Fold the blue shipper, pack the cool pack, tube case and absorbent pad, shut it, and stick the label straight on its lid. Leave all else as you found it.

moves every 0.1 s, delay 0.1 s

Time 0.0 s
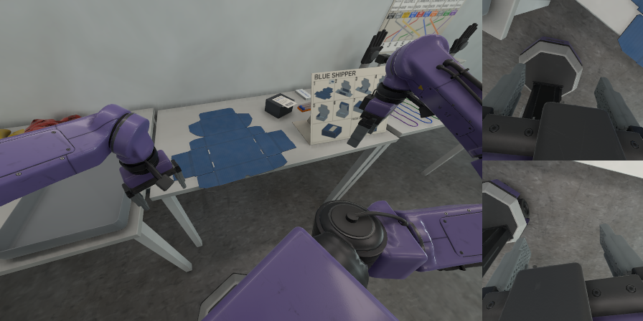C547 R594582350500600500578500562094e615558274 L446598308500600500578500563094e403532236 E461548

hold
R500497500 L500497500
R500490500e500490500 L500490500e500491500
R500481500e500481500 L500481500e500481500
R500473499e500474500 L500473500e500474500
R500471499e500472500 L500471499e500472499
R500473500e500473500 L500473499e500473500
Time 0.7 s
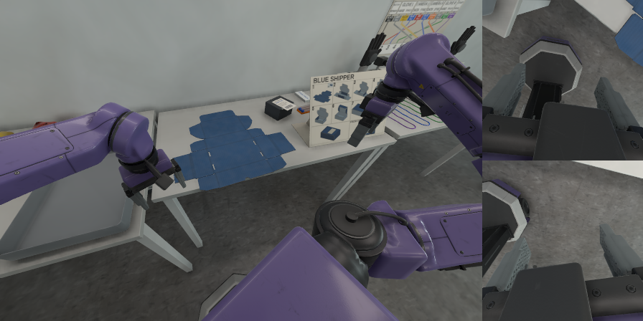C547 R594582350500600500578500562094e615556274 L446598308500600500578500563094e404531236 E461548

R500480500e501479500 L500480500e499477500
R500489500
hold
hold
hold
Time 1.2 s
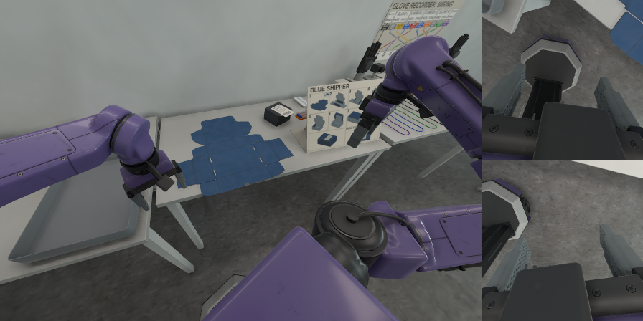C547 R594583350500600500578500562094e615558274 L446599308500600500578500563094e403532237 E461548

hold
hold
R497502501500500501500
R492505504499499503500
R484511507498498506500
R475516511497497509500
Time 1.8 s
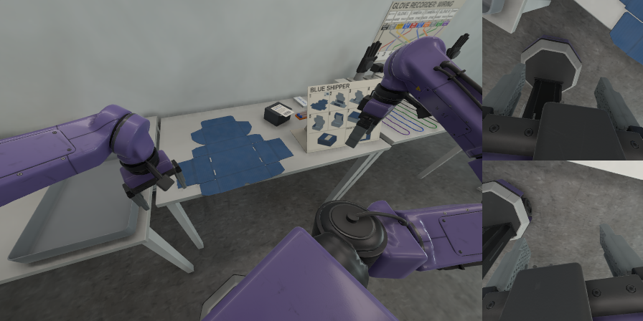C547 R591584351497600499577503563094e615559276 L446599308500600500578500563094e404532237 E461548

R465520514495496512500e501518524
R455523516494494514500e499521533
R444525517493493516500e496521539
R434525517491492517500e493523543
R424523515490491518500e488522549
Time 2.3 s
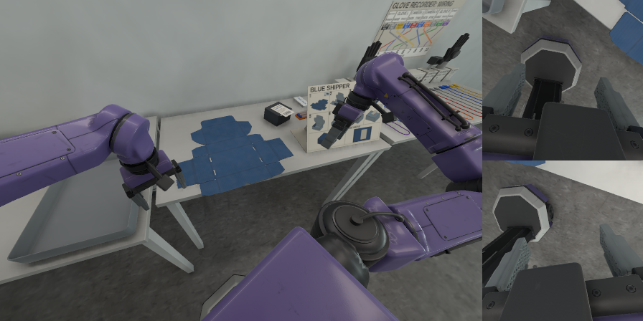C547 R571594358477597488569525568094e614567290 L446598308500600500578500563094e403532236 E461548

R414519511489489517500e483521553
R407514506488488516500e477515557 L499500500
R401509500488488513500e470509558
R398504494488488510500e463503559
R397500486488487507500e456497557
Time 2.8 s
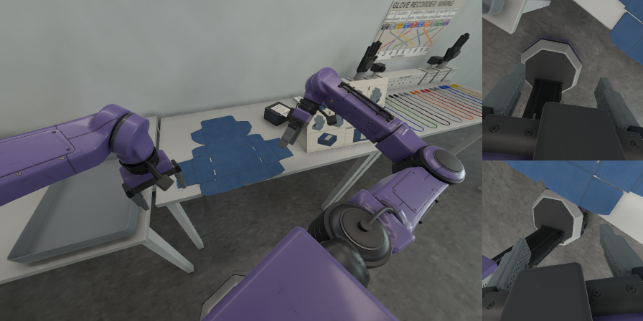C547 R531600360461586466549551571094e603573314 L446598308500600500578500563094e403532236 E461548

R400496480489487504500e450489554 Le500499500
R404495474490489500500e445480548
R411493470493491496500e442470541
R420495468497493492500e440462533
R429496468500495490500e441456523
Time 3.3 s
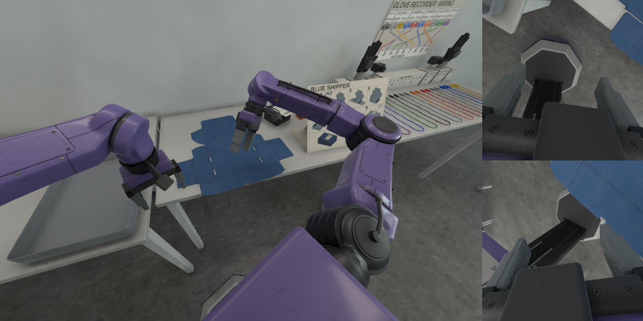C548 R491599349470580448538560571094e579564335 L446598308500600500578500563094e404532236 E461548

R438499471503498488500e440451514
R447501477506501486500e442448504
R456502484509503486500e445447495
R465502491512506486500e449448487
R472502499515508487500e454450480
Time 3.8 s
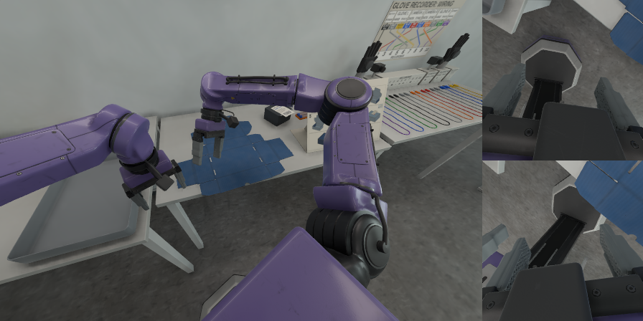C547 R468599340488589455549545575094e554542337 L446598308500600500578500563094e404532236 E461548

R479500506517510488500e459452474
R484497512518510490500e464456470
R488494517518511492500e469461468
R492492519517510494500e473466468
R495490520516510495500e477472470
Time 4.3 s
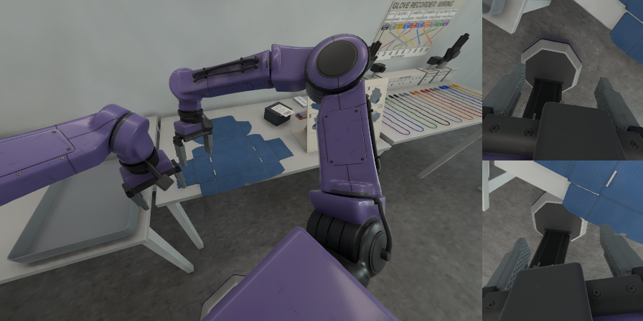C547 R461598345497598480565517574094e538524325 L446598308500600500578500563094e404532236 E461548

R497488520515509496500e481477472
R498488518513508497500e485482476
R499489514511506498500e489486480
R499492510508504499500e493490486
R500495506e496494491
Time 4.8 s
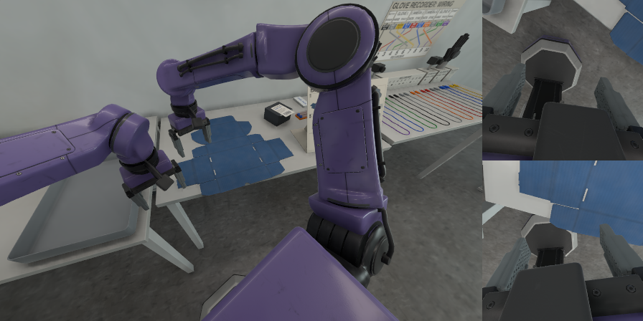C547 R460593352500600498574501568094e532516316 L446598308500600500578500563094e404532237 E461548

R500498503
hold
hold
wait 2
B500500496
B500500488
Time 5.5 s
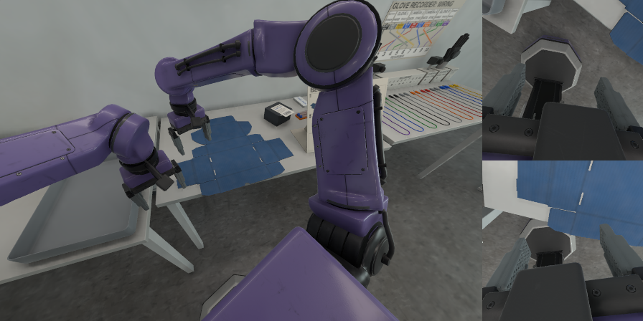C547 R460593353500600500574500567094e531515314 L446598308500600500578500563094e404532237 E461548

B500500476
B500500466
R502500501 L502500501 B500500456
B500500447
B500500439
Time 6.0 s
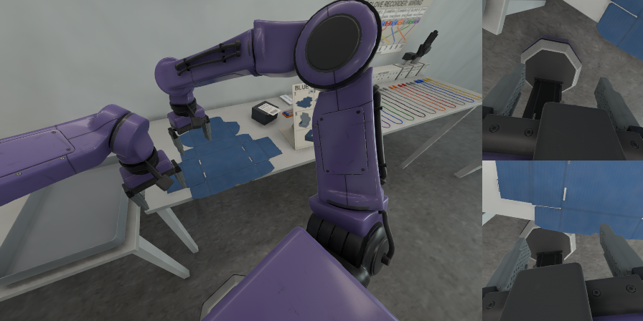C547 R460593353500600500574500567094e533515314 L446599308500600500578500563094e404532239 E461548

R502500500 B500500433
B500500428
L501500500 B500500423
B500500420
B500500419
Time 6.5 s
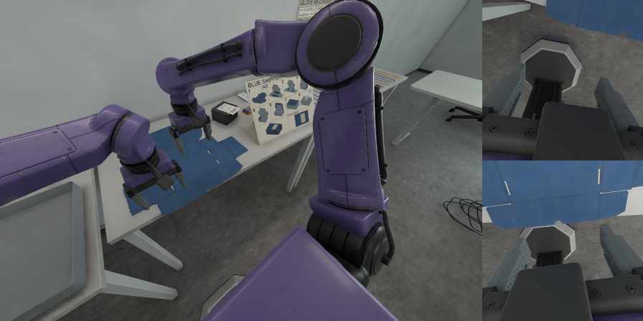C547 R460593353500600500574500567094e534515314 L447599308500600500578500563094e404532240 E461548

B500500419
B500500420
B500500423
B500500427
B500500433
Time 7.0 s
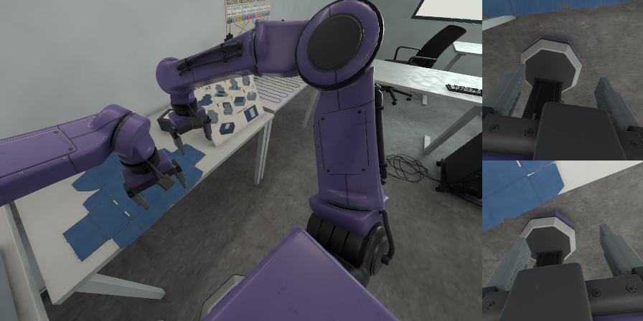C548 R460593353500600500574500567094e534515314 L447599308500600500578500563094e404532239 E461548

B500500440
B500500448
R499499499 B500500456
L499499499 B500500466
B500500476
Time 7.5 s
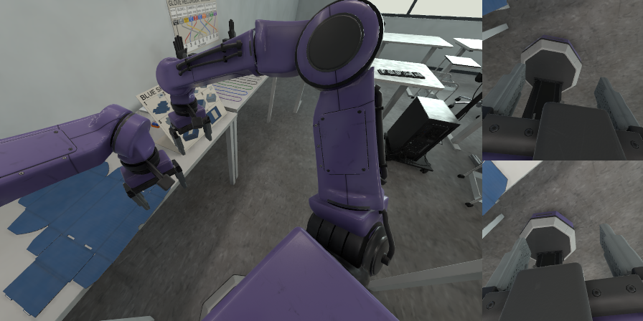C547 R460593353500600500574500567094e532515314 L447599308500600500578500563094e404532238 E461548

R498500499 B500500487
L499500499 B503500495
B513500500
B528500501
B542500501
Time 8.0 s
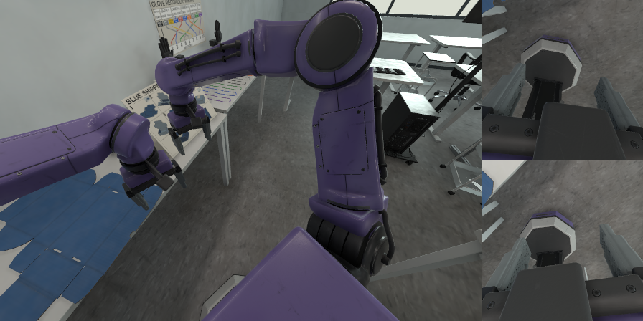C547 R460592353500600500574500567094e529515317 L446598308499600500578500563094e401532239 E461548

B552500500
B557500500
B556500500
B550500500
L501499498 B540500500
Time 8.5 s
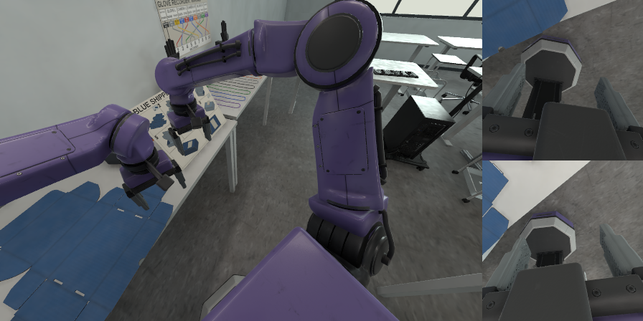C548 R460593353500600500574500567094e530515316 L447599308500600500578500563094e403532238 E461548

B526500500
B511500501
B501500508
B499500522
R499499498 L500499498 B499500538
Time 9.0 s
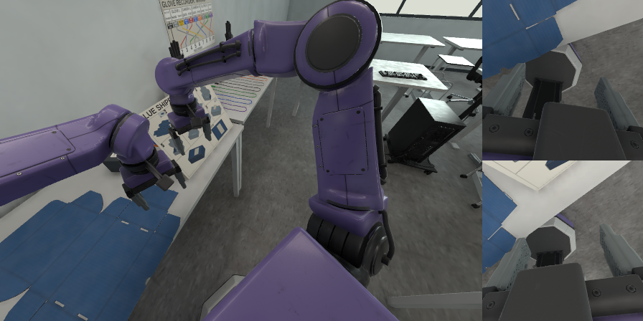C547 R460593353500600500574500567094e529515315 L446598308500600500578500563094e403532235 E461548

B500500551
B500500561
R499499499 L499500499 B500500568
L500499498 B500500573
R500499499 B500500575
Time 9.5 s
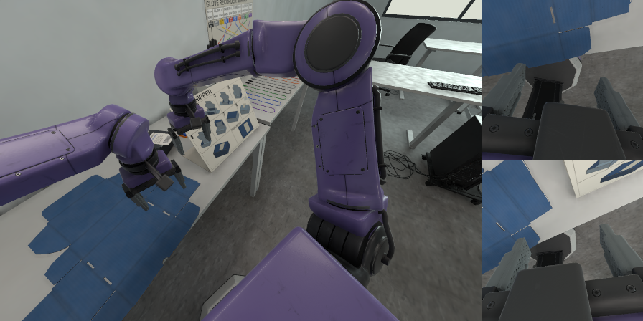C548 R460593353500600500574500567094e528515315 L446598308500600500578500563094e403532233 E461548

R499500500 B500500573
B500500567
B500500559
B500500548
B500500535
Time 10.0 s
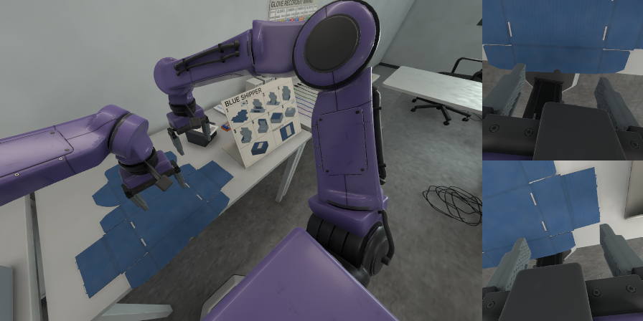C547 R460593353500600500574500567094e529515315 L446598308500600500578500563094e403532235 E461548

R502500501 L501500501 B500500521
hold
L502500501
hold
R501500500
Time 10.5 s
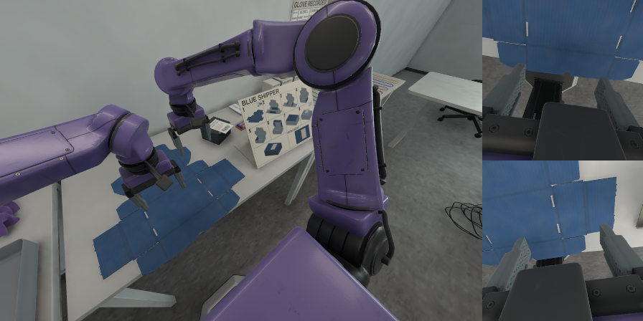C547 R460593353500600500574500567094e531515314 L446598308500600500578500563094e403532236 E461548

hold
hold
hold
E501500
E514502
E541507
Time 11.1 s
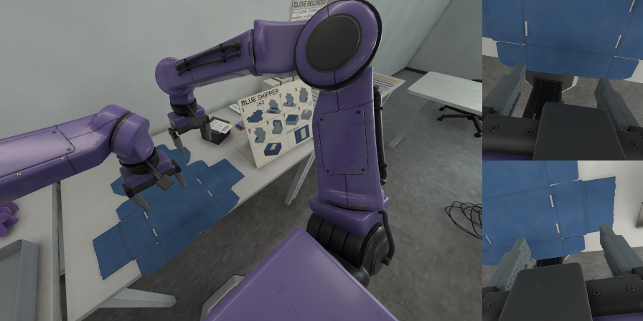C548 R461593353500600500575500567094e532515314 L447598308500600500579500562094e404532238 E462548

E574513
E600518
E609520
E597518
E568512
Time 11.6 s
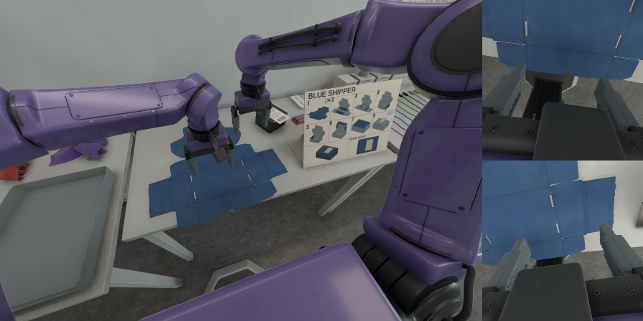C552 R521591358500600500597500526094e566514291 L488597325500600500598500520094e417531281 E489553

hold
hold
hold
hold
hold
hold
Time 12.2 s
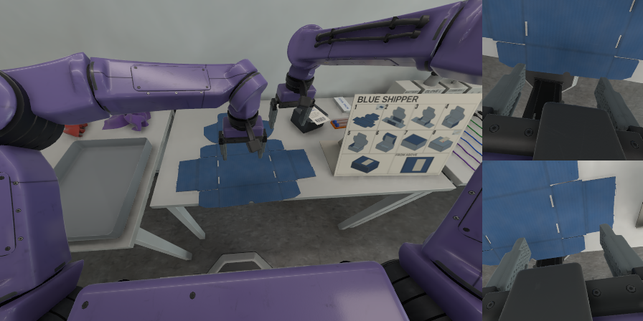C554 R537591355500600500599500513094e573513283 L500596325500600500600500507094e424530291 E496554

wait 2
L500500502501498500500
L500500506503496499500
L500500511506493499500
L500500516508490498500
L500499520510487497500
L500498524512484496500
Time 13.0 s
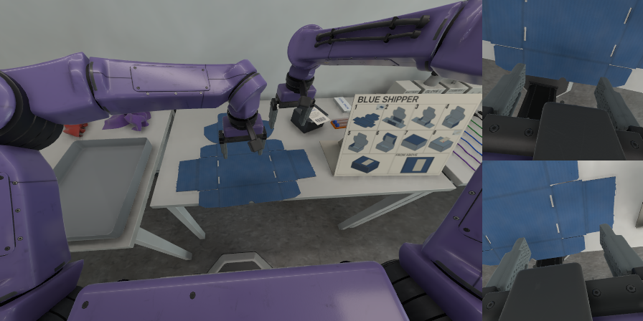C554 R537591355500600500599500513094e573513283 L500597330501600507599498516094e424530291 E496554

L500496528513481494500
L500494531515479492500e496495496
L500492535517477490500e496494495
L501489536518476487500e496494494
L502487538518476484500e495496495
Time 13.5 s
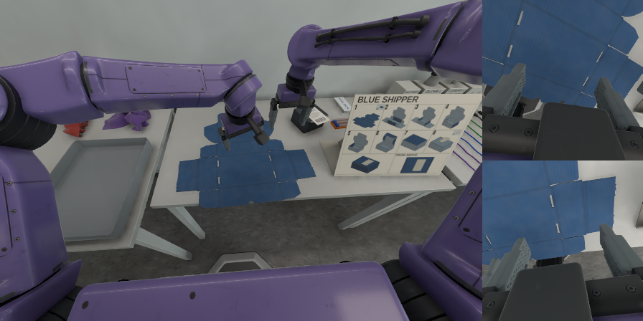C554 R537591355500600500599500513094e573513283 L500595343506595529589481543094e422529290 E496554

L503483539518476481500e494496495
L503480539518476479500e494495495
L505476539519477476500e494495494
L507474538519480473500e495494494
L510470536518484470500e495494493
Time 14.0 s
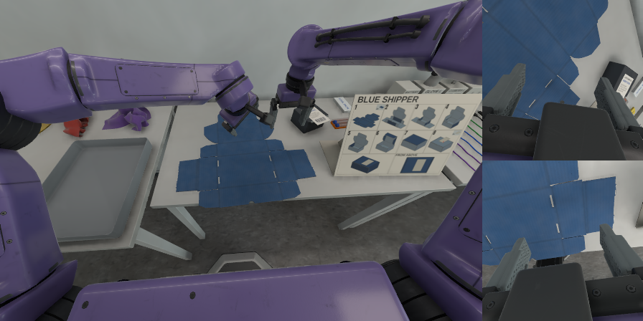C554 R537591355500600500599500513094e573513283 L502587360517580557558445560094e420526287 E496554

L513468534518490469500e496493493
L517466531518497470500e497493493
L521467526518507473500e500492493
L524474516517517480500e502492493
L523485505514525490500e504491493
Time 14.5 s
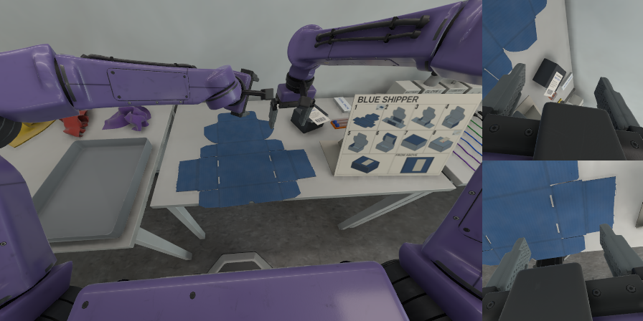C554 R537591355500600500599500513094e573513283 L509573374541550576522413544094e420523284 E496554

L520500493510531500500e506492494
L512515485506533508500e507492494
L502529478502534515500e508493495
L489539473498532520500e508493495
L475547471493529525500e509492494
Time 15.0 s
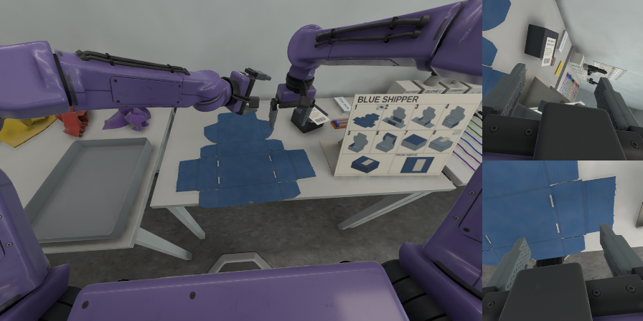C554 R537591355500600500599500513094e573513283 L515576369570545555541411520094e423520282 E496554

L461551471490525529500e510492494
L449550473488521532500e510493494
L439547475487516533500e509493494
L432541477486512534500e509494495
L428532480487509533500e508494495
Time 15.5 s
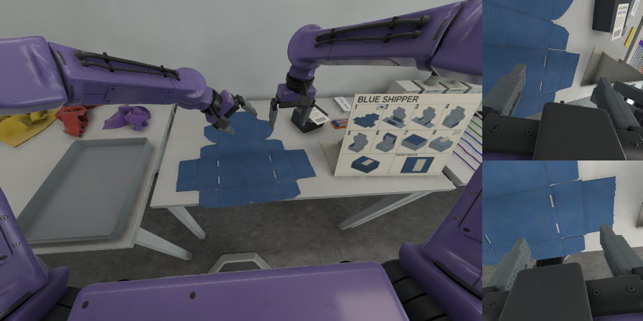C554 R537591355500600500599500513094e573513283 L496597357556579524579440512094e426517279 E496554

L427524483488506532500e508495496
L430517486489504530500e508495496
L436511488490502527500e507496497
L444506490492501523500e506497498
L454502492494500519500e505498498
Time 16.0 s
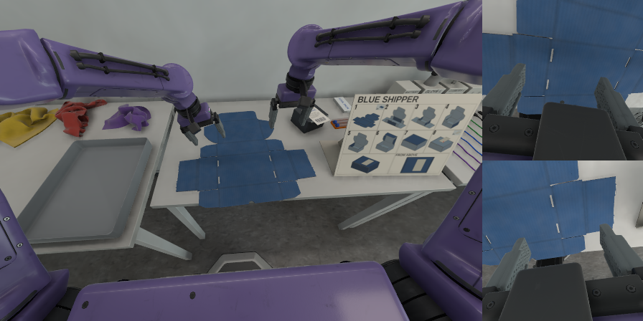C554 R537591355500600500599500513094e573513283 L464606350515599504598485512094e428515278 E496554

L464499494496500515500e504498498
L476498496497500510500
L487499498498500506500
hold
hold
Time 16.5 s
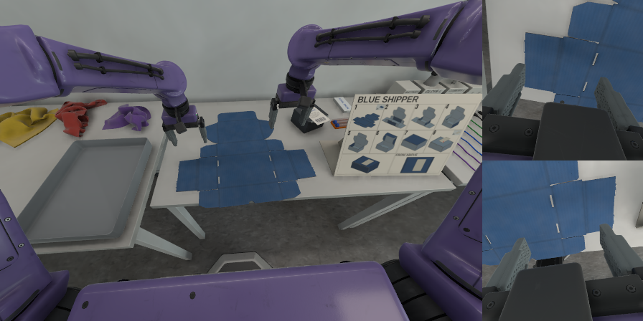C554 R537591355500600500599500513094e573513283 L453606349500600500599500513094e429514277 E496554

hold
R503519512500500500461 L504512510500501500461
R506539525500500500460 L508524521500501500460
R508556534500500500460 L511535528500500500460
R508562536500500500460 L511539529500500500460
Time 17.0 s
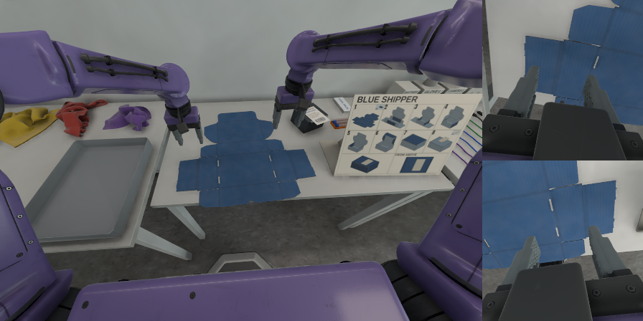C553 R538599360500600500599500513043e572519290 L455611353500600500599500512040e432520284 E496554

R508563531500501500460 L509541524500500500464
R507563525501501500485 L507542519
R505565521e496540529 L505544515
R504565517 L504545512
R502553511 L503538508
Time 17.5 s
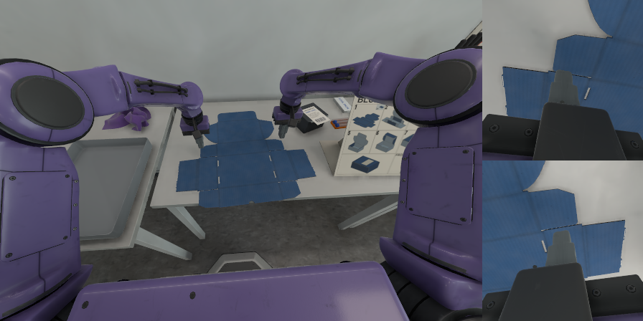C554 R541626372500600499599500512000e569535304 L458629362500600499599500512000e436533295 E496554

R501535505 L501527504
R500516501 L500514501
hold
hold
hold
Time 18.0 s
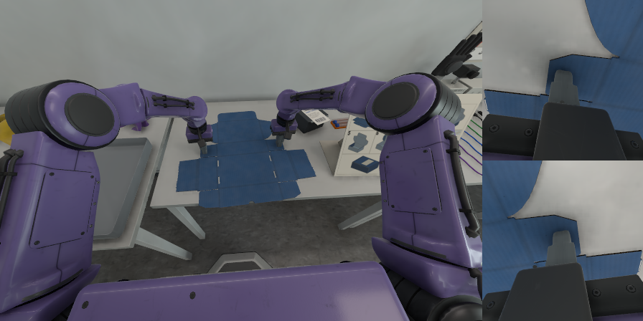C554 R542638374500600500599500512000e568540307 L459638364500600500599500512000e437537297 E496554

R500502500 L501502499
R499503500 L500502500
R496503504 L497502503
R492503509 L492502508
R486503515 L486503515
R482503519 L482503520
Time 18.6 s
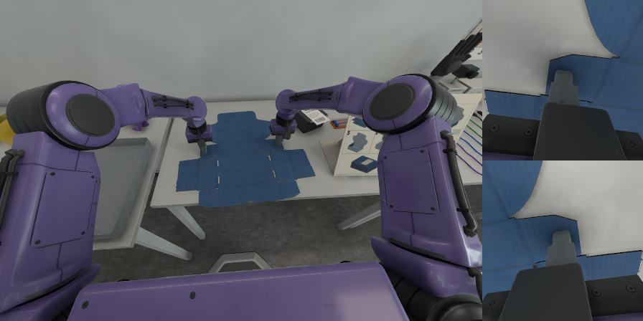C554 R540638376500600500599500512000e565543308 L457638365500600500599500512000e436539298 E496554

R481503521 L481503521500500500500
R482502519 L482502520
R488497514 L488496513
R497492507 L492491507
R517491504 L481490500
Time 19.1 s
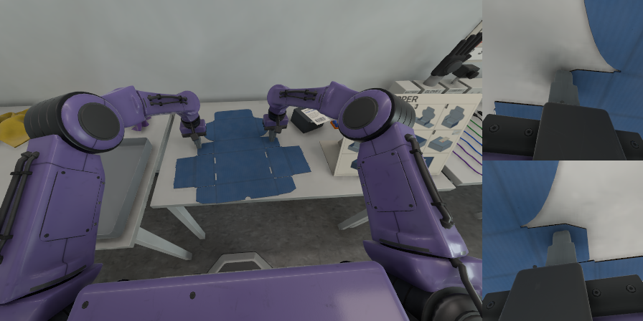C554 R534638382500600500599500512000e560549310 L451638372500600500599500512000e434543300 E496554

R533494503 L469493495
R530504503 L471504495
R516513503 L483513498
R505513502 L494514500
hold
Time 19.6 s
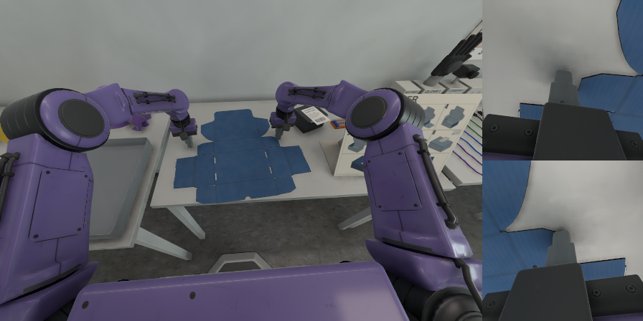C554 R542638384500600500599500512000e564549310 L442638371500600500599500512000e429543299 E496554

hold
hold
R501499500 L501495501e496498498
R500493498 L505490499
R491492490500499500500 L528488493500499500500
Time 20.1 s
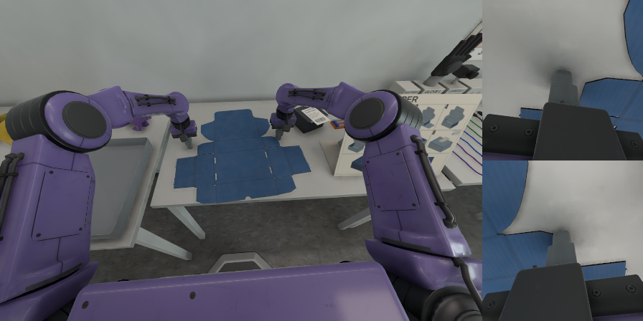C554 R542638384500600500599500512000e565549310 L442638371500600500599500512000e429542299 E496554

R481494481500498500500 L549493485
R482503482 L546503486500499500500
R490511489 L526512492
R496512497 L508513498
R497508501 L500509501
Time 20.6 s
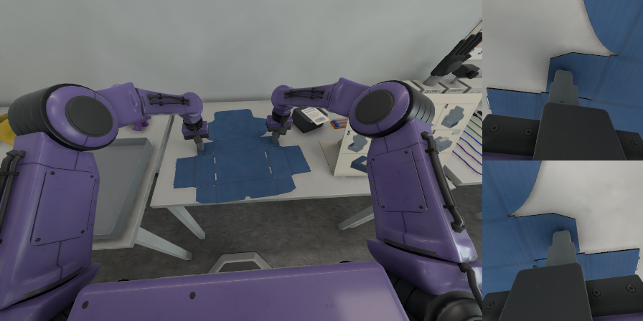C554 R537638379500600500599500514000e563545309 L455638367500600500599500513000e435540299 E496554

R494506505 L495506505
R489506510 L491506510
R484506515 L486506515
R483506517 L483506517
R487506512 L487506513
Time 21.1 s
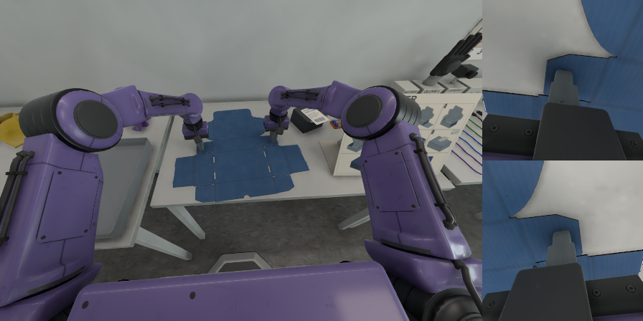C553 R534638382500600500599500514000e559550311 L453638371500600500599500513000e434543301 E496554

R493505508 L492505508
R497499504 L497498504
R503492502 L496492501
R521490504e517494498 L481490498
R538492505 L466492495
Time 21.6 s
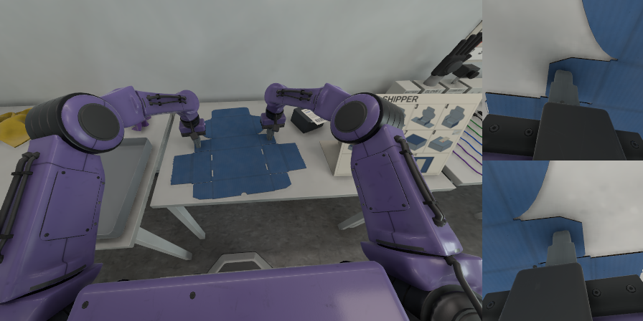C554 R533637383500600500599500514000e560550310 L450637372500600500599500513000e433542299 E496554

R535503503 L468503494
R520514502 L482514497
R506515501 L495515500
hold
hold
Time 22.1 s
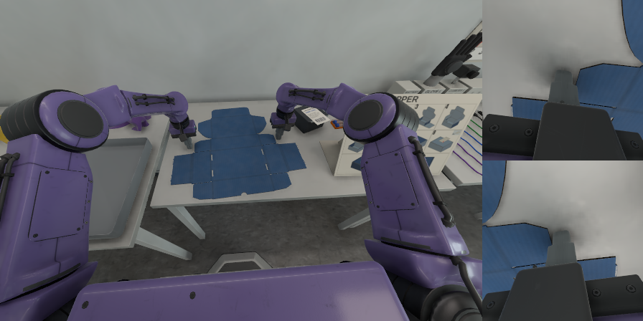C554 R543639385500600500599500514000e565551311 L441639371500600500599500513000e429543299 E496554

hold
R495503498 L507502498
R490502495 L514501497
R489501494 L515501497
R492500495 L509500498
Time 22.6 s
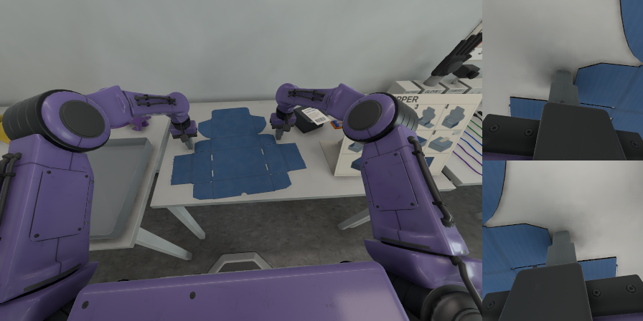C554 R541639384500600500599500514000e564550311 L444639370500600500599500513000e430542299 E496554

R495496498 L505496500
R495492499 L505491500
R494486499 L506486500
R492483499 L507483500
R490481499 L509481501
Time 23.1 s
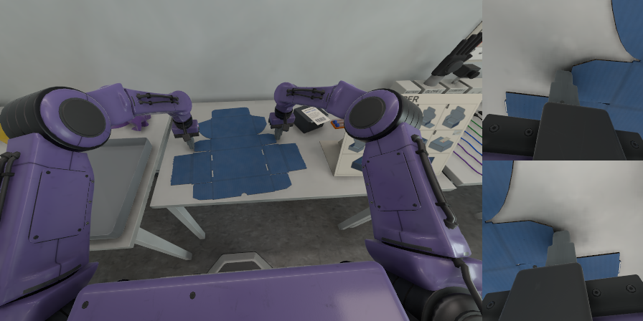C554 R541636383501600500599499514000e564548310 L444636370499600500599501514000e431540298 E496554

R488480499 L511480502
R485480498 L514479503
R483482497 L517481503
R479487497 L521486503
R475493497 L525492504
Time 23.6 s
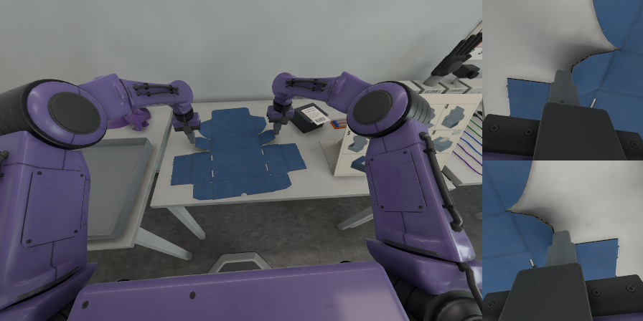C554 R536626383501600500599499514000e562544309 L449626371499600500599501514000e433536297 E496554

R468498496 L531498505
R462503495 L537504506500500498500
R464502496 L536503506
R466502495 L534502505
R470507494 L530506503
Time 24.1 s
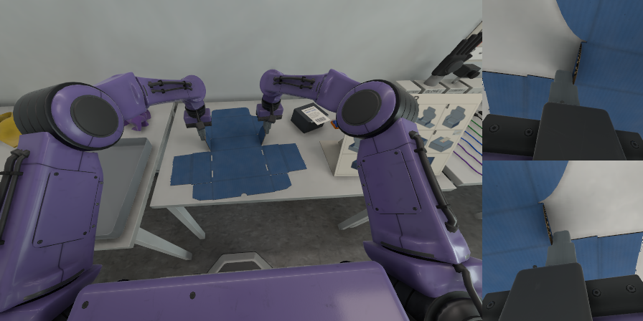C554 R524626381500600500599500514000e554544308 L462626372500600500599500514000e441539298 E496554

R474513496 L526513503
R480519498 L520519503
R485522498 L515522503
R491522499 L509522502
R494520499 L505520501
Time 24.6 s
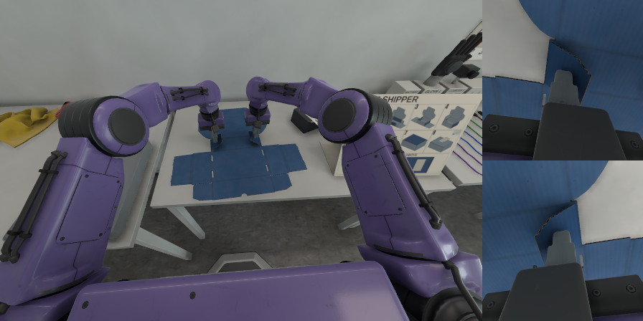C554 R514632380500600500599500514000e548549309 L471632374500600500599500514000e446546300 E496554

R497518499 L502518500
R499513500 L501514500
R500496500 L500496500e497499500
R500479500 L500478500e495489496
R503454500 L497453499
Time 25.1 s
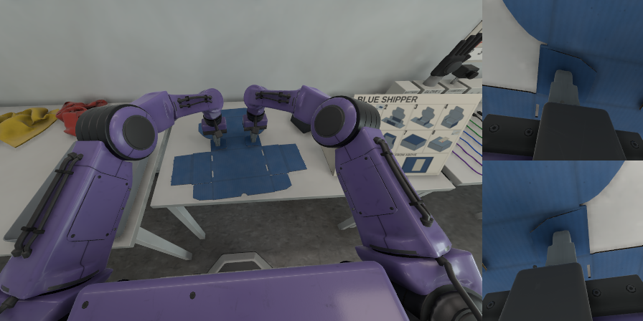C554 R513636380500600500599500514000e548550310 L472636374500600500599500514000e446547301 E496554

R508437495e514465489 L494436493
R523447478e529452482 L485447472
R537471459e542446474 L476471450
R548494446 L470494434
R551505439 L468505427
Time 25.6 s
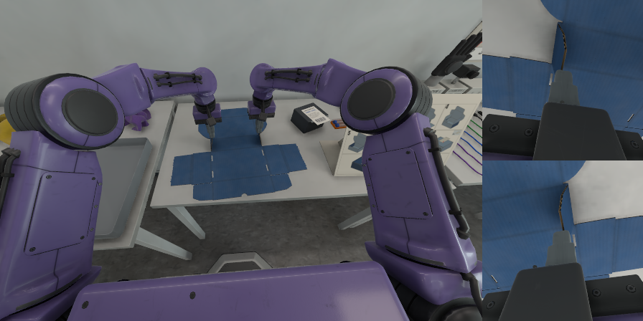C554 R521618372500600501599500514000e561530301 L467618364500600501599500514000e438526290 E496554

R552509437 L468510425
R550513435 L468513424
R547518434e539476464 L473517424e480472462
R541525434e533482469 L478524425e486479468
R533538443 L485537436e496490486
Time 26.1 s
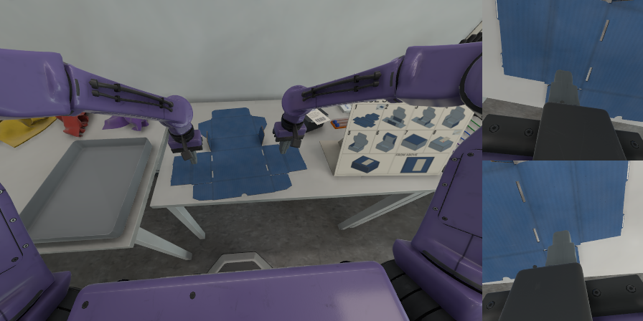C554 R543623345500600501599500514000e578516285 L454623332501600501599499514000e429511272 E496554

R524547455 L489548450e506502504
R514542473 L494542470e509508513
R506529488 L496529486e507508513
R502513497 L499513496e503505508
R500505498
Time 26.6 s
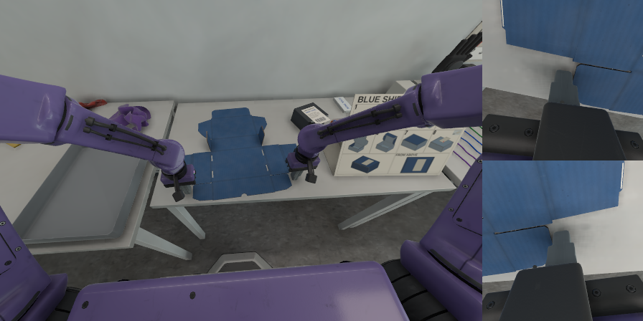C554 R551638330500600500599500514000e579518286 L450638315500600500599500514000e431512274 E496554

hold
hold
R495502496 L506501498
R491501493 L510501498
R490501493 L511500498
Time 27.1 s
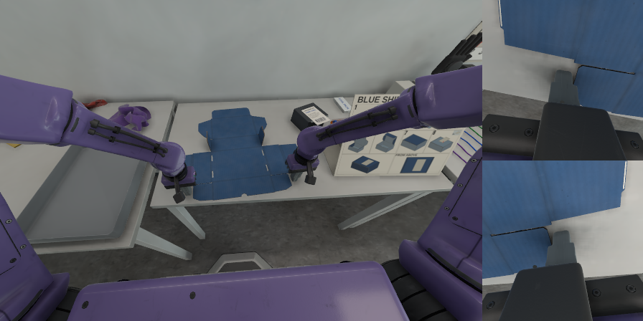C554 R550639330500600500599500514000e578518286 L451639315500600500599500514000e433512275 E496554

R493500496 L507499499
R496496498 L504496500
R495491498 L504491501
R494486499 L505486501
R493484499 L506483501
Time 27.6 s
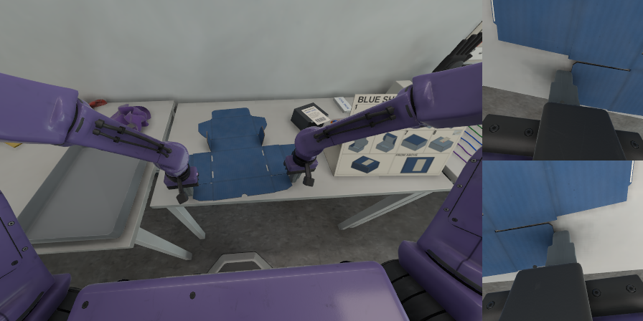C554 R549636328501600500599499514000e577516284 L452636315499600500599501514000e433511273 E496554

R491482499 L509481502
R489481498 L511480502
R487480498 L514480503
R484481498 L516481503
R480486497 L520486504
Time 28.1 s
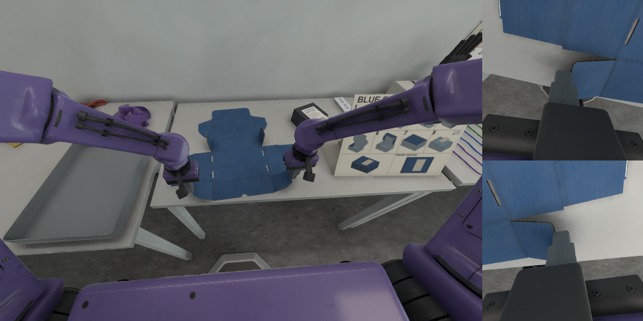C554 R546629328501600500599499514000e578513280 L455629315499600499599501514000e433508268 E496554

R476492497 L524492504
R470497496 L530498505
R464503495e483502507 L536502506
R464502497 L535501507
R466502495 L534501505
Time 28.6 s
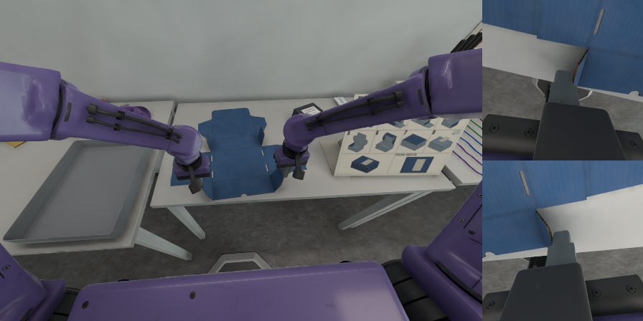C554 R535625326501600500599500514000e571511280 L466626316500600499599500514000e439508268 E496554

R470507495 L530507504
R474513496 L526513503
R479519497 L520519503
R485522498 L515521503
R490521499 L509521502
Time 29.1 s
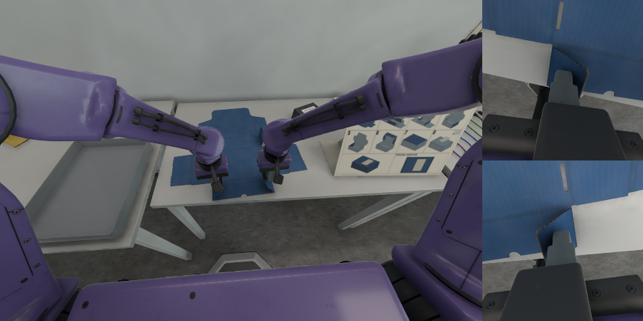C554 R523630325500600500599500514000e561514285 L478630318500600500599500514000e447512274 E496554

R495519499 L506519501
R498517499 L502518500
R499513500 L501514500
R500496500 L500496500
R499481500500499500500 L500480501500503500500e489491492
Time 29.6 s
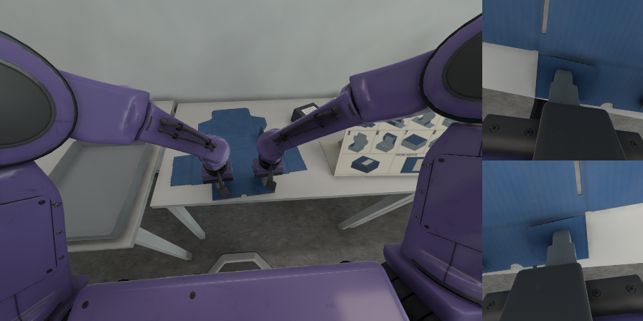C554 R521637325500600500599500514000e558516288 L480637319501600500599499514000e450515277 E496554

R498470500500495500500 L499466508502516499500e474487489
R494467498500489500500 L498460517504532497500e462490494
R486476496501477499500e512497495 L499470530505543496500e459503508
R477485496501465499523 L501483543505547496500e462516522
R471495496502457498500 L503495552506547496500e466527531
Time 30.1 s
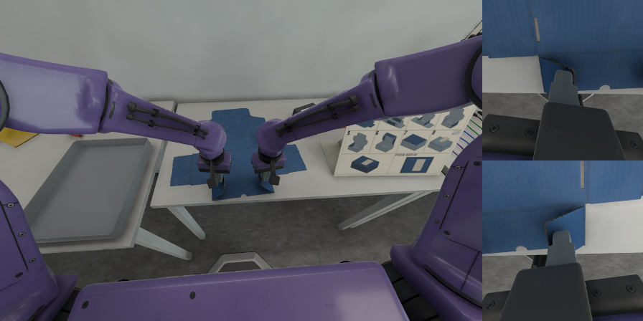C553 R518626324500600501595500531000e563513285 L480624326505600504597496476000e436514278 E496554

R469499496502455499540 L504499555506547496500
R468501495502454499526 L504500554506547496500
R467500494502454499534 L504500552506548495500
R467502493502454499500 L504504551507548495500
R468504494502454499516e494517518 L504510549507546495500
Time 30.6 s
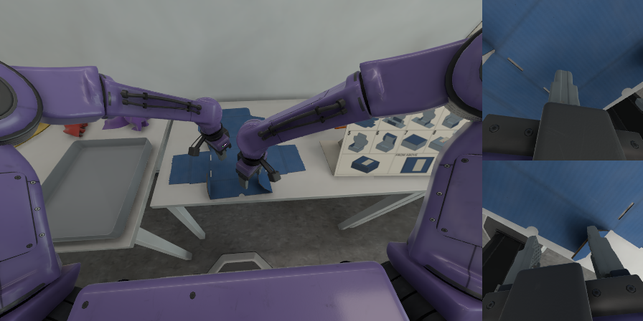C554 R504625321501600504554496584074e561517290 L482623348514599505557496418000e425531292 E496554

R471510494501454499500 L503524537506538496500
R476517496502456499500 L503535523504527497500
R484524497501465499500 L502535510502515499500
R491528498501476500500 L502526503501507499500
R496525499501488500500 L502518500
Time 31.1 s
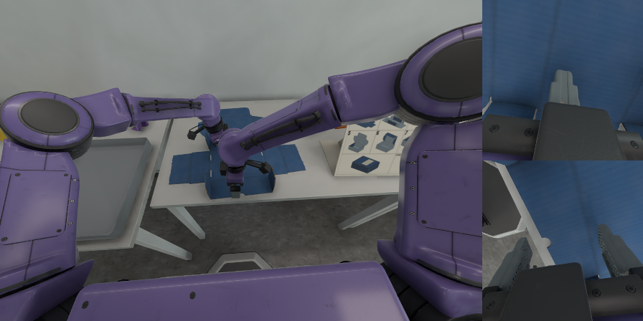C554 R494632319500600506493494600090e557526298 L483634361520598502514499401000e424546300 E496554

R499519499 L502515499
R500511499 L501510499
hold
L501508499
hold
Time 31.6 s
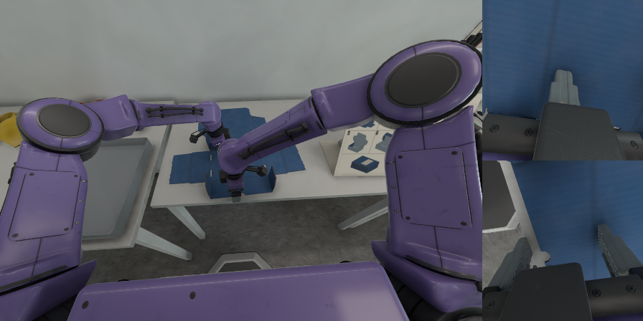C554 R493638319499600507486493599090e555528300 L483637361521598503513500401000e424548301 E496554

hold
R496502510
R492502517500502500500
R491501519
R493500515
R496496509e503501501
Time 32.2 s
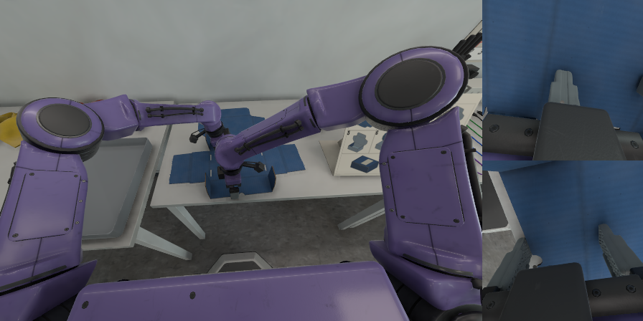C553 R491638323500600505487495599092e554531302 L483637362521598503513501401000e424548301 E496554

R497490508 L501508498
R498485509504501501500
R498481509506501502500
R498477511509500502500
R498474512511500502500
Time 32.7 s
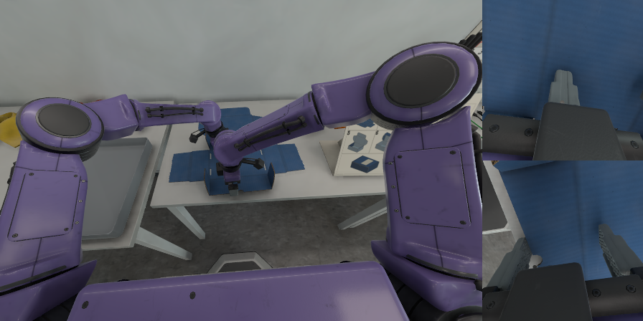C554 R491632325499599510488490599092e555528300 L483637362521598504513501401000e424548301 E496554

R498473515513500502500
R497473516514500502500
R498476516513500502500
R498481513510500501500
R499488513504500500500 L501508497499500500500
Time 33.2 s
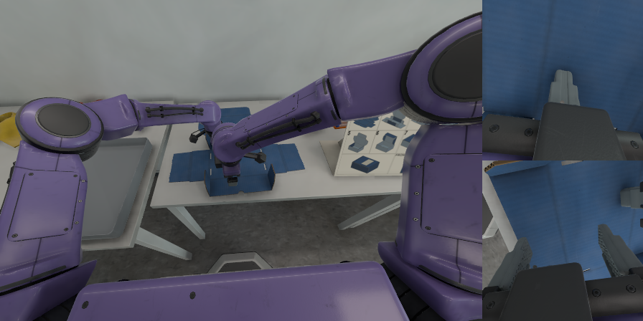C554 R490621330496596528488472595090e555519292 L483637362521598504513501401000e424547301 E496554

R499496512497500500472
R500506504489500503500
R501513495483499506460e525526524
R501514492479498510460
R501510495478498512460
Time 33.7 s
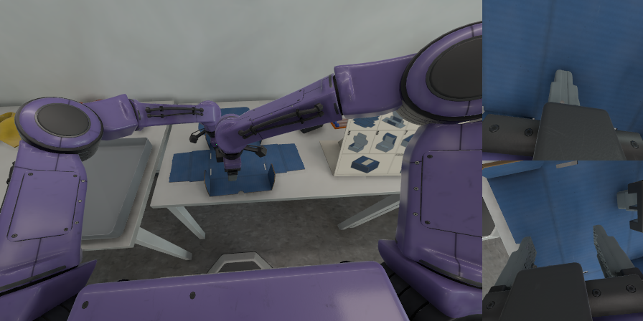C554 R490623330491599512488487598050e562526298 L483637362521598504513501401000e424547300 E496554

R501505500484499509460
R501502501491500505460
hold
R499501500 L501504497
R499504501 L501485497
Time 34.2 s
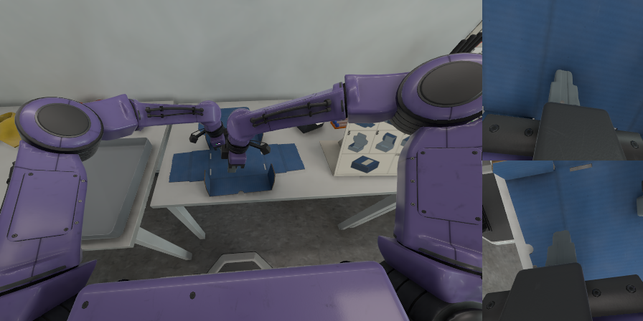C554 R490624330482598498488500599000e569533302 L483637362521598504513501401000e424547300 E496554

R500506501 L501462498499500500522e493484492
R500505500 L500440500
L496436502500499500540
L481452512499500500540
L465474524499500500537
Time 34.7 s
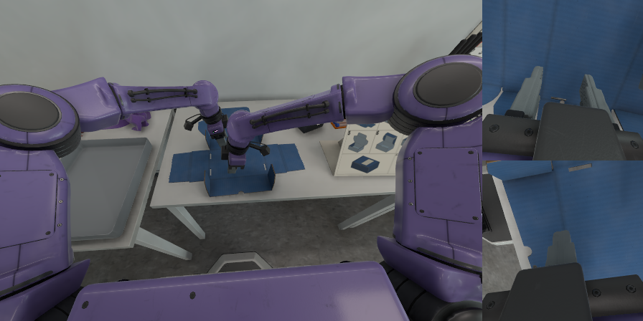C554 R490626330482598498488500599000e568534303 L481617362520598503514501401062e421539296 E496554

L453495533
L451511534
L464531525
L480545514
L493539505
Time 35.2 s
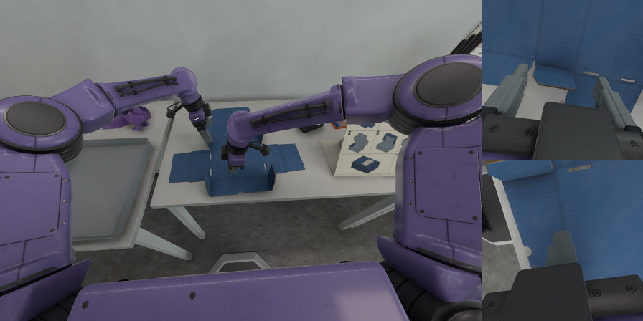C554 R490626330483598498488500599000e569534302 L464623374521598502513499401088e419548299 E496554

L498522501
L500507500
R500500499
hold
R500500499 L500496500
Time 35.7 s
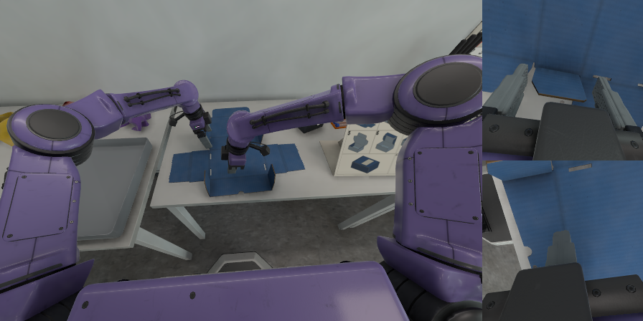C554 R490626330482598498488500599000e569534303 L464629374521598503513500401088e419550300 E496554

R500496497501500499500 L500477500e496492496
R500492493502500498508 L502456498
R500492488504500497500 L513452491
R501496484505500496530 L526462482500501500478
R501501484506501495500 L539482474
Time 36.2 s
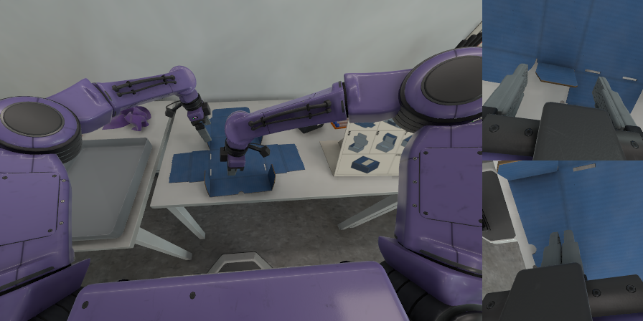C554 R490624327485599502488496599035e567529300 L467615372521598503513500401074e418543297 E496554

R502505485506501495531 L544499471500501500460
R501510487507501495500 L537521474500501500460
R501513489507501495525 L525539481500501500464
R501516493507501494500e478494495 L513553490499501499500e504520510
R501517497506501495500e478497496 L505556496499501499500e503526512
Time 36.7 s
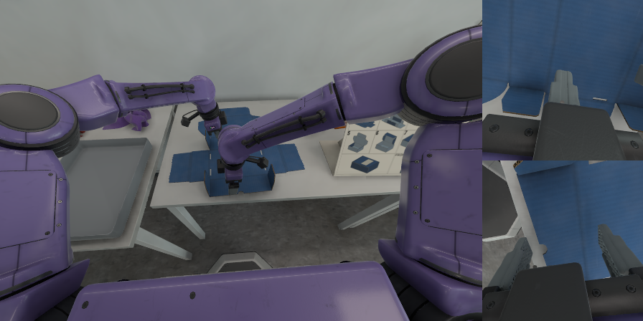C554 R490628321493599512489487599090e559524296 L481624362520598503512500401000e422542298 E496554

R500518499505500496500e479500498 L501545498e501523509
R500518500504500497500e481502499 L500530499
R501516499 L500519500
R501514499 L500517500501500500500
L500512500
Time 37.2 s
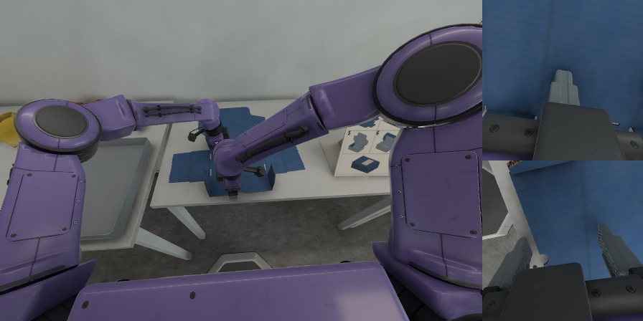C554 R491635321498598517489483598090e552524296 L482637362521598502511500401000e423549301 E496554

hold
R500502502
hold
hold
R499501510501500500500
R498500517502500500500
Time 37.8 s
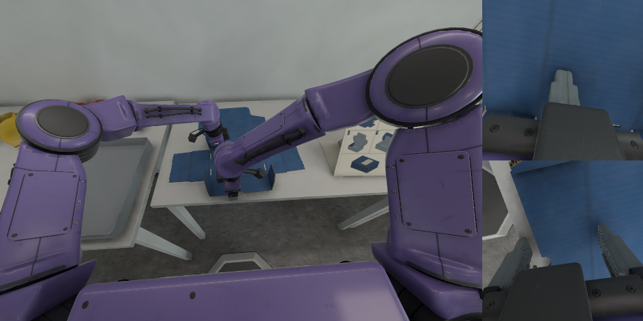C553 R491636321498598517489483598090e551525297 L482637362521598503511501401000e423549301 E496554

R498499519503500500500
R498497515503500501500
R499491511506500501500 L500510500
R498486511508500501500
R498480512510500501500
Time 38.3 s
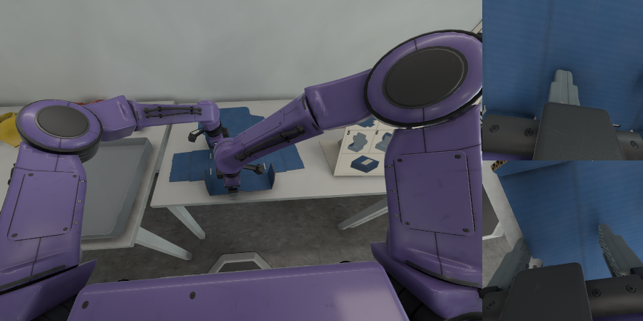C553 R490634325498598521488479597092e550523296 L481637363521598504511501401000e423549301 E496554

R498477514510500502500
R497475517509500502500
R497477519508501502500e504489490
R497480520505501501500e506495496
R497484520502501500500
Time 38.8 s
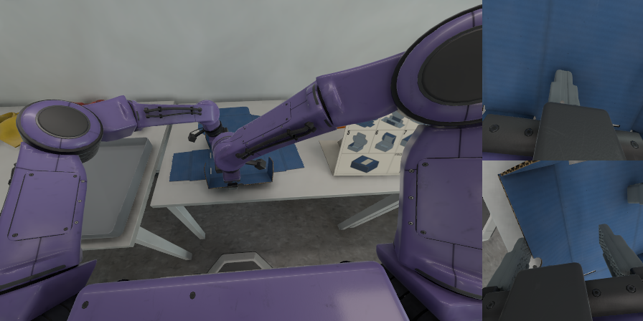C553 R490625329496595531489469594091e552518291 L481637363521598504511502401000e423549301 E496554

R497488519497500500500
R498493517494500500500
R498497512494500500500
hold
hold
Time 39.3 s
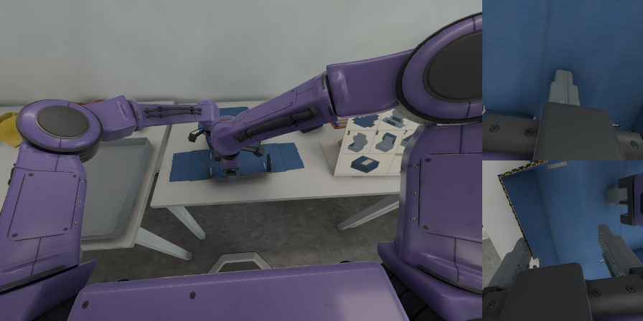C554 R489621335497597526489474596090e555522294 L481637363521598504511501401000e423549301 E496554

hold
R500507497493499503472
R501512492486498506460
R502513493479498511460
R501509497478498512460
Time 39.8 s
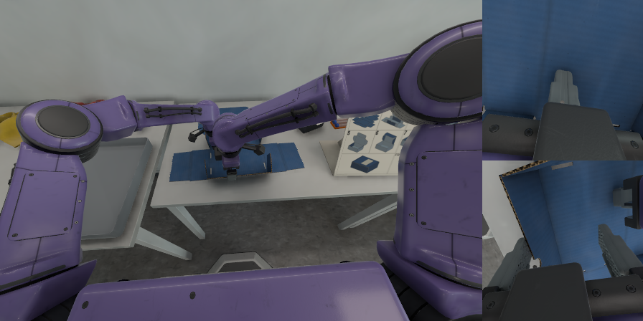C554 R489623333493599515488484598090e561527299 L482637363521598504511501401000e423549301 E496554

R501505501484499510500
R500502503492499505460
R500503504498500502460
R499502503500500501460 L500506498
R500505502500500500486 L500487498
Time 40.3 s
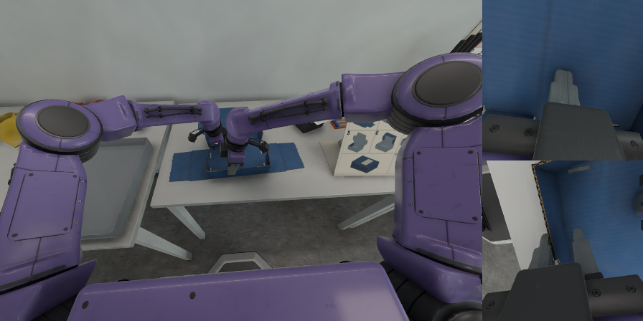C554 R490624332483598498488500599003e568533303 L482637363521598504511501401000e423549301 E496554

R500508502 L500464498498500500522
R500508501 L500442500
R500508500500500500500 L496436503499500500540
L483452515500500500540
L467473528499500500540e491505500
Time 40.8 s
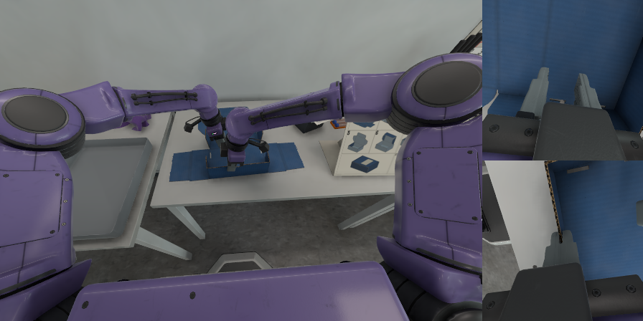C553 R489624332483598499488499599002e567533303 L481619363521598503511500401058e421540297 E496554

L454494537499500500526
L452510539
L465532529
L480547516
L493541507
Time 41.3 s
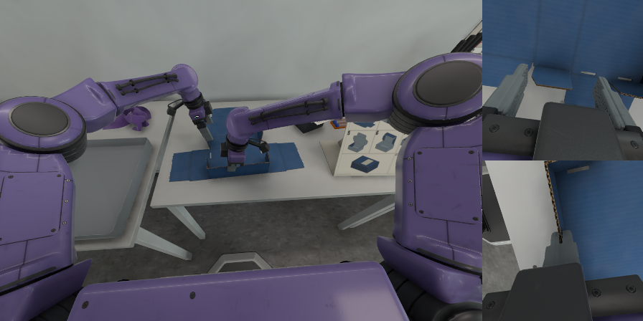C554 R489624332483598498488500599002e568533303 L464621375521598502511499401088e419550301 E496554

L498523503
hold
hold
L500502501
L500502500500500501500
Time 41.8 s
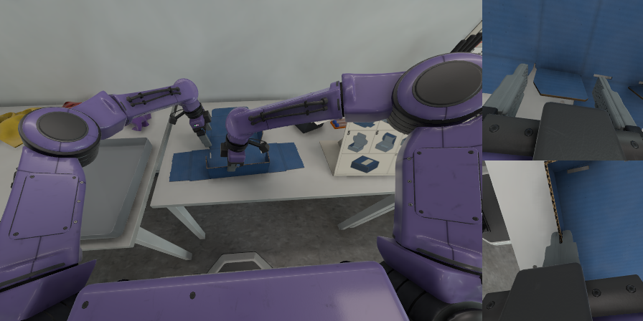C554 R489624332483598498488499599002e567533303 L463628376521598502511500401088e420552301 E496554

L499502496499500507500
L497500490498500514500
L498495487498500513500
L499488485
L501484481
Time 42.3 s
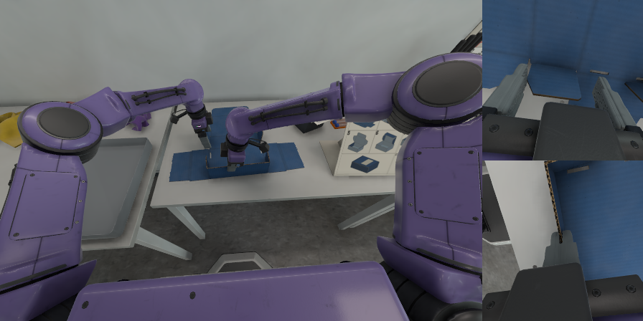C554 R489624332483598498488500599002e567533303 L463627373508600501511500401089e422547300 E496554

L502483476e486479488
L504484472499500500500e484479486
L505487468499500500495
L505492466
L504497466498500500496
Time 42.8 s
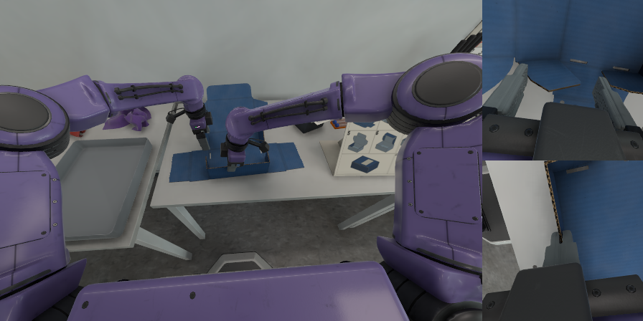C554 R489624332483598498488500599002e567533303 L464620363507600503512502401085e416537294 E496554

L504502468
L503506470497500499494
L503508475
L502510481498500499497
L501512488
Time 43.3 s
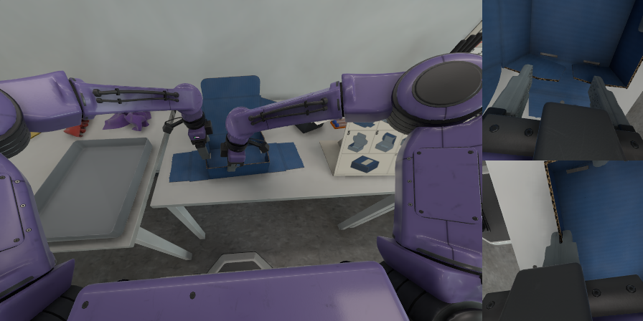C553 R489624332483598498488500599002e567533303 L465620350507600502512501401074e413532289 E496554

L501513494
hold
L500512497
hold
hold
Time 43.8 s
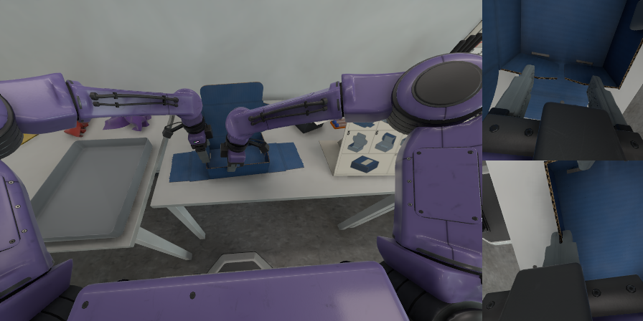C553 R489624332483598498488499599002e567533303 L465621348508600502512501401072e412531289 E496554

R500505502499500500520
R502499503
R512478506e516494493
R527456509500503500500e530485484
R547459515499516499500e539482478
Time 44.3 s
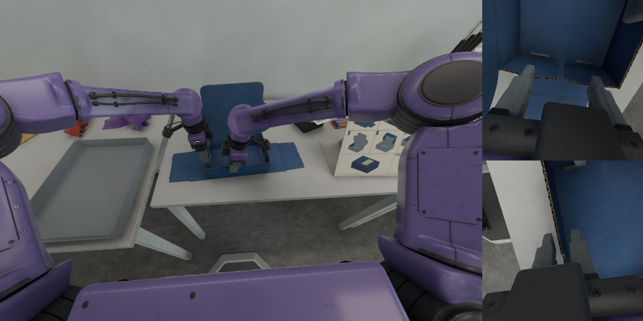C554 R493618333483598498488500599022e572531301 L466620348508600501512500401073e412531289 E496554

R564476521497531497492e540483476
R575492526496543495500e536486476
R579499528496548495494
R580504529496549495500
R579510530495549495493
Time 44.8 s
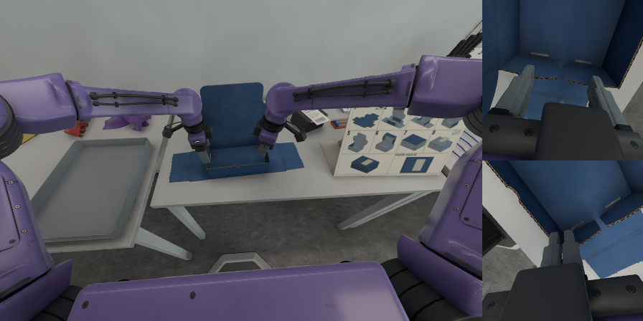C554 R524613344488599503545503589007e587525290 L465621348508600501512500401073e412531289 E496554

R577515532495550494500e511499492
R576520533496550494500
R575523533496550494500
R572529532496548494500
R556544525497538495500
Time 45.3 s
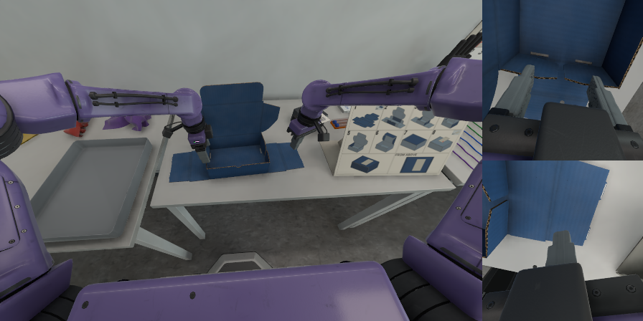C554 R559623358497600501595502530000e590527290 L465621348508600501512500401073e412531289 E496554

R538557517498526496500e496526523
R519552509499514498500
R508535504
R502517502
hold
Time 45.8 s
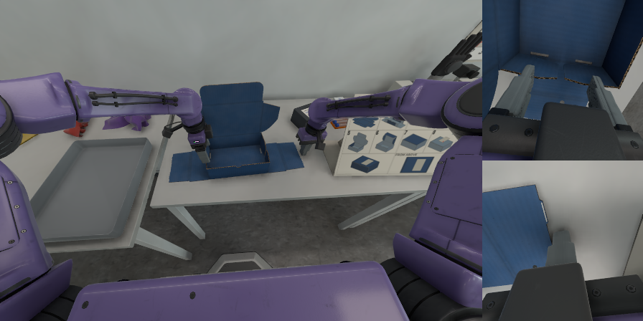C554 R566638361499600499599501513000e589535297 L465621348508600501512500401073e412531289 E496554

hold
hold
R495503501500497500500
R491503501500495500500
R490502501500495500500
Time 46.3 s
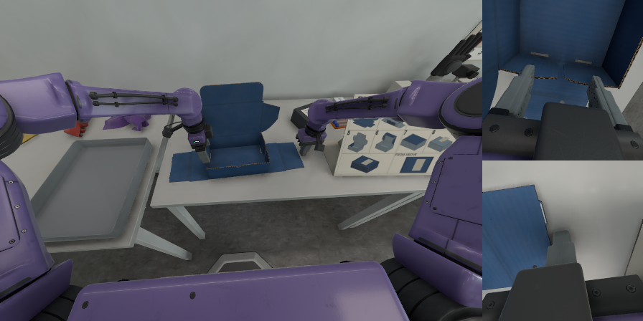C553 R565638361500600500599500516000e588535297 L465621348508600501512500401073e412531289 E496554

R493501501501497500500
R496499501505499501500
R496495501511500503500
R495489501516501504500
R494483500518503504500
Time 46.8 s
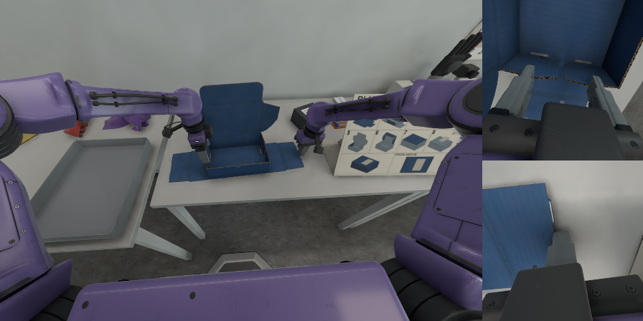C554 R564637361498599511598500517000e589531294 L465621348507600501512500401072e412531289 E496554

R491477499514505503500
R488472499507506502500
R484467498498505500500
R480463498491502499500e496491494
R474461498486500499500
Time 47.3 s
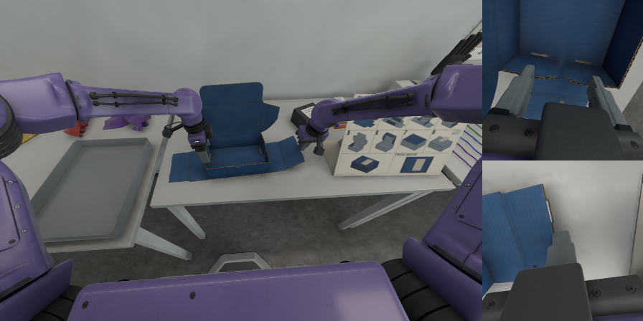C554 R560625360499598519599499510000e587522287 L465621348507600501512500401073e412531289 E496554

R469461498484499499500
R465464497486498499500
R463468497489498499536
R465474497493498500500
R469480498496499500540
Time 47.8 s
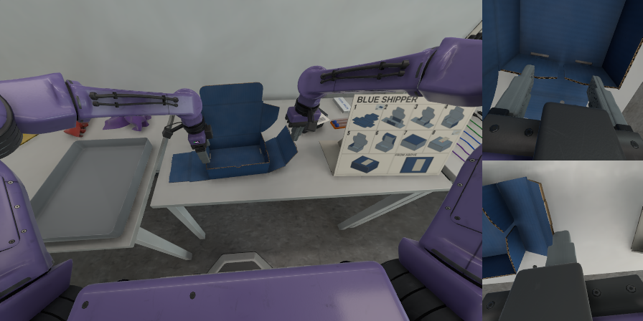C554 R545609358500600501599500513039e579520289 L465621348508600501512500401073e412531289 E496554

R472487498499500501540
R476491498500500501538
R483495500
R491498501500500500500
hold
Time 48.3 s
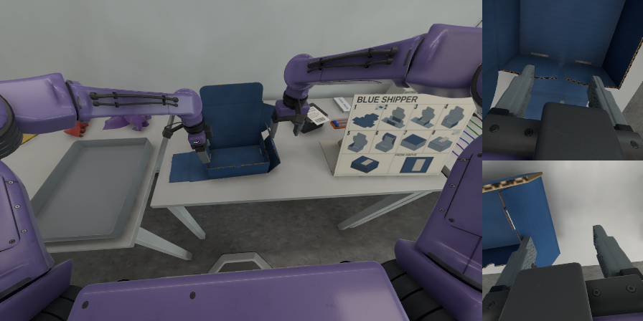C554 R538605357500600500599500513077e575519289 L465621348508600501512500401073e412531289 E496554

hold
hold
R486503501499500500508
R472506499499500501510e487504507
R464514498499500504500e488507510
R466523498499500507500e495511512
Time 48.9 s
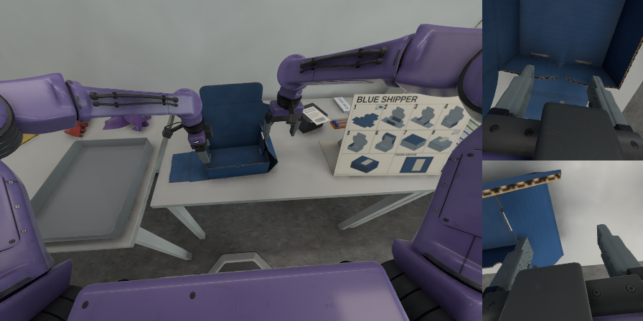C554 R530606357498600500599502513087e571520291 L465621348508600501512500401073e412531289 E496554

R473532498499500510500
R480537498498500511500
R485536499498500511500
R490531500498500511496
R492523500499500508500
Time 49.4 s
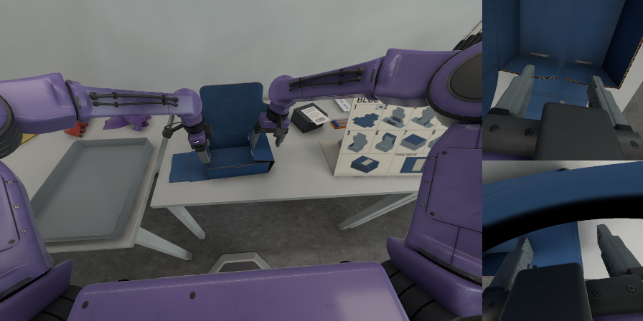C554 R521620356483598498598517513083e573527297 L465621348508600501512500401073e412531289 E496554

R493516500499500504492
R490511499
R488511499500499500492
R491514500
R498518501500500499492
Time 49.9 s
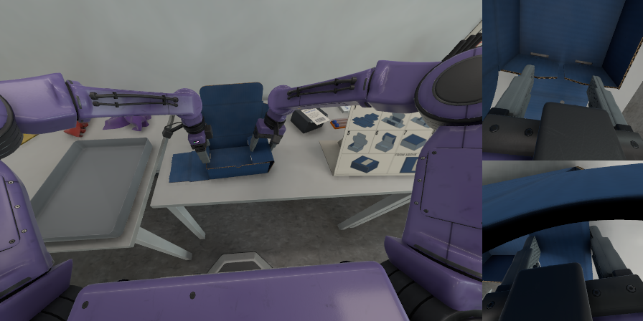C553 R518624355478598498597522513067e573529299 L465621348508600501512500401073e412531289 E496554

R503521501500500496500
R505521502500500493492
R506520502501500490500
R506519503502500487492
R506518502502500487500
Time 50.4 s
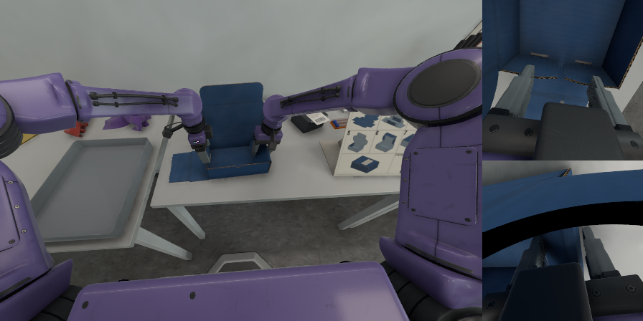C554 R519633355488599498598512513044e567530301 L465621348508600501512500401073e412531289 E496554

R505516502501500488492
R506511502501500491500
R506505502501500494492
R506500502
R507499502500500497492e502499499
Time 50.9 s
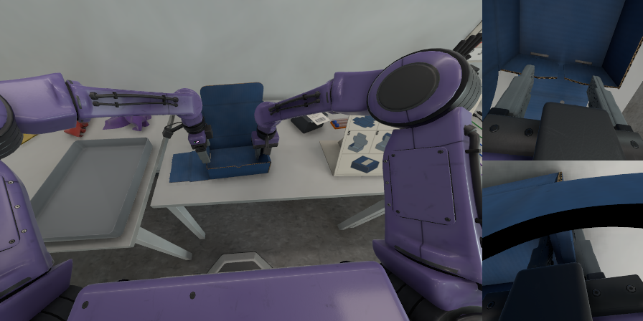C554 R521636356500600500599500513030e560530302 L466621348508600501512500401073e413531289 E496554

R506498502500500497500
R504498502500500496492
hold
R502500502500500498492
hold
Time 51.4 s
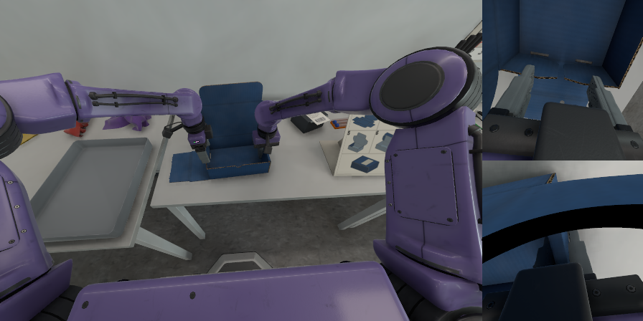C554 R523635356502600500599498513015e560530301 L465621348508600501512500401072e412531289 E496554

R500501502500500499494
R500501502
hold
hold
R500507502500500498495
R500513502
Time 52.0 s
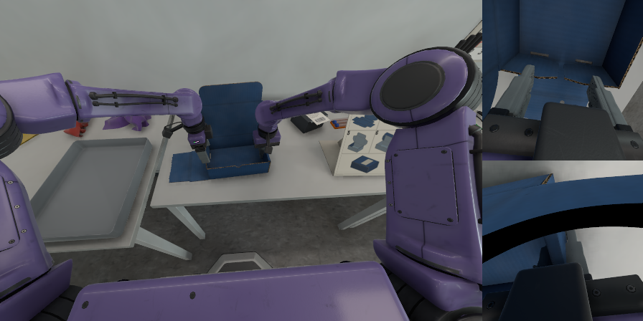C553 R523636356502600500599498513013e560530302 L465621348507600501512500401072e412531289 E496554

R500516502500500497500
R500517501
R500518501
hold
R500511501
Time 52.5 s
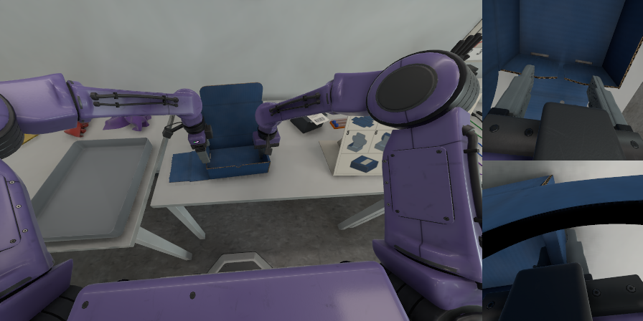C553 R523637357501600501599499513014e560531303 L465621348508600501512501401073e412532290 E496554

R500504500
R500503500
hold
hold
L493494497499498500500
L484479494499494501495e488489486
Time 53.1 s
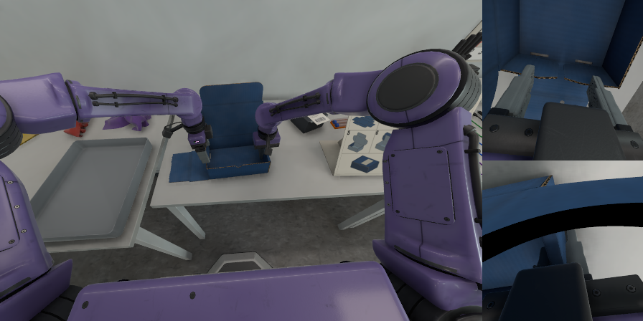C554 R523637356502600501599498513013e559531302 L465621348507600501512500401073e412531289 E496554

L469476490499477501500
L456482488499460501469
L447498488498447501500
L443509492497443502470
L442516496497442502500e495490485
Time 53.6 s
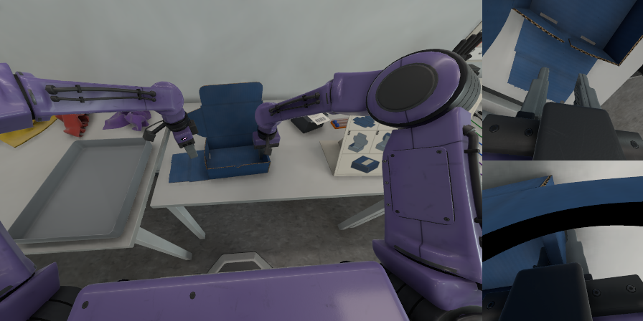C554 R523637356502600501599498513013e560531302 L449615343505600502556499417022e406523277 E496554

L442519499497442502493e498494491
L446525499497442502500e502497498
L451531500497444502500e507500506
L465542500498454502500e510507516
L479549500499466502500e511514522
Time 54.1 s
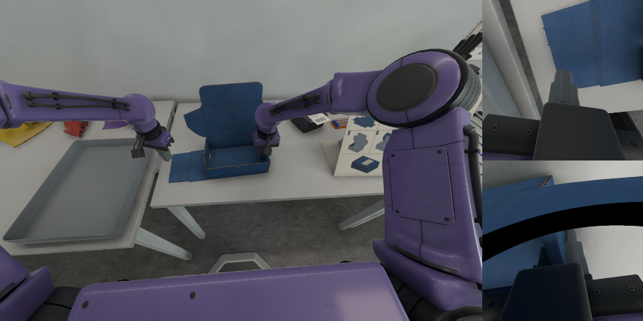C554 R523637356502600501599498513013e560531302 L426625342501600501599499490000e407522277 E496554

L491542500499481501500e509514520
L497529500e506511514
L500514500500498500500e503506507
Le501502502
hold
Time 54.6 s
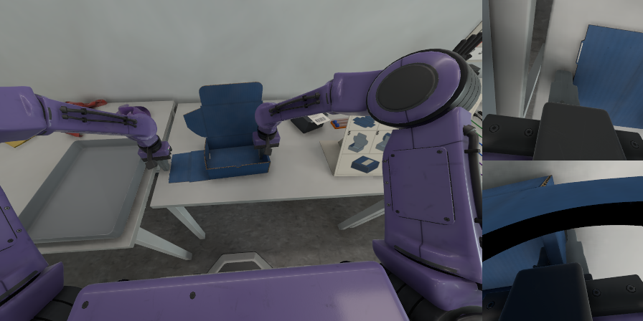C554 R523637356502600501599498513013e560531301 L423639342500600500599500513000e409526283 E496554

hold
L504502501500503500500
L507502501500505500500
L508501501
L505500501501503500500
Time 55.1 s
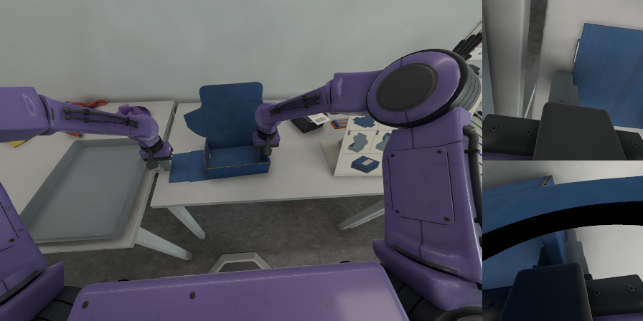C554 R523637356502600501599498513013e560531302 L424639342500600500600500509000e410526283 E496554

L504497501506501500500
L504494501511500500500
L504488501516499501500
L506483501518497501500
R500503499500500497500 L508477501515495501500
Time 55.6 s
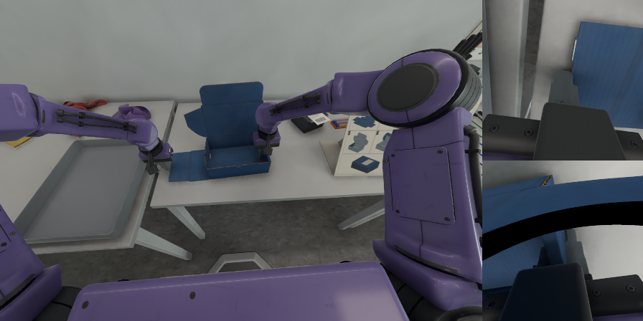C554 R523637356502600501599498513013e560531301 L425635342498599516599500510000e413520278 E496554

L511471502508494500500
L515466502499495499500
L519462503492498498500e494494489
L525461504487500497500e493500496
L530460506485501497500e499503503
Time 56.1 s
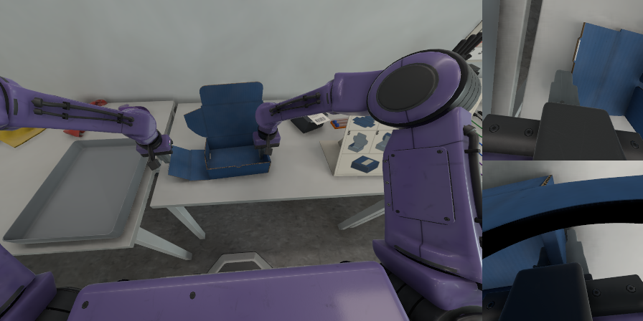C554 R523637356502600501599498513013e560531302 L432619343498599513599500516000e416514272 E496554

L534463506486502497500e507503507
L536467506489502498536e512502509
L534474505493502498500
L531480505497501499540
L527485505499500499540
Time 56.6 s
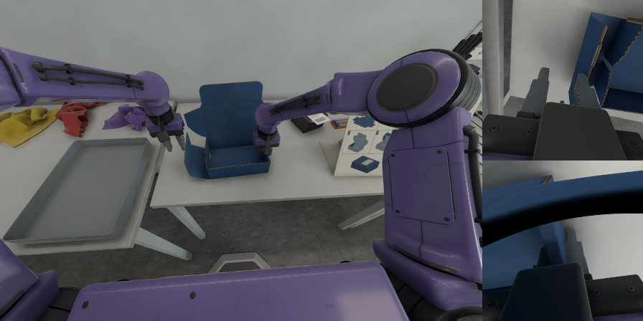C554 R523637356502600501599498513013e560531301 L445608345500600500599500514055e420514274 E496554

L523490504500500500523
L515494503
L507498502
hold
hold
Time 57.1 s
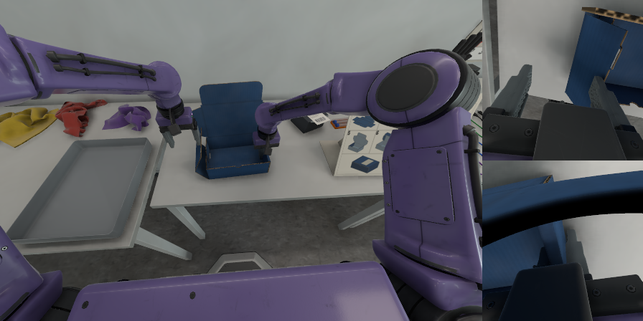C554 R523637356502600501599498513013e560531302 L451605346500600500599500513078e424514275 E496554

hold
L515502504500500499508
L528505507500500499509
L536513507501500496500
L533523506501500493500
L526531504501500490500
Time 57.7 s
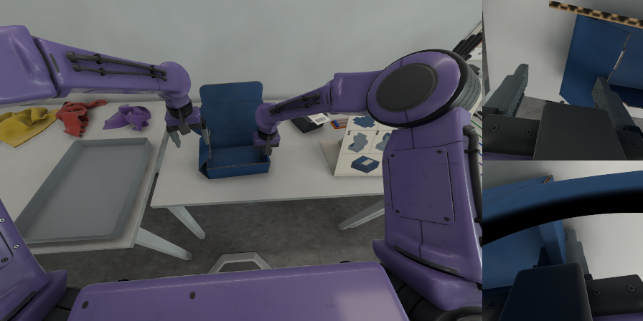C554 R522637356502600501599498513013e559531302 L460607347502600500599497513087e428516279 E496554

L520536503501500488500
L514535502502500488500
L510531502502500489497
L507523501501500492507
L506516501500501496492
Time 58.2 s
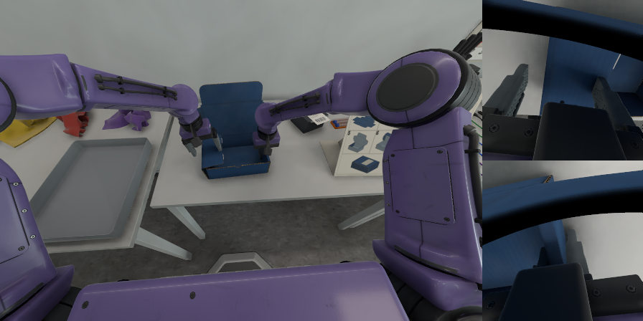C554 R523637356502600501599498513013e560531301 L468621349519598503597481514084e424522285 E496554

L509510501
L511509501500500500492
L508512501
L502516501500500501492
L497519500499500503500
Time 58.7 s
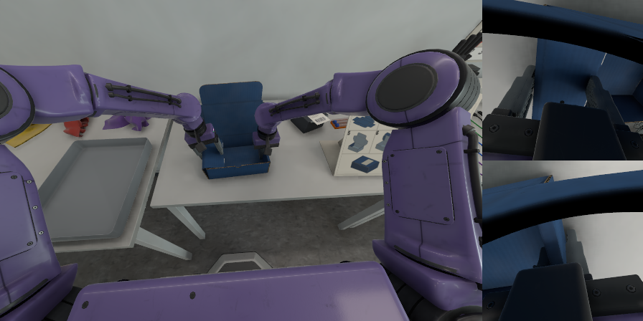C554 R523637356502600501599498513013e560531302 L471625349521598503597479513061e426524287 E496554

L495520500499500506492e510507508
L494519500499500510500
L494519500499500512492
L494518499498500513500
L494516499498500512492
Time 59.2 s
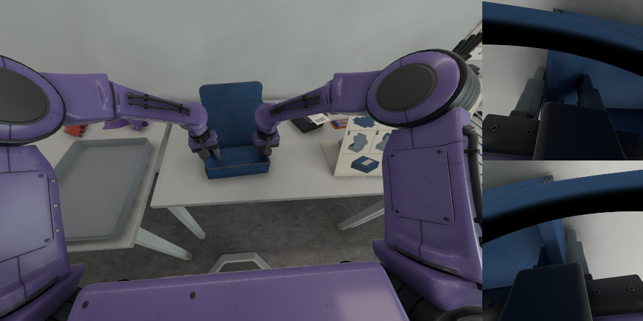C554 R522637356502600501599498513013e560531302 L469633349510600501599490513045e433527290 E496554

L494510500499500509500
L494505500499500506492
L494500500
L494498500500500503492
L494497500500500503500
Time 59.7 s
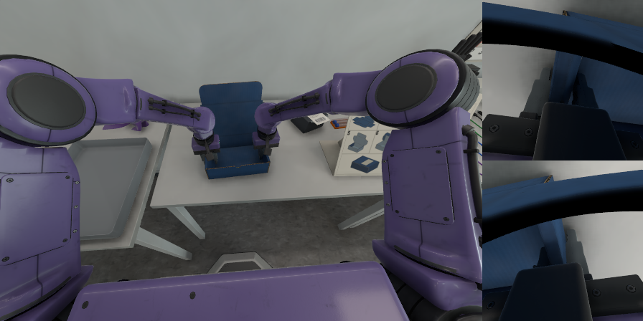C554 R522637356502600501599498513013e559531302 L467636348501600500599499513030e437527291 E496554

L495497500500500504492
hold
L499498500499500503492
hold
L500500500500500502493
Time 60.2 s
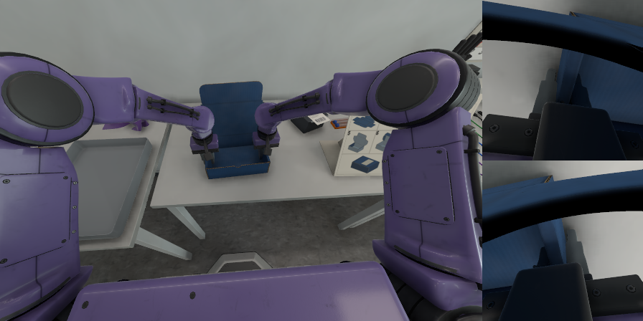C554 R523637356502600501599498513013e560531302 L466635348499600500599501513017e438527290 E496554

L500500501500500502500
hold
L501499501500500502494
hold
L502499500
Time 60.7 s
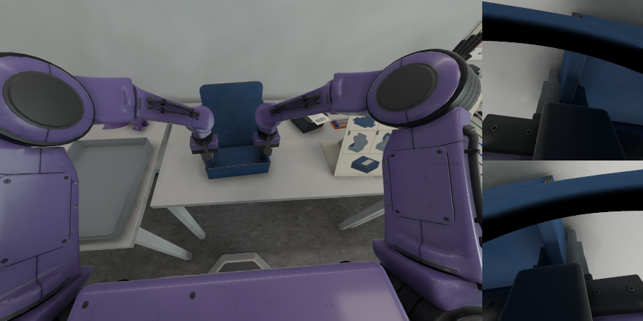C554 R523637356502600501599498513013e560531301 L466635348498600500599502513013e438527290 E496554

L502498500500500503500
L502498500500500503495
hold
hold
L502506501
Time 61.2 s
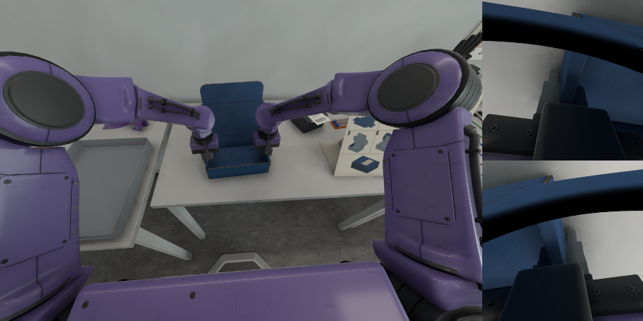C554 R523637356501600501599499513013e560531301 L466635348497600500599503513013e439527290 E496554

L501512501
L501514500
L501516500
L501518500
hold
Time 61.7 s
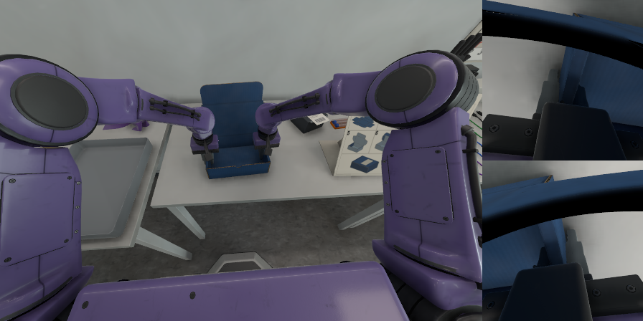C553 R523637357502600501599498513013e560531303 L466637349498600501599502513014e439528292 E496554

L500510499
L501503499
L501501499
hold
hold
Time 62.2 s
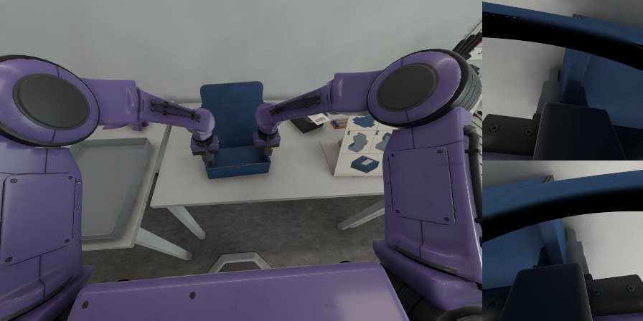C554 R523637356502600501599498513013e560531302 L466637349498600501599502513014e439527291 E496554

hold
R500502500499500498521 L501501500498500502521
R501499500499500499540 L502497501499501501540
R500482500499501500534 L502481501499501500540
R500461500 L502462500500500499513
R500443499500500501500 L501443499500500499500
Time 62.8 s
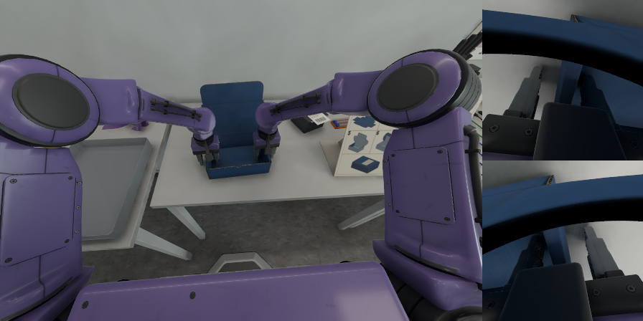C554 R523634355502600500599499513056e561528299 L466634348498600500599502512054e438525288 E496554

R503436499500500500504e514475479 L497435497e485475476
R517440501 L483439496
R535451503500500500512 L466449494
R552470503 L449467491
R563487503499500500512 L438483489
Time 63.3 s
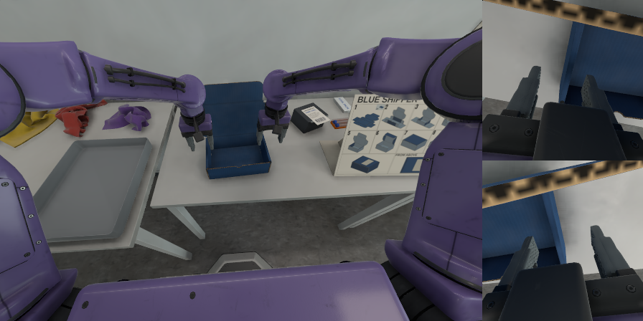C554 R530610356501600501599499513072e571519290 L460609347499600501599501512057e429515277 E496554

R569498503e542503489 L432494487
R567503504 L429498487
R548503503 L428499487
L428498487e460503478
L428499486e461506478
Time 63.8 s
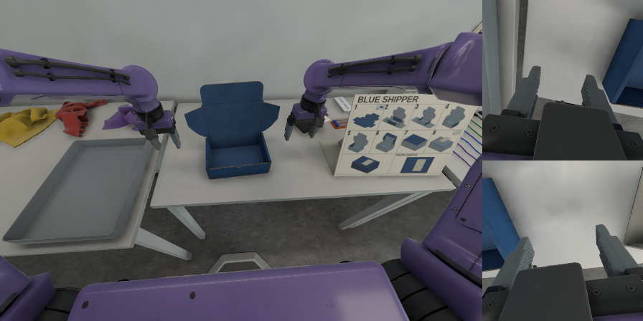C554 R556609358500600500599500513084e584520286 L430606342499600500599501512057e411513268 E496554

R500500500 L431500487
L452501490
L476500495
hold
L499500500
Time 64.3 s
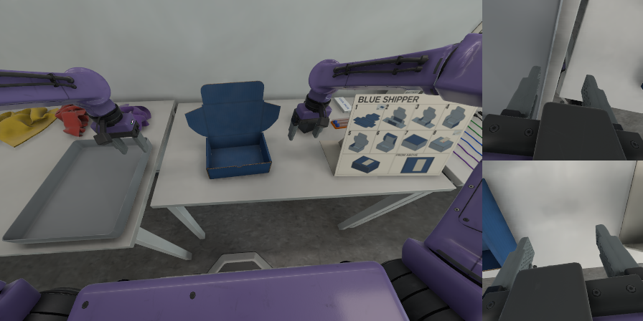C554 R557609358501600500599499513084e585520286 L409605338499600500599501512057e402515262 E496554

hold
hold
hold
R500499500 L500499500
R500495500e501494500 L501495500e499495500
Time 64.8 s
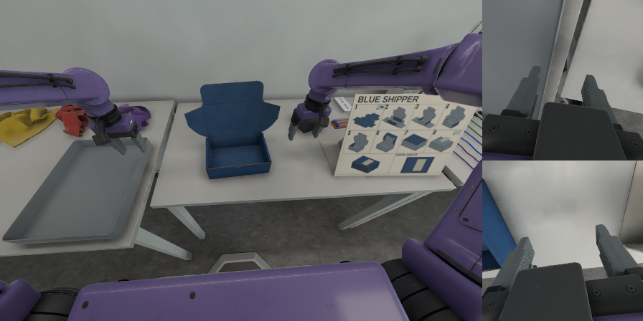C554 R557609358501600500599499513084e585520286 L409605338499600500599501513057e402515262 E496554

R500489500e501488500 L500489500e499489500
R500482499e501481500 L500482500e499482500
R500477499e501477499 L500477499e500478500
R500471500e500474498 L500471500e500474499
R500469500e500472498 L500469500e501473498
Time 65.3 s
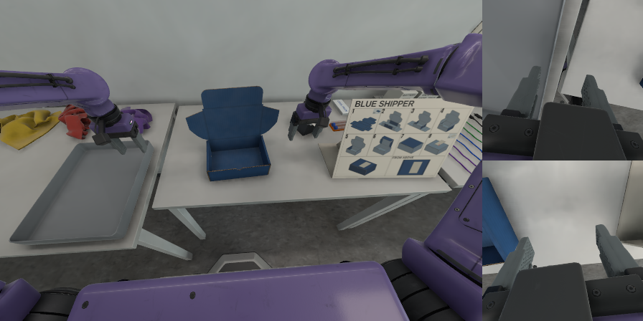C554 R556608358501600500599499513084e585519286 L409605338499600500599501513057e402514262 E496554

R500469500e500472498 L500469500e501473499
R500472500e500473499 L500472500e500474499
R500473500e500474499 L500473500e500474500
R500475500e500474500 L500475500e500475500
R500475500e500474500 L500475500e500474500
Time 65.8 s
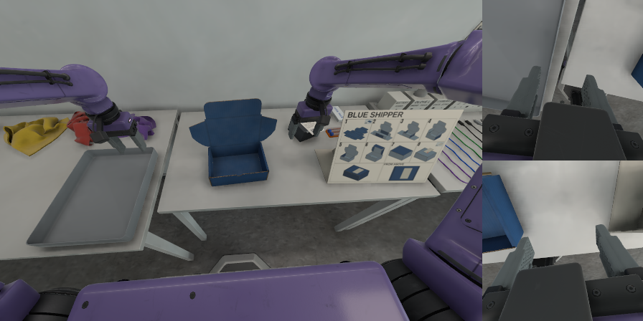C554 R556607358501600500599499513084e585519286 L409603338499600500599501513057e402513262 E496554

R500474500e500474500 L500474500e500474500
R500475500e500474500 L500475499e500474500
R500475500e501474500 L500474499e500474500
R500475500e501474500 L500474500e500474500
R500474500e501474499 L500474500e500474501
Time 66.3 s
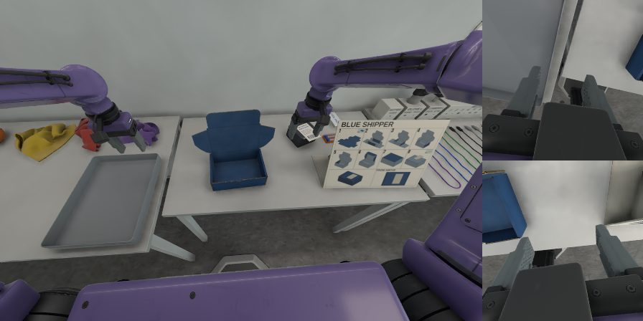C554 R556607358501600500599499513084e585519286 L409603338499600500599501513057e402513261 E496554

R500474499e500474499 L500475500e500475501
R500474500e500474499 L500474500e500475500
R500474500e500474499 L500474500e500475500
R500475500e500474500 L500475500e500475500
R500476500e500474500 L500476500e500475501
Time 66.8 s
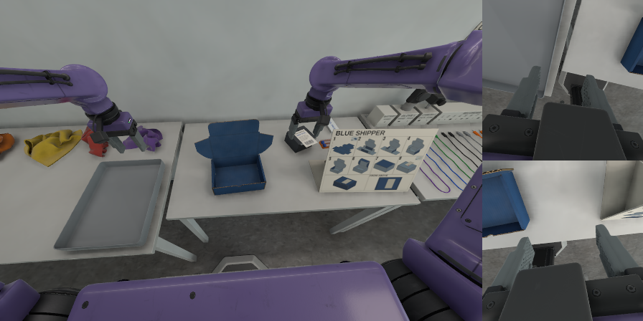C554 R556607358501600500599499513084e585519286 L409603338499600500599501513057e402513261 E496554

R501477500e500474500 L500477500e500475501
R501479500e501476501 L500479500e499476502
R500484500e501480501 L500484500e499480502
Re501488501 L501491500e499488501
Le500495501
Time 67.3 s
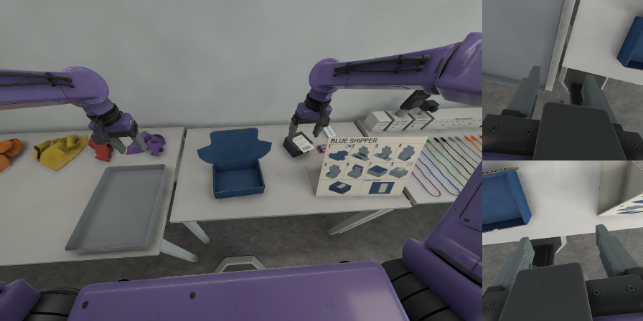C554 R557609358501600500599499513084e585520287 L409605338499600500599501513057e402515262 E496554

R500499500 L500499500
hold
hold
hold
B500500499
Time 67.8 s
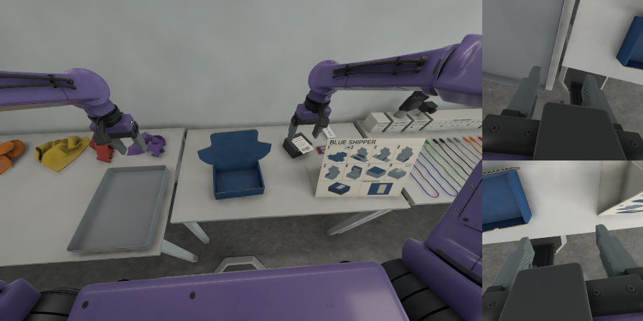C554 R557609358501600500599499513084e585521287 L409605338499600500599501513057e402515262 E496554

B500500494
B500500484
B500500473
R502500500 L502499500 B500500463
L503499500 B500500455
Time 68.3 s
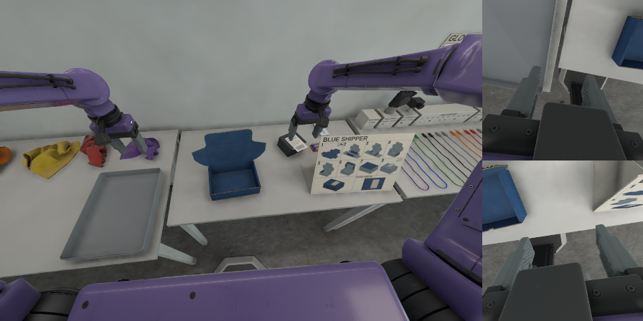C554 R557609358501600500599499513084e585520286 L409605338499600500599501513057e402515262 E496554

R502500499 B500500447
R502499499 B500500439
L501500500 B500500432
B500500427
B500500423
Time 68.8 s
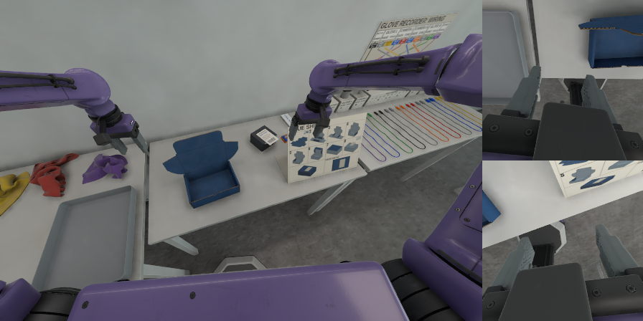C554 R557609357501600500599499513084e585520286 L409605338499600500599501513057e402515262 E496554

L501499500 B500500420
B500500419
R500500499 B500500418
B500500418
B500500420
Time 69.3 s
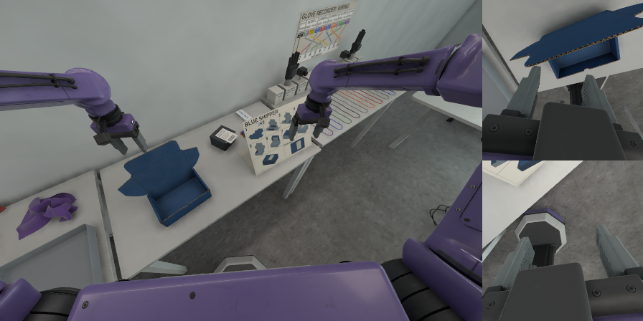C554 R557609357501600500599499513084e585520286 L409605338499600500599501513057e402515262 E496554

B500500424
B500500429
B500500435
B500500441
B500500449
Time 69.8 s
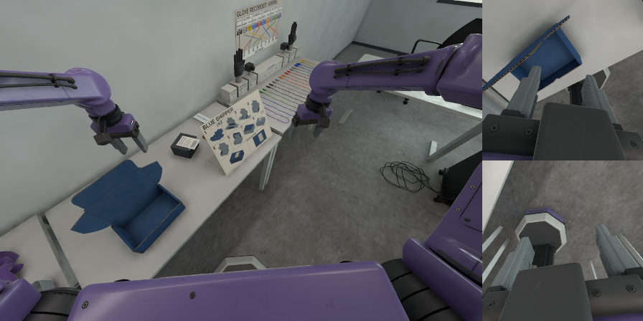C554 R557609357501600500599499513084e585520286 L409605338499600500599501513057e402515262 E496554

R499499500 B500500457
L499500499 B500500467
L498500499 B500500476
R498500500 B500500486
L498500499 B502500495
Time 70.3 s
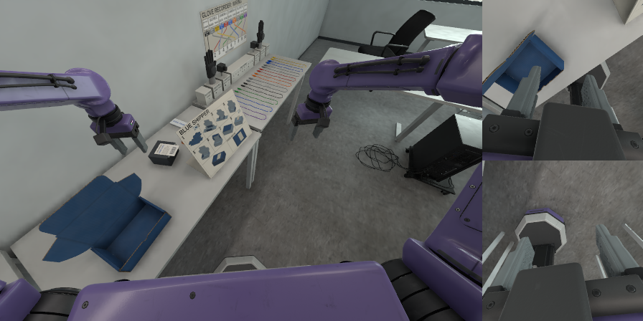C554 R557609357501600500599499513084e585520286 L409605338499600500599501513057e402515262 E496554

R498500500 B509500500
B519500501
R499501503500500500500 B531500501
B542500501
B551500501
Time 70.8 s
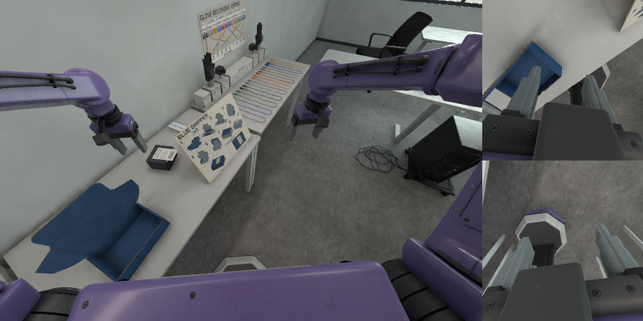C553 R556608358501600500599499513084e585520288 L409605338499600500599501513057e402515263 E496554

R500502504 B558500501
B564500501
B567500501
B567500500
B565500500
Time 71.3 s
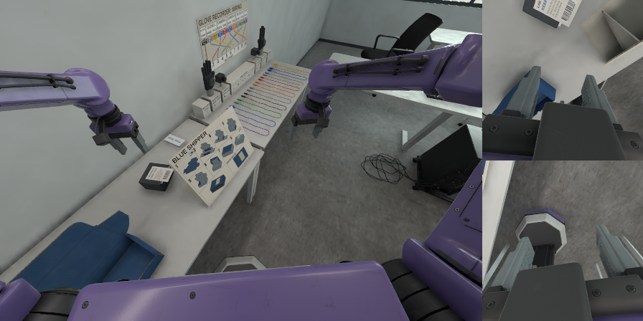C554 R556609358501600500599499513084e585520286 L409605338499600500599501513057e402515262 E496554

B561500500
B556500501
B548500501
B539500500
B528500500
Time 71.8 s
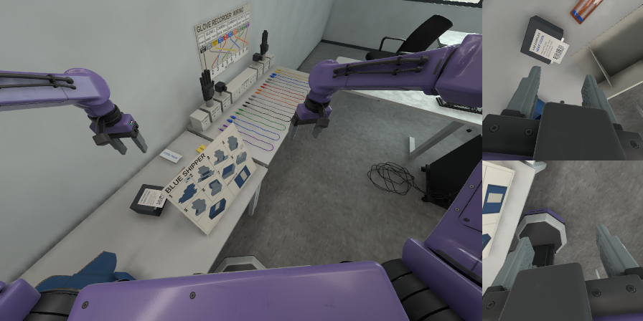C554 R557609357501600499599499513084e585520285 L409606338499600500599501513057e402515261 E496554

B516500500
B506500501
B500500505
B499500513
B499500521
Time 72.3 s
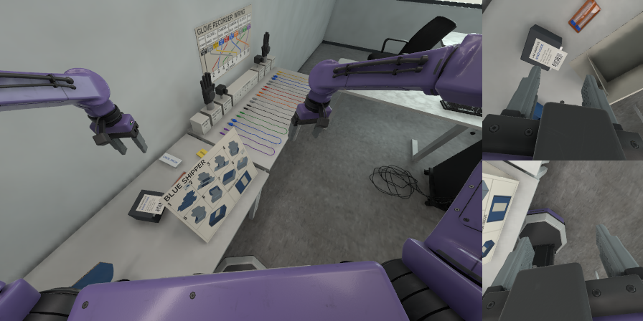C554 R556609358501600500599499513084e584520287 L409605338499600500599501513057e402515263 E496554

L498501501 B500500529
R498501502 B500500536
B500500543
B500500549
L499499498 B500500556
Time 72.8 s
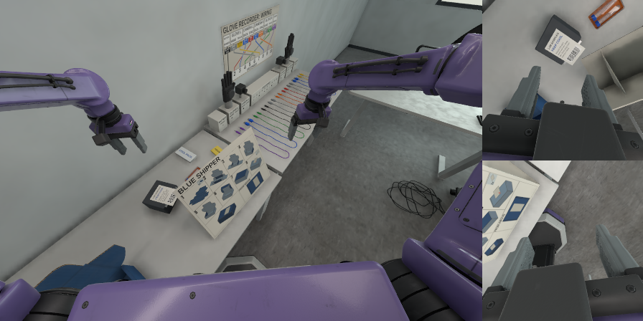C554 R556609358501600500599499513084e585520286 L409605338499600500599501513057e402515262 E496554

R499499500 B500500562
R499500501 B500500567
L499501500 B500500571
R499500500 B500500575
B500500578
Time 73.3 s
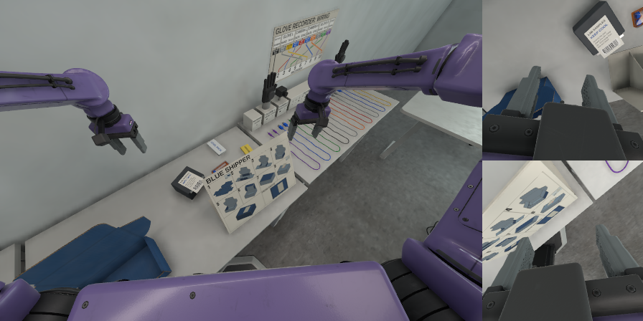C554 R556609358501600500599499513084e584520286 L408605338499600500599501513057e402515262 E496554

B500500581
L499499499 B500500583
B500500585
B500500585
B500500585
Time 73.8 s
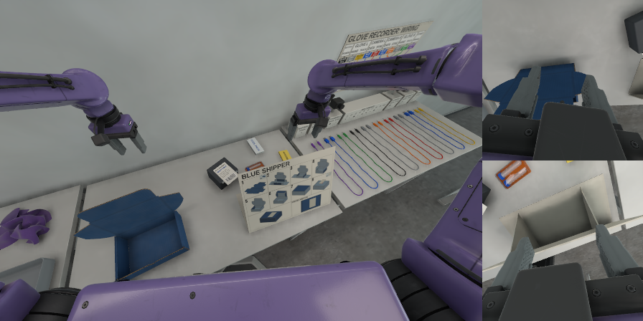C554 R556609358501600500599499513084e584520286 L408605338499600500599501513057e402515262 E496554

B500500584
B500500583
B500500581
B500500578
B500500574
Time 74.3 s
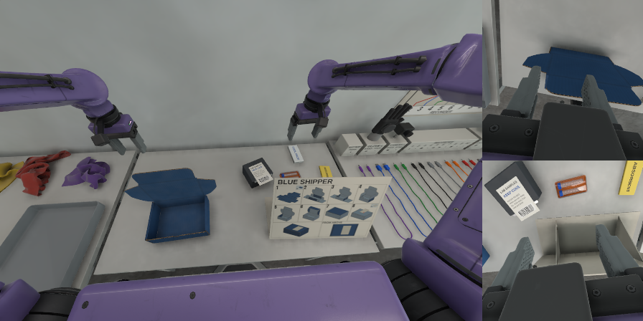C554 R556609358501600500599499513084e585520286 L408605338499600500599501513057e402515262 E496554

B500500569
B500500564
B500500559
L502500500 B500500553
B500500547
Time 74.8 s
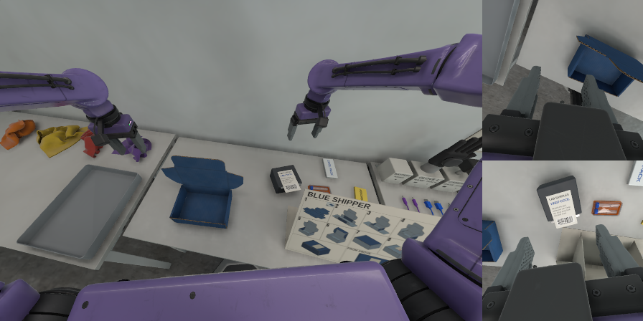C554 R556609358501600500599499513084e585520287 L408605338499600500599501513057e402515262 E496554

R501500499 B500500540
B500500533
R502500500 B500500526
R502500500 L501499500 B500500518
B500500510
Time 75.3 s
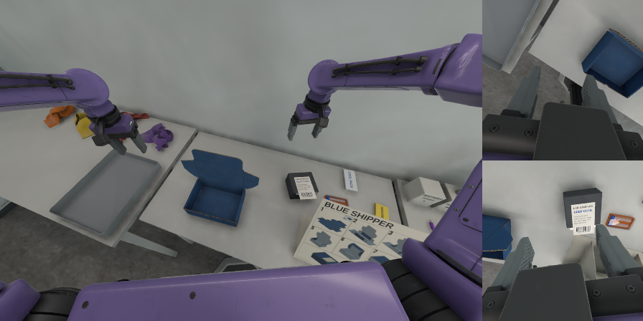C554 R556609358501600500599499513084e585520287 L409605338499600500599501513057e402515262 E496554

R502500499 L502499501
hold
hold
R500500500 L500500500
hold
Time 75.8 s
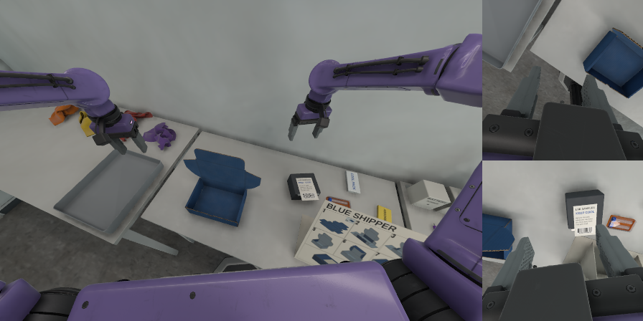C554 R557609358501600500599499513084e585520286 L409605338499600500599501513057e402515262 E496554

hold
Re505503501
Re518512502
Re530522504
Re535529505
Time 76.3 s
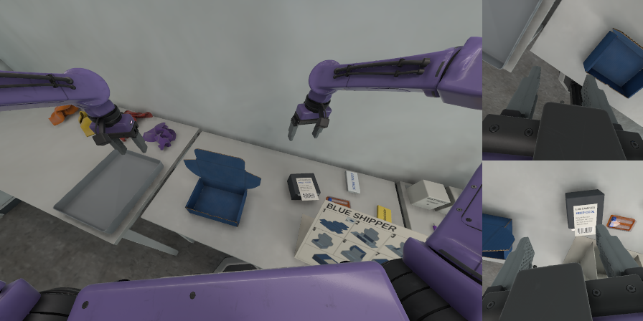C554 R556609358501600500599499513084e590524287 L409605338499600500599501513057e402515262 E496554

Re534533506
Re532536506
R500500500e528537506
Re524538506
Re520538506
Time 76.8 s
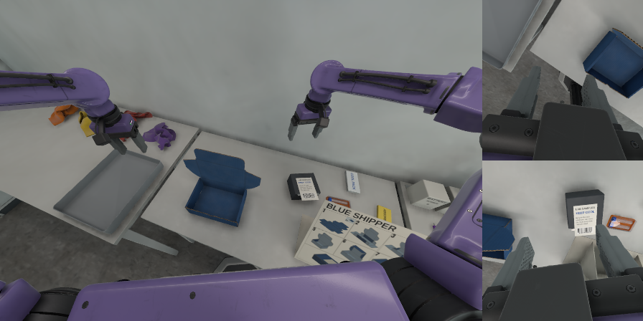C554 R556609358501600500599499513084e603539290 L409605338499600500599501513057e402515262 E496554

Re517538506
Re514537506
Re510535506
Re507528504
R501500500
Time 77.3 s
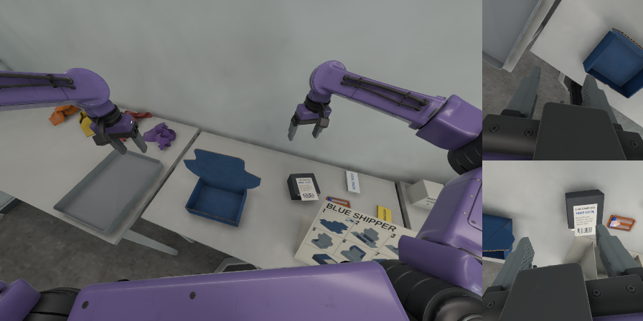C554 R556609358501600500599499513084e608554292 L409605338499600500599501513057e402515262 E496554

hold
hold
hold
R522515495502503500500
R546530491503506500500
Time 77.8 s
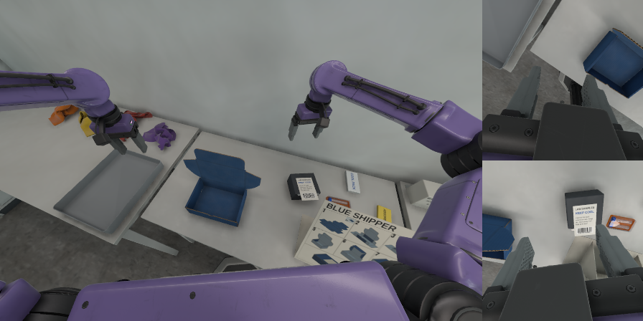C554 R561611357501600501599499511084e611556291 L409605338499600500599501513057e403515262 E496554

R564542487504509500500
R570545486505509500500
R570545486505509500500e531525457
R568545487505509500500e527526457
R567544487505509500500
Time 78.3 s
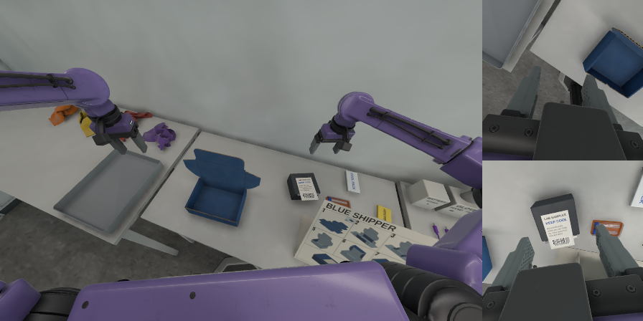C554 R587629352501600507600499499084e624566274 L409605338499600500599501513057e402515262 E496554

R568544487505509499500
R569544486505510499500
R570544486505510499500
R569544487506509500500
R569544487506509500500
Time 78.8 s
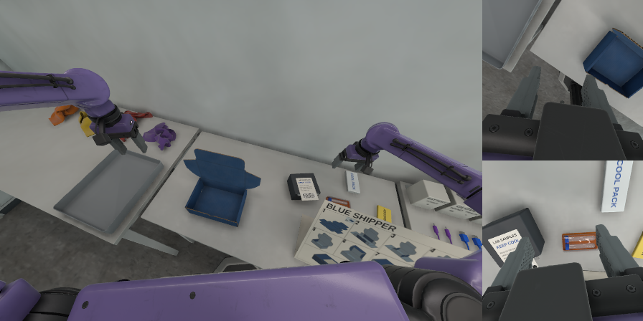C554 R617648346503599514599499484084e630573259 L409605338499600500599501513057e402515262 E496554

R569544487505509500500
R565541487505509499500
R546529491
R524515496
hold
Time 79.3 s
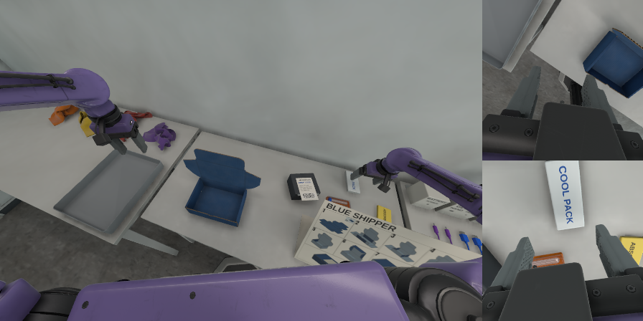C554 R640664341505598519597500474084e631575255 L409605338499600500599501513057e402515262 E496554

R500499501501501500500
hold
hold
R500500500
hold
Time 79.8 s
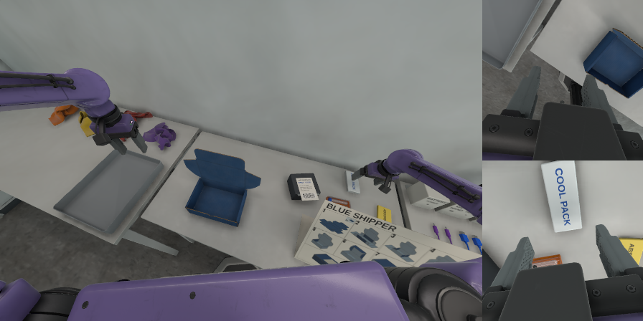C554 R641663342505598520596500473084e631575255 L409605338499600500599501513057e402515262 E496554

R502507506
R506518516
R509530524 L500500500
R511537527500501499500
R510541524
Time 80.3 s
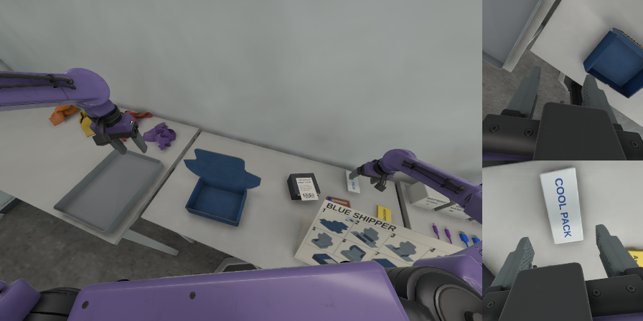C554 R643672348505598520596500473084e628576266 L409605338499600500599501513057e402515262 E496554

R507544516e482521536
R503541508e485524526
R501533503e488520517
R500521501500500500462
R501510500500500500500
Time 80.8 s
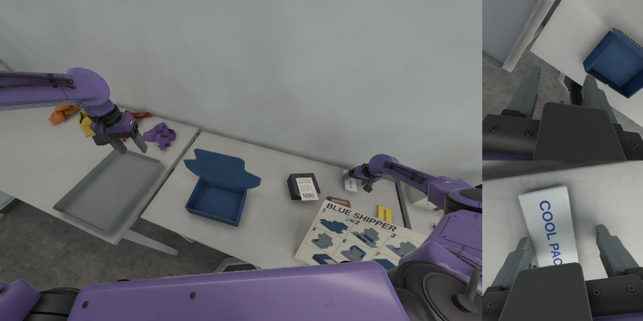C554 R645688353506598520596500473079e622584277 L409605338499600500599501513057e402515262 E496554

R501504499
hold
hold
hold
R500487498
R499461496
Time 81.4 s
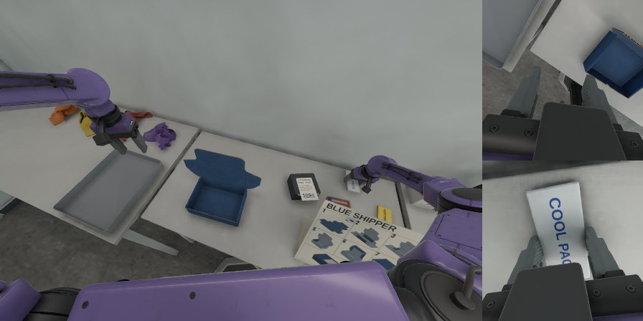C554 R645688353506598520596500473057e622584277 L409605338499600500599501513057e402515262 E496554

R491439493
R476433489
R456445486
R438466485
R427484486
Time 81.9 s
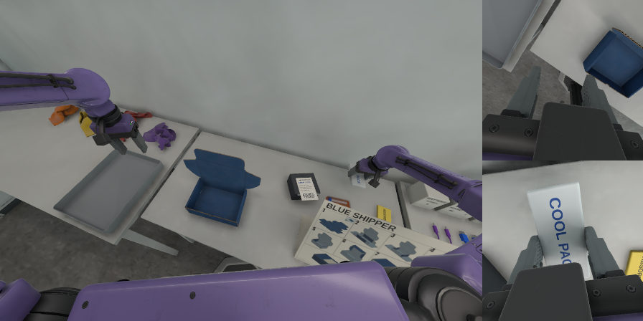C554 R632665349506598520596500473057e629574262 L409605338499600500599501513057e402515263 E496554

R421494485
R419497485
R419498484e497501508
R419497484e494502515
R419498483
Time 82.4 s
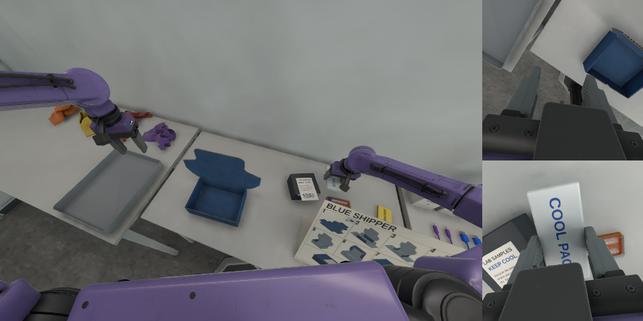C554 R598663342506598520596500472057e629573263 L409605338499600500599501513057e402515262 E496554

R420498484
R420499484
R421499483
R421499480e474501544
R424499474e473502542
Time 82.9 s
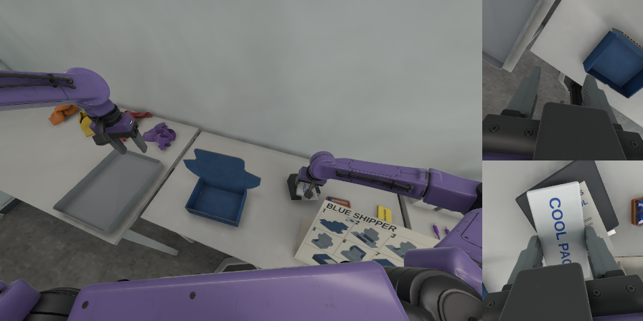C554 R564663335506598520596499473057e622573279 L409605338499600500599501513057e402515262 E496554

R428499465e469504540
R434499456e470503536
R440499448e466505534
R442500445e461507535
R440499447e452507538
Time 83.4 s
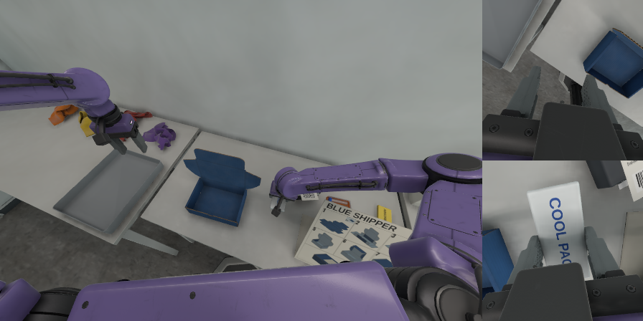C554 R535663316506598520596500473057e607575296 L409605338499600500599501513057e402515262 E496554

R435499462e439508540
R429499484e428505538
R426499507e427505531
R425499523e430507522
R426499531e434509514
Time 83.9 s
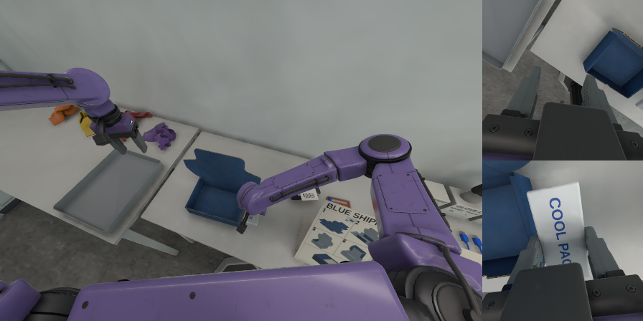C554 R505662310507598520596499473057e578577311 L409605338499600500599501513057e402515262 E496554

R427498535e436509508
R440498530e448509503
R464498519
hold
hold
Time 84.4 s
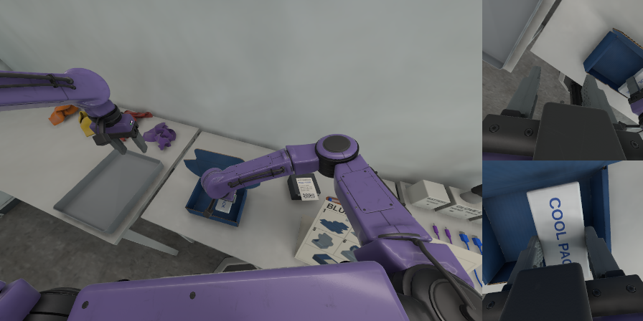C554 R483662320506598520596499473057e559581313 L409605338499600500599501513057e403515262 E496554

hold
hold
hold
R499500501
hold
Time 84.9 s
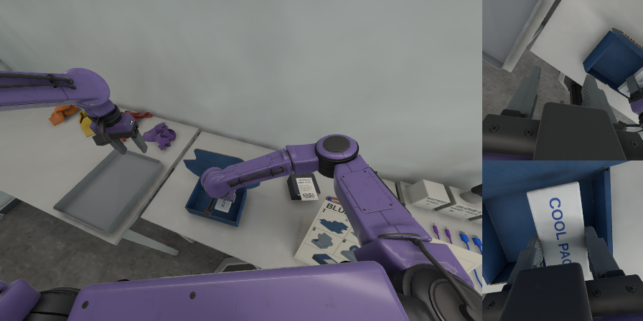C554 R483662320506598520596500473057e559581313 L409605338499600500599501513057e402515262 E496554

R500500501
hold
hold
hold
R500513501
R501528503
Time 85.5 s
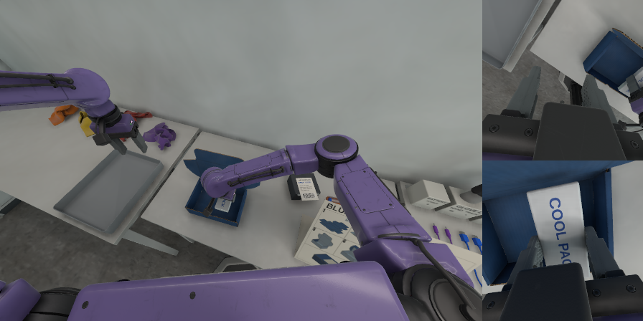C554 R483663321506598520596500473057e559581313 L409605338499600500599501513057e402515262 E496554

R502539503e496523496
R502542503e496525495
R501542501e496528493
R500540500
R500532499
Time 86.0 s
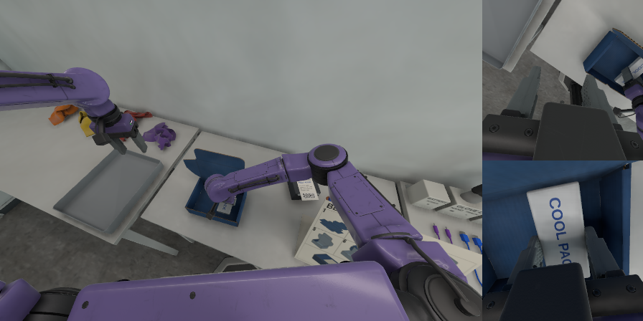C554 R483681322506598519596499473057e556592311 L409605338499600500599501513057e402515262 E496554

R500523499
R500512500
R500506500500499500515
R500501500500500500514
hold
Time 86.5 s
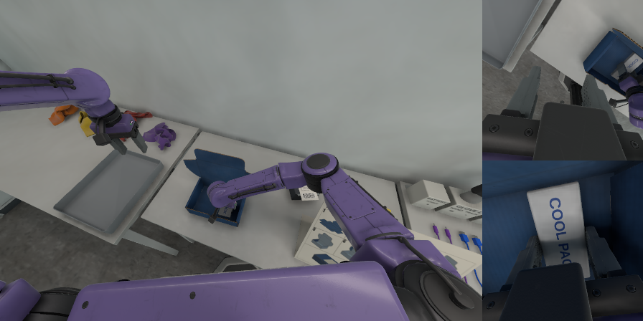C554 R483687322506598520596500473072e554595310 L409605338499600500599501513057e402515262 E496554

hold
R500496500
R500474500e506486505
R502449500500500500505e513472509
R512434499e524463510
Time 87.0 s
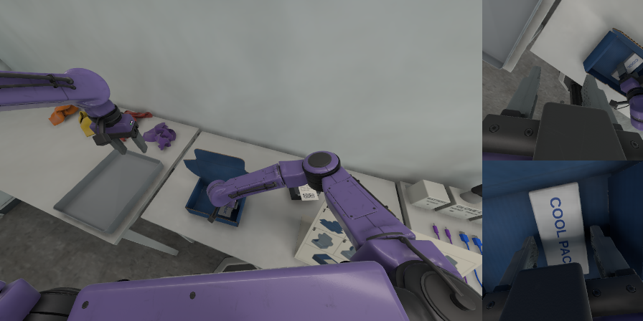C554 R483680322506598520596500473076e556591311 L409605338499600500599501513057e402515262 E496554

R526436498500497500500e536459508
R546456496498485499500e554470501
R562476494496471497500e570483492
R573492494494461496500e579492482
R576498496494457496500e580495473
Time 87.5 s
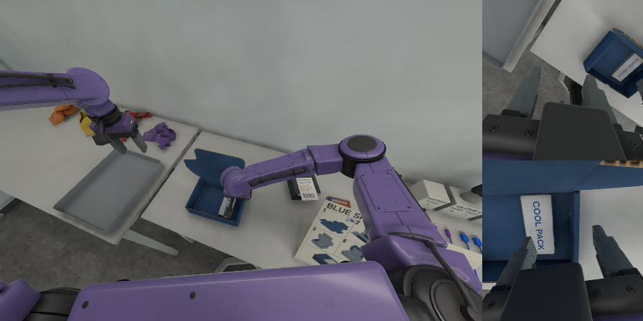C554 R502662320502598518600498500076e581580310 L409605338499600500599501513057e402515262 E496554

R576500503494456496500e575495466
R574501512494455496500e569495461
R573501521494455496500e557496460
R571501528494455496505e547495462
R571500531494455496500e537497465
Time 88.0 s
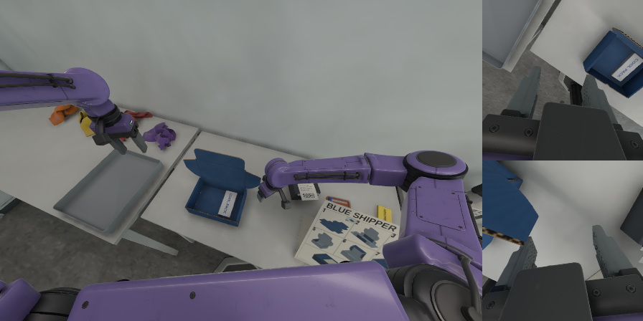C554 R534662326498600509578496562080e609577294 L409605338499600500599501513057e402515262 E496554

R572500529494456496500
R574501518494459497497
R576502506495465497500
R576502493497477498500
R576502485
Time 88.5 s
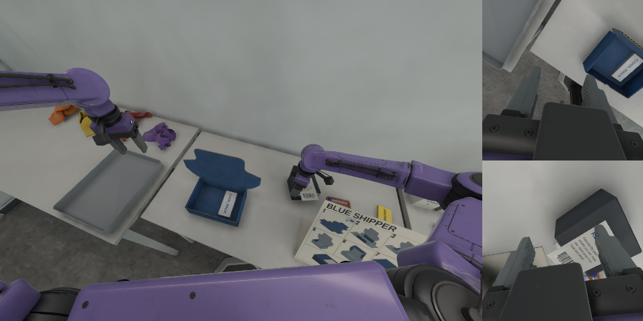C554 R570663332499600500531500595081e622576278 L409605338499600500599501513057e402515262 E496554

R575502481
R575502480
R574502480
R574502480
R574502480
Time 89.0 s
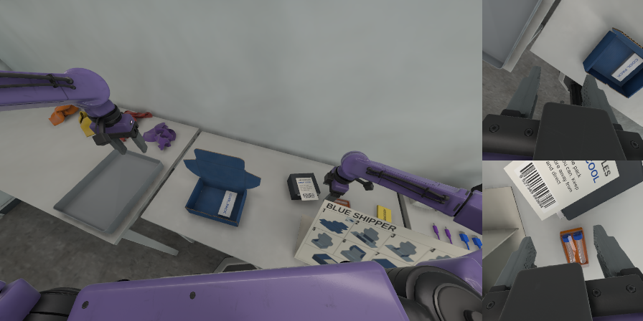C554 R599664324499600500530500595078e631575255 L409605338499600500599501513057e402515262 E496554

R571502481
R550502486
R525501493
hold
hold
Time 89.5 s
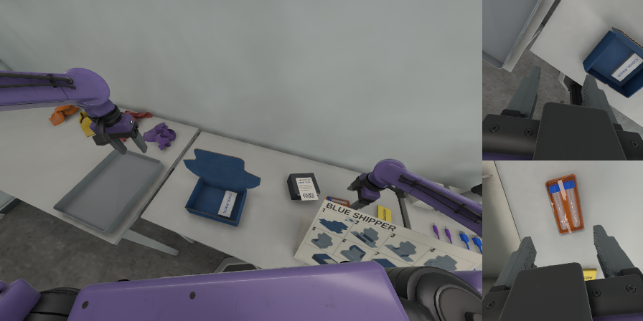C554 R618664319499600500530500595078e632575244 L409605338499600500599501513057e402515262 E496554

hold
R497520505500498500500
R495541509500496500500
R495558509500496500500
R496560507500497499500
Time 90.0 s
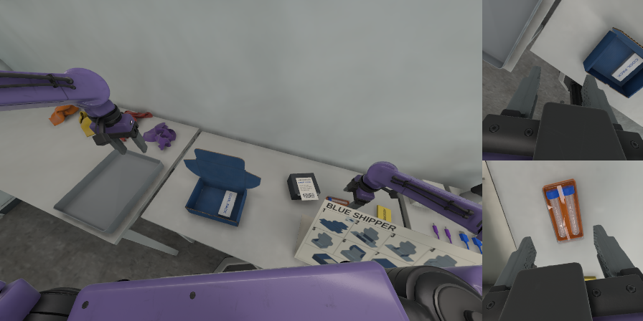C554 R617675322500600499527501596078e631576253 L409605338499600500599501513057e402515262 E496554

R498548504501498499500e492510529
R499532501501499500462
R499516500
R499507500501500500500
R500503500
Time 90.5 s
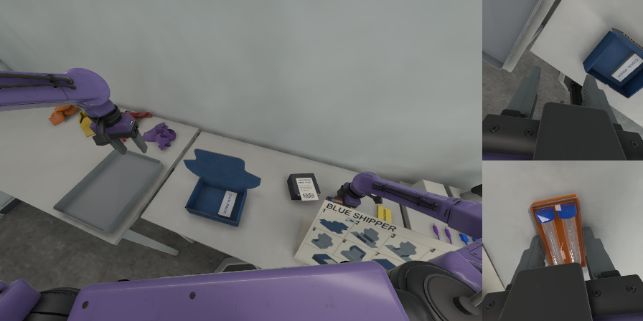C554 R617689323500600500525500597051e630578261 L409605338499600500599501513057e402515263 E496554

hold
hold
R500499500
R499476500
R497450501
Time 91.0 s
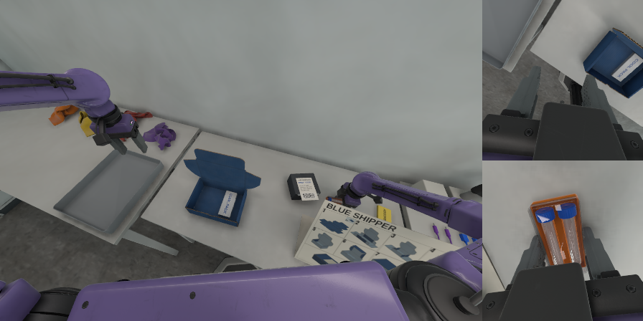C554 R616687322500600500525500597051e630578259 L409605338499600500599501513057e402515262 E496554

R487432504500502500500
R473432508500506500500
R455446514499519500500
R440462520499533500500
R431474524499544500500
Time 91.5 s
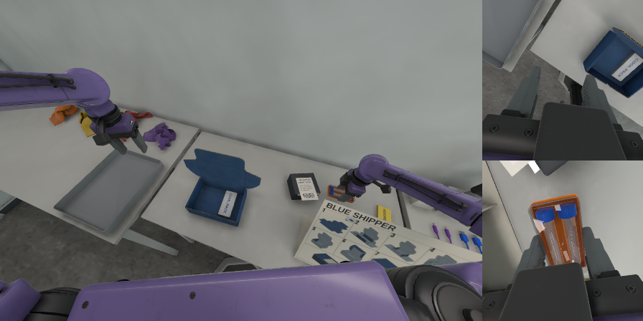C554 R603662327500600500544499590051e631575255 L409605338499600500599501513057e402515263 E496554

R427480525500548500500
R426481524500548501500e482498550
R425482522500548501500e479497551
R425483513500549501500e476497548
R425485502501549500500e475494544
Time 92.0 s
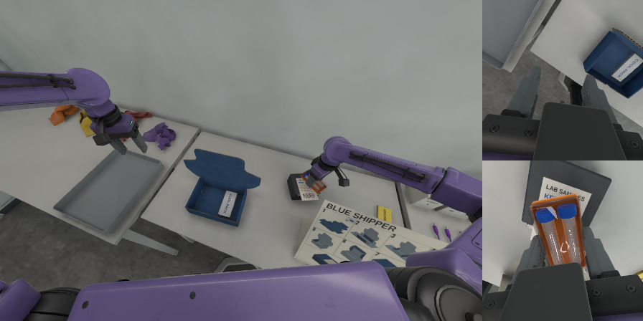C554 R571654337500600500592500539051e623573276 L409605338499600500599501513057e402515262 E496554

R428488483501549500500e478494535
R433491467500547500500
R438493454500537501500
R441494448500526501500
R441496447500514501500e474495527
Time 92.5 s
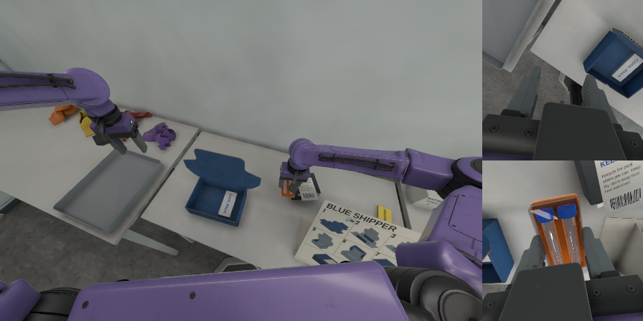C554 R542650323501600500598499478051e614570289 L409605338499600500599501513057e402515262 E496554

R439497451e465497533
R434501464e451499540
R429506479e438502543
R426511498e431508540 Le500501499
R425515512e428513533
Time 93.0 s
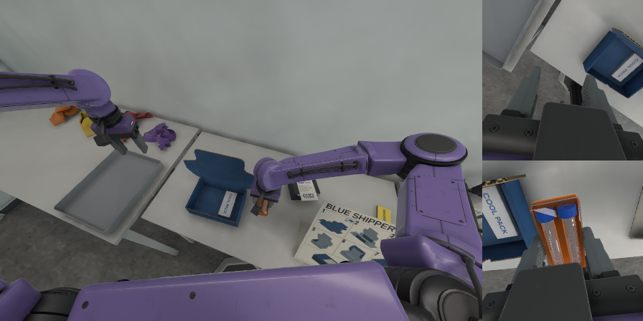C554 R513652310501600500596499473051e592570306 L409606338499600500599501513057e402515262 E496554

R426517521e429518524
R426516525e427518517
R426517526e428519510
R426517526e427521503
R426517527e429525495
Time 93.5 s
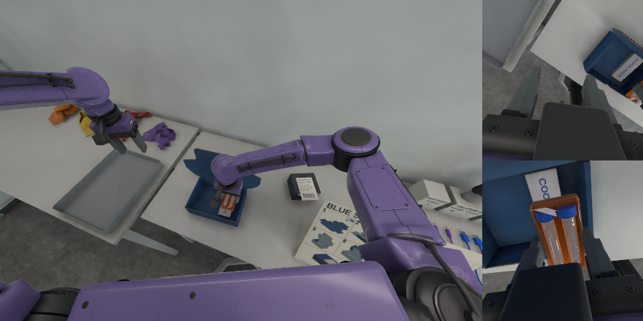C554 R481658319501600499596499473051e560576314 L409604338499600500599501513057e402515262 E496554

R431516525e431524489
R452512518
R476506509
hold
hold
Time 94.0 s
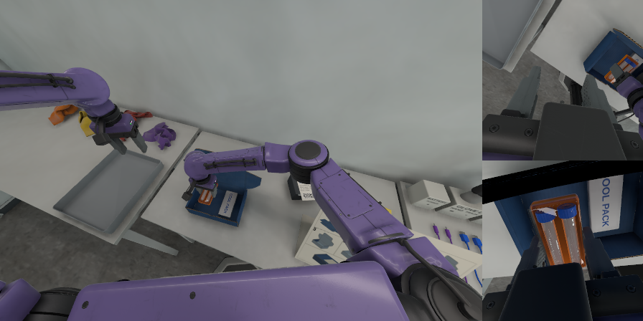C554 R463663326500600500596500473051e542583310 L409605338499600500599501513057e403515262 E496554

hold
R500500501
hold
R500508502
R501521503
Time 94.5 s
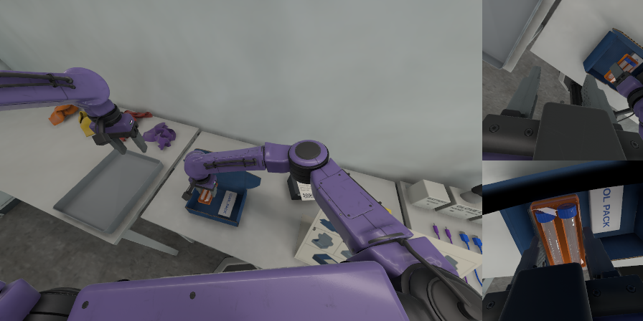C554 R463663326500600500596500473051e541583310 L409605338499600500599501513057e402515262 E496554

R501534504e492520494
R501541504e493526491
R501542504
R501542502
R500538500
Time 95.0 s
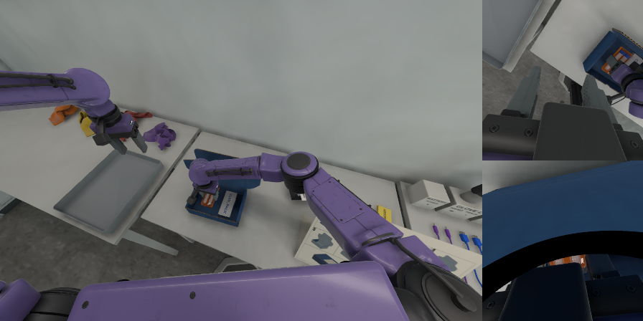C554 R463680328500600500596499473051e538593307 L409605338499600500599501513057e402515262 E496554

R500529500
R500518500
hold
R500503499500501500514
R501502499
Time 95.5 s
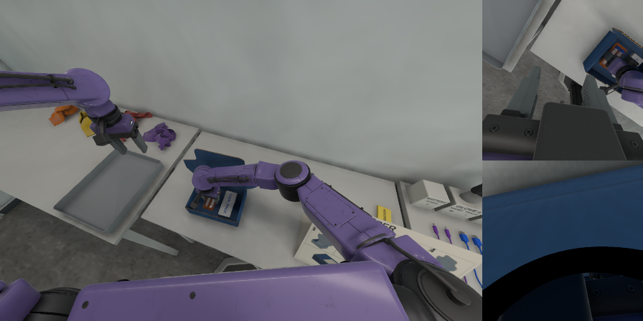C554 R463688328500600500596500473053e535597305 L409605338499600500599501513057e402515262 E496554

hold
hold
R500484500e506494505
R500457500e513479512
R507436498500500500504e526464519
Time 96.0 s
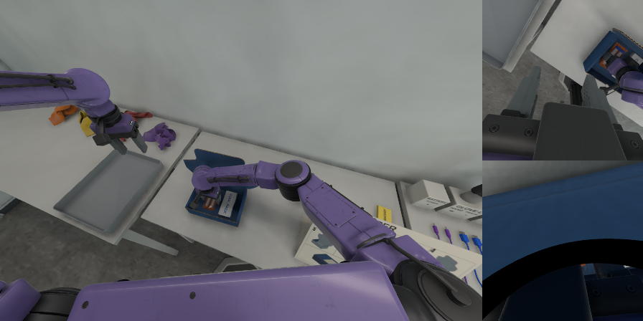C554 R463683328500600500596500472065e537595306 L409605338499600500599501513057e402515262 E496554

R521430495e539456521
R541443489e552460520
R561464484e566469514
R575483481499501500503e574477507
R581493479499502500500e579485498
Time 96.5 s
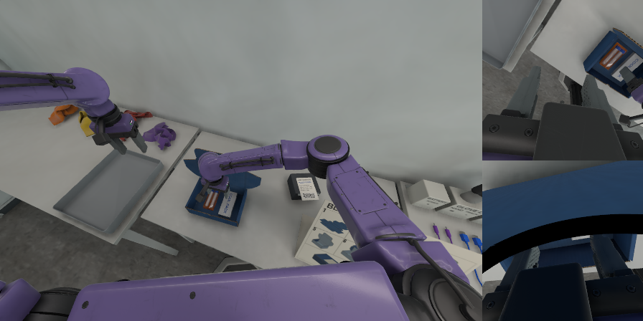C554 R481662323500600501596501472072e560579313 L409605338499600500599501513057e402515262 E496554

R583497477499504499500e579488490
R582497477499505499500e578489482
R583497479499506499504e576489474
R583498483499506499500e576492465
R582499494499506499500e572493458
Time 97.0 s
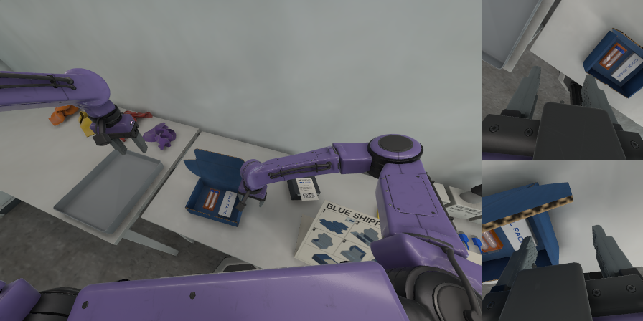C554 R516661315499600501594501466076e595575305 L409605338499600500599501513057e402515262 E496554

R580500510499506499500e564494454
R577501527499506499503e552498455
R574502538499506499500
R574503541499506499500
R576502538500506499500
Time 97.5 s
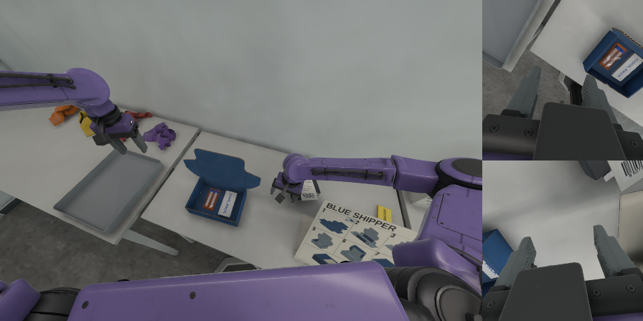C554 R549661325499600500591500458079e617573286 L409605338499600500599501513057e402515262 E496554

R579503528500505499503
R582503516500505499500e525503457
R584503506
R585503500
R584502495
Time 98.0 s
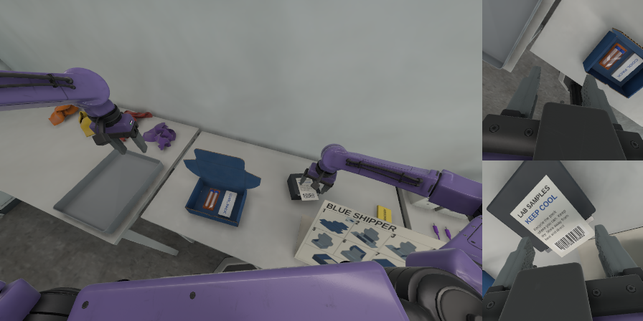C554 R585662332500600500588500452082e627574268 L409605338499600500599501513057e402515262 E496554

R582502489
R580502480
R578502472
R577502465
R576502463
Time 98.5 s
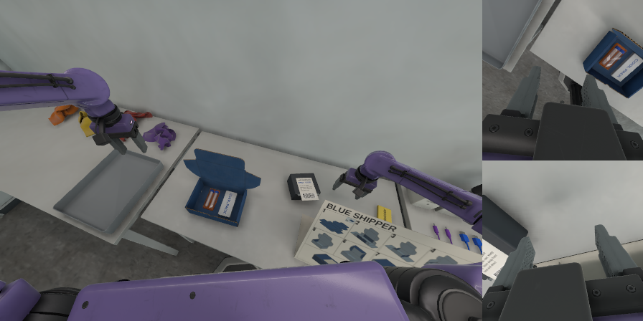C554 R620663323500600500588500452082e632575247 L409605338499600500599501513057e402515262 E496554

R575502462
R574502462e499501465
R574502462e498498471
R575502462e498499480
R562501469
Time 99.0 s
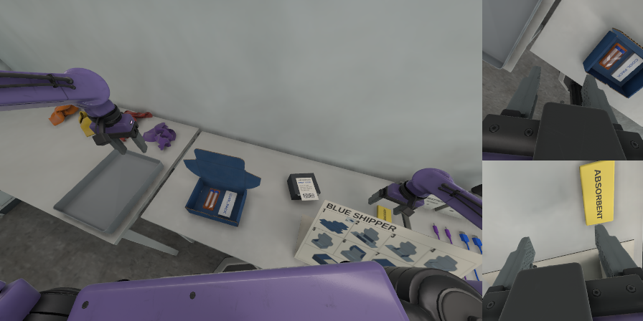C554 R652664307500600500588500452082e632576233 L409605338499600500599501513057e402515262 E496554

R537500481
R514500492
hold
R500500500
R500500500500501500500
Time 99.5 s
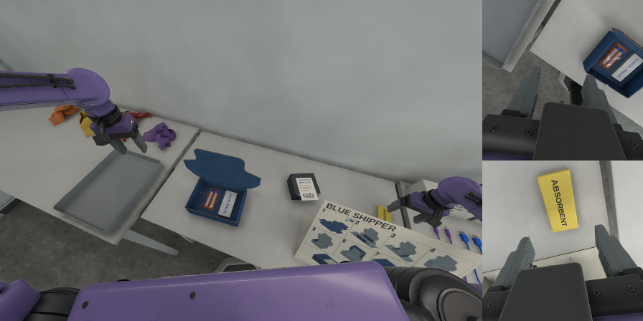C554 R662664302500600500588500452082e632576231 L409605338499600500599501513057e402515262 E496554

hold
R500500500
R501511504500499500500
R503531510500497500500
R505550513500497500500
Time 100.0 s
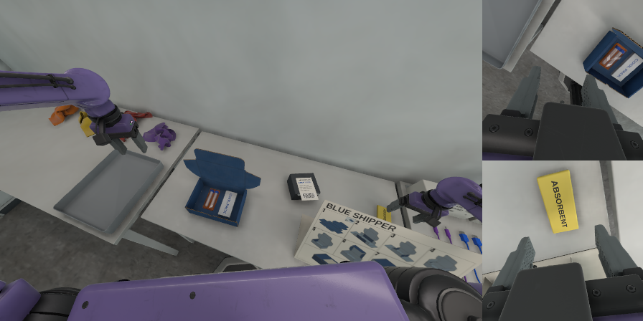C554 R662668303500600500588500453082e632576235 L409605338499600500599501513057e402515262 E496554

R505560512500497500500
R505555507
R503540503501499499500
R502523500501500499462
hold
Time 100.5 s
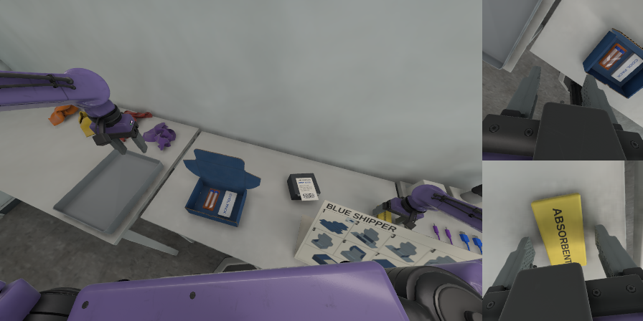C554 R663688306500600499589500455061e631577253 L409605338499600500599501513057e402515262 E496554

hold
R500502500
hold
hold
R499487501
R498461501
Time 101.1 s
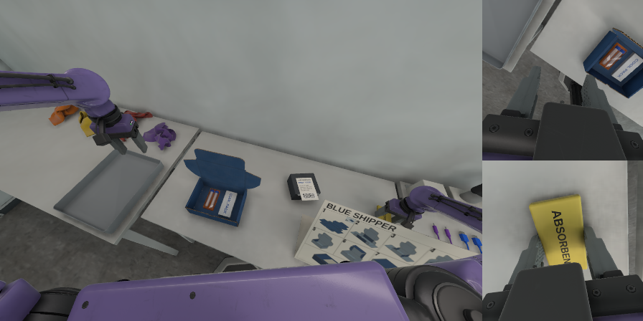C554 R664689306500600500589500455055e632577253 L409605338499600500599501513057e402515262 E496554

R490439503
R475432507
R457444512
R440465519
R428484524
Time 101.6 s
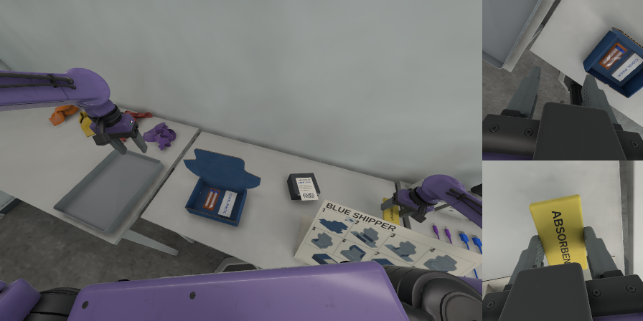C554 R654666309500600501589500455055e632577236 L409605338499600500599501513057e402515263 E496554

R422494526
R420497525500499501500
R420498524500498501500
R419498524500497501500
R420498524500497500500
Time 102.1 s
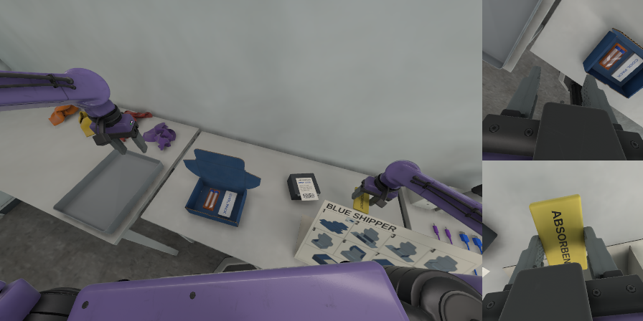C554 R620663320500600500590500456055e632575246 L409605338499600500599501513057e402515262 E496554

R420498524500497501500
R420499524500497501500
R420499523500497501500e482498557
R420499523501497500500e478499559
R419499517501497500500
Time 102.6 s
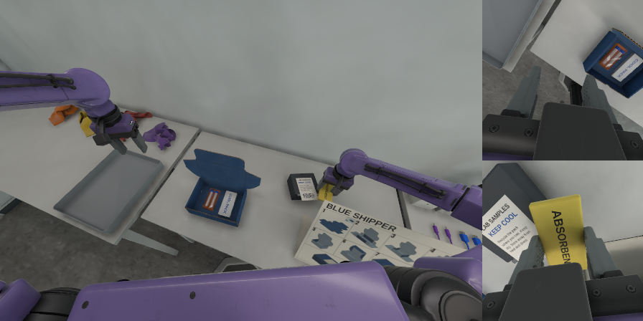C554 R586663330501600499591499460055e627574269 L409605338499600500599501513057e402515262 E496554

R418499508501497501500
R421499492500497501500
R426499473500497501500
R431500459500497501500e477500528
R434500450500497501500e475503527
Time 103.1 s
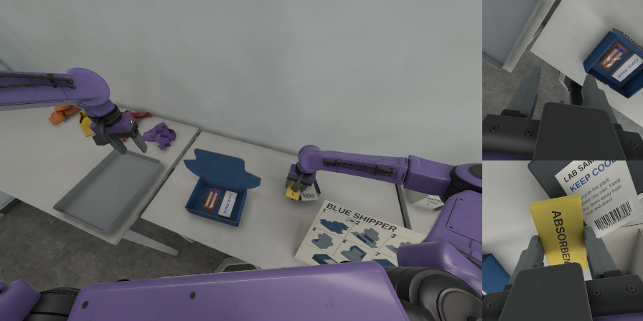C554 R552663328501600500593499464055e615572288 L409605338499600500599501513057e402515262 E496554

R435500449500497501500e469504530
R434500451500497500500e461503535
R430500464500497500500e446504540
R425501481499497500500e436507540
R422500502499497501500e430508535
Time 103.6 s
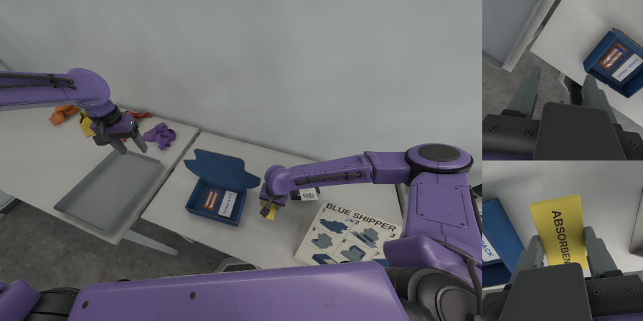C554 R522663309501600501595499468055e595574305 L409605338499600500599501513057e402515262 E496554

R422500518500497501500e427507528
R422500528500497501500e429509520
R423499533501497501500e428510513
R437499528e444510506
R462499518
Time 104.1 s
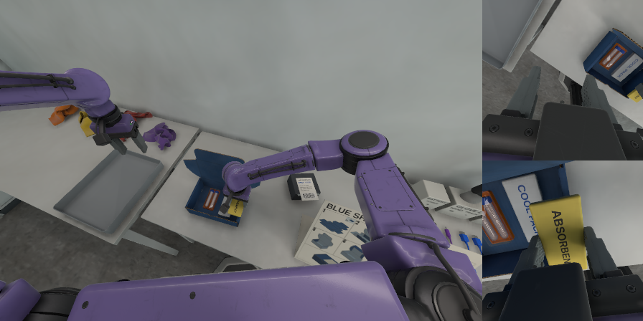C554 R489663318501600499596499472055e564578313 L409605338499600500599501513057e402515262 E496554

hold
hold
R501499502500500501500
hold
R500500501
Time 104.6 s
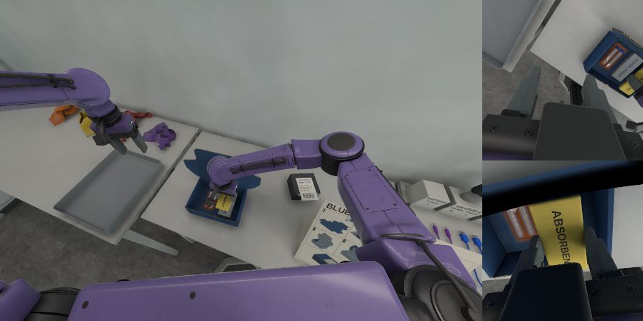C554 R482663321500600500596500473055e561579313 L409605338499600500599501513057e402515262 E496554

R500510502
R502526503
R502541504e495526496
R502549503e492530495
R501545501e493528494
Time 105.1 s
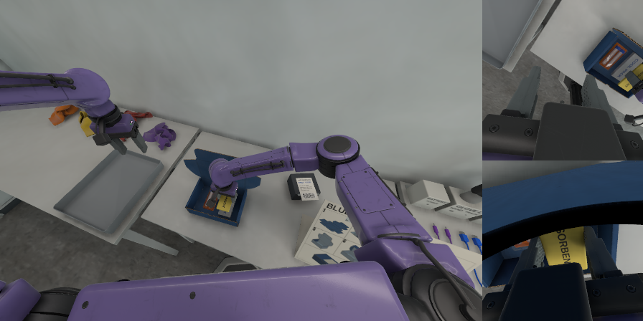C554 R483672322500600500596500472055e559586312 L409605338499600500599501513057e402515262 E496554

R500534500e494520495
R500520500
hold
R500503500500500500514
R500501500500500500500
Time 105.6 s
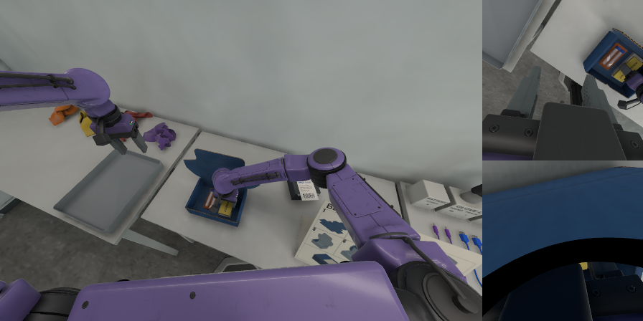C554 R483684322500600500596500473055e557591311 L409605338499600500599501513057e402515262 E496554

hold
hold
R501485500
R501458500e510476506
R506435498e518461508
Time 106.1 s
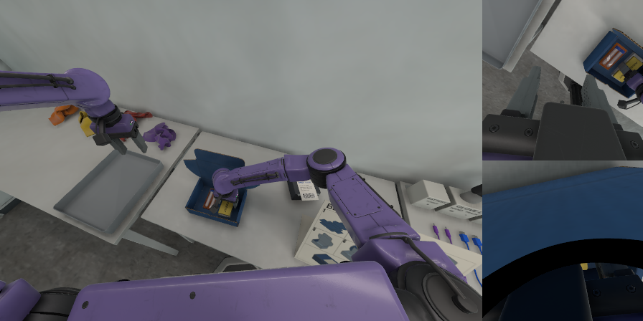C554 R483681322500600500596500473069e559588312 L409605338499600500599501513057e402515262 E496554

R514425493e528456506
R525426487e536453502 Le500500500
R536431482499499500500e545455496
R544436479499496499495e551456491
R549438478499491499500e553462485
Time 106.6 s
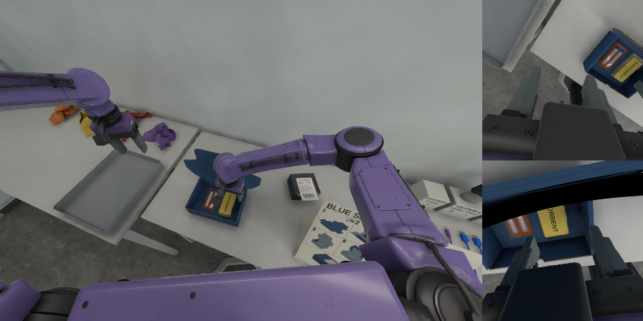C554 R492651318499600500596501473069e575569312 L409605338499600500599501513057e402515262 E496554

R552439483499488499492e556465478
R554440492499487499500e559470472
R556443504499486499497e558476467
R558445514499486499500e553483464
R559447520499486499500e548487462
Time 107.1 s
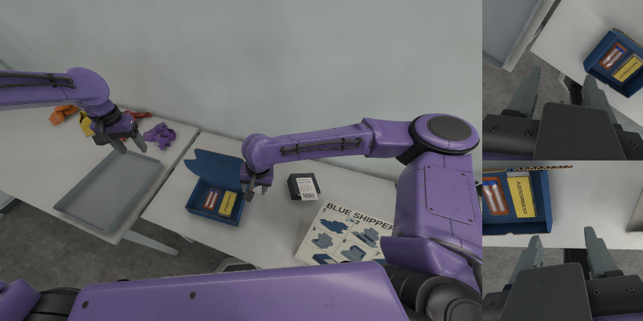C554 R515625314499600500600501491056e600557300 L409605338499600500599501513057e402515262 E496554

R559448523500486499500e542492462
R548457519500489499500e530495470
R529474511500493499500
R512489505
hold
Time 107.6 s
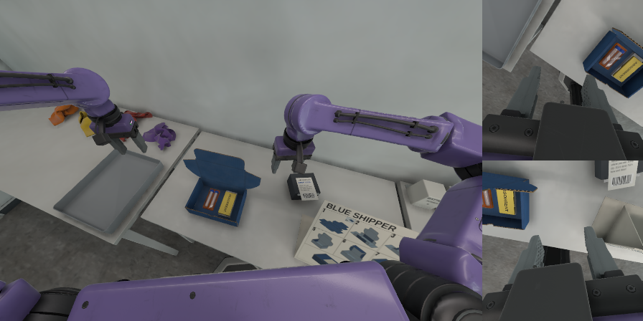C554 R534607321499600501600501507056e612555289 L409605338499600500599501513057e402515262 E496554

hold
hold
B500500499
B500500493
B500500485
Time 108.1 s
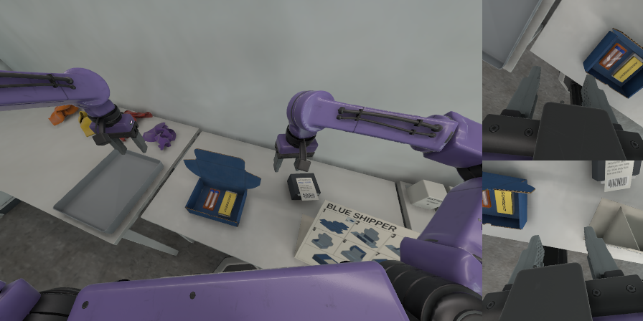C554 R535607322500600500600500507056e613554288 L409605338499600500599501513057e402515263 E496554

R501500500 B500500476
L501500501 B500500469
R502500500 B500500461
B500500454
R501500499 L501499500 B500500447
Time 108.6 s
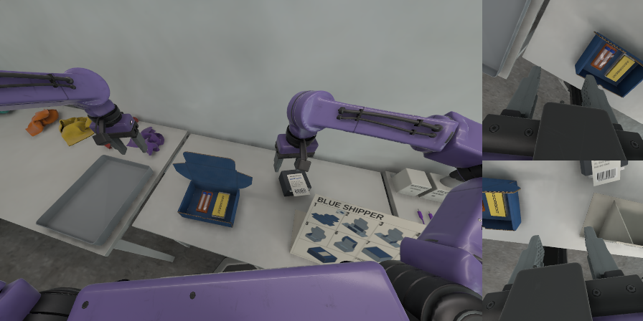C554 R535607322500600500600500507056e614554286 L409605338499600500599501513057e403515264 E496554

R501500499 B500500441
L501500500 B500500436
B500500431
L501500500 B500500426
B500500422
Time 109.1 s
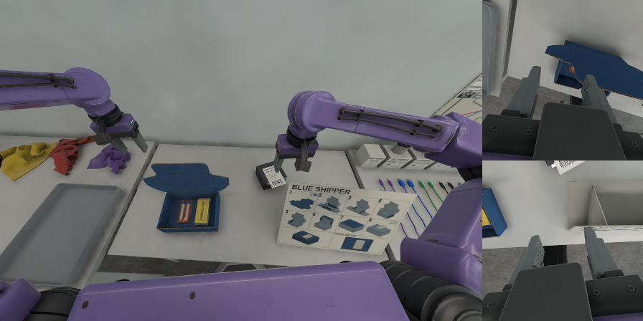C554 R535607321500600500600500507056e615555285 L409605338499600500599501513057e404515265 E496554

L501499500 B500500419
B500500417
B500500416
B500500415
B500500415
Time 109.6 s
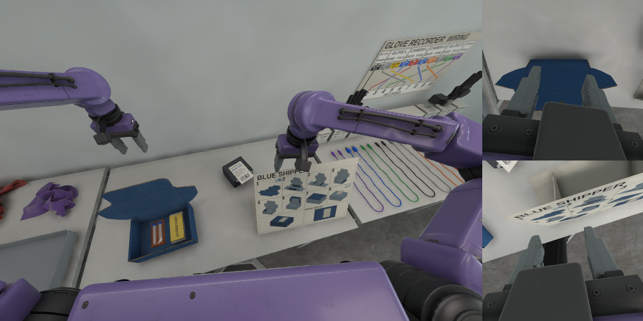C554 R535607321500600500600500507056e615555284 L409605338499600500599501513057e404515265 E496554

B500500416
B500500418
B500500420
B500500423
B500500427
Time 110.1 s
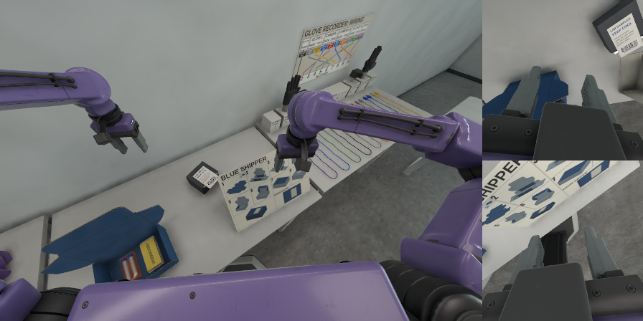C554 R535607321500600500600500507056e614555285 L409605338499600500599501513057e404515265 E496554

B500500432
B500500437
B500500443
B500500449
L499500499 B500500456
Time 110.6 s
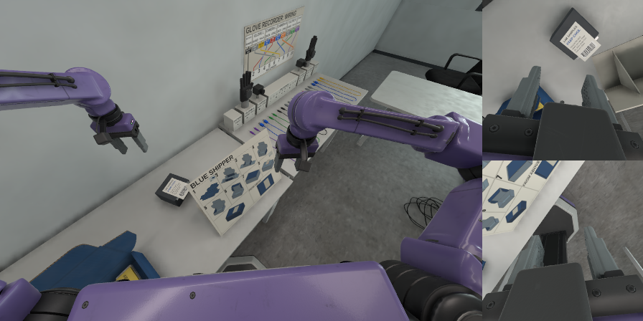C554 R535607321500600500600500507056e614555286 L409605338499600500599501513057e403515264 E496554

B500500464
B500500471
B500500479
R499500500 L499500499 B500500487
R498500500 L498500499 B499500495
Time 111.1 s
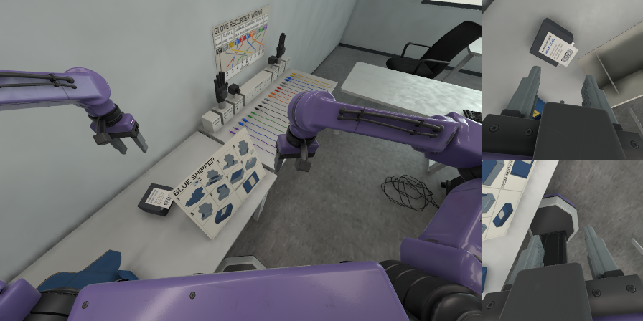C554 R535607321500600500600500507056e613555288 L409605338499600500599501513057e402515263 E496554

B494500499
L499500499 B485500501
B474500501
B463500501
B453500501
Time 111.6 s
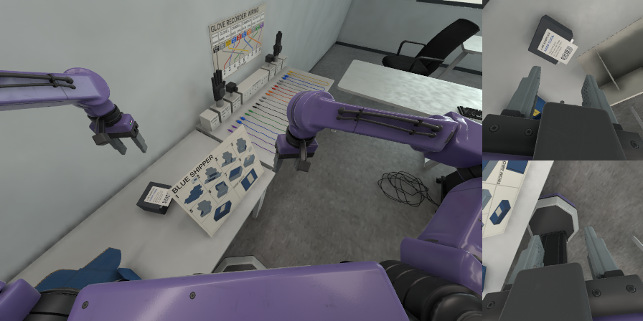C554 R535608321500600500600500507056e613554285 L409606337499600499599501513057e403515258 E496554

R501498496 B445500501
B439500501
B435500501
B433500501
B432500501
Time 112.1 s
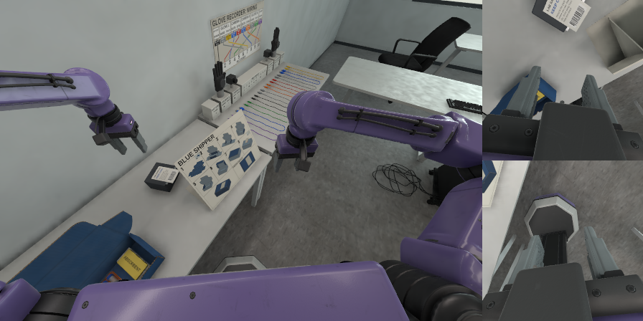C554 R535607321500600500600500507056e613554285 L409605338499600500599501513057e402515258 E496554

B433500501
B437500501
B443500501
B451500501
B459500501
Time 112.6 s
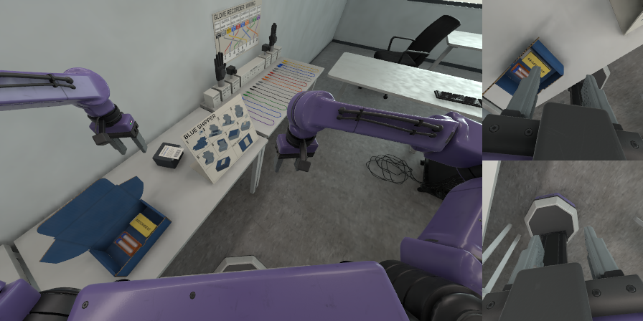C553 R535607322500600501600500507056e612555287 L409605338499600500599501513057e402515261 E496554

B469500501
B480500501
hold
B498500504
B500500513
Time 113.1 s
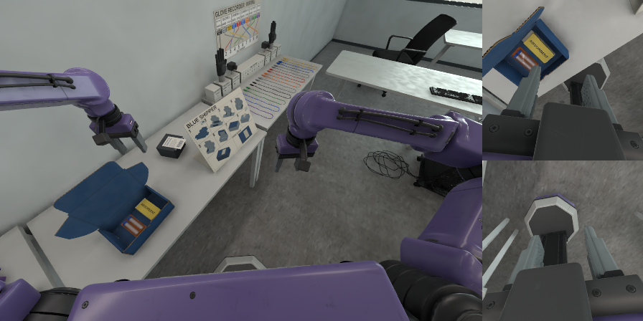C553 R535607322500600501600500507056e612555290 L409605338499600500599501513057e402515263 E496554

B500500524
L498499498 B501500535
B500500545
R498499499 L498500498 B500500554
R498500501 B500500561
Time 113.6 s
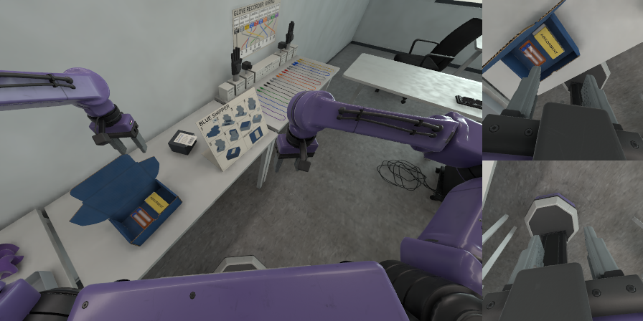C554 R535607322500600500600500507056e611554291 L409605338499600500599501513057e401515260 E496554

B500500567
L499500500 B500500573
B500500577
B500500580
L499500499 B500500581
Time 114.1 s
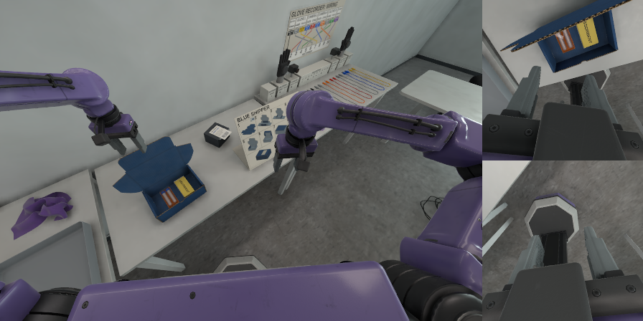C554 R535607322500600500600500507056e610554292 L408605338499600500599501513057e401515259 E496554

B500500582
R500500500 B500500580
B500500577
B500500572
B500500567
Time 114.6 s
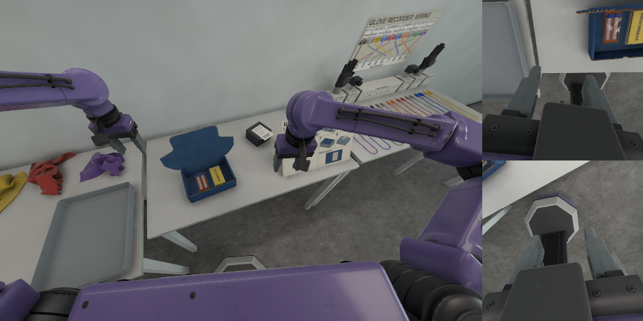C554 R535607322500600500600500507056e610554292 L408605338499600500599501513057e401515259 E496554

B500500560
B500500552
L502499500 B500500542
R502500499 B500500533
B500500523
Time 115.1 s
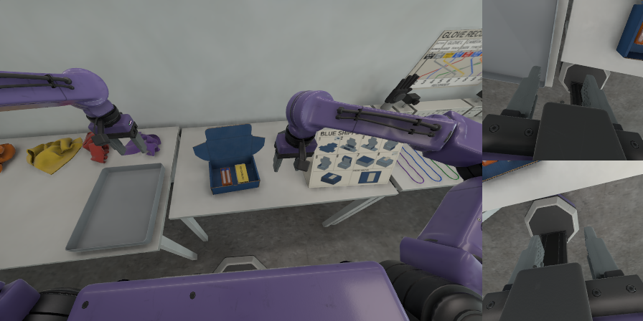C554 R535607322500600500600500507056e612554290 L409605338499600500599501513057e402515261 E496554

L502500501 B500500512
hold
hold
R501500500
hold
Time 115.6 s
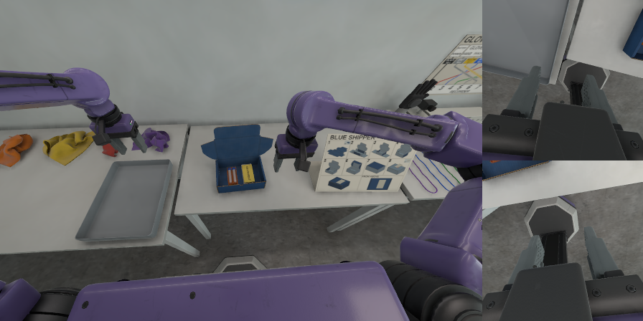C554 R535607321500600500600500507056e612554288 L409605338499600500599501513057e402515262 E496554

hold
hold
R500502500 L500502500
R500508500e500508500 L500508500e500508500
R500517500e500517500 L500517500e500517500
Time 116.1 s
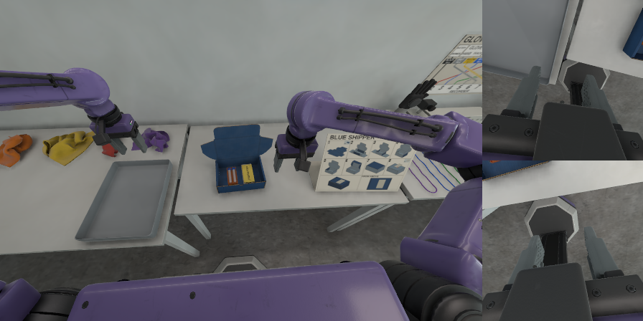C554 R535607321500600500600500507056e612555288 L409605338499600500599501513057e402515262 E496554

R500526500e500525500 L500526500e500525500
R500531500e500528500 L500531500e500528502
R500531500e500528500 L500531500e500528501
R500530500e500528500 L500530500e500527501
R500526500e500527500 L500526500e500526500
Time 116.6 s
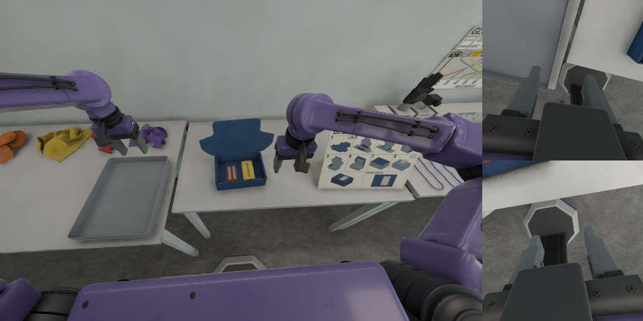C554 R535609321500600500600500507056e612556288 L409607338499600500599501512057e402516263 E496554

R500523500e500525500 L500523500e500525499
R500517500e500522499 L500517500e500523497
hold
hold
hold
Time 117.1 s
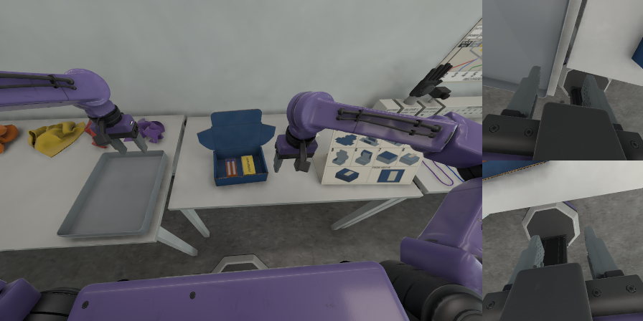C554 R535607321500600500600500507056e612554288 L409605338499600500599501513057e402515262 E496554

hold
hold
R502503523502481502500 L521504511502518499500
R503506547504463504500 L543508521505536497500
R505509565506449505500e493525514 L559511529506550496500
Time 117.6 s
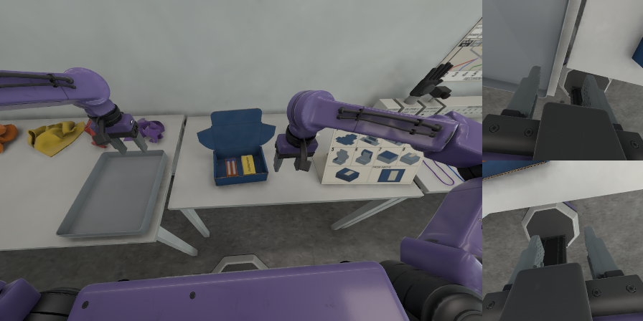C554 R535607326498600501598501518056e612556290 L412606340499600501600501502057e402516265 E496554

R506510571506445505500e488528518 L564511532507553496500
R506510571507444505500e485528519 L564511532507554496500
R505509569507444505500e481524520 L564511530507555495500
R504508568507444506500e476524522 L563510530507555495500
R502507569507445506500e468522525 L561510533508554495500
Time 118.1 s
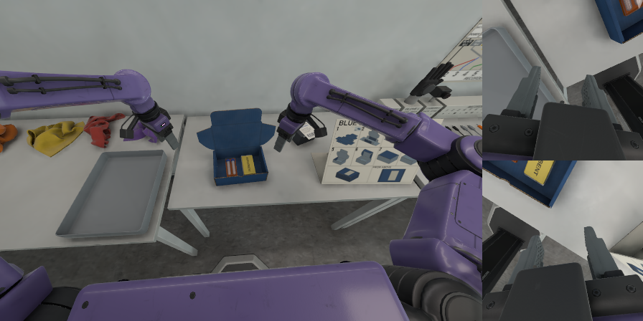C554 R537611355488599504553503585056e605567298 L439610353509599507571498429057e403526279 E496554

R497506569507448506500e457518528 L547507545507551495500
R490508566507454505500e447513530 L531508554506545495500
R484521551505469503500e449516524 L518520549504530496500
R481535534503484501480 L512536536503515498480
R485537517 L509537520501504499500
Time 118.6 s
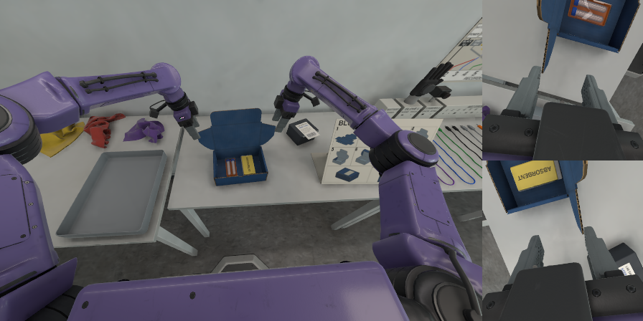C554 R534616381479598499489498599056e584574309 L456616371520598505514502401054e413544295 E496554

R492528506500500500460 L507529509500500500461
R497515501500501500464 L504515502
L502507500500500500500
R498505500
hold
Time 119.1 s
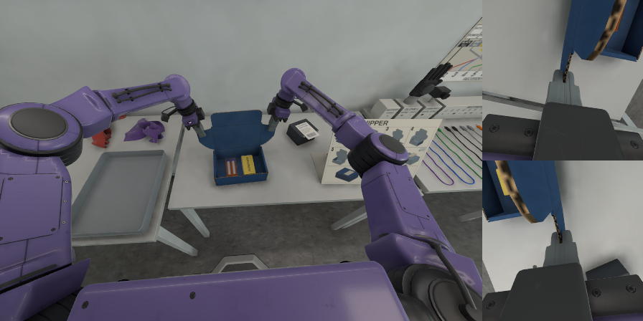C553 R531625385479598500488498599002e581577311 L458624376520598505512502401002e415549299 E496554

hold
hold
Le493511501
Le488519502
Le484526501
Le485529501
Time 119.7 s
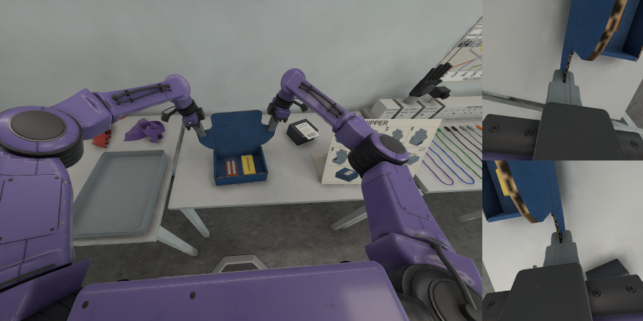C554 R531625385479598500488498599002e581577311 L458624376520598505512502401002e412553299 E496554

L502506500e486531501
Le488532501
Le490532500
Le493535501
Le495535501
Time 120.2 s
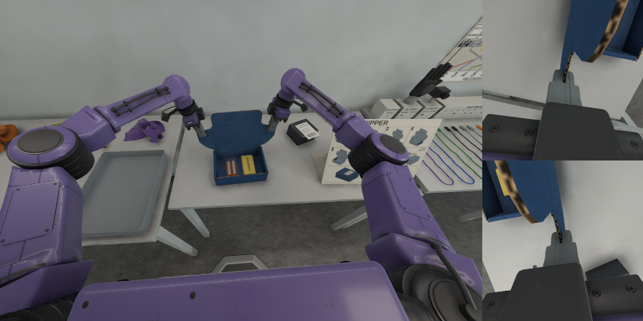C554 R531624385479598500488498599002e581577311 L458624376519598505513502401002e408565300 E496554

Re499501500 L502506501e498535500
Le500533499
R498505498499510500500 L503506498500491498500e495526497
R498505490499530500500 L505506491500470498500e483512491
R496504483499550501500 L509506484500450498500e476501487
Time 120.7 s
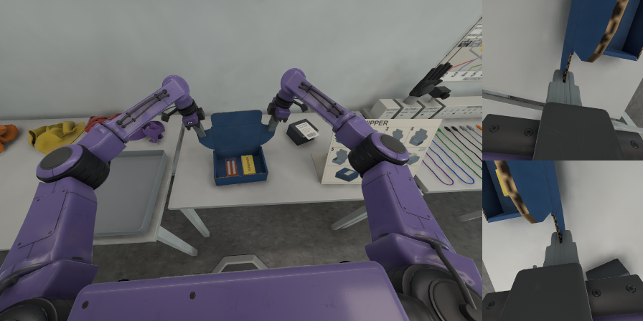C554 R531625384479598501494498600002e584577310 L458624375519598506518502402002e406576299 E496554

R492504478499563501500e534495486 L514505480500437497500e478492488
R488504477499569501500e523491490 L518505480500431497500e488485494
R483504479498572501500e509487496 L522505484499428497500e503482501
R480504482498572502500e496480503 L524505489499428498500e516478508
R477504487497571502500e481480510 L525505494498429498500e529478514
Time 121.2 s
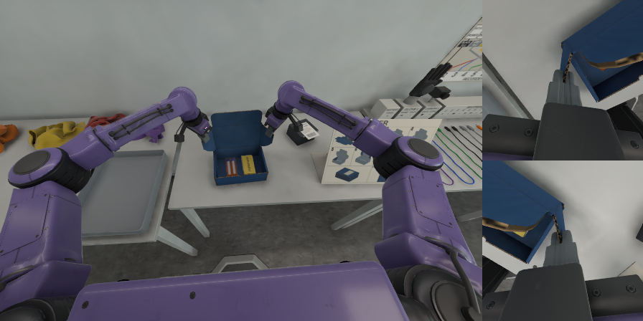C554 R527625376487597520579498562002e594572306 L464625368508597522591502460002e401570297 E496554

R481506487503559503500e486485507 L522507493504441498500e523482510
R489512483513538505500e507495496 L515513487515462498500e505490502
R498519476525517505500e528506485 L508519478527483501500e486499493
R503525471533505505500e538517478 L504526472534496504500e479507490
R505529470537499504500e535525477 L501530471537501506500e487514494
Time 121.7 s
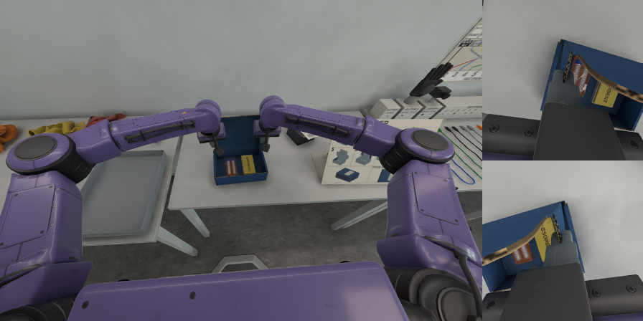C554 R522628368497589545600502502002e599571303 L471628362492589544597498523002e402566297 E496554

R506533473539496503500e528533478 L500534474540504508500e493528497
R505531478536495502500e516523486 L500532479536505507500e500535500
R503524485527497502500e510529488 L500525485527503506500
R501517491518498501500 L500517491518501504500
R501513494513499501500 L499513494514501503500
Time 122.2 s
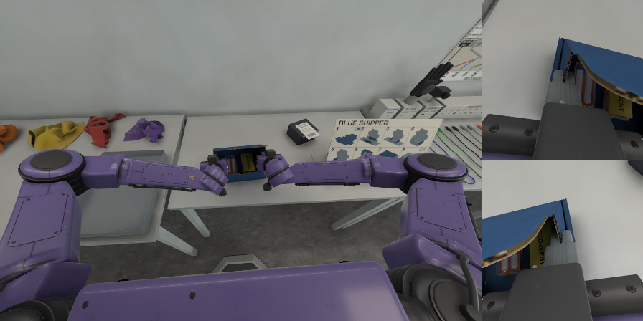C554 R524640359491555583600503509002e606583296 L472640352489555583599497515002e402577296 E496554

R501512495512499500500 L500512495513501503500
R496513492511499501500e488499510 L500511496512501503500
R498512493511499501500e473469526 L500511496512500503500
R500508496508499500500e472462527 L500507497509500502500
R502504500504498499500e482469517 L501504499
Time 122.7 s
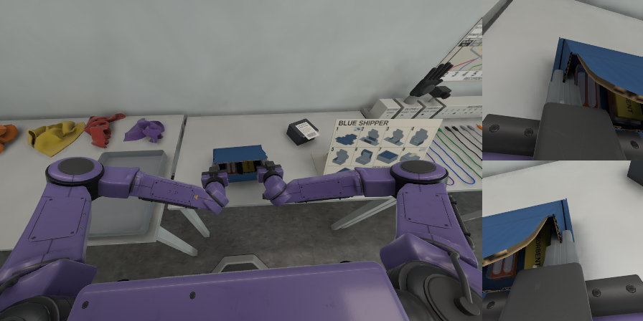C554 R523645356490538592599503510002e600580301 L471645350488538592599498514002e404584297 E496554

R502501501
hold
hold
hold
R499500502500500500514 L499500504501500500515
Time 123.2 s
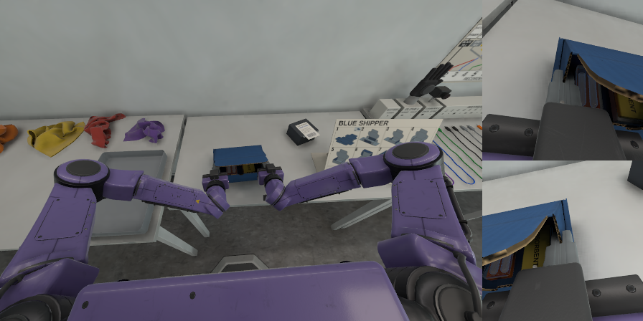C554 R524646357489536593599501511002e598576303 L472646350488536592599498513002e405585297 E496554

R499498502500500500516 L499498504500501500516
R502490487498500500500 L501490489499500500500
R507483471495501500493 L501482470495500500529
R523485470490501498500 L489485464487501497500
R538492483484502495495 L473493471477502495540
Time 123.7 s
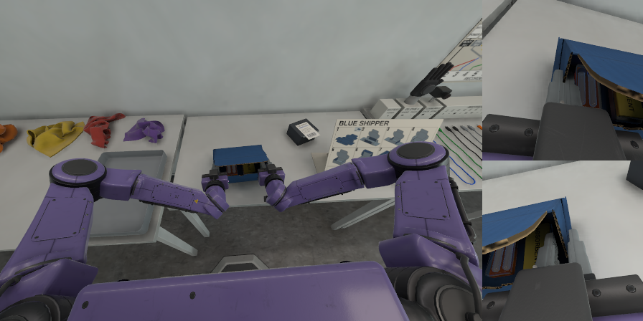C554 R526642351489539591599502511011e603573299 L472642345489540591599499513002e401582295 E496554

R543499505472503491500 L462497485465503492531e446457465
R542501523462506488492 L456497494455503490504
R499501501501500500500e501503500 L499501502500500500500
R494500496512501504500e497517504 L495500502500499500493
L493500498
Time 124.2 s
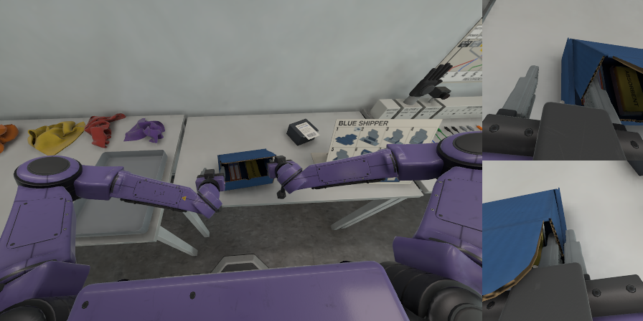C554 R532641350490562577599497515002e608565295 L471641341496554584600497507059e397576293 E496554

hold
hold
R502503503501501499500 L500504502
R502508506 L503507504
R502510507 L503510504
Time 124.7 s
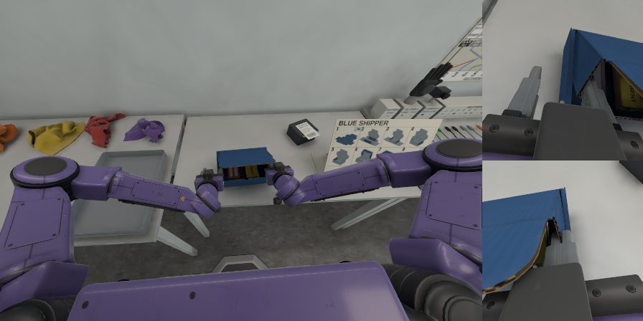C554 R530641349489554583599499514002e607567296 L471641341495554584600497508055e397577293 E496554

R501511506 L501510502500499500504
R500509505 L500509502
R500507504 L500506502500500500497
hold
hold
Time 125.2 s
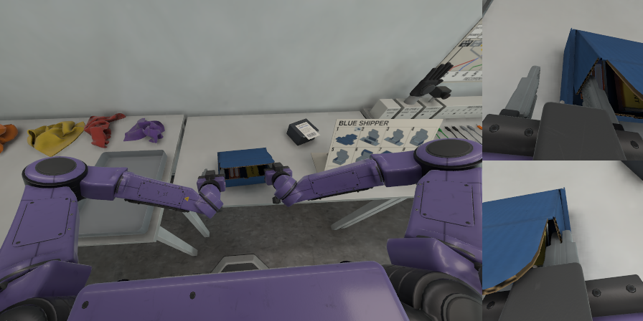C554 R530645351489553584599498514002e605568298 L471644342495554584600497508055e398578294 E496554

hold
hold
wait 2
R501501500499500500514 L502500501
R501500500 L504500501
R501499500
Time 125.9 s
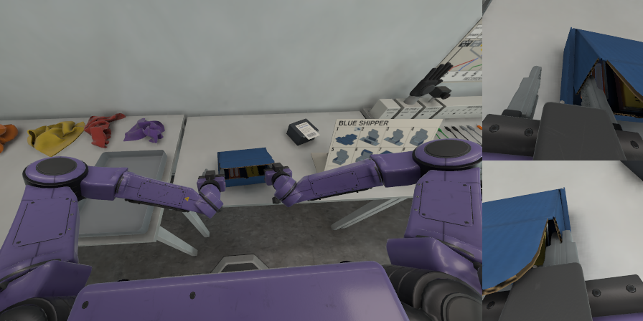C554 R531645351489553584599498514016e606568298 L471644343495554584600497508055e399578294 E496554

R501497497 L503498497
R502488483 L502489482
R504479468 L502480468
R504477466 L502478466
R503483474 L502483474
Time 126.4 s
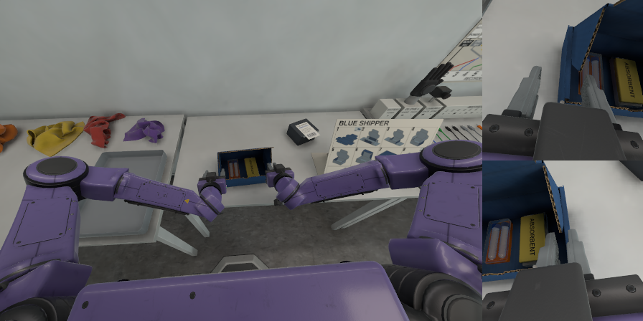C554 R532640344489554584599499514016e610567293 L472640336495554584600496508055e398578293 E496554

R502491487 L501491486
R504497496 L497497495498500500500
R521501500495501498500 L481501496488500497500
R539502502489502496500 L465502494476501495500
R542502511480503494500 L461498498464502492500
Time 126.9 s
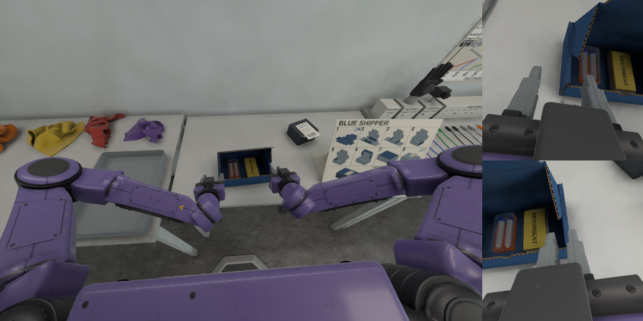C554 R536638339490557582599498513016e616565286 L469638330496560580600496509055e390574288 E496554

R533501521474504492500e511485483 L467493506455503489500e459468457
R520500531469505491494e485465510 L475487516451503487500e477475472
R510499537467506490500e467460527 L481483522449503485500e494483493
R504495542467506490490 L486480523452503485500e509491509
R500494544465506489500 L492483515466503488500e511500513
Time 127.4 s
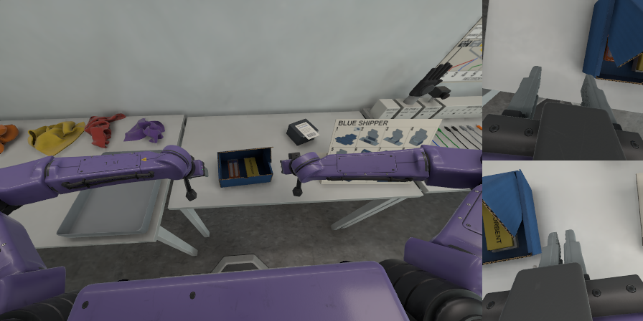C554 R548638351504585553599489509000e610552290 L456635335509596525599488511055e381563279 E496554

R497492542464506490500 L498489507482502493500
R495493528473504494500
R495496513
hold
hold
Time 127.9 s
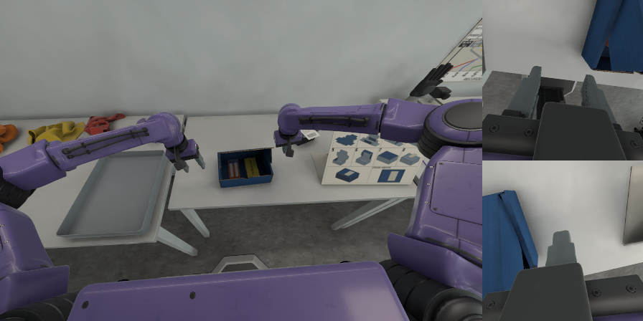C554 R547636364516597516598482509000e594549301 L455632338518598502598482512055e383564281 E496554

hold
hold
hold
hold
L499500500
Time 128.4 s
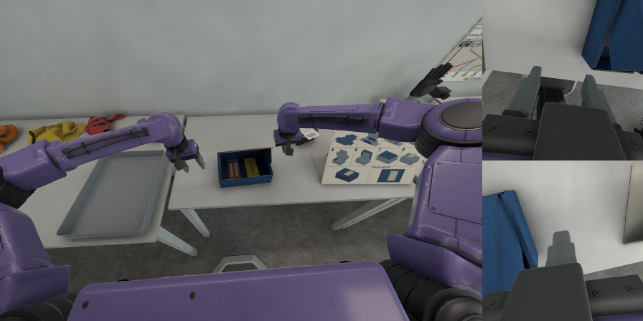C554 R547636364516597517598482509000e593549301 L455632338518598502598482513055e383564281 E496554

hold
hold
hold
R488512509495499510500 L508497501493495484504
R476523518489498520500 L517493501485491467507
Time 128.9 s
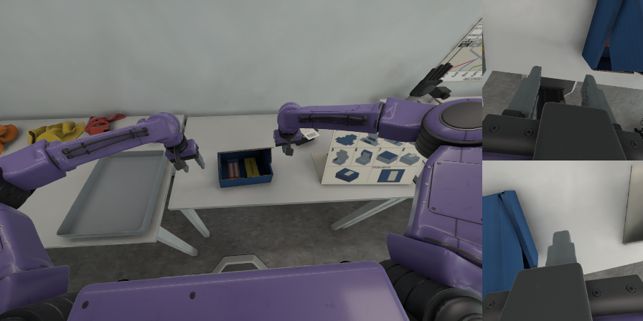C554 R546637365514598515598485509000e593550302 L455631338521598501597479514059e383565281 E496554

R468533525485497528500e491550517 L522489503480487455500e487529486
R466533526485497529500 L522487505479486451504e490534488
R469525518490497521500 L521485506479485450500e492537488
R474515508 L520482507479485449504e496538490
R482508500 L518480507478485449500e500540492
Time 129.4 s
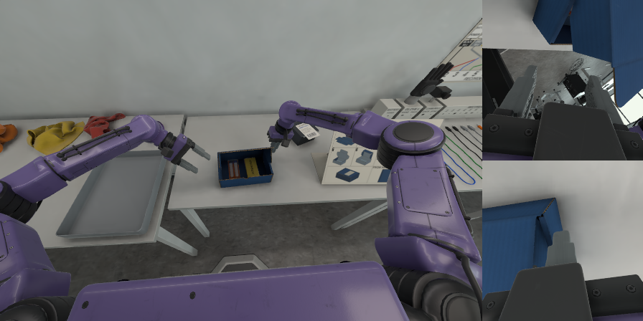C554 R532649373481598497597520513000e587567308 L465625339584552485552429548070e378578275 E496554

R491506498 L515479508478485449504e504543493
R497508500 L514480510478485449500
R500509501 L512482511480485452500
L507488509486489466500
R501506500 L502494505492494482500
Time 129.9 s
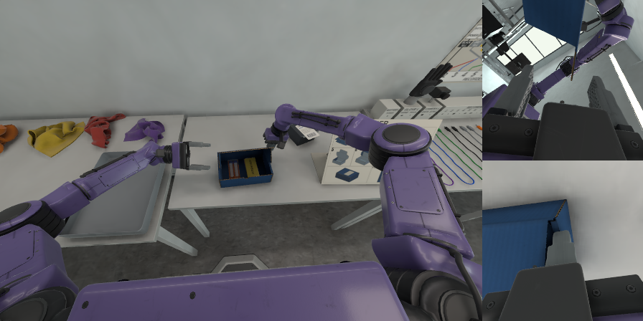C554 R531651374480598498597520513000e586568309 L470618343599490497495431572074e381595273 E496554

hold
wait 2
L501500501
hold
L502500502
L503500502
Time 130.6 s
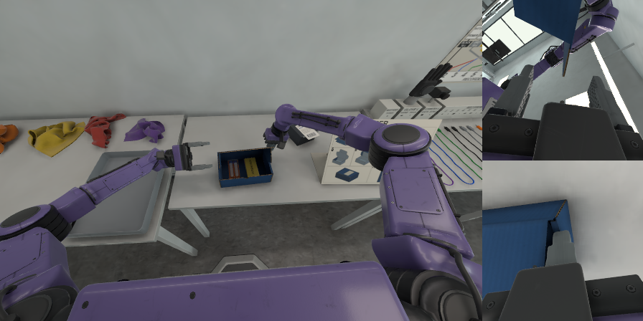C554 R531651374480598498597521513000e586568309 L470617343599485499490434574074e382597273 E496554

hold
hold
hold
L515495503498500499492
L529491505496500499470
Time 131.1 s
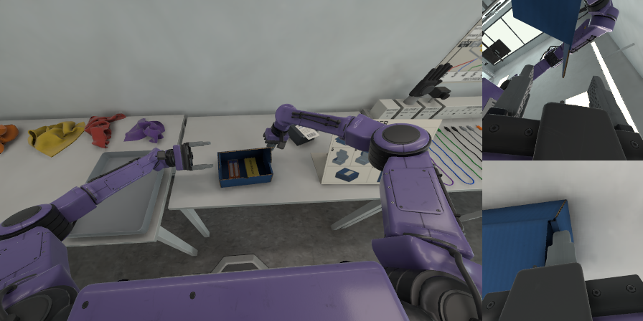C554 R531651374480598498597520513000e586568309 L472617344599484499490434574066e382597274 E496554

L534490505
L526494503497500500460
L514498502499499500460
L506500501499499500486
hold
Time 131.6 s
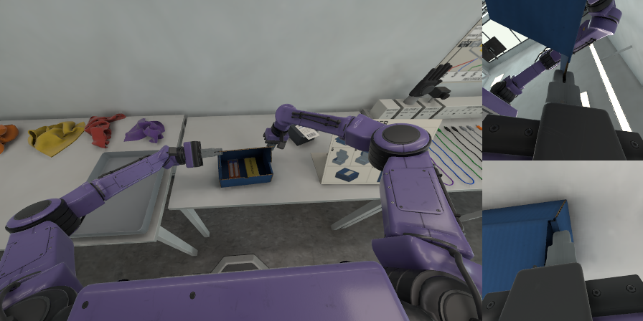C554 R531651374480598498597520513000e586568309 L482614345599484500489437577002e385597277 E496554

hold
hold
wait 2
L502503500504500501500
L503512493523500503500e501508497
L504523485544500506500e501512494
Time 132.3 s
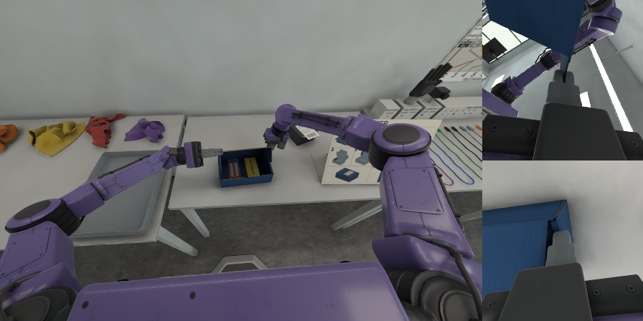C554 R531651374480598498597520513000e586568309 L482615344599485499490431571002e385598277 E496554

L504530483551500507500
L504530486547500507500
R500506500499500500500 L504529490542500506500
L504528492541499506500
L503529496550499507500e501510493
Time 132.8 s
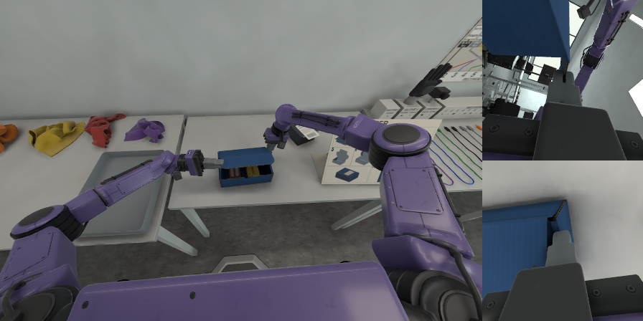C554 R531651374480598498597520513000e586568310 L483626337600497492498401511002e385602274 E496554

L502530501559499509500e501511492
L501528508565499510500e502512493
L501526513566499510500
L500524515563499509500
L500523515557499508500
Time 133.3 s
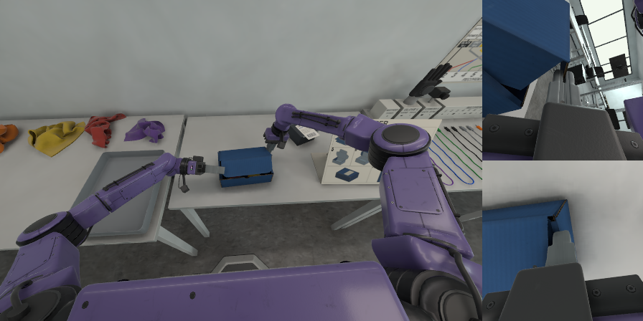C554 R531651374480598498597520513000e586568310 L483637339599515497509431428002e386606272 E496554

L501523510544498506500
L502522505530498504500
L502519500516499502500e503513491
L502514499
L503509498501499500500
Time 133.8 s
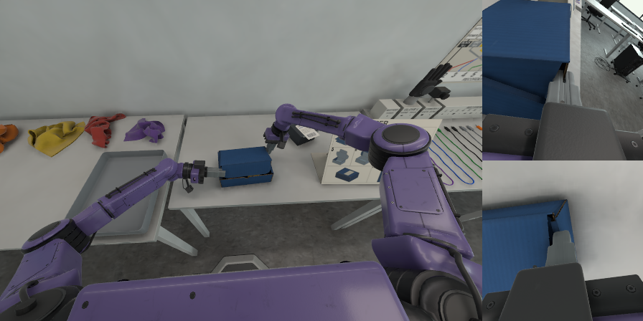C554 R531651374480598498597520513000e586568310 L482645340598520506512469406002e386611268 E496554

L503505498497499499500
hold
L502502500
hold
hold
R501500499
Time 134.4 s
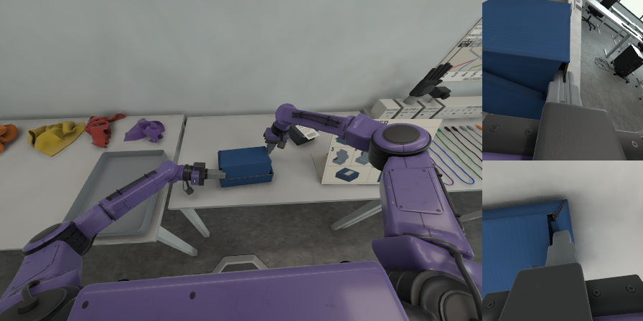C554 R531651374480598498597520513000e586568309 L482646339598520506512466407002e386611267 E496554

R503494499499499500500
R513484500
R520473501500499502540
R511465494499500511540
R493462484497500521540
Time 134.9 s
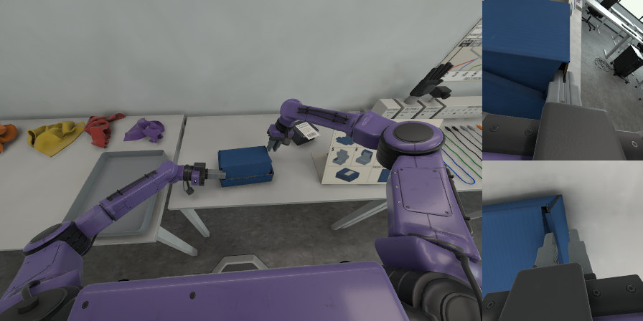C554 R536643373476597497596524513040e591565306 L483646338598520506513466407002e386611267 E496554

R477471472496500522540
R469485464497500517523e525502485
R472504463498500514500e521511488
R480517468498500513500e519519489
R488522479498500510500
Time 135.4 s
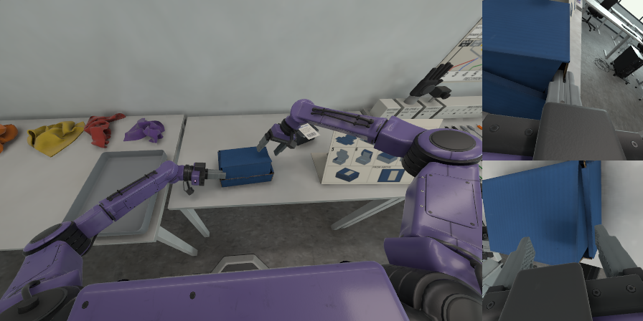C554 R525638360452587494587549512082e602567300 L483646339598520506513466407002e387611267 E496554

R493522489
R496517496
R498513499 L500500500500500500514
R499508500 L500500499500500500508
L499498499
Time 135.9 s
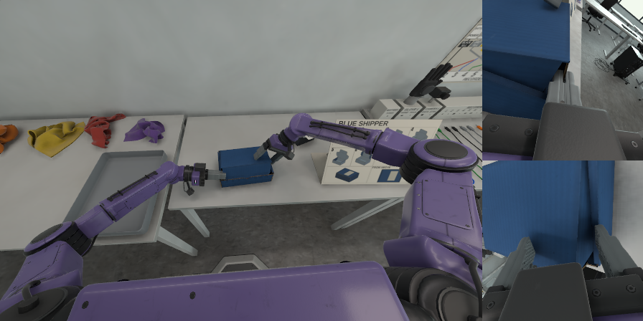C554 R523645357447585493584553512082e603571300 L483647338598520506513466407014e387611267 E496554

L489496499
R501504500500500498500 L477494498
R502502500501500491500 L462492498
R503500500502500483500 L455490497500501501500
R503504500503499473500 L457486498501502508500e479477488
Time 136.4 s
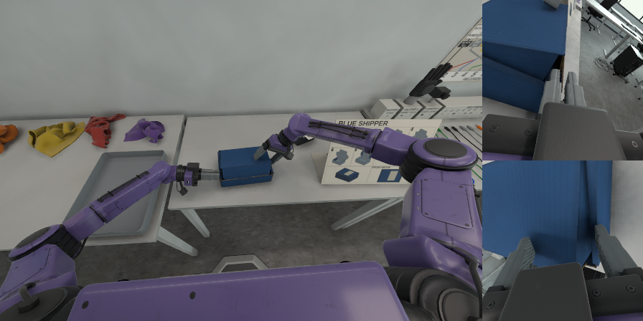C554 R524645357454589494588546512082e601568301 L472644337598520506513466407010e381607263 E496554

R503508500505499466500 L464481499502503518507e480470494
R503512501506500462500 L471480503502506531500
R503512502506500462500e443475520 L475481510503508541515
R502513502505500469500 L478485520503508548500
R501513502503500479500 L481488529504508551515
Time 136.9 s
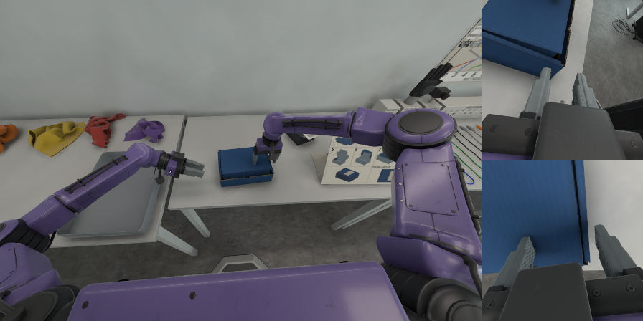C554 R525648357502600500599498514082e582557309 L459636340580560500517476404032e376592267 E496554

R501509501502500489500 L484491535504508552500e527466552
R501502501 L486491538504508552500e539469557
R502485500500500502500 L486491539504508552500
R502470500499500506500 L487490538505507550500
R501469500e517488492 L490491527504505536500
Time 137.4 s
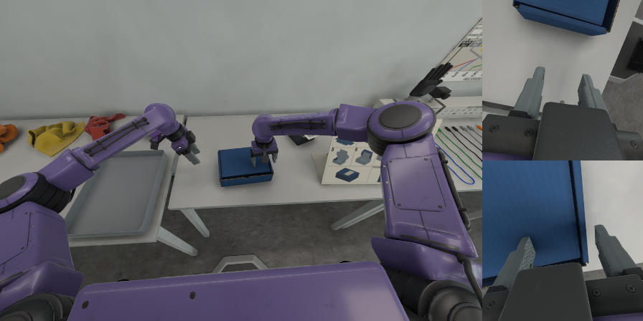C554 R525646357508600501599492514082e579554308 L452633354517599498516495401047e392578289 E496554

hold
R499494499 L498497504
hold
hold
hold
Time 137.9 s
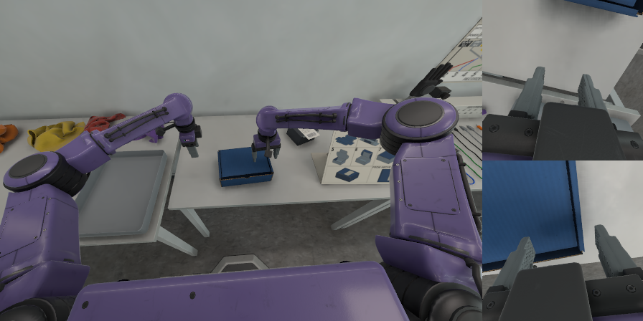C554 R525641357506600501599494514082e582553308 L451631358500600500514500401047e398574293 E496554

hold
R502500499 L501500498
L500500498
R501500499
hold
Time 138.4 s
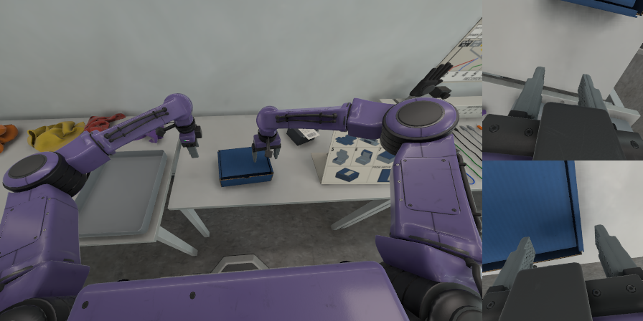C554 R525641357506600501599494514082e581552308 L451631358500600500514500401047e397574293 E496554

hold
hold
hold
R508498504502513519492
R516495507504525537487
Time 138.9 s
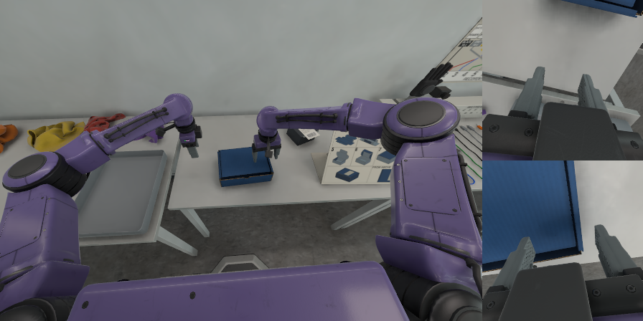C554 R526641357502600501599498511074e584553307 L451631358501600500514500401047e397574293 E496554

R521492510505530544500e582527461
R520491509505527540496
R516491509505524534500
R514492510506523532492
R518490513509529536500
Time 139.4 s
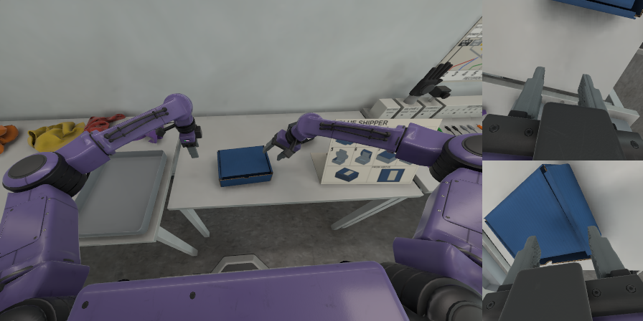C554 R534638362447582522577557473057e612563291 L451631358500600500514500401047e397574293 E496554

R527487516513536541491
R538487519519539538500
R543487522524539531492
R543490523527536521500
R541491523528533512496e504500494
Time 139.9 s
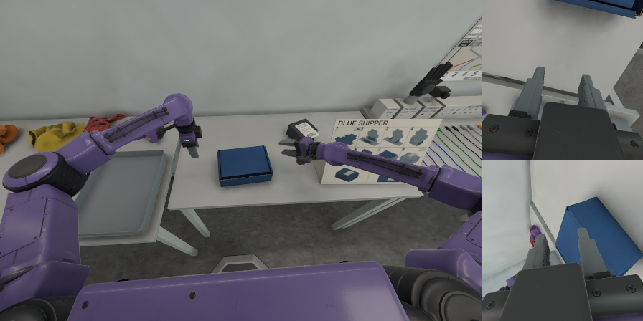C554 R547633370440542568527591468040e625572273 L451631358500600500514500401047e396574294 E496554

R542496523526530502500
R543500524522529494500
R544504524513532491500
R544507525505536491500
R544509524497540490500
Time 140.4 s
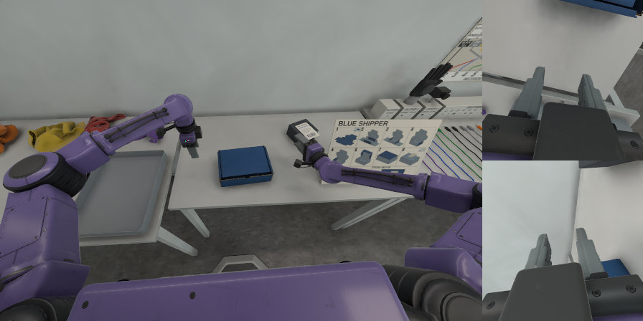C554 R568633381486520597520597483036e622572278 L451631358500600500514500401047e397574294 E496554

R544512523492542487500
R544512521487544484500
R542512518485543482500
R528507510487531486500
R513503504
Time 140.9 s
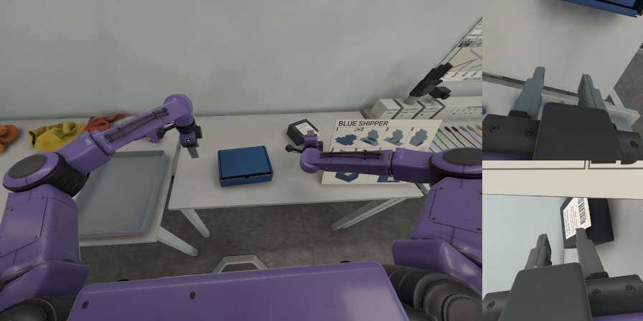C554 R585638388542531585523587457036e608568295 L451631358500600500514500401047e397574293 E496554

R503500500497506497500
hold
hold
R501513506
R502525511
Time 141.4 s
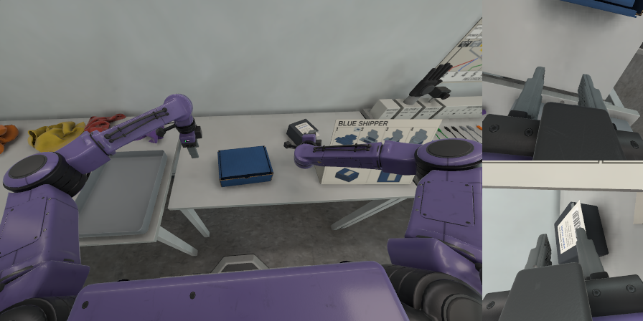C554 R585639389547532582522586454036e605568298 L451631358500600500514500401047e397574294 E496554

R504529514
R507524516
R512515521
R515507525
R511502520
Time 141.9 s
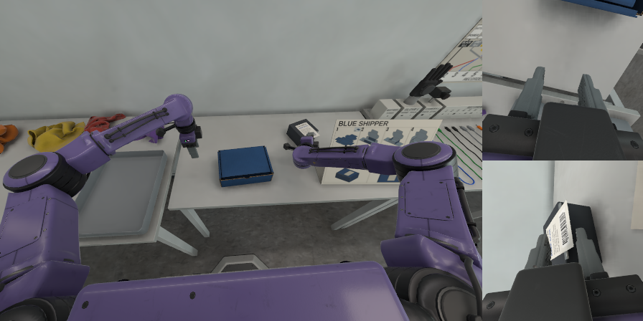C554 R589648397547532582523586454036e600575301 L451631358500600500514500401047e397574293 E496554

R506500510
hold
R500499500500500501494
hold
hold
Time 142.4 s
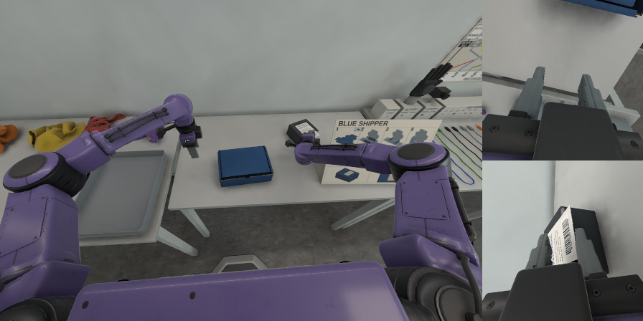C554 R591648400547532582522586454030e600575302 L451631358500600500514500401047e397574293 E496554

hold
R500500500500500500470
hold
hold
hold
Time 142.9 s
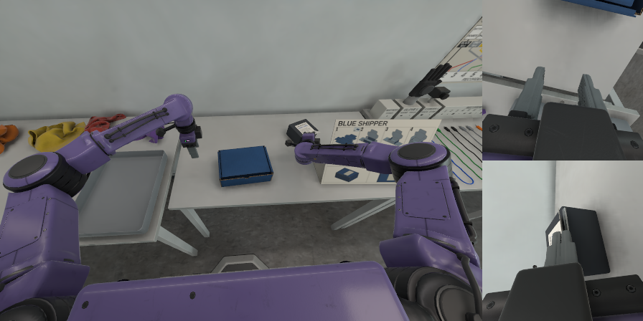C554 R591647400547532582522586454000e600575302 L451631358500600500514500401047e397574294 E496554

hold
hold
R501503501
R501499499
R503494497e507498496
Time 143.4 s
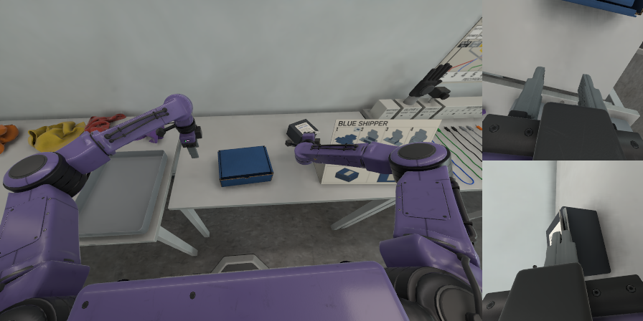C554 R591647400547532582522586454000e600575302 L451631358500600500514500401047e397574294 E496554

R504484493
R505474490
R500467491
R491466494
R473468492
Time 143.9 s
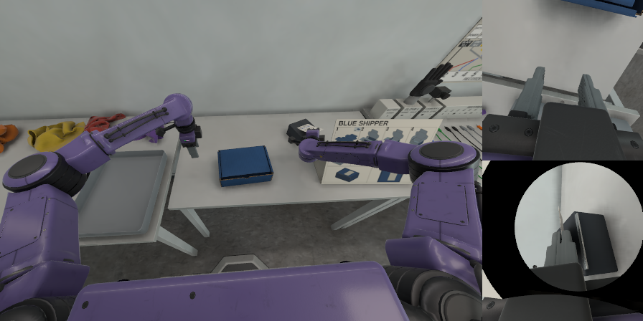C554 R591637397547533582522586454000e605569298 L451631358500600500514500401047e397574294 E496554

R456472485
R444479477
R440485473500501499500e477489515
R439492470500503499500e467491520
R439496469500506500500e458492523
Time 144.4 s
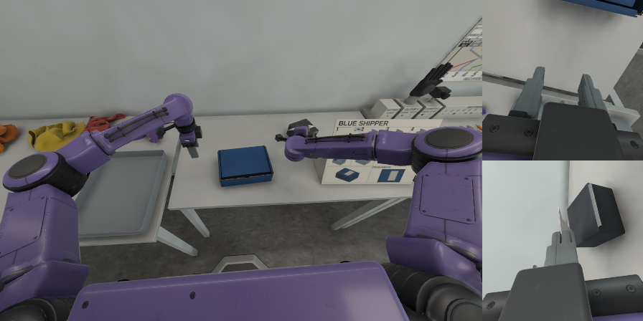C554 R569628387548532582522586453000e599562302 L451631358500600500514500401047e397574294 E496554

R439499468500508500500e450492524
R439500468500509500500e444494523
R439500467500509500500e441496520
R439499467500509500500e438497516
R439500466500509500500e435500512
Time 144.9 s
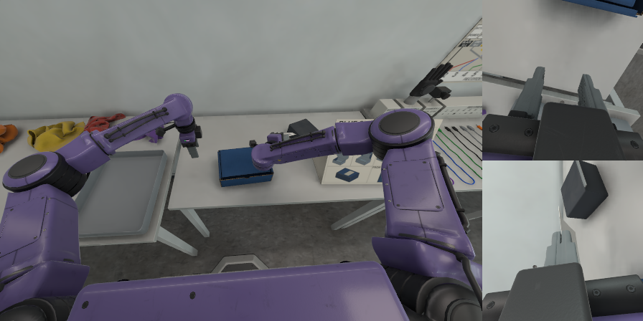C554 R543627374557532575516586451000e576559311 L451631358500600500514500401047e397574293 E496554

R440499467500509500500
R440500467500509500500
R440499467500508500500
R440499466500508500500
R443499468500508500500
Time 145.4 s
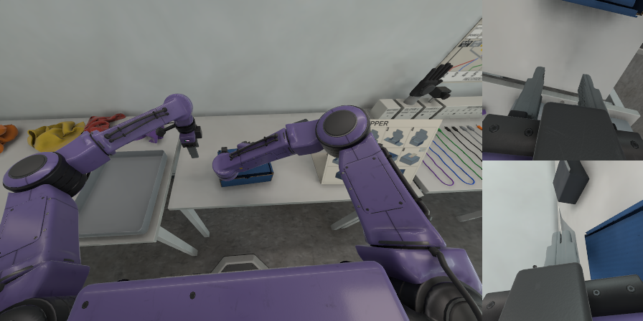C554 R517627359567532567510586450000e547560312 L451631358500600500514500401047e397574293 E496554

R460500477
hold
hold
hold
hold
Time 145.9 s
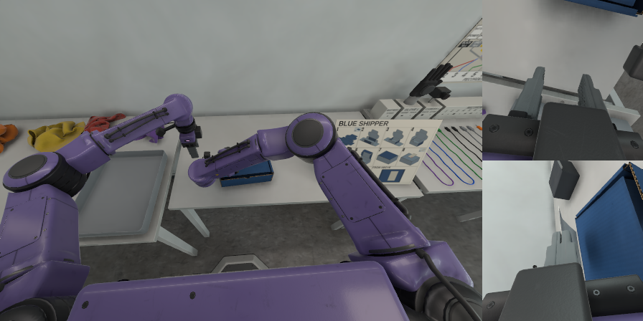C554 R507627354570532564507586449000e536561309 L451631358500600500514500401047e397574293 E496554

hold
hold
R499499500
R498499501
hold
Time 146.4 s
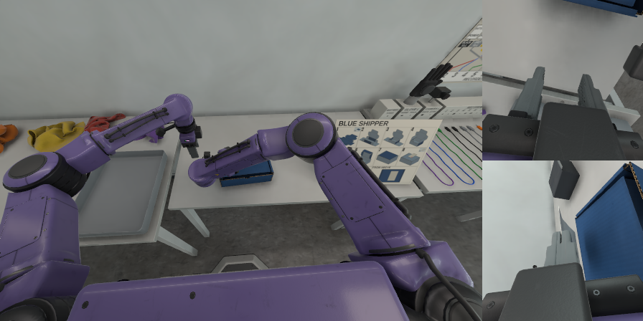C554 R507627354570532564507586449000e536561309 L451631358500600500514500401047e397574293 E496554

hold
hold
hold
hold
R502514498
R504528497 L504500501
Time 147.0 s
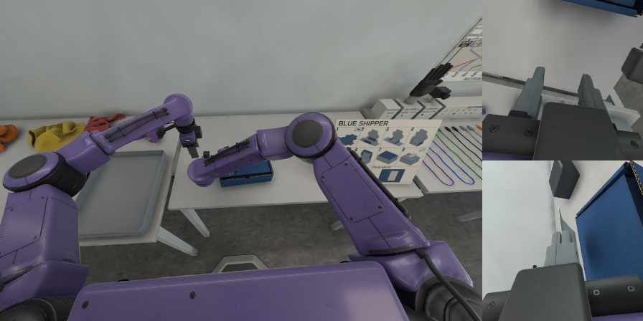C554 R506628354570532564507586449000e536562309 L451631358500600500514500401047e397574293 E496554

R504535495500501499500 L521500509e519501512
R503533494 L540499518e537501521
R502528493 L556499522e551503525
R502525493 L562499520501500501500e556502523
R501520494 L564501513
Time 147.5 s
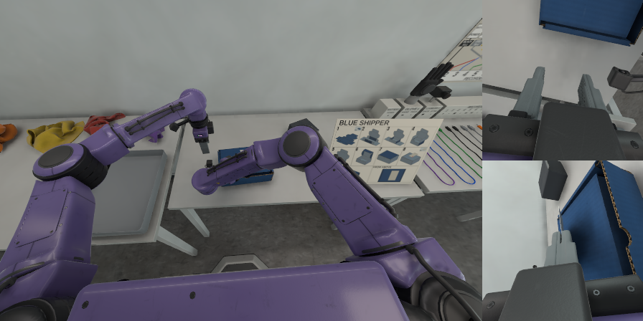C554 R507641351571531563507586449000e534571309 L467631364500600500514500401047e412575301 E496554

R500516495 L564503507502500500500
R500510497 L564506503e552502509
L565508500e556505507
L564513500e557508501
L559519500502500500500e559511499
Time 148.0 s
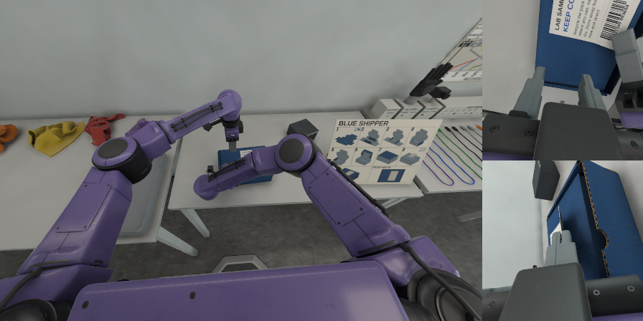C554 R508646350571531564507586449000e533575308 L495634366500600501514501401047e437575305 E496554

L545534499
L529545499
L513542499
L505530500
L501519500500501500500
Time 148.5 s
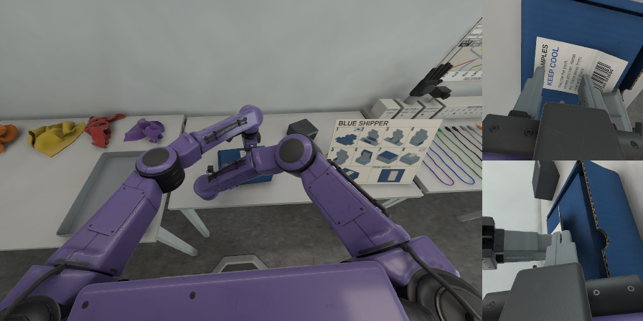C554 R508646350571532563507586449000e533575308 L507650366500600502514502401047e452582303 E496554

L500513499499500500500
L500508499
R500498500500500500514
R500497500501500500509 L500506500502500500500
R500498496 L500506501504500500500
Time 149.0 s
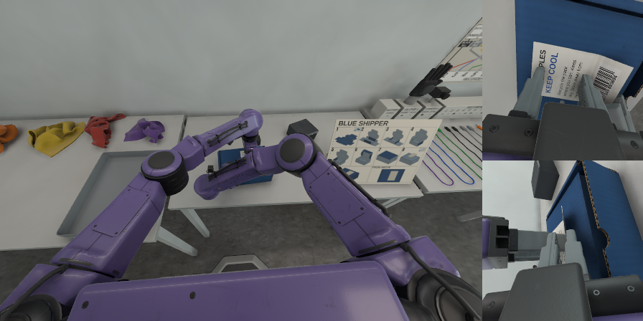C554 R508646351570532563507586449008e534575309 L507651366500600501514501401047e453583303 E496554

R501497486
R505495476500499500500
R517487471498496499500
R529479474497492499500 L500504500
R541476483496488498500e544465510 L500496500500500500500
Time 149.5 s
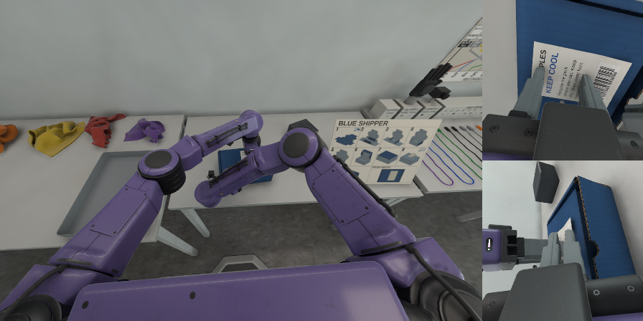C554 R512641341567532566510585448008e537567310 L508651366500600504514504401047e452583304 E496554

R548478492495484498527e557468509 L500489498499500500500
R551481499494482497500 L502487487
R552483502494482497534 L503491476499500500500e478497504
R553485503494482497500 L503501477
R549486502494483498500 L501509486
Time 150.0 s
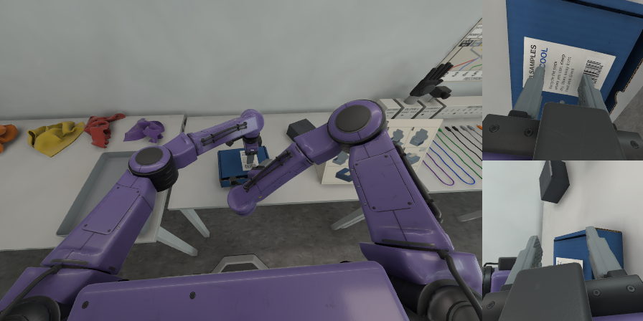C554 R534633340549536579527580446060e564554312 L508648360500600503514503401047e445582304 E496554

R534491501496488499500 L500514495498500500500
R517496500 L500514499
R505499500 L500509500500500500500
R500499501500500499500 L499506500503500500500
hold
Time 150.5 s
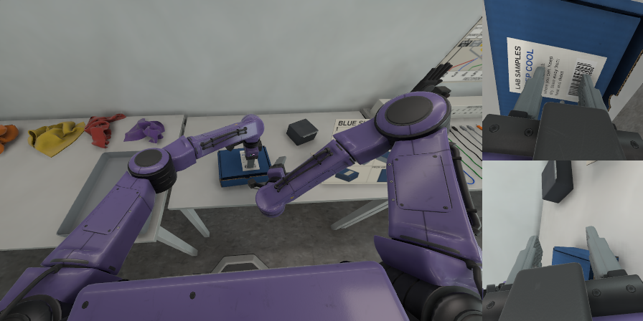C554 R542631340541539583534578447060e578550309 L509651359500600504514504401046e445583305 E496554

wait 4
L499506500
hold
R500501501
hold
hold
L499496500500500500500
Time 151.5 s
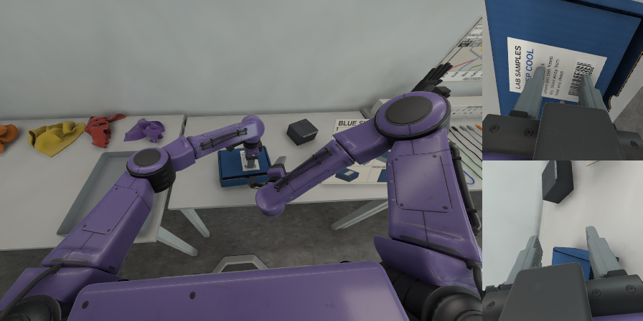C554 R542631340541539583534578447060e577550309 L509651359500600504514504401046e445583305 E496554

L498484500499500500500
L495464500e490484503
L489449497499500500507e483478504
L475449492e466477503
L460459488500500500508e450479500
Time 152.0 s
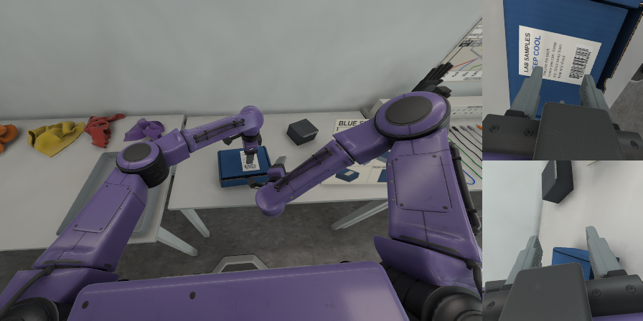C554 R542631340541539582534578447060e577550308 L505637358500600503514503401054e438576305 E496554

L446472484e439484496
L440481482499500500506e435488490
L437486481e436491484
L437487481499500501505e440491480
L438487480e444493477
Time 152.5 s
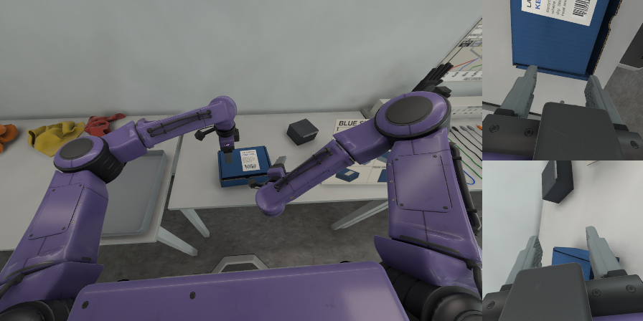C554 R542631340541539583534578447060e578550308 L480627351500600503514503401071e411571301 E496554

L438488480e445495472
L437487481e447495468
L440488482e454497468
L458492487e470497477
hold
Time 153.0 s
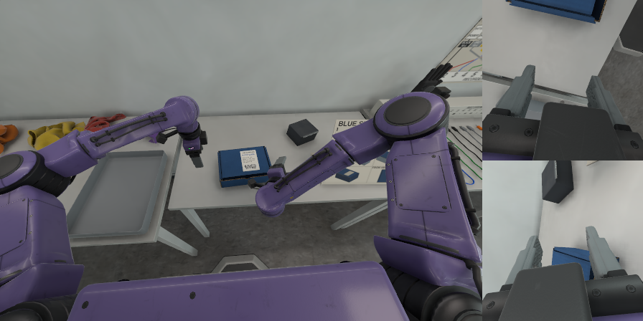C554 R543631340541539582534578447060e578550308 L455623343500600503515503401071e390569289 E496554

L494499498
hold
hold
hold
hold
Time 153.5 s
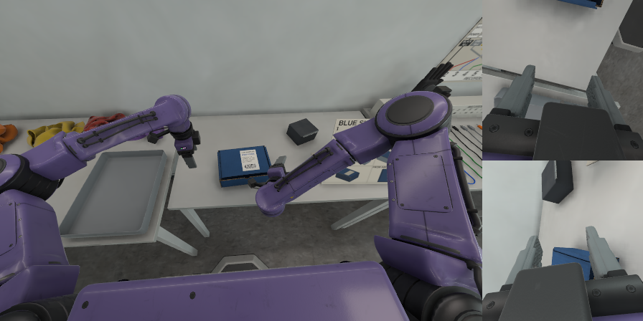C554 R542630340541539582534578447060e578549308 L453622342499600502514503401071e389568288 E496554

L499500500
L498500500
hold
hold
L499500500
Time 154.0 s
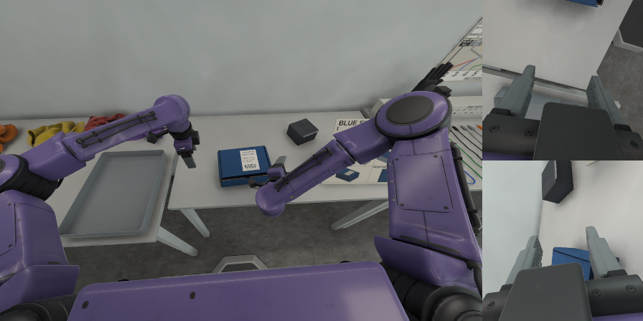C554 R542630340541539582534578447060e578549308 L453622342499600502514503401071e389568287 E496554

hold
hold
hold
hold
hold
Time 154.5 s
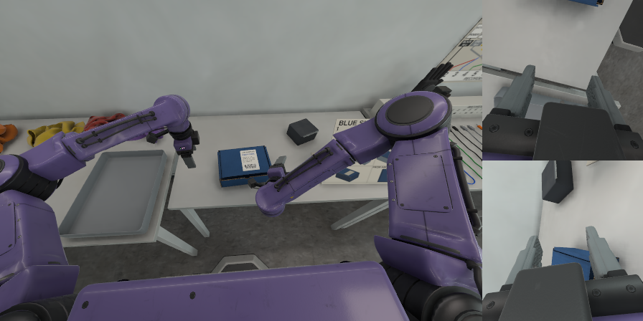C554 R542630340541539582534578447060e577549308 L453622343499600502514503401071e389568287 E496554

hold
hold
hold
hold
hold
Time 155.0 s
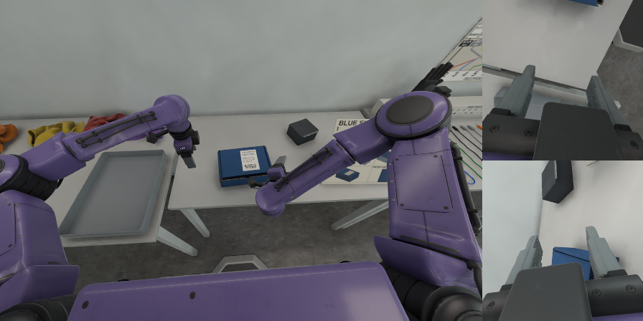C554 R542630340541539582534578447060e578549308 L453622343499600502514503401071e389568287 E496554

done
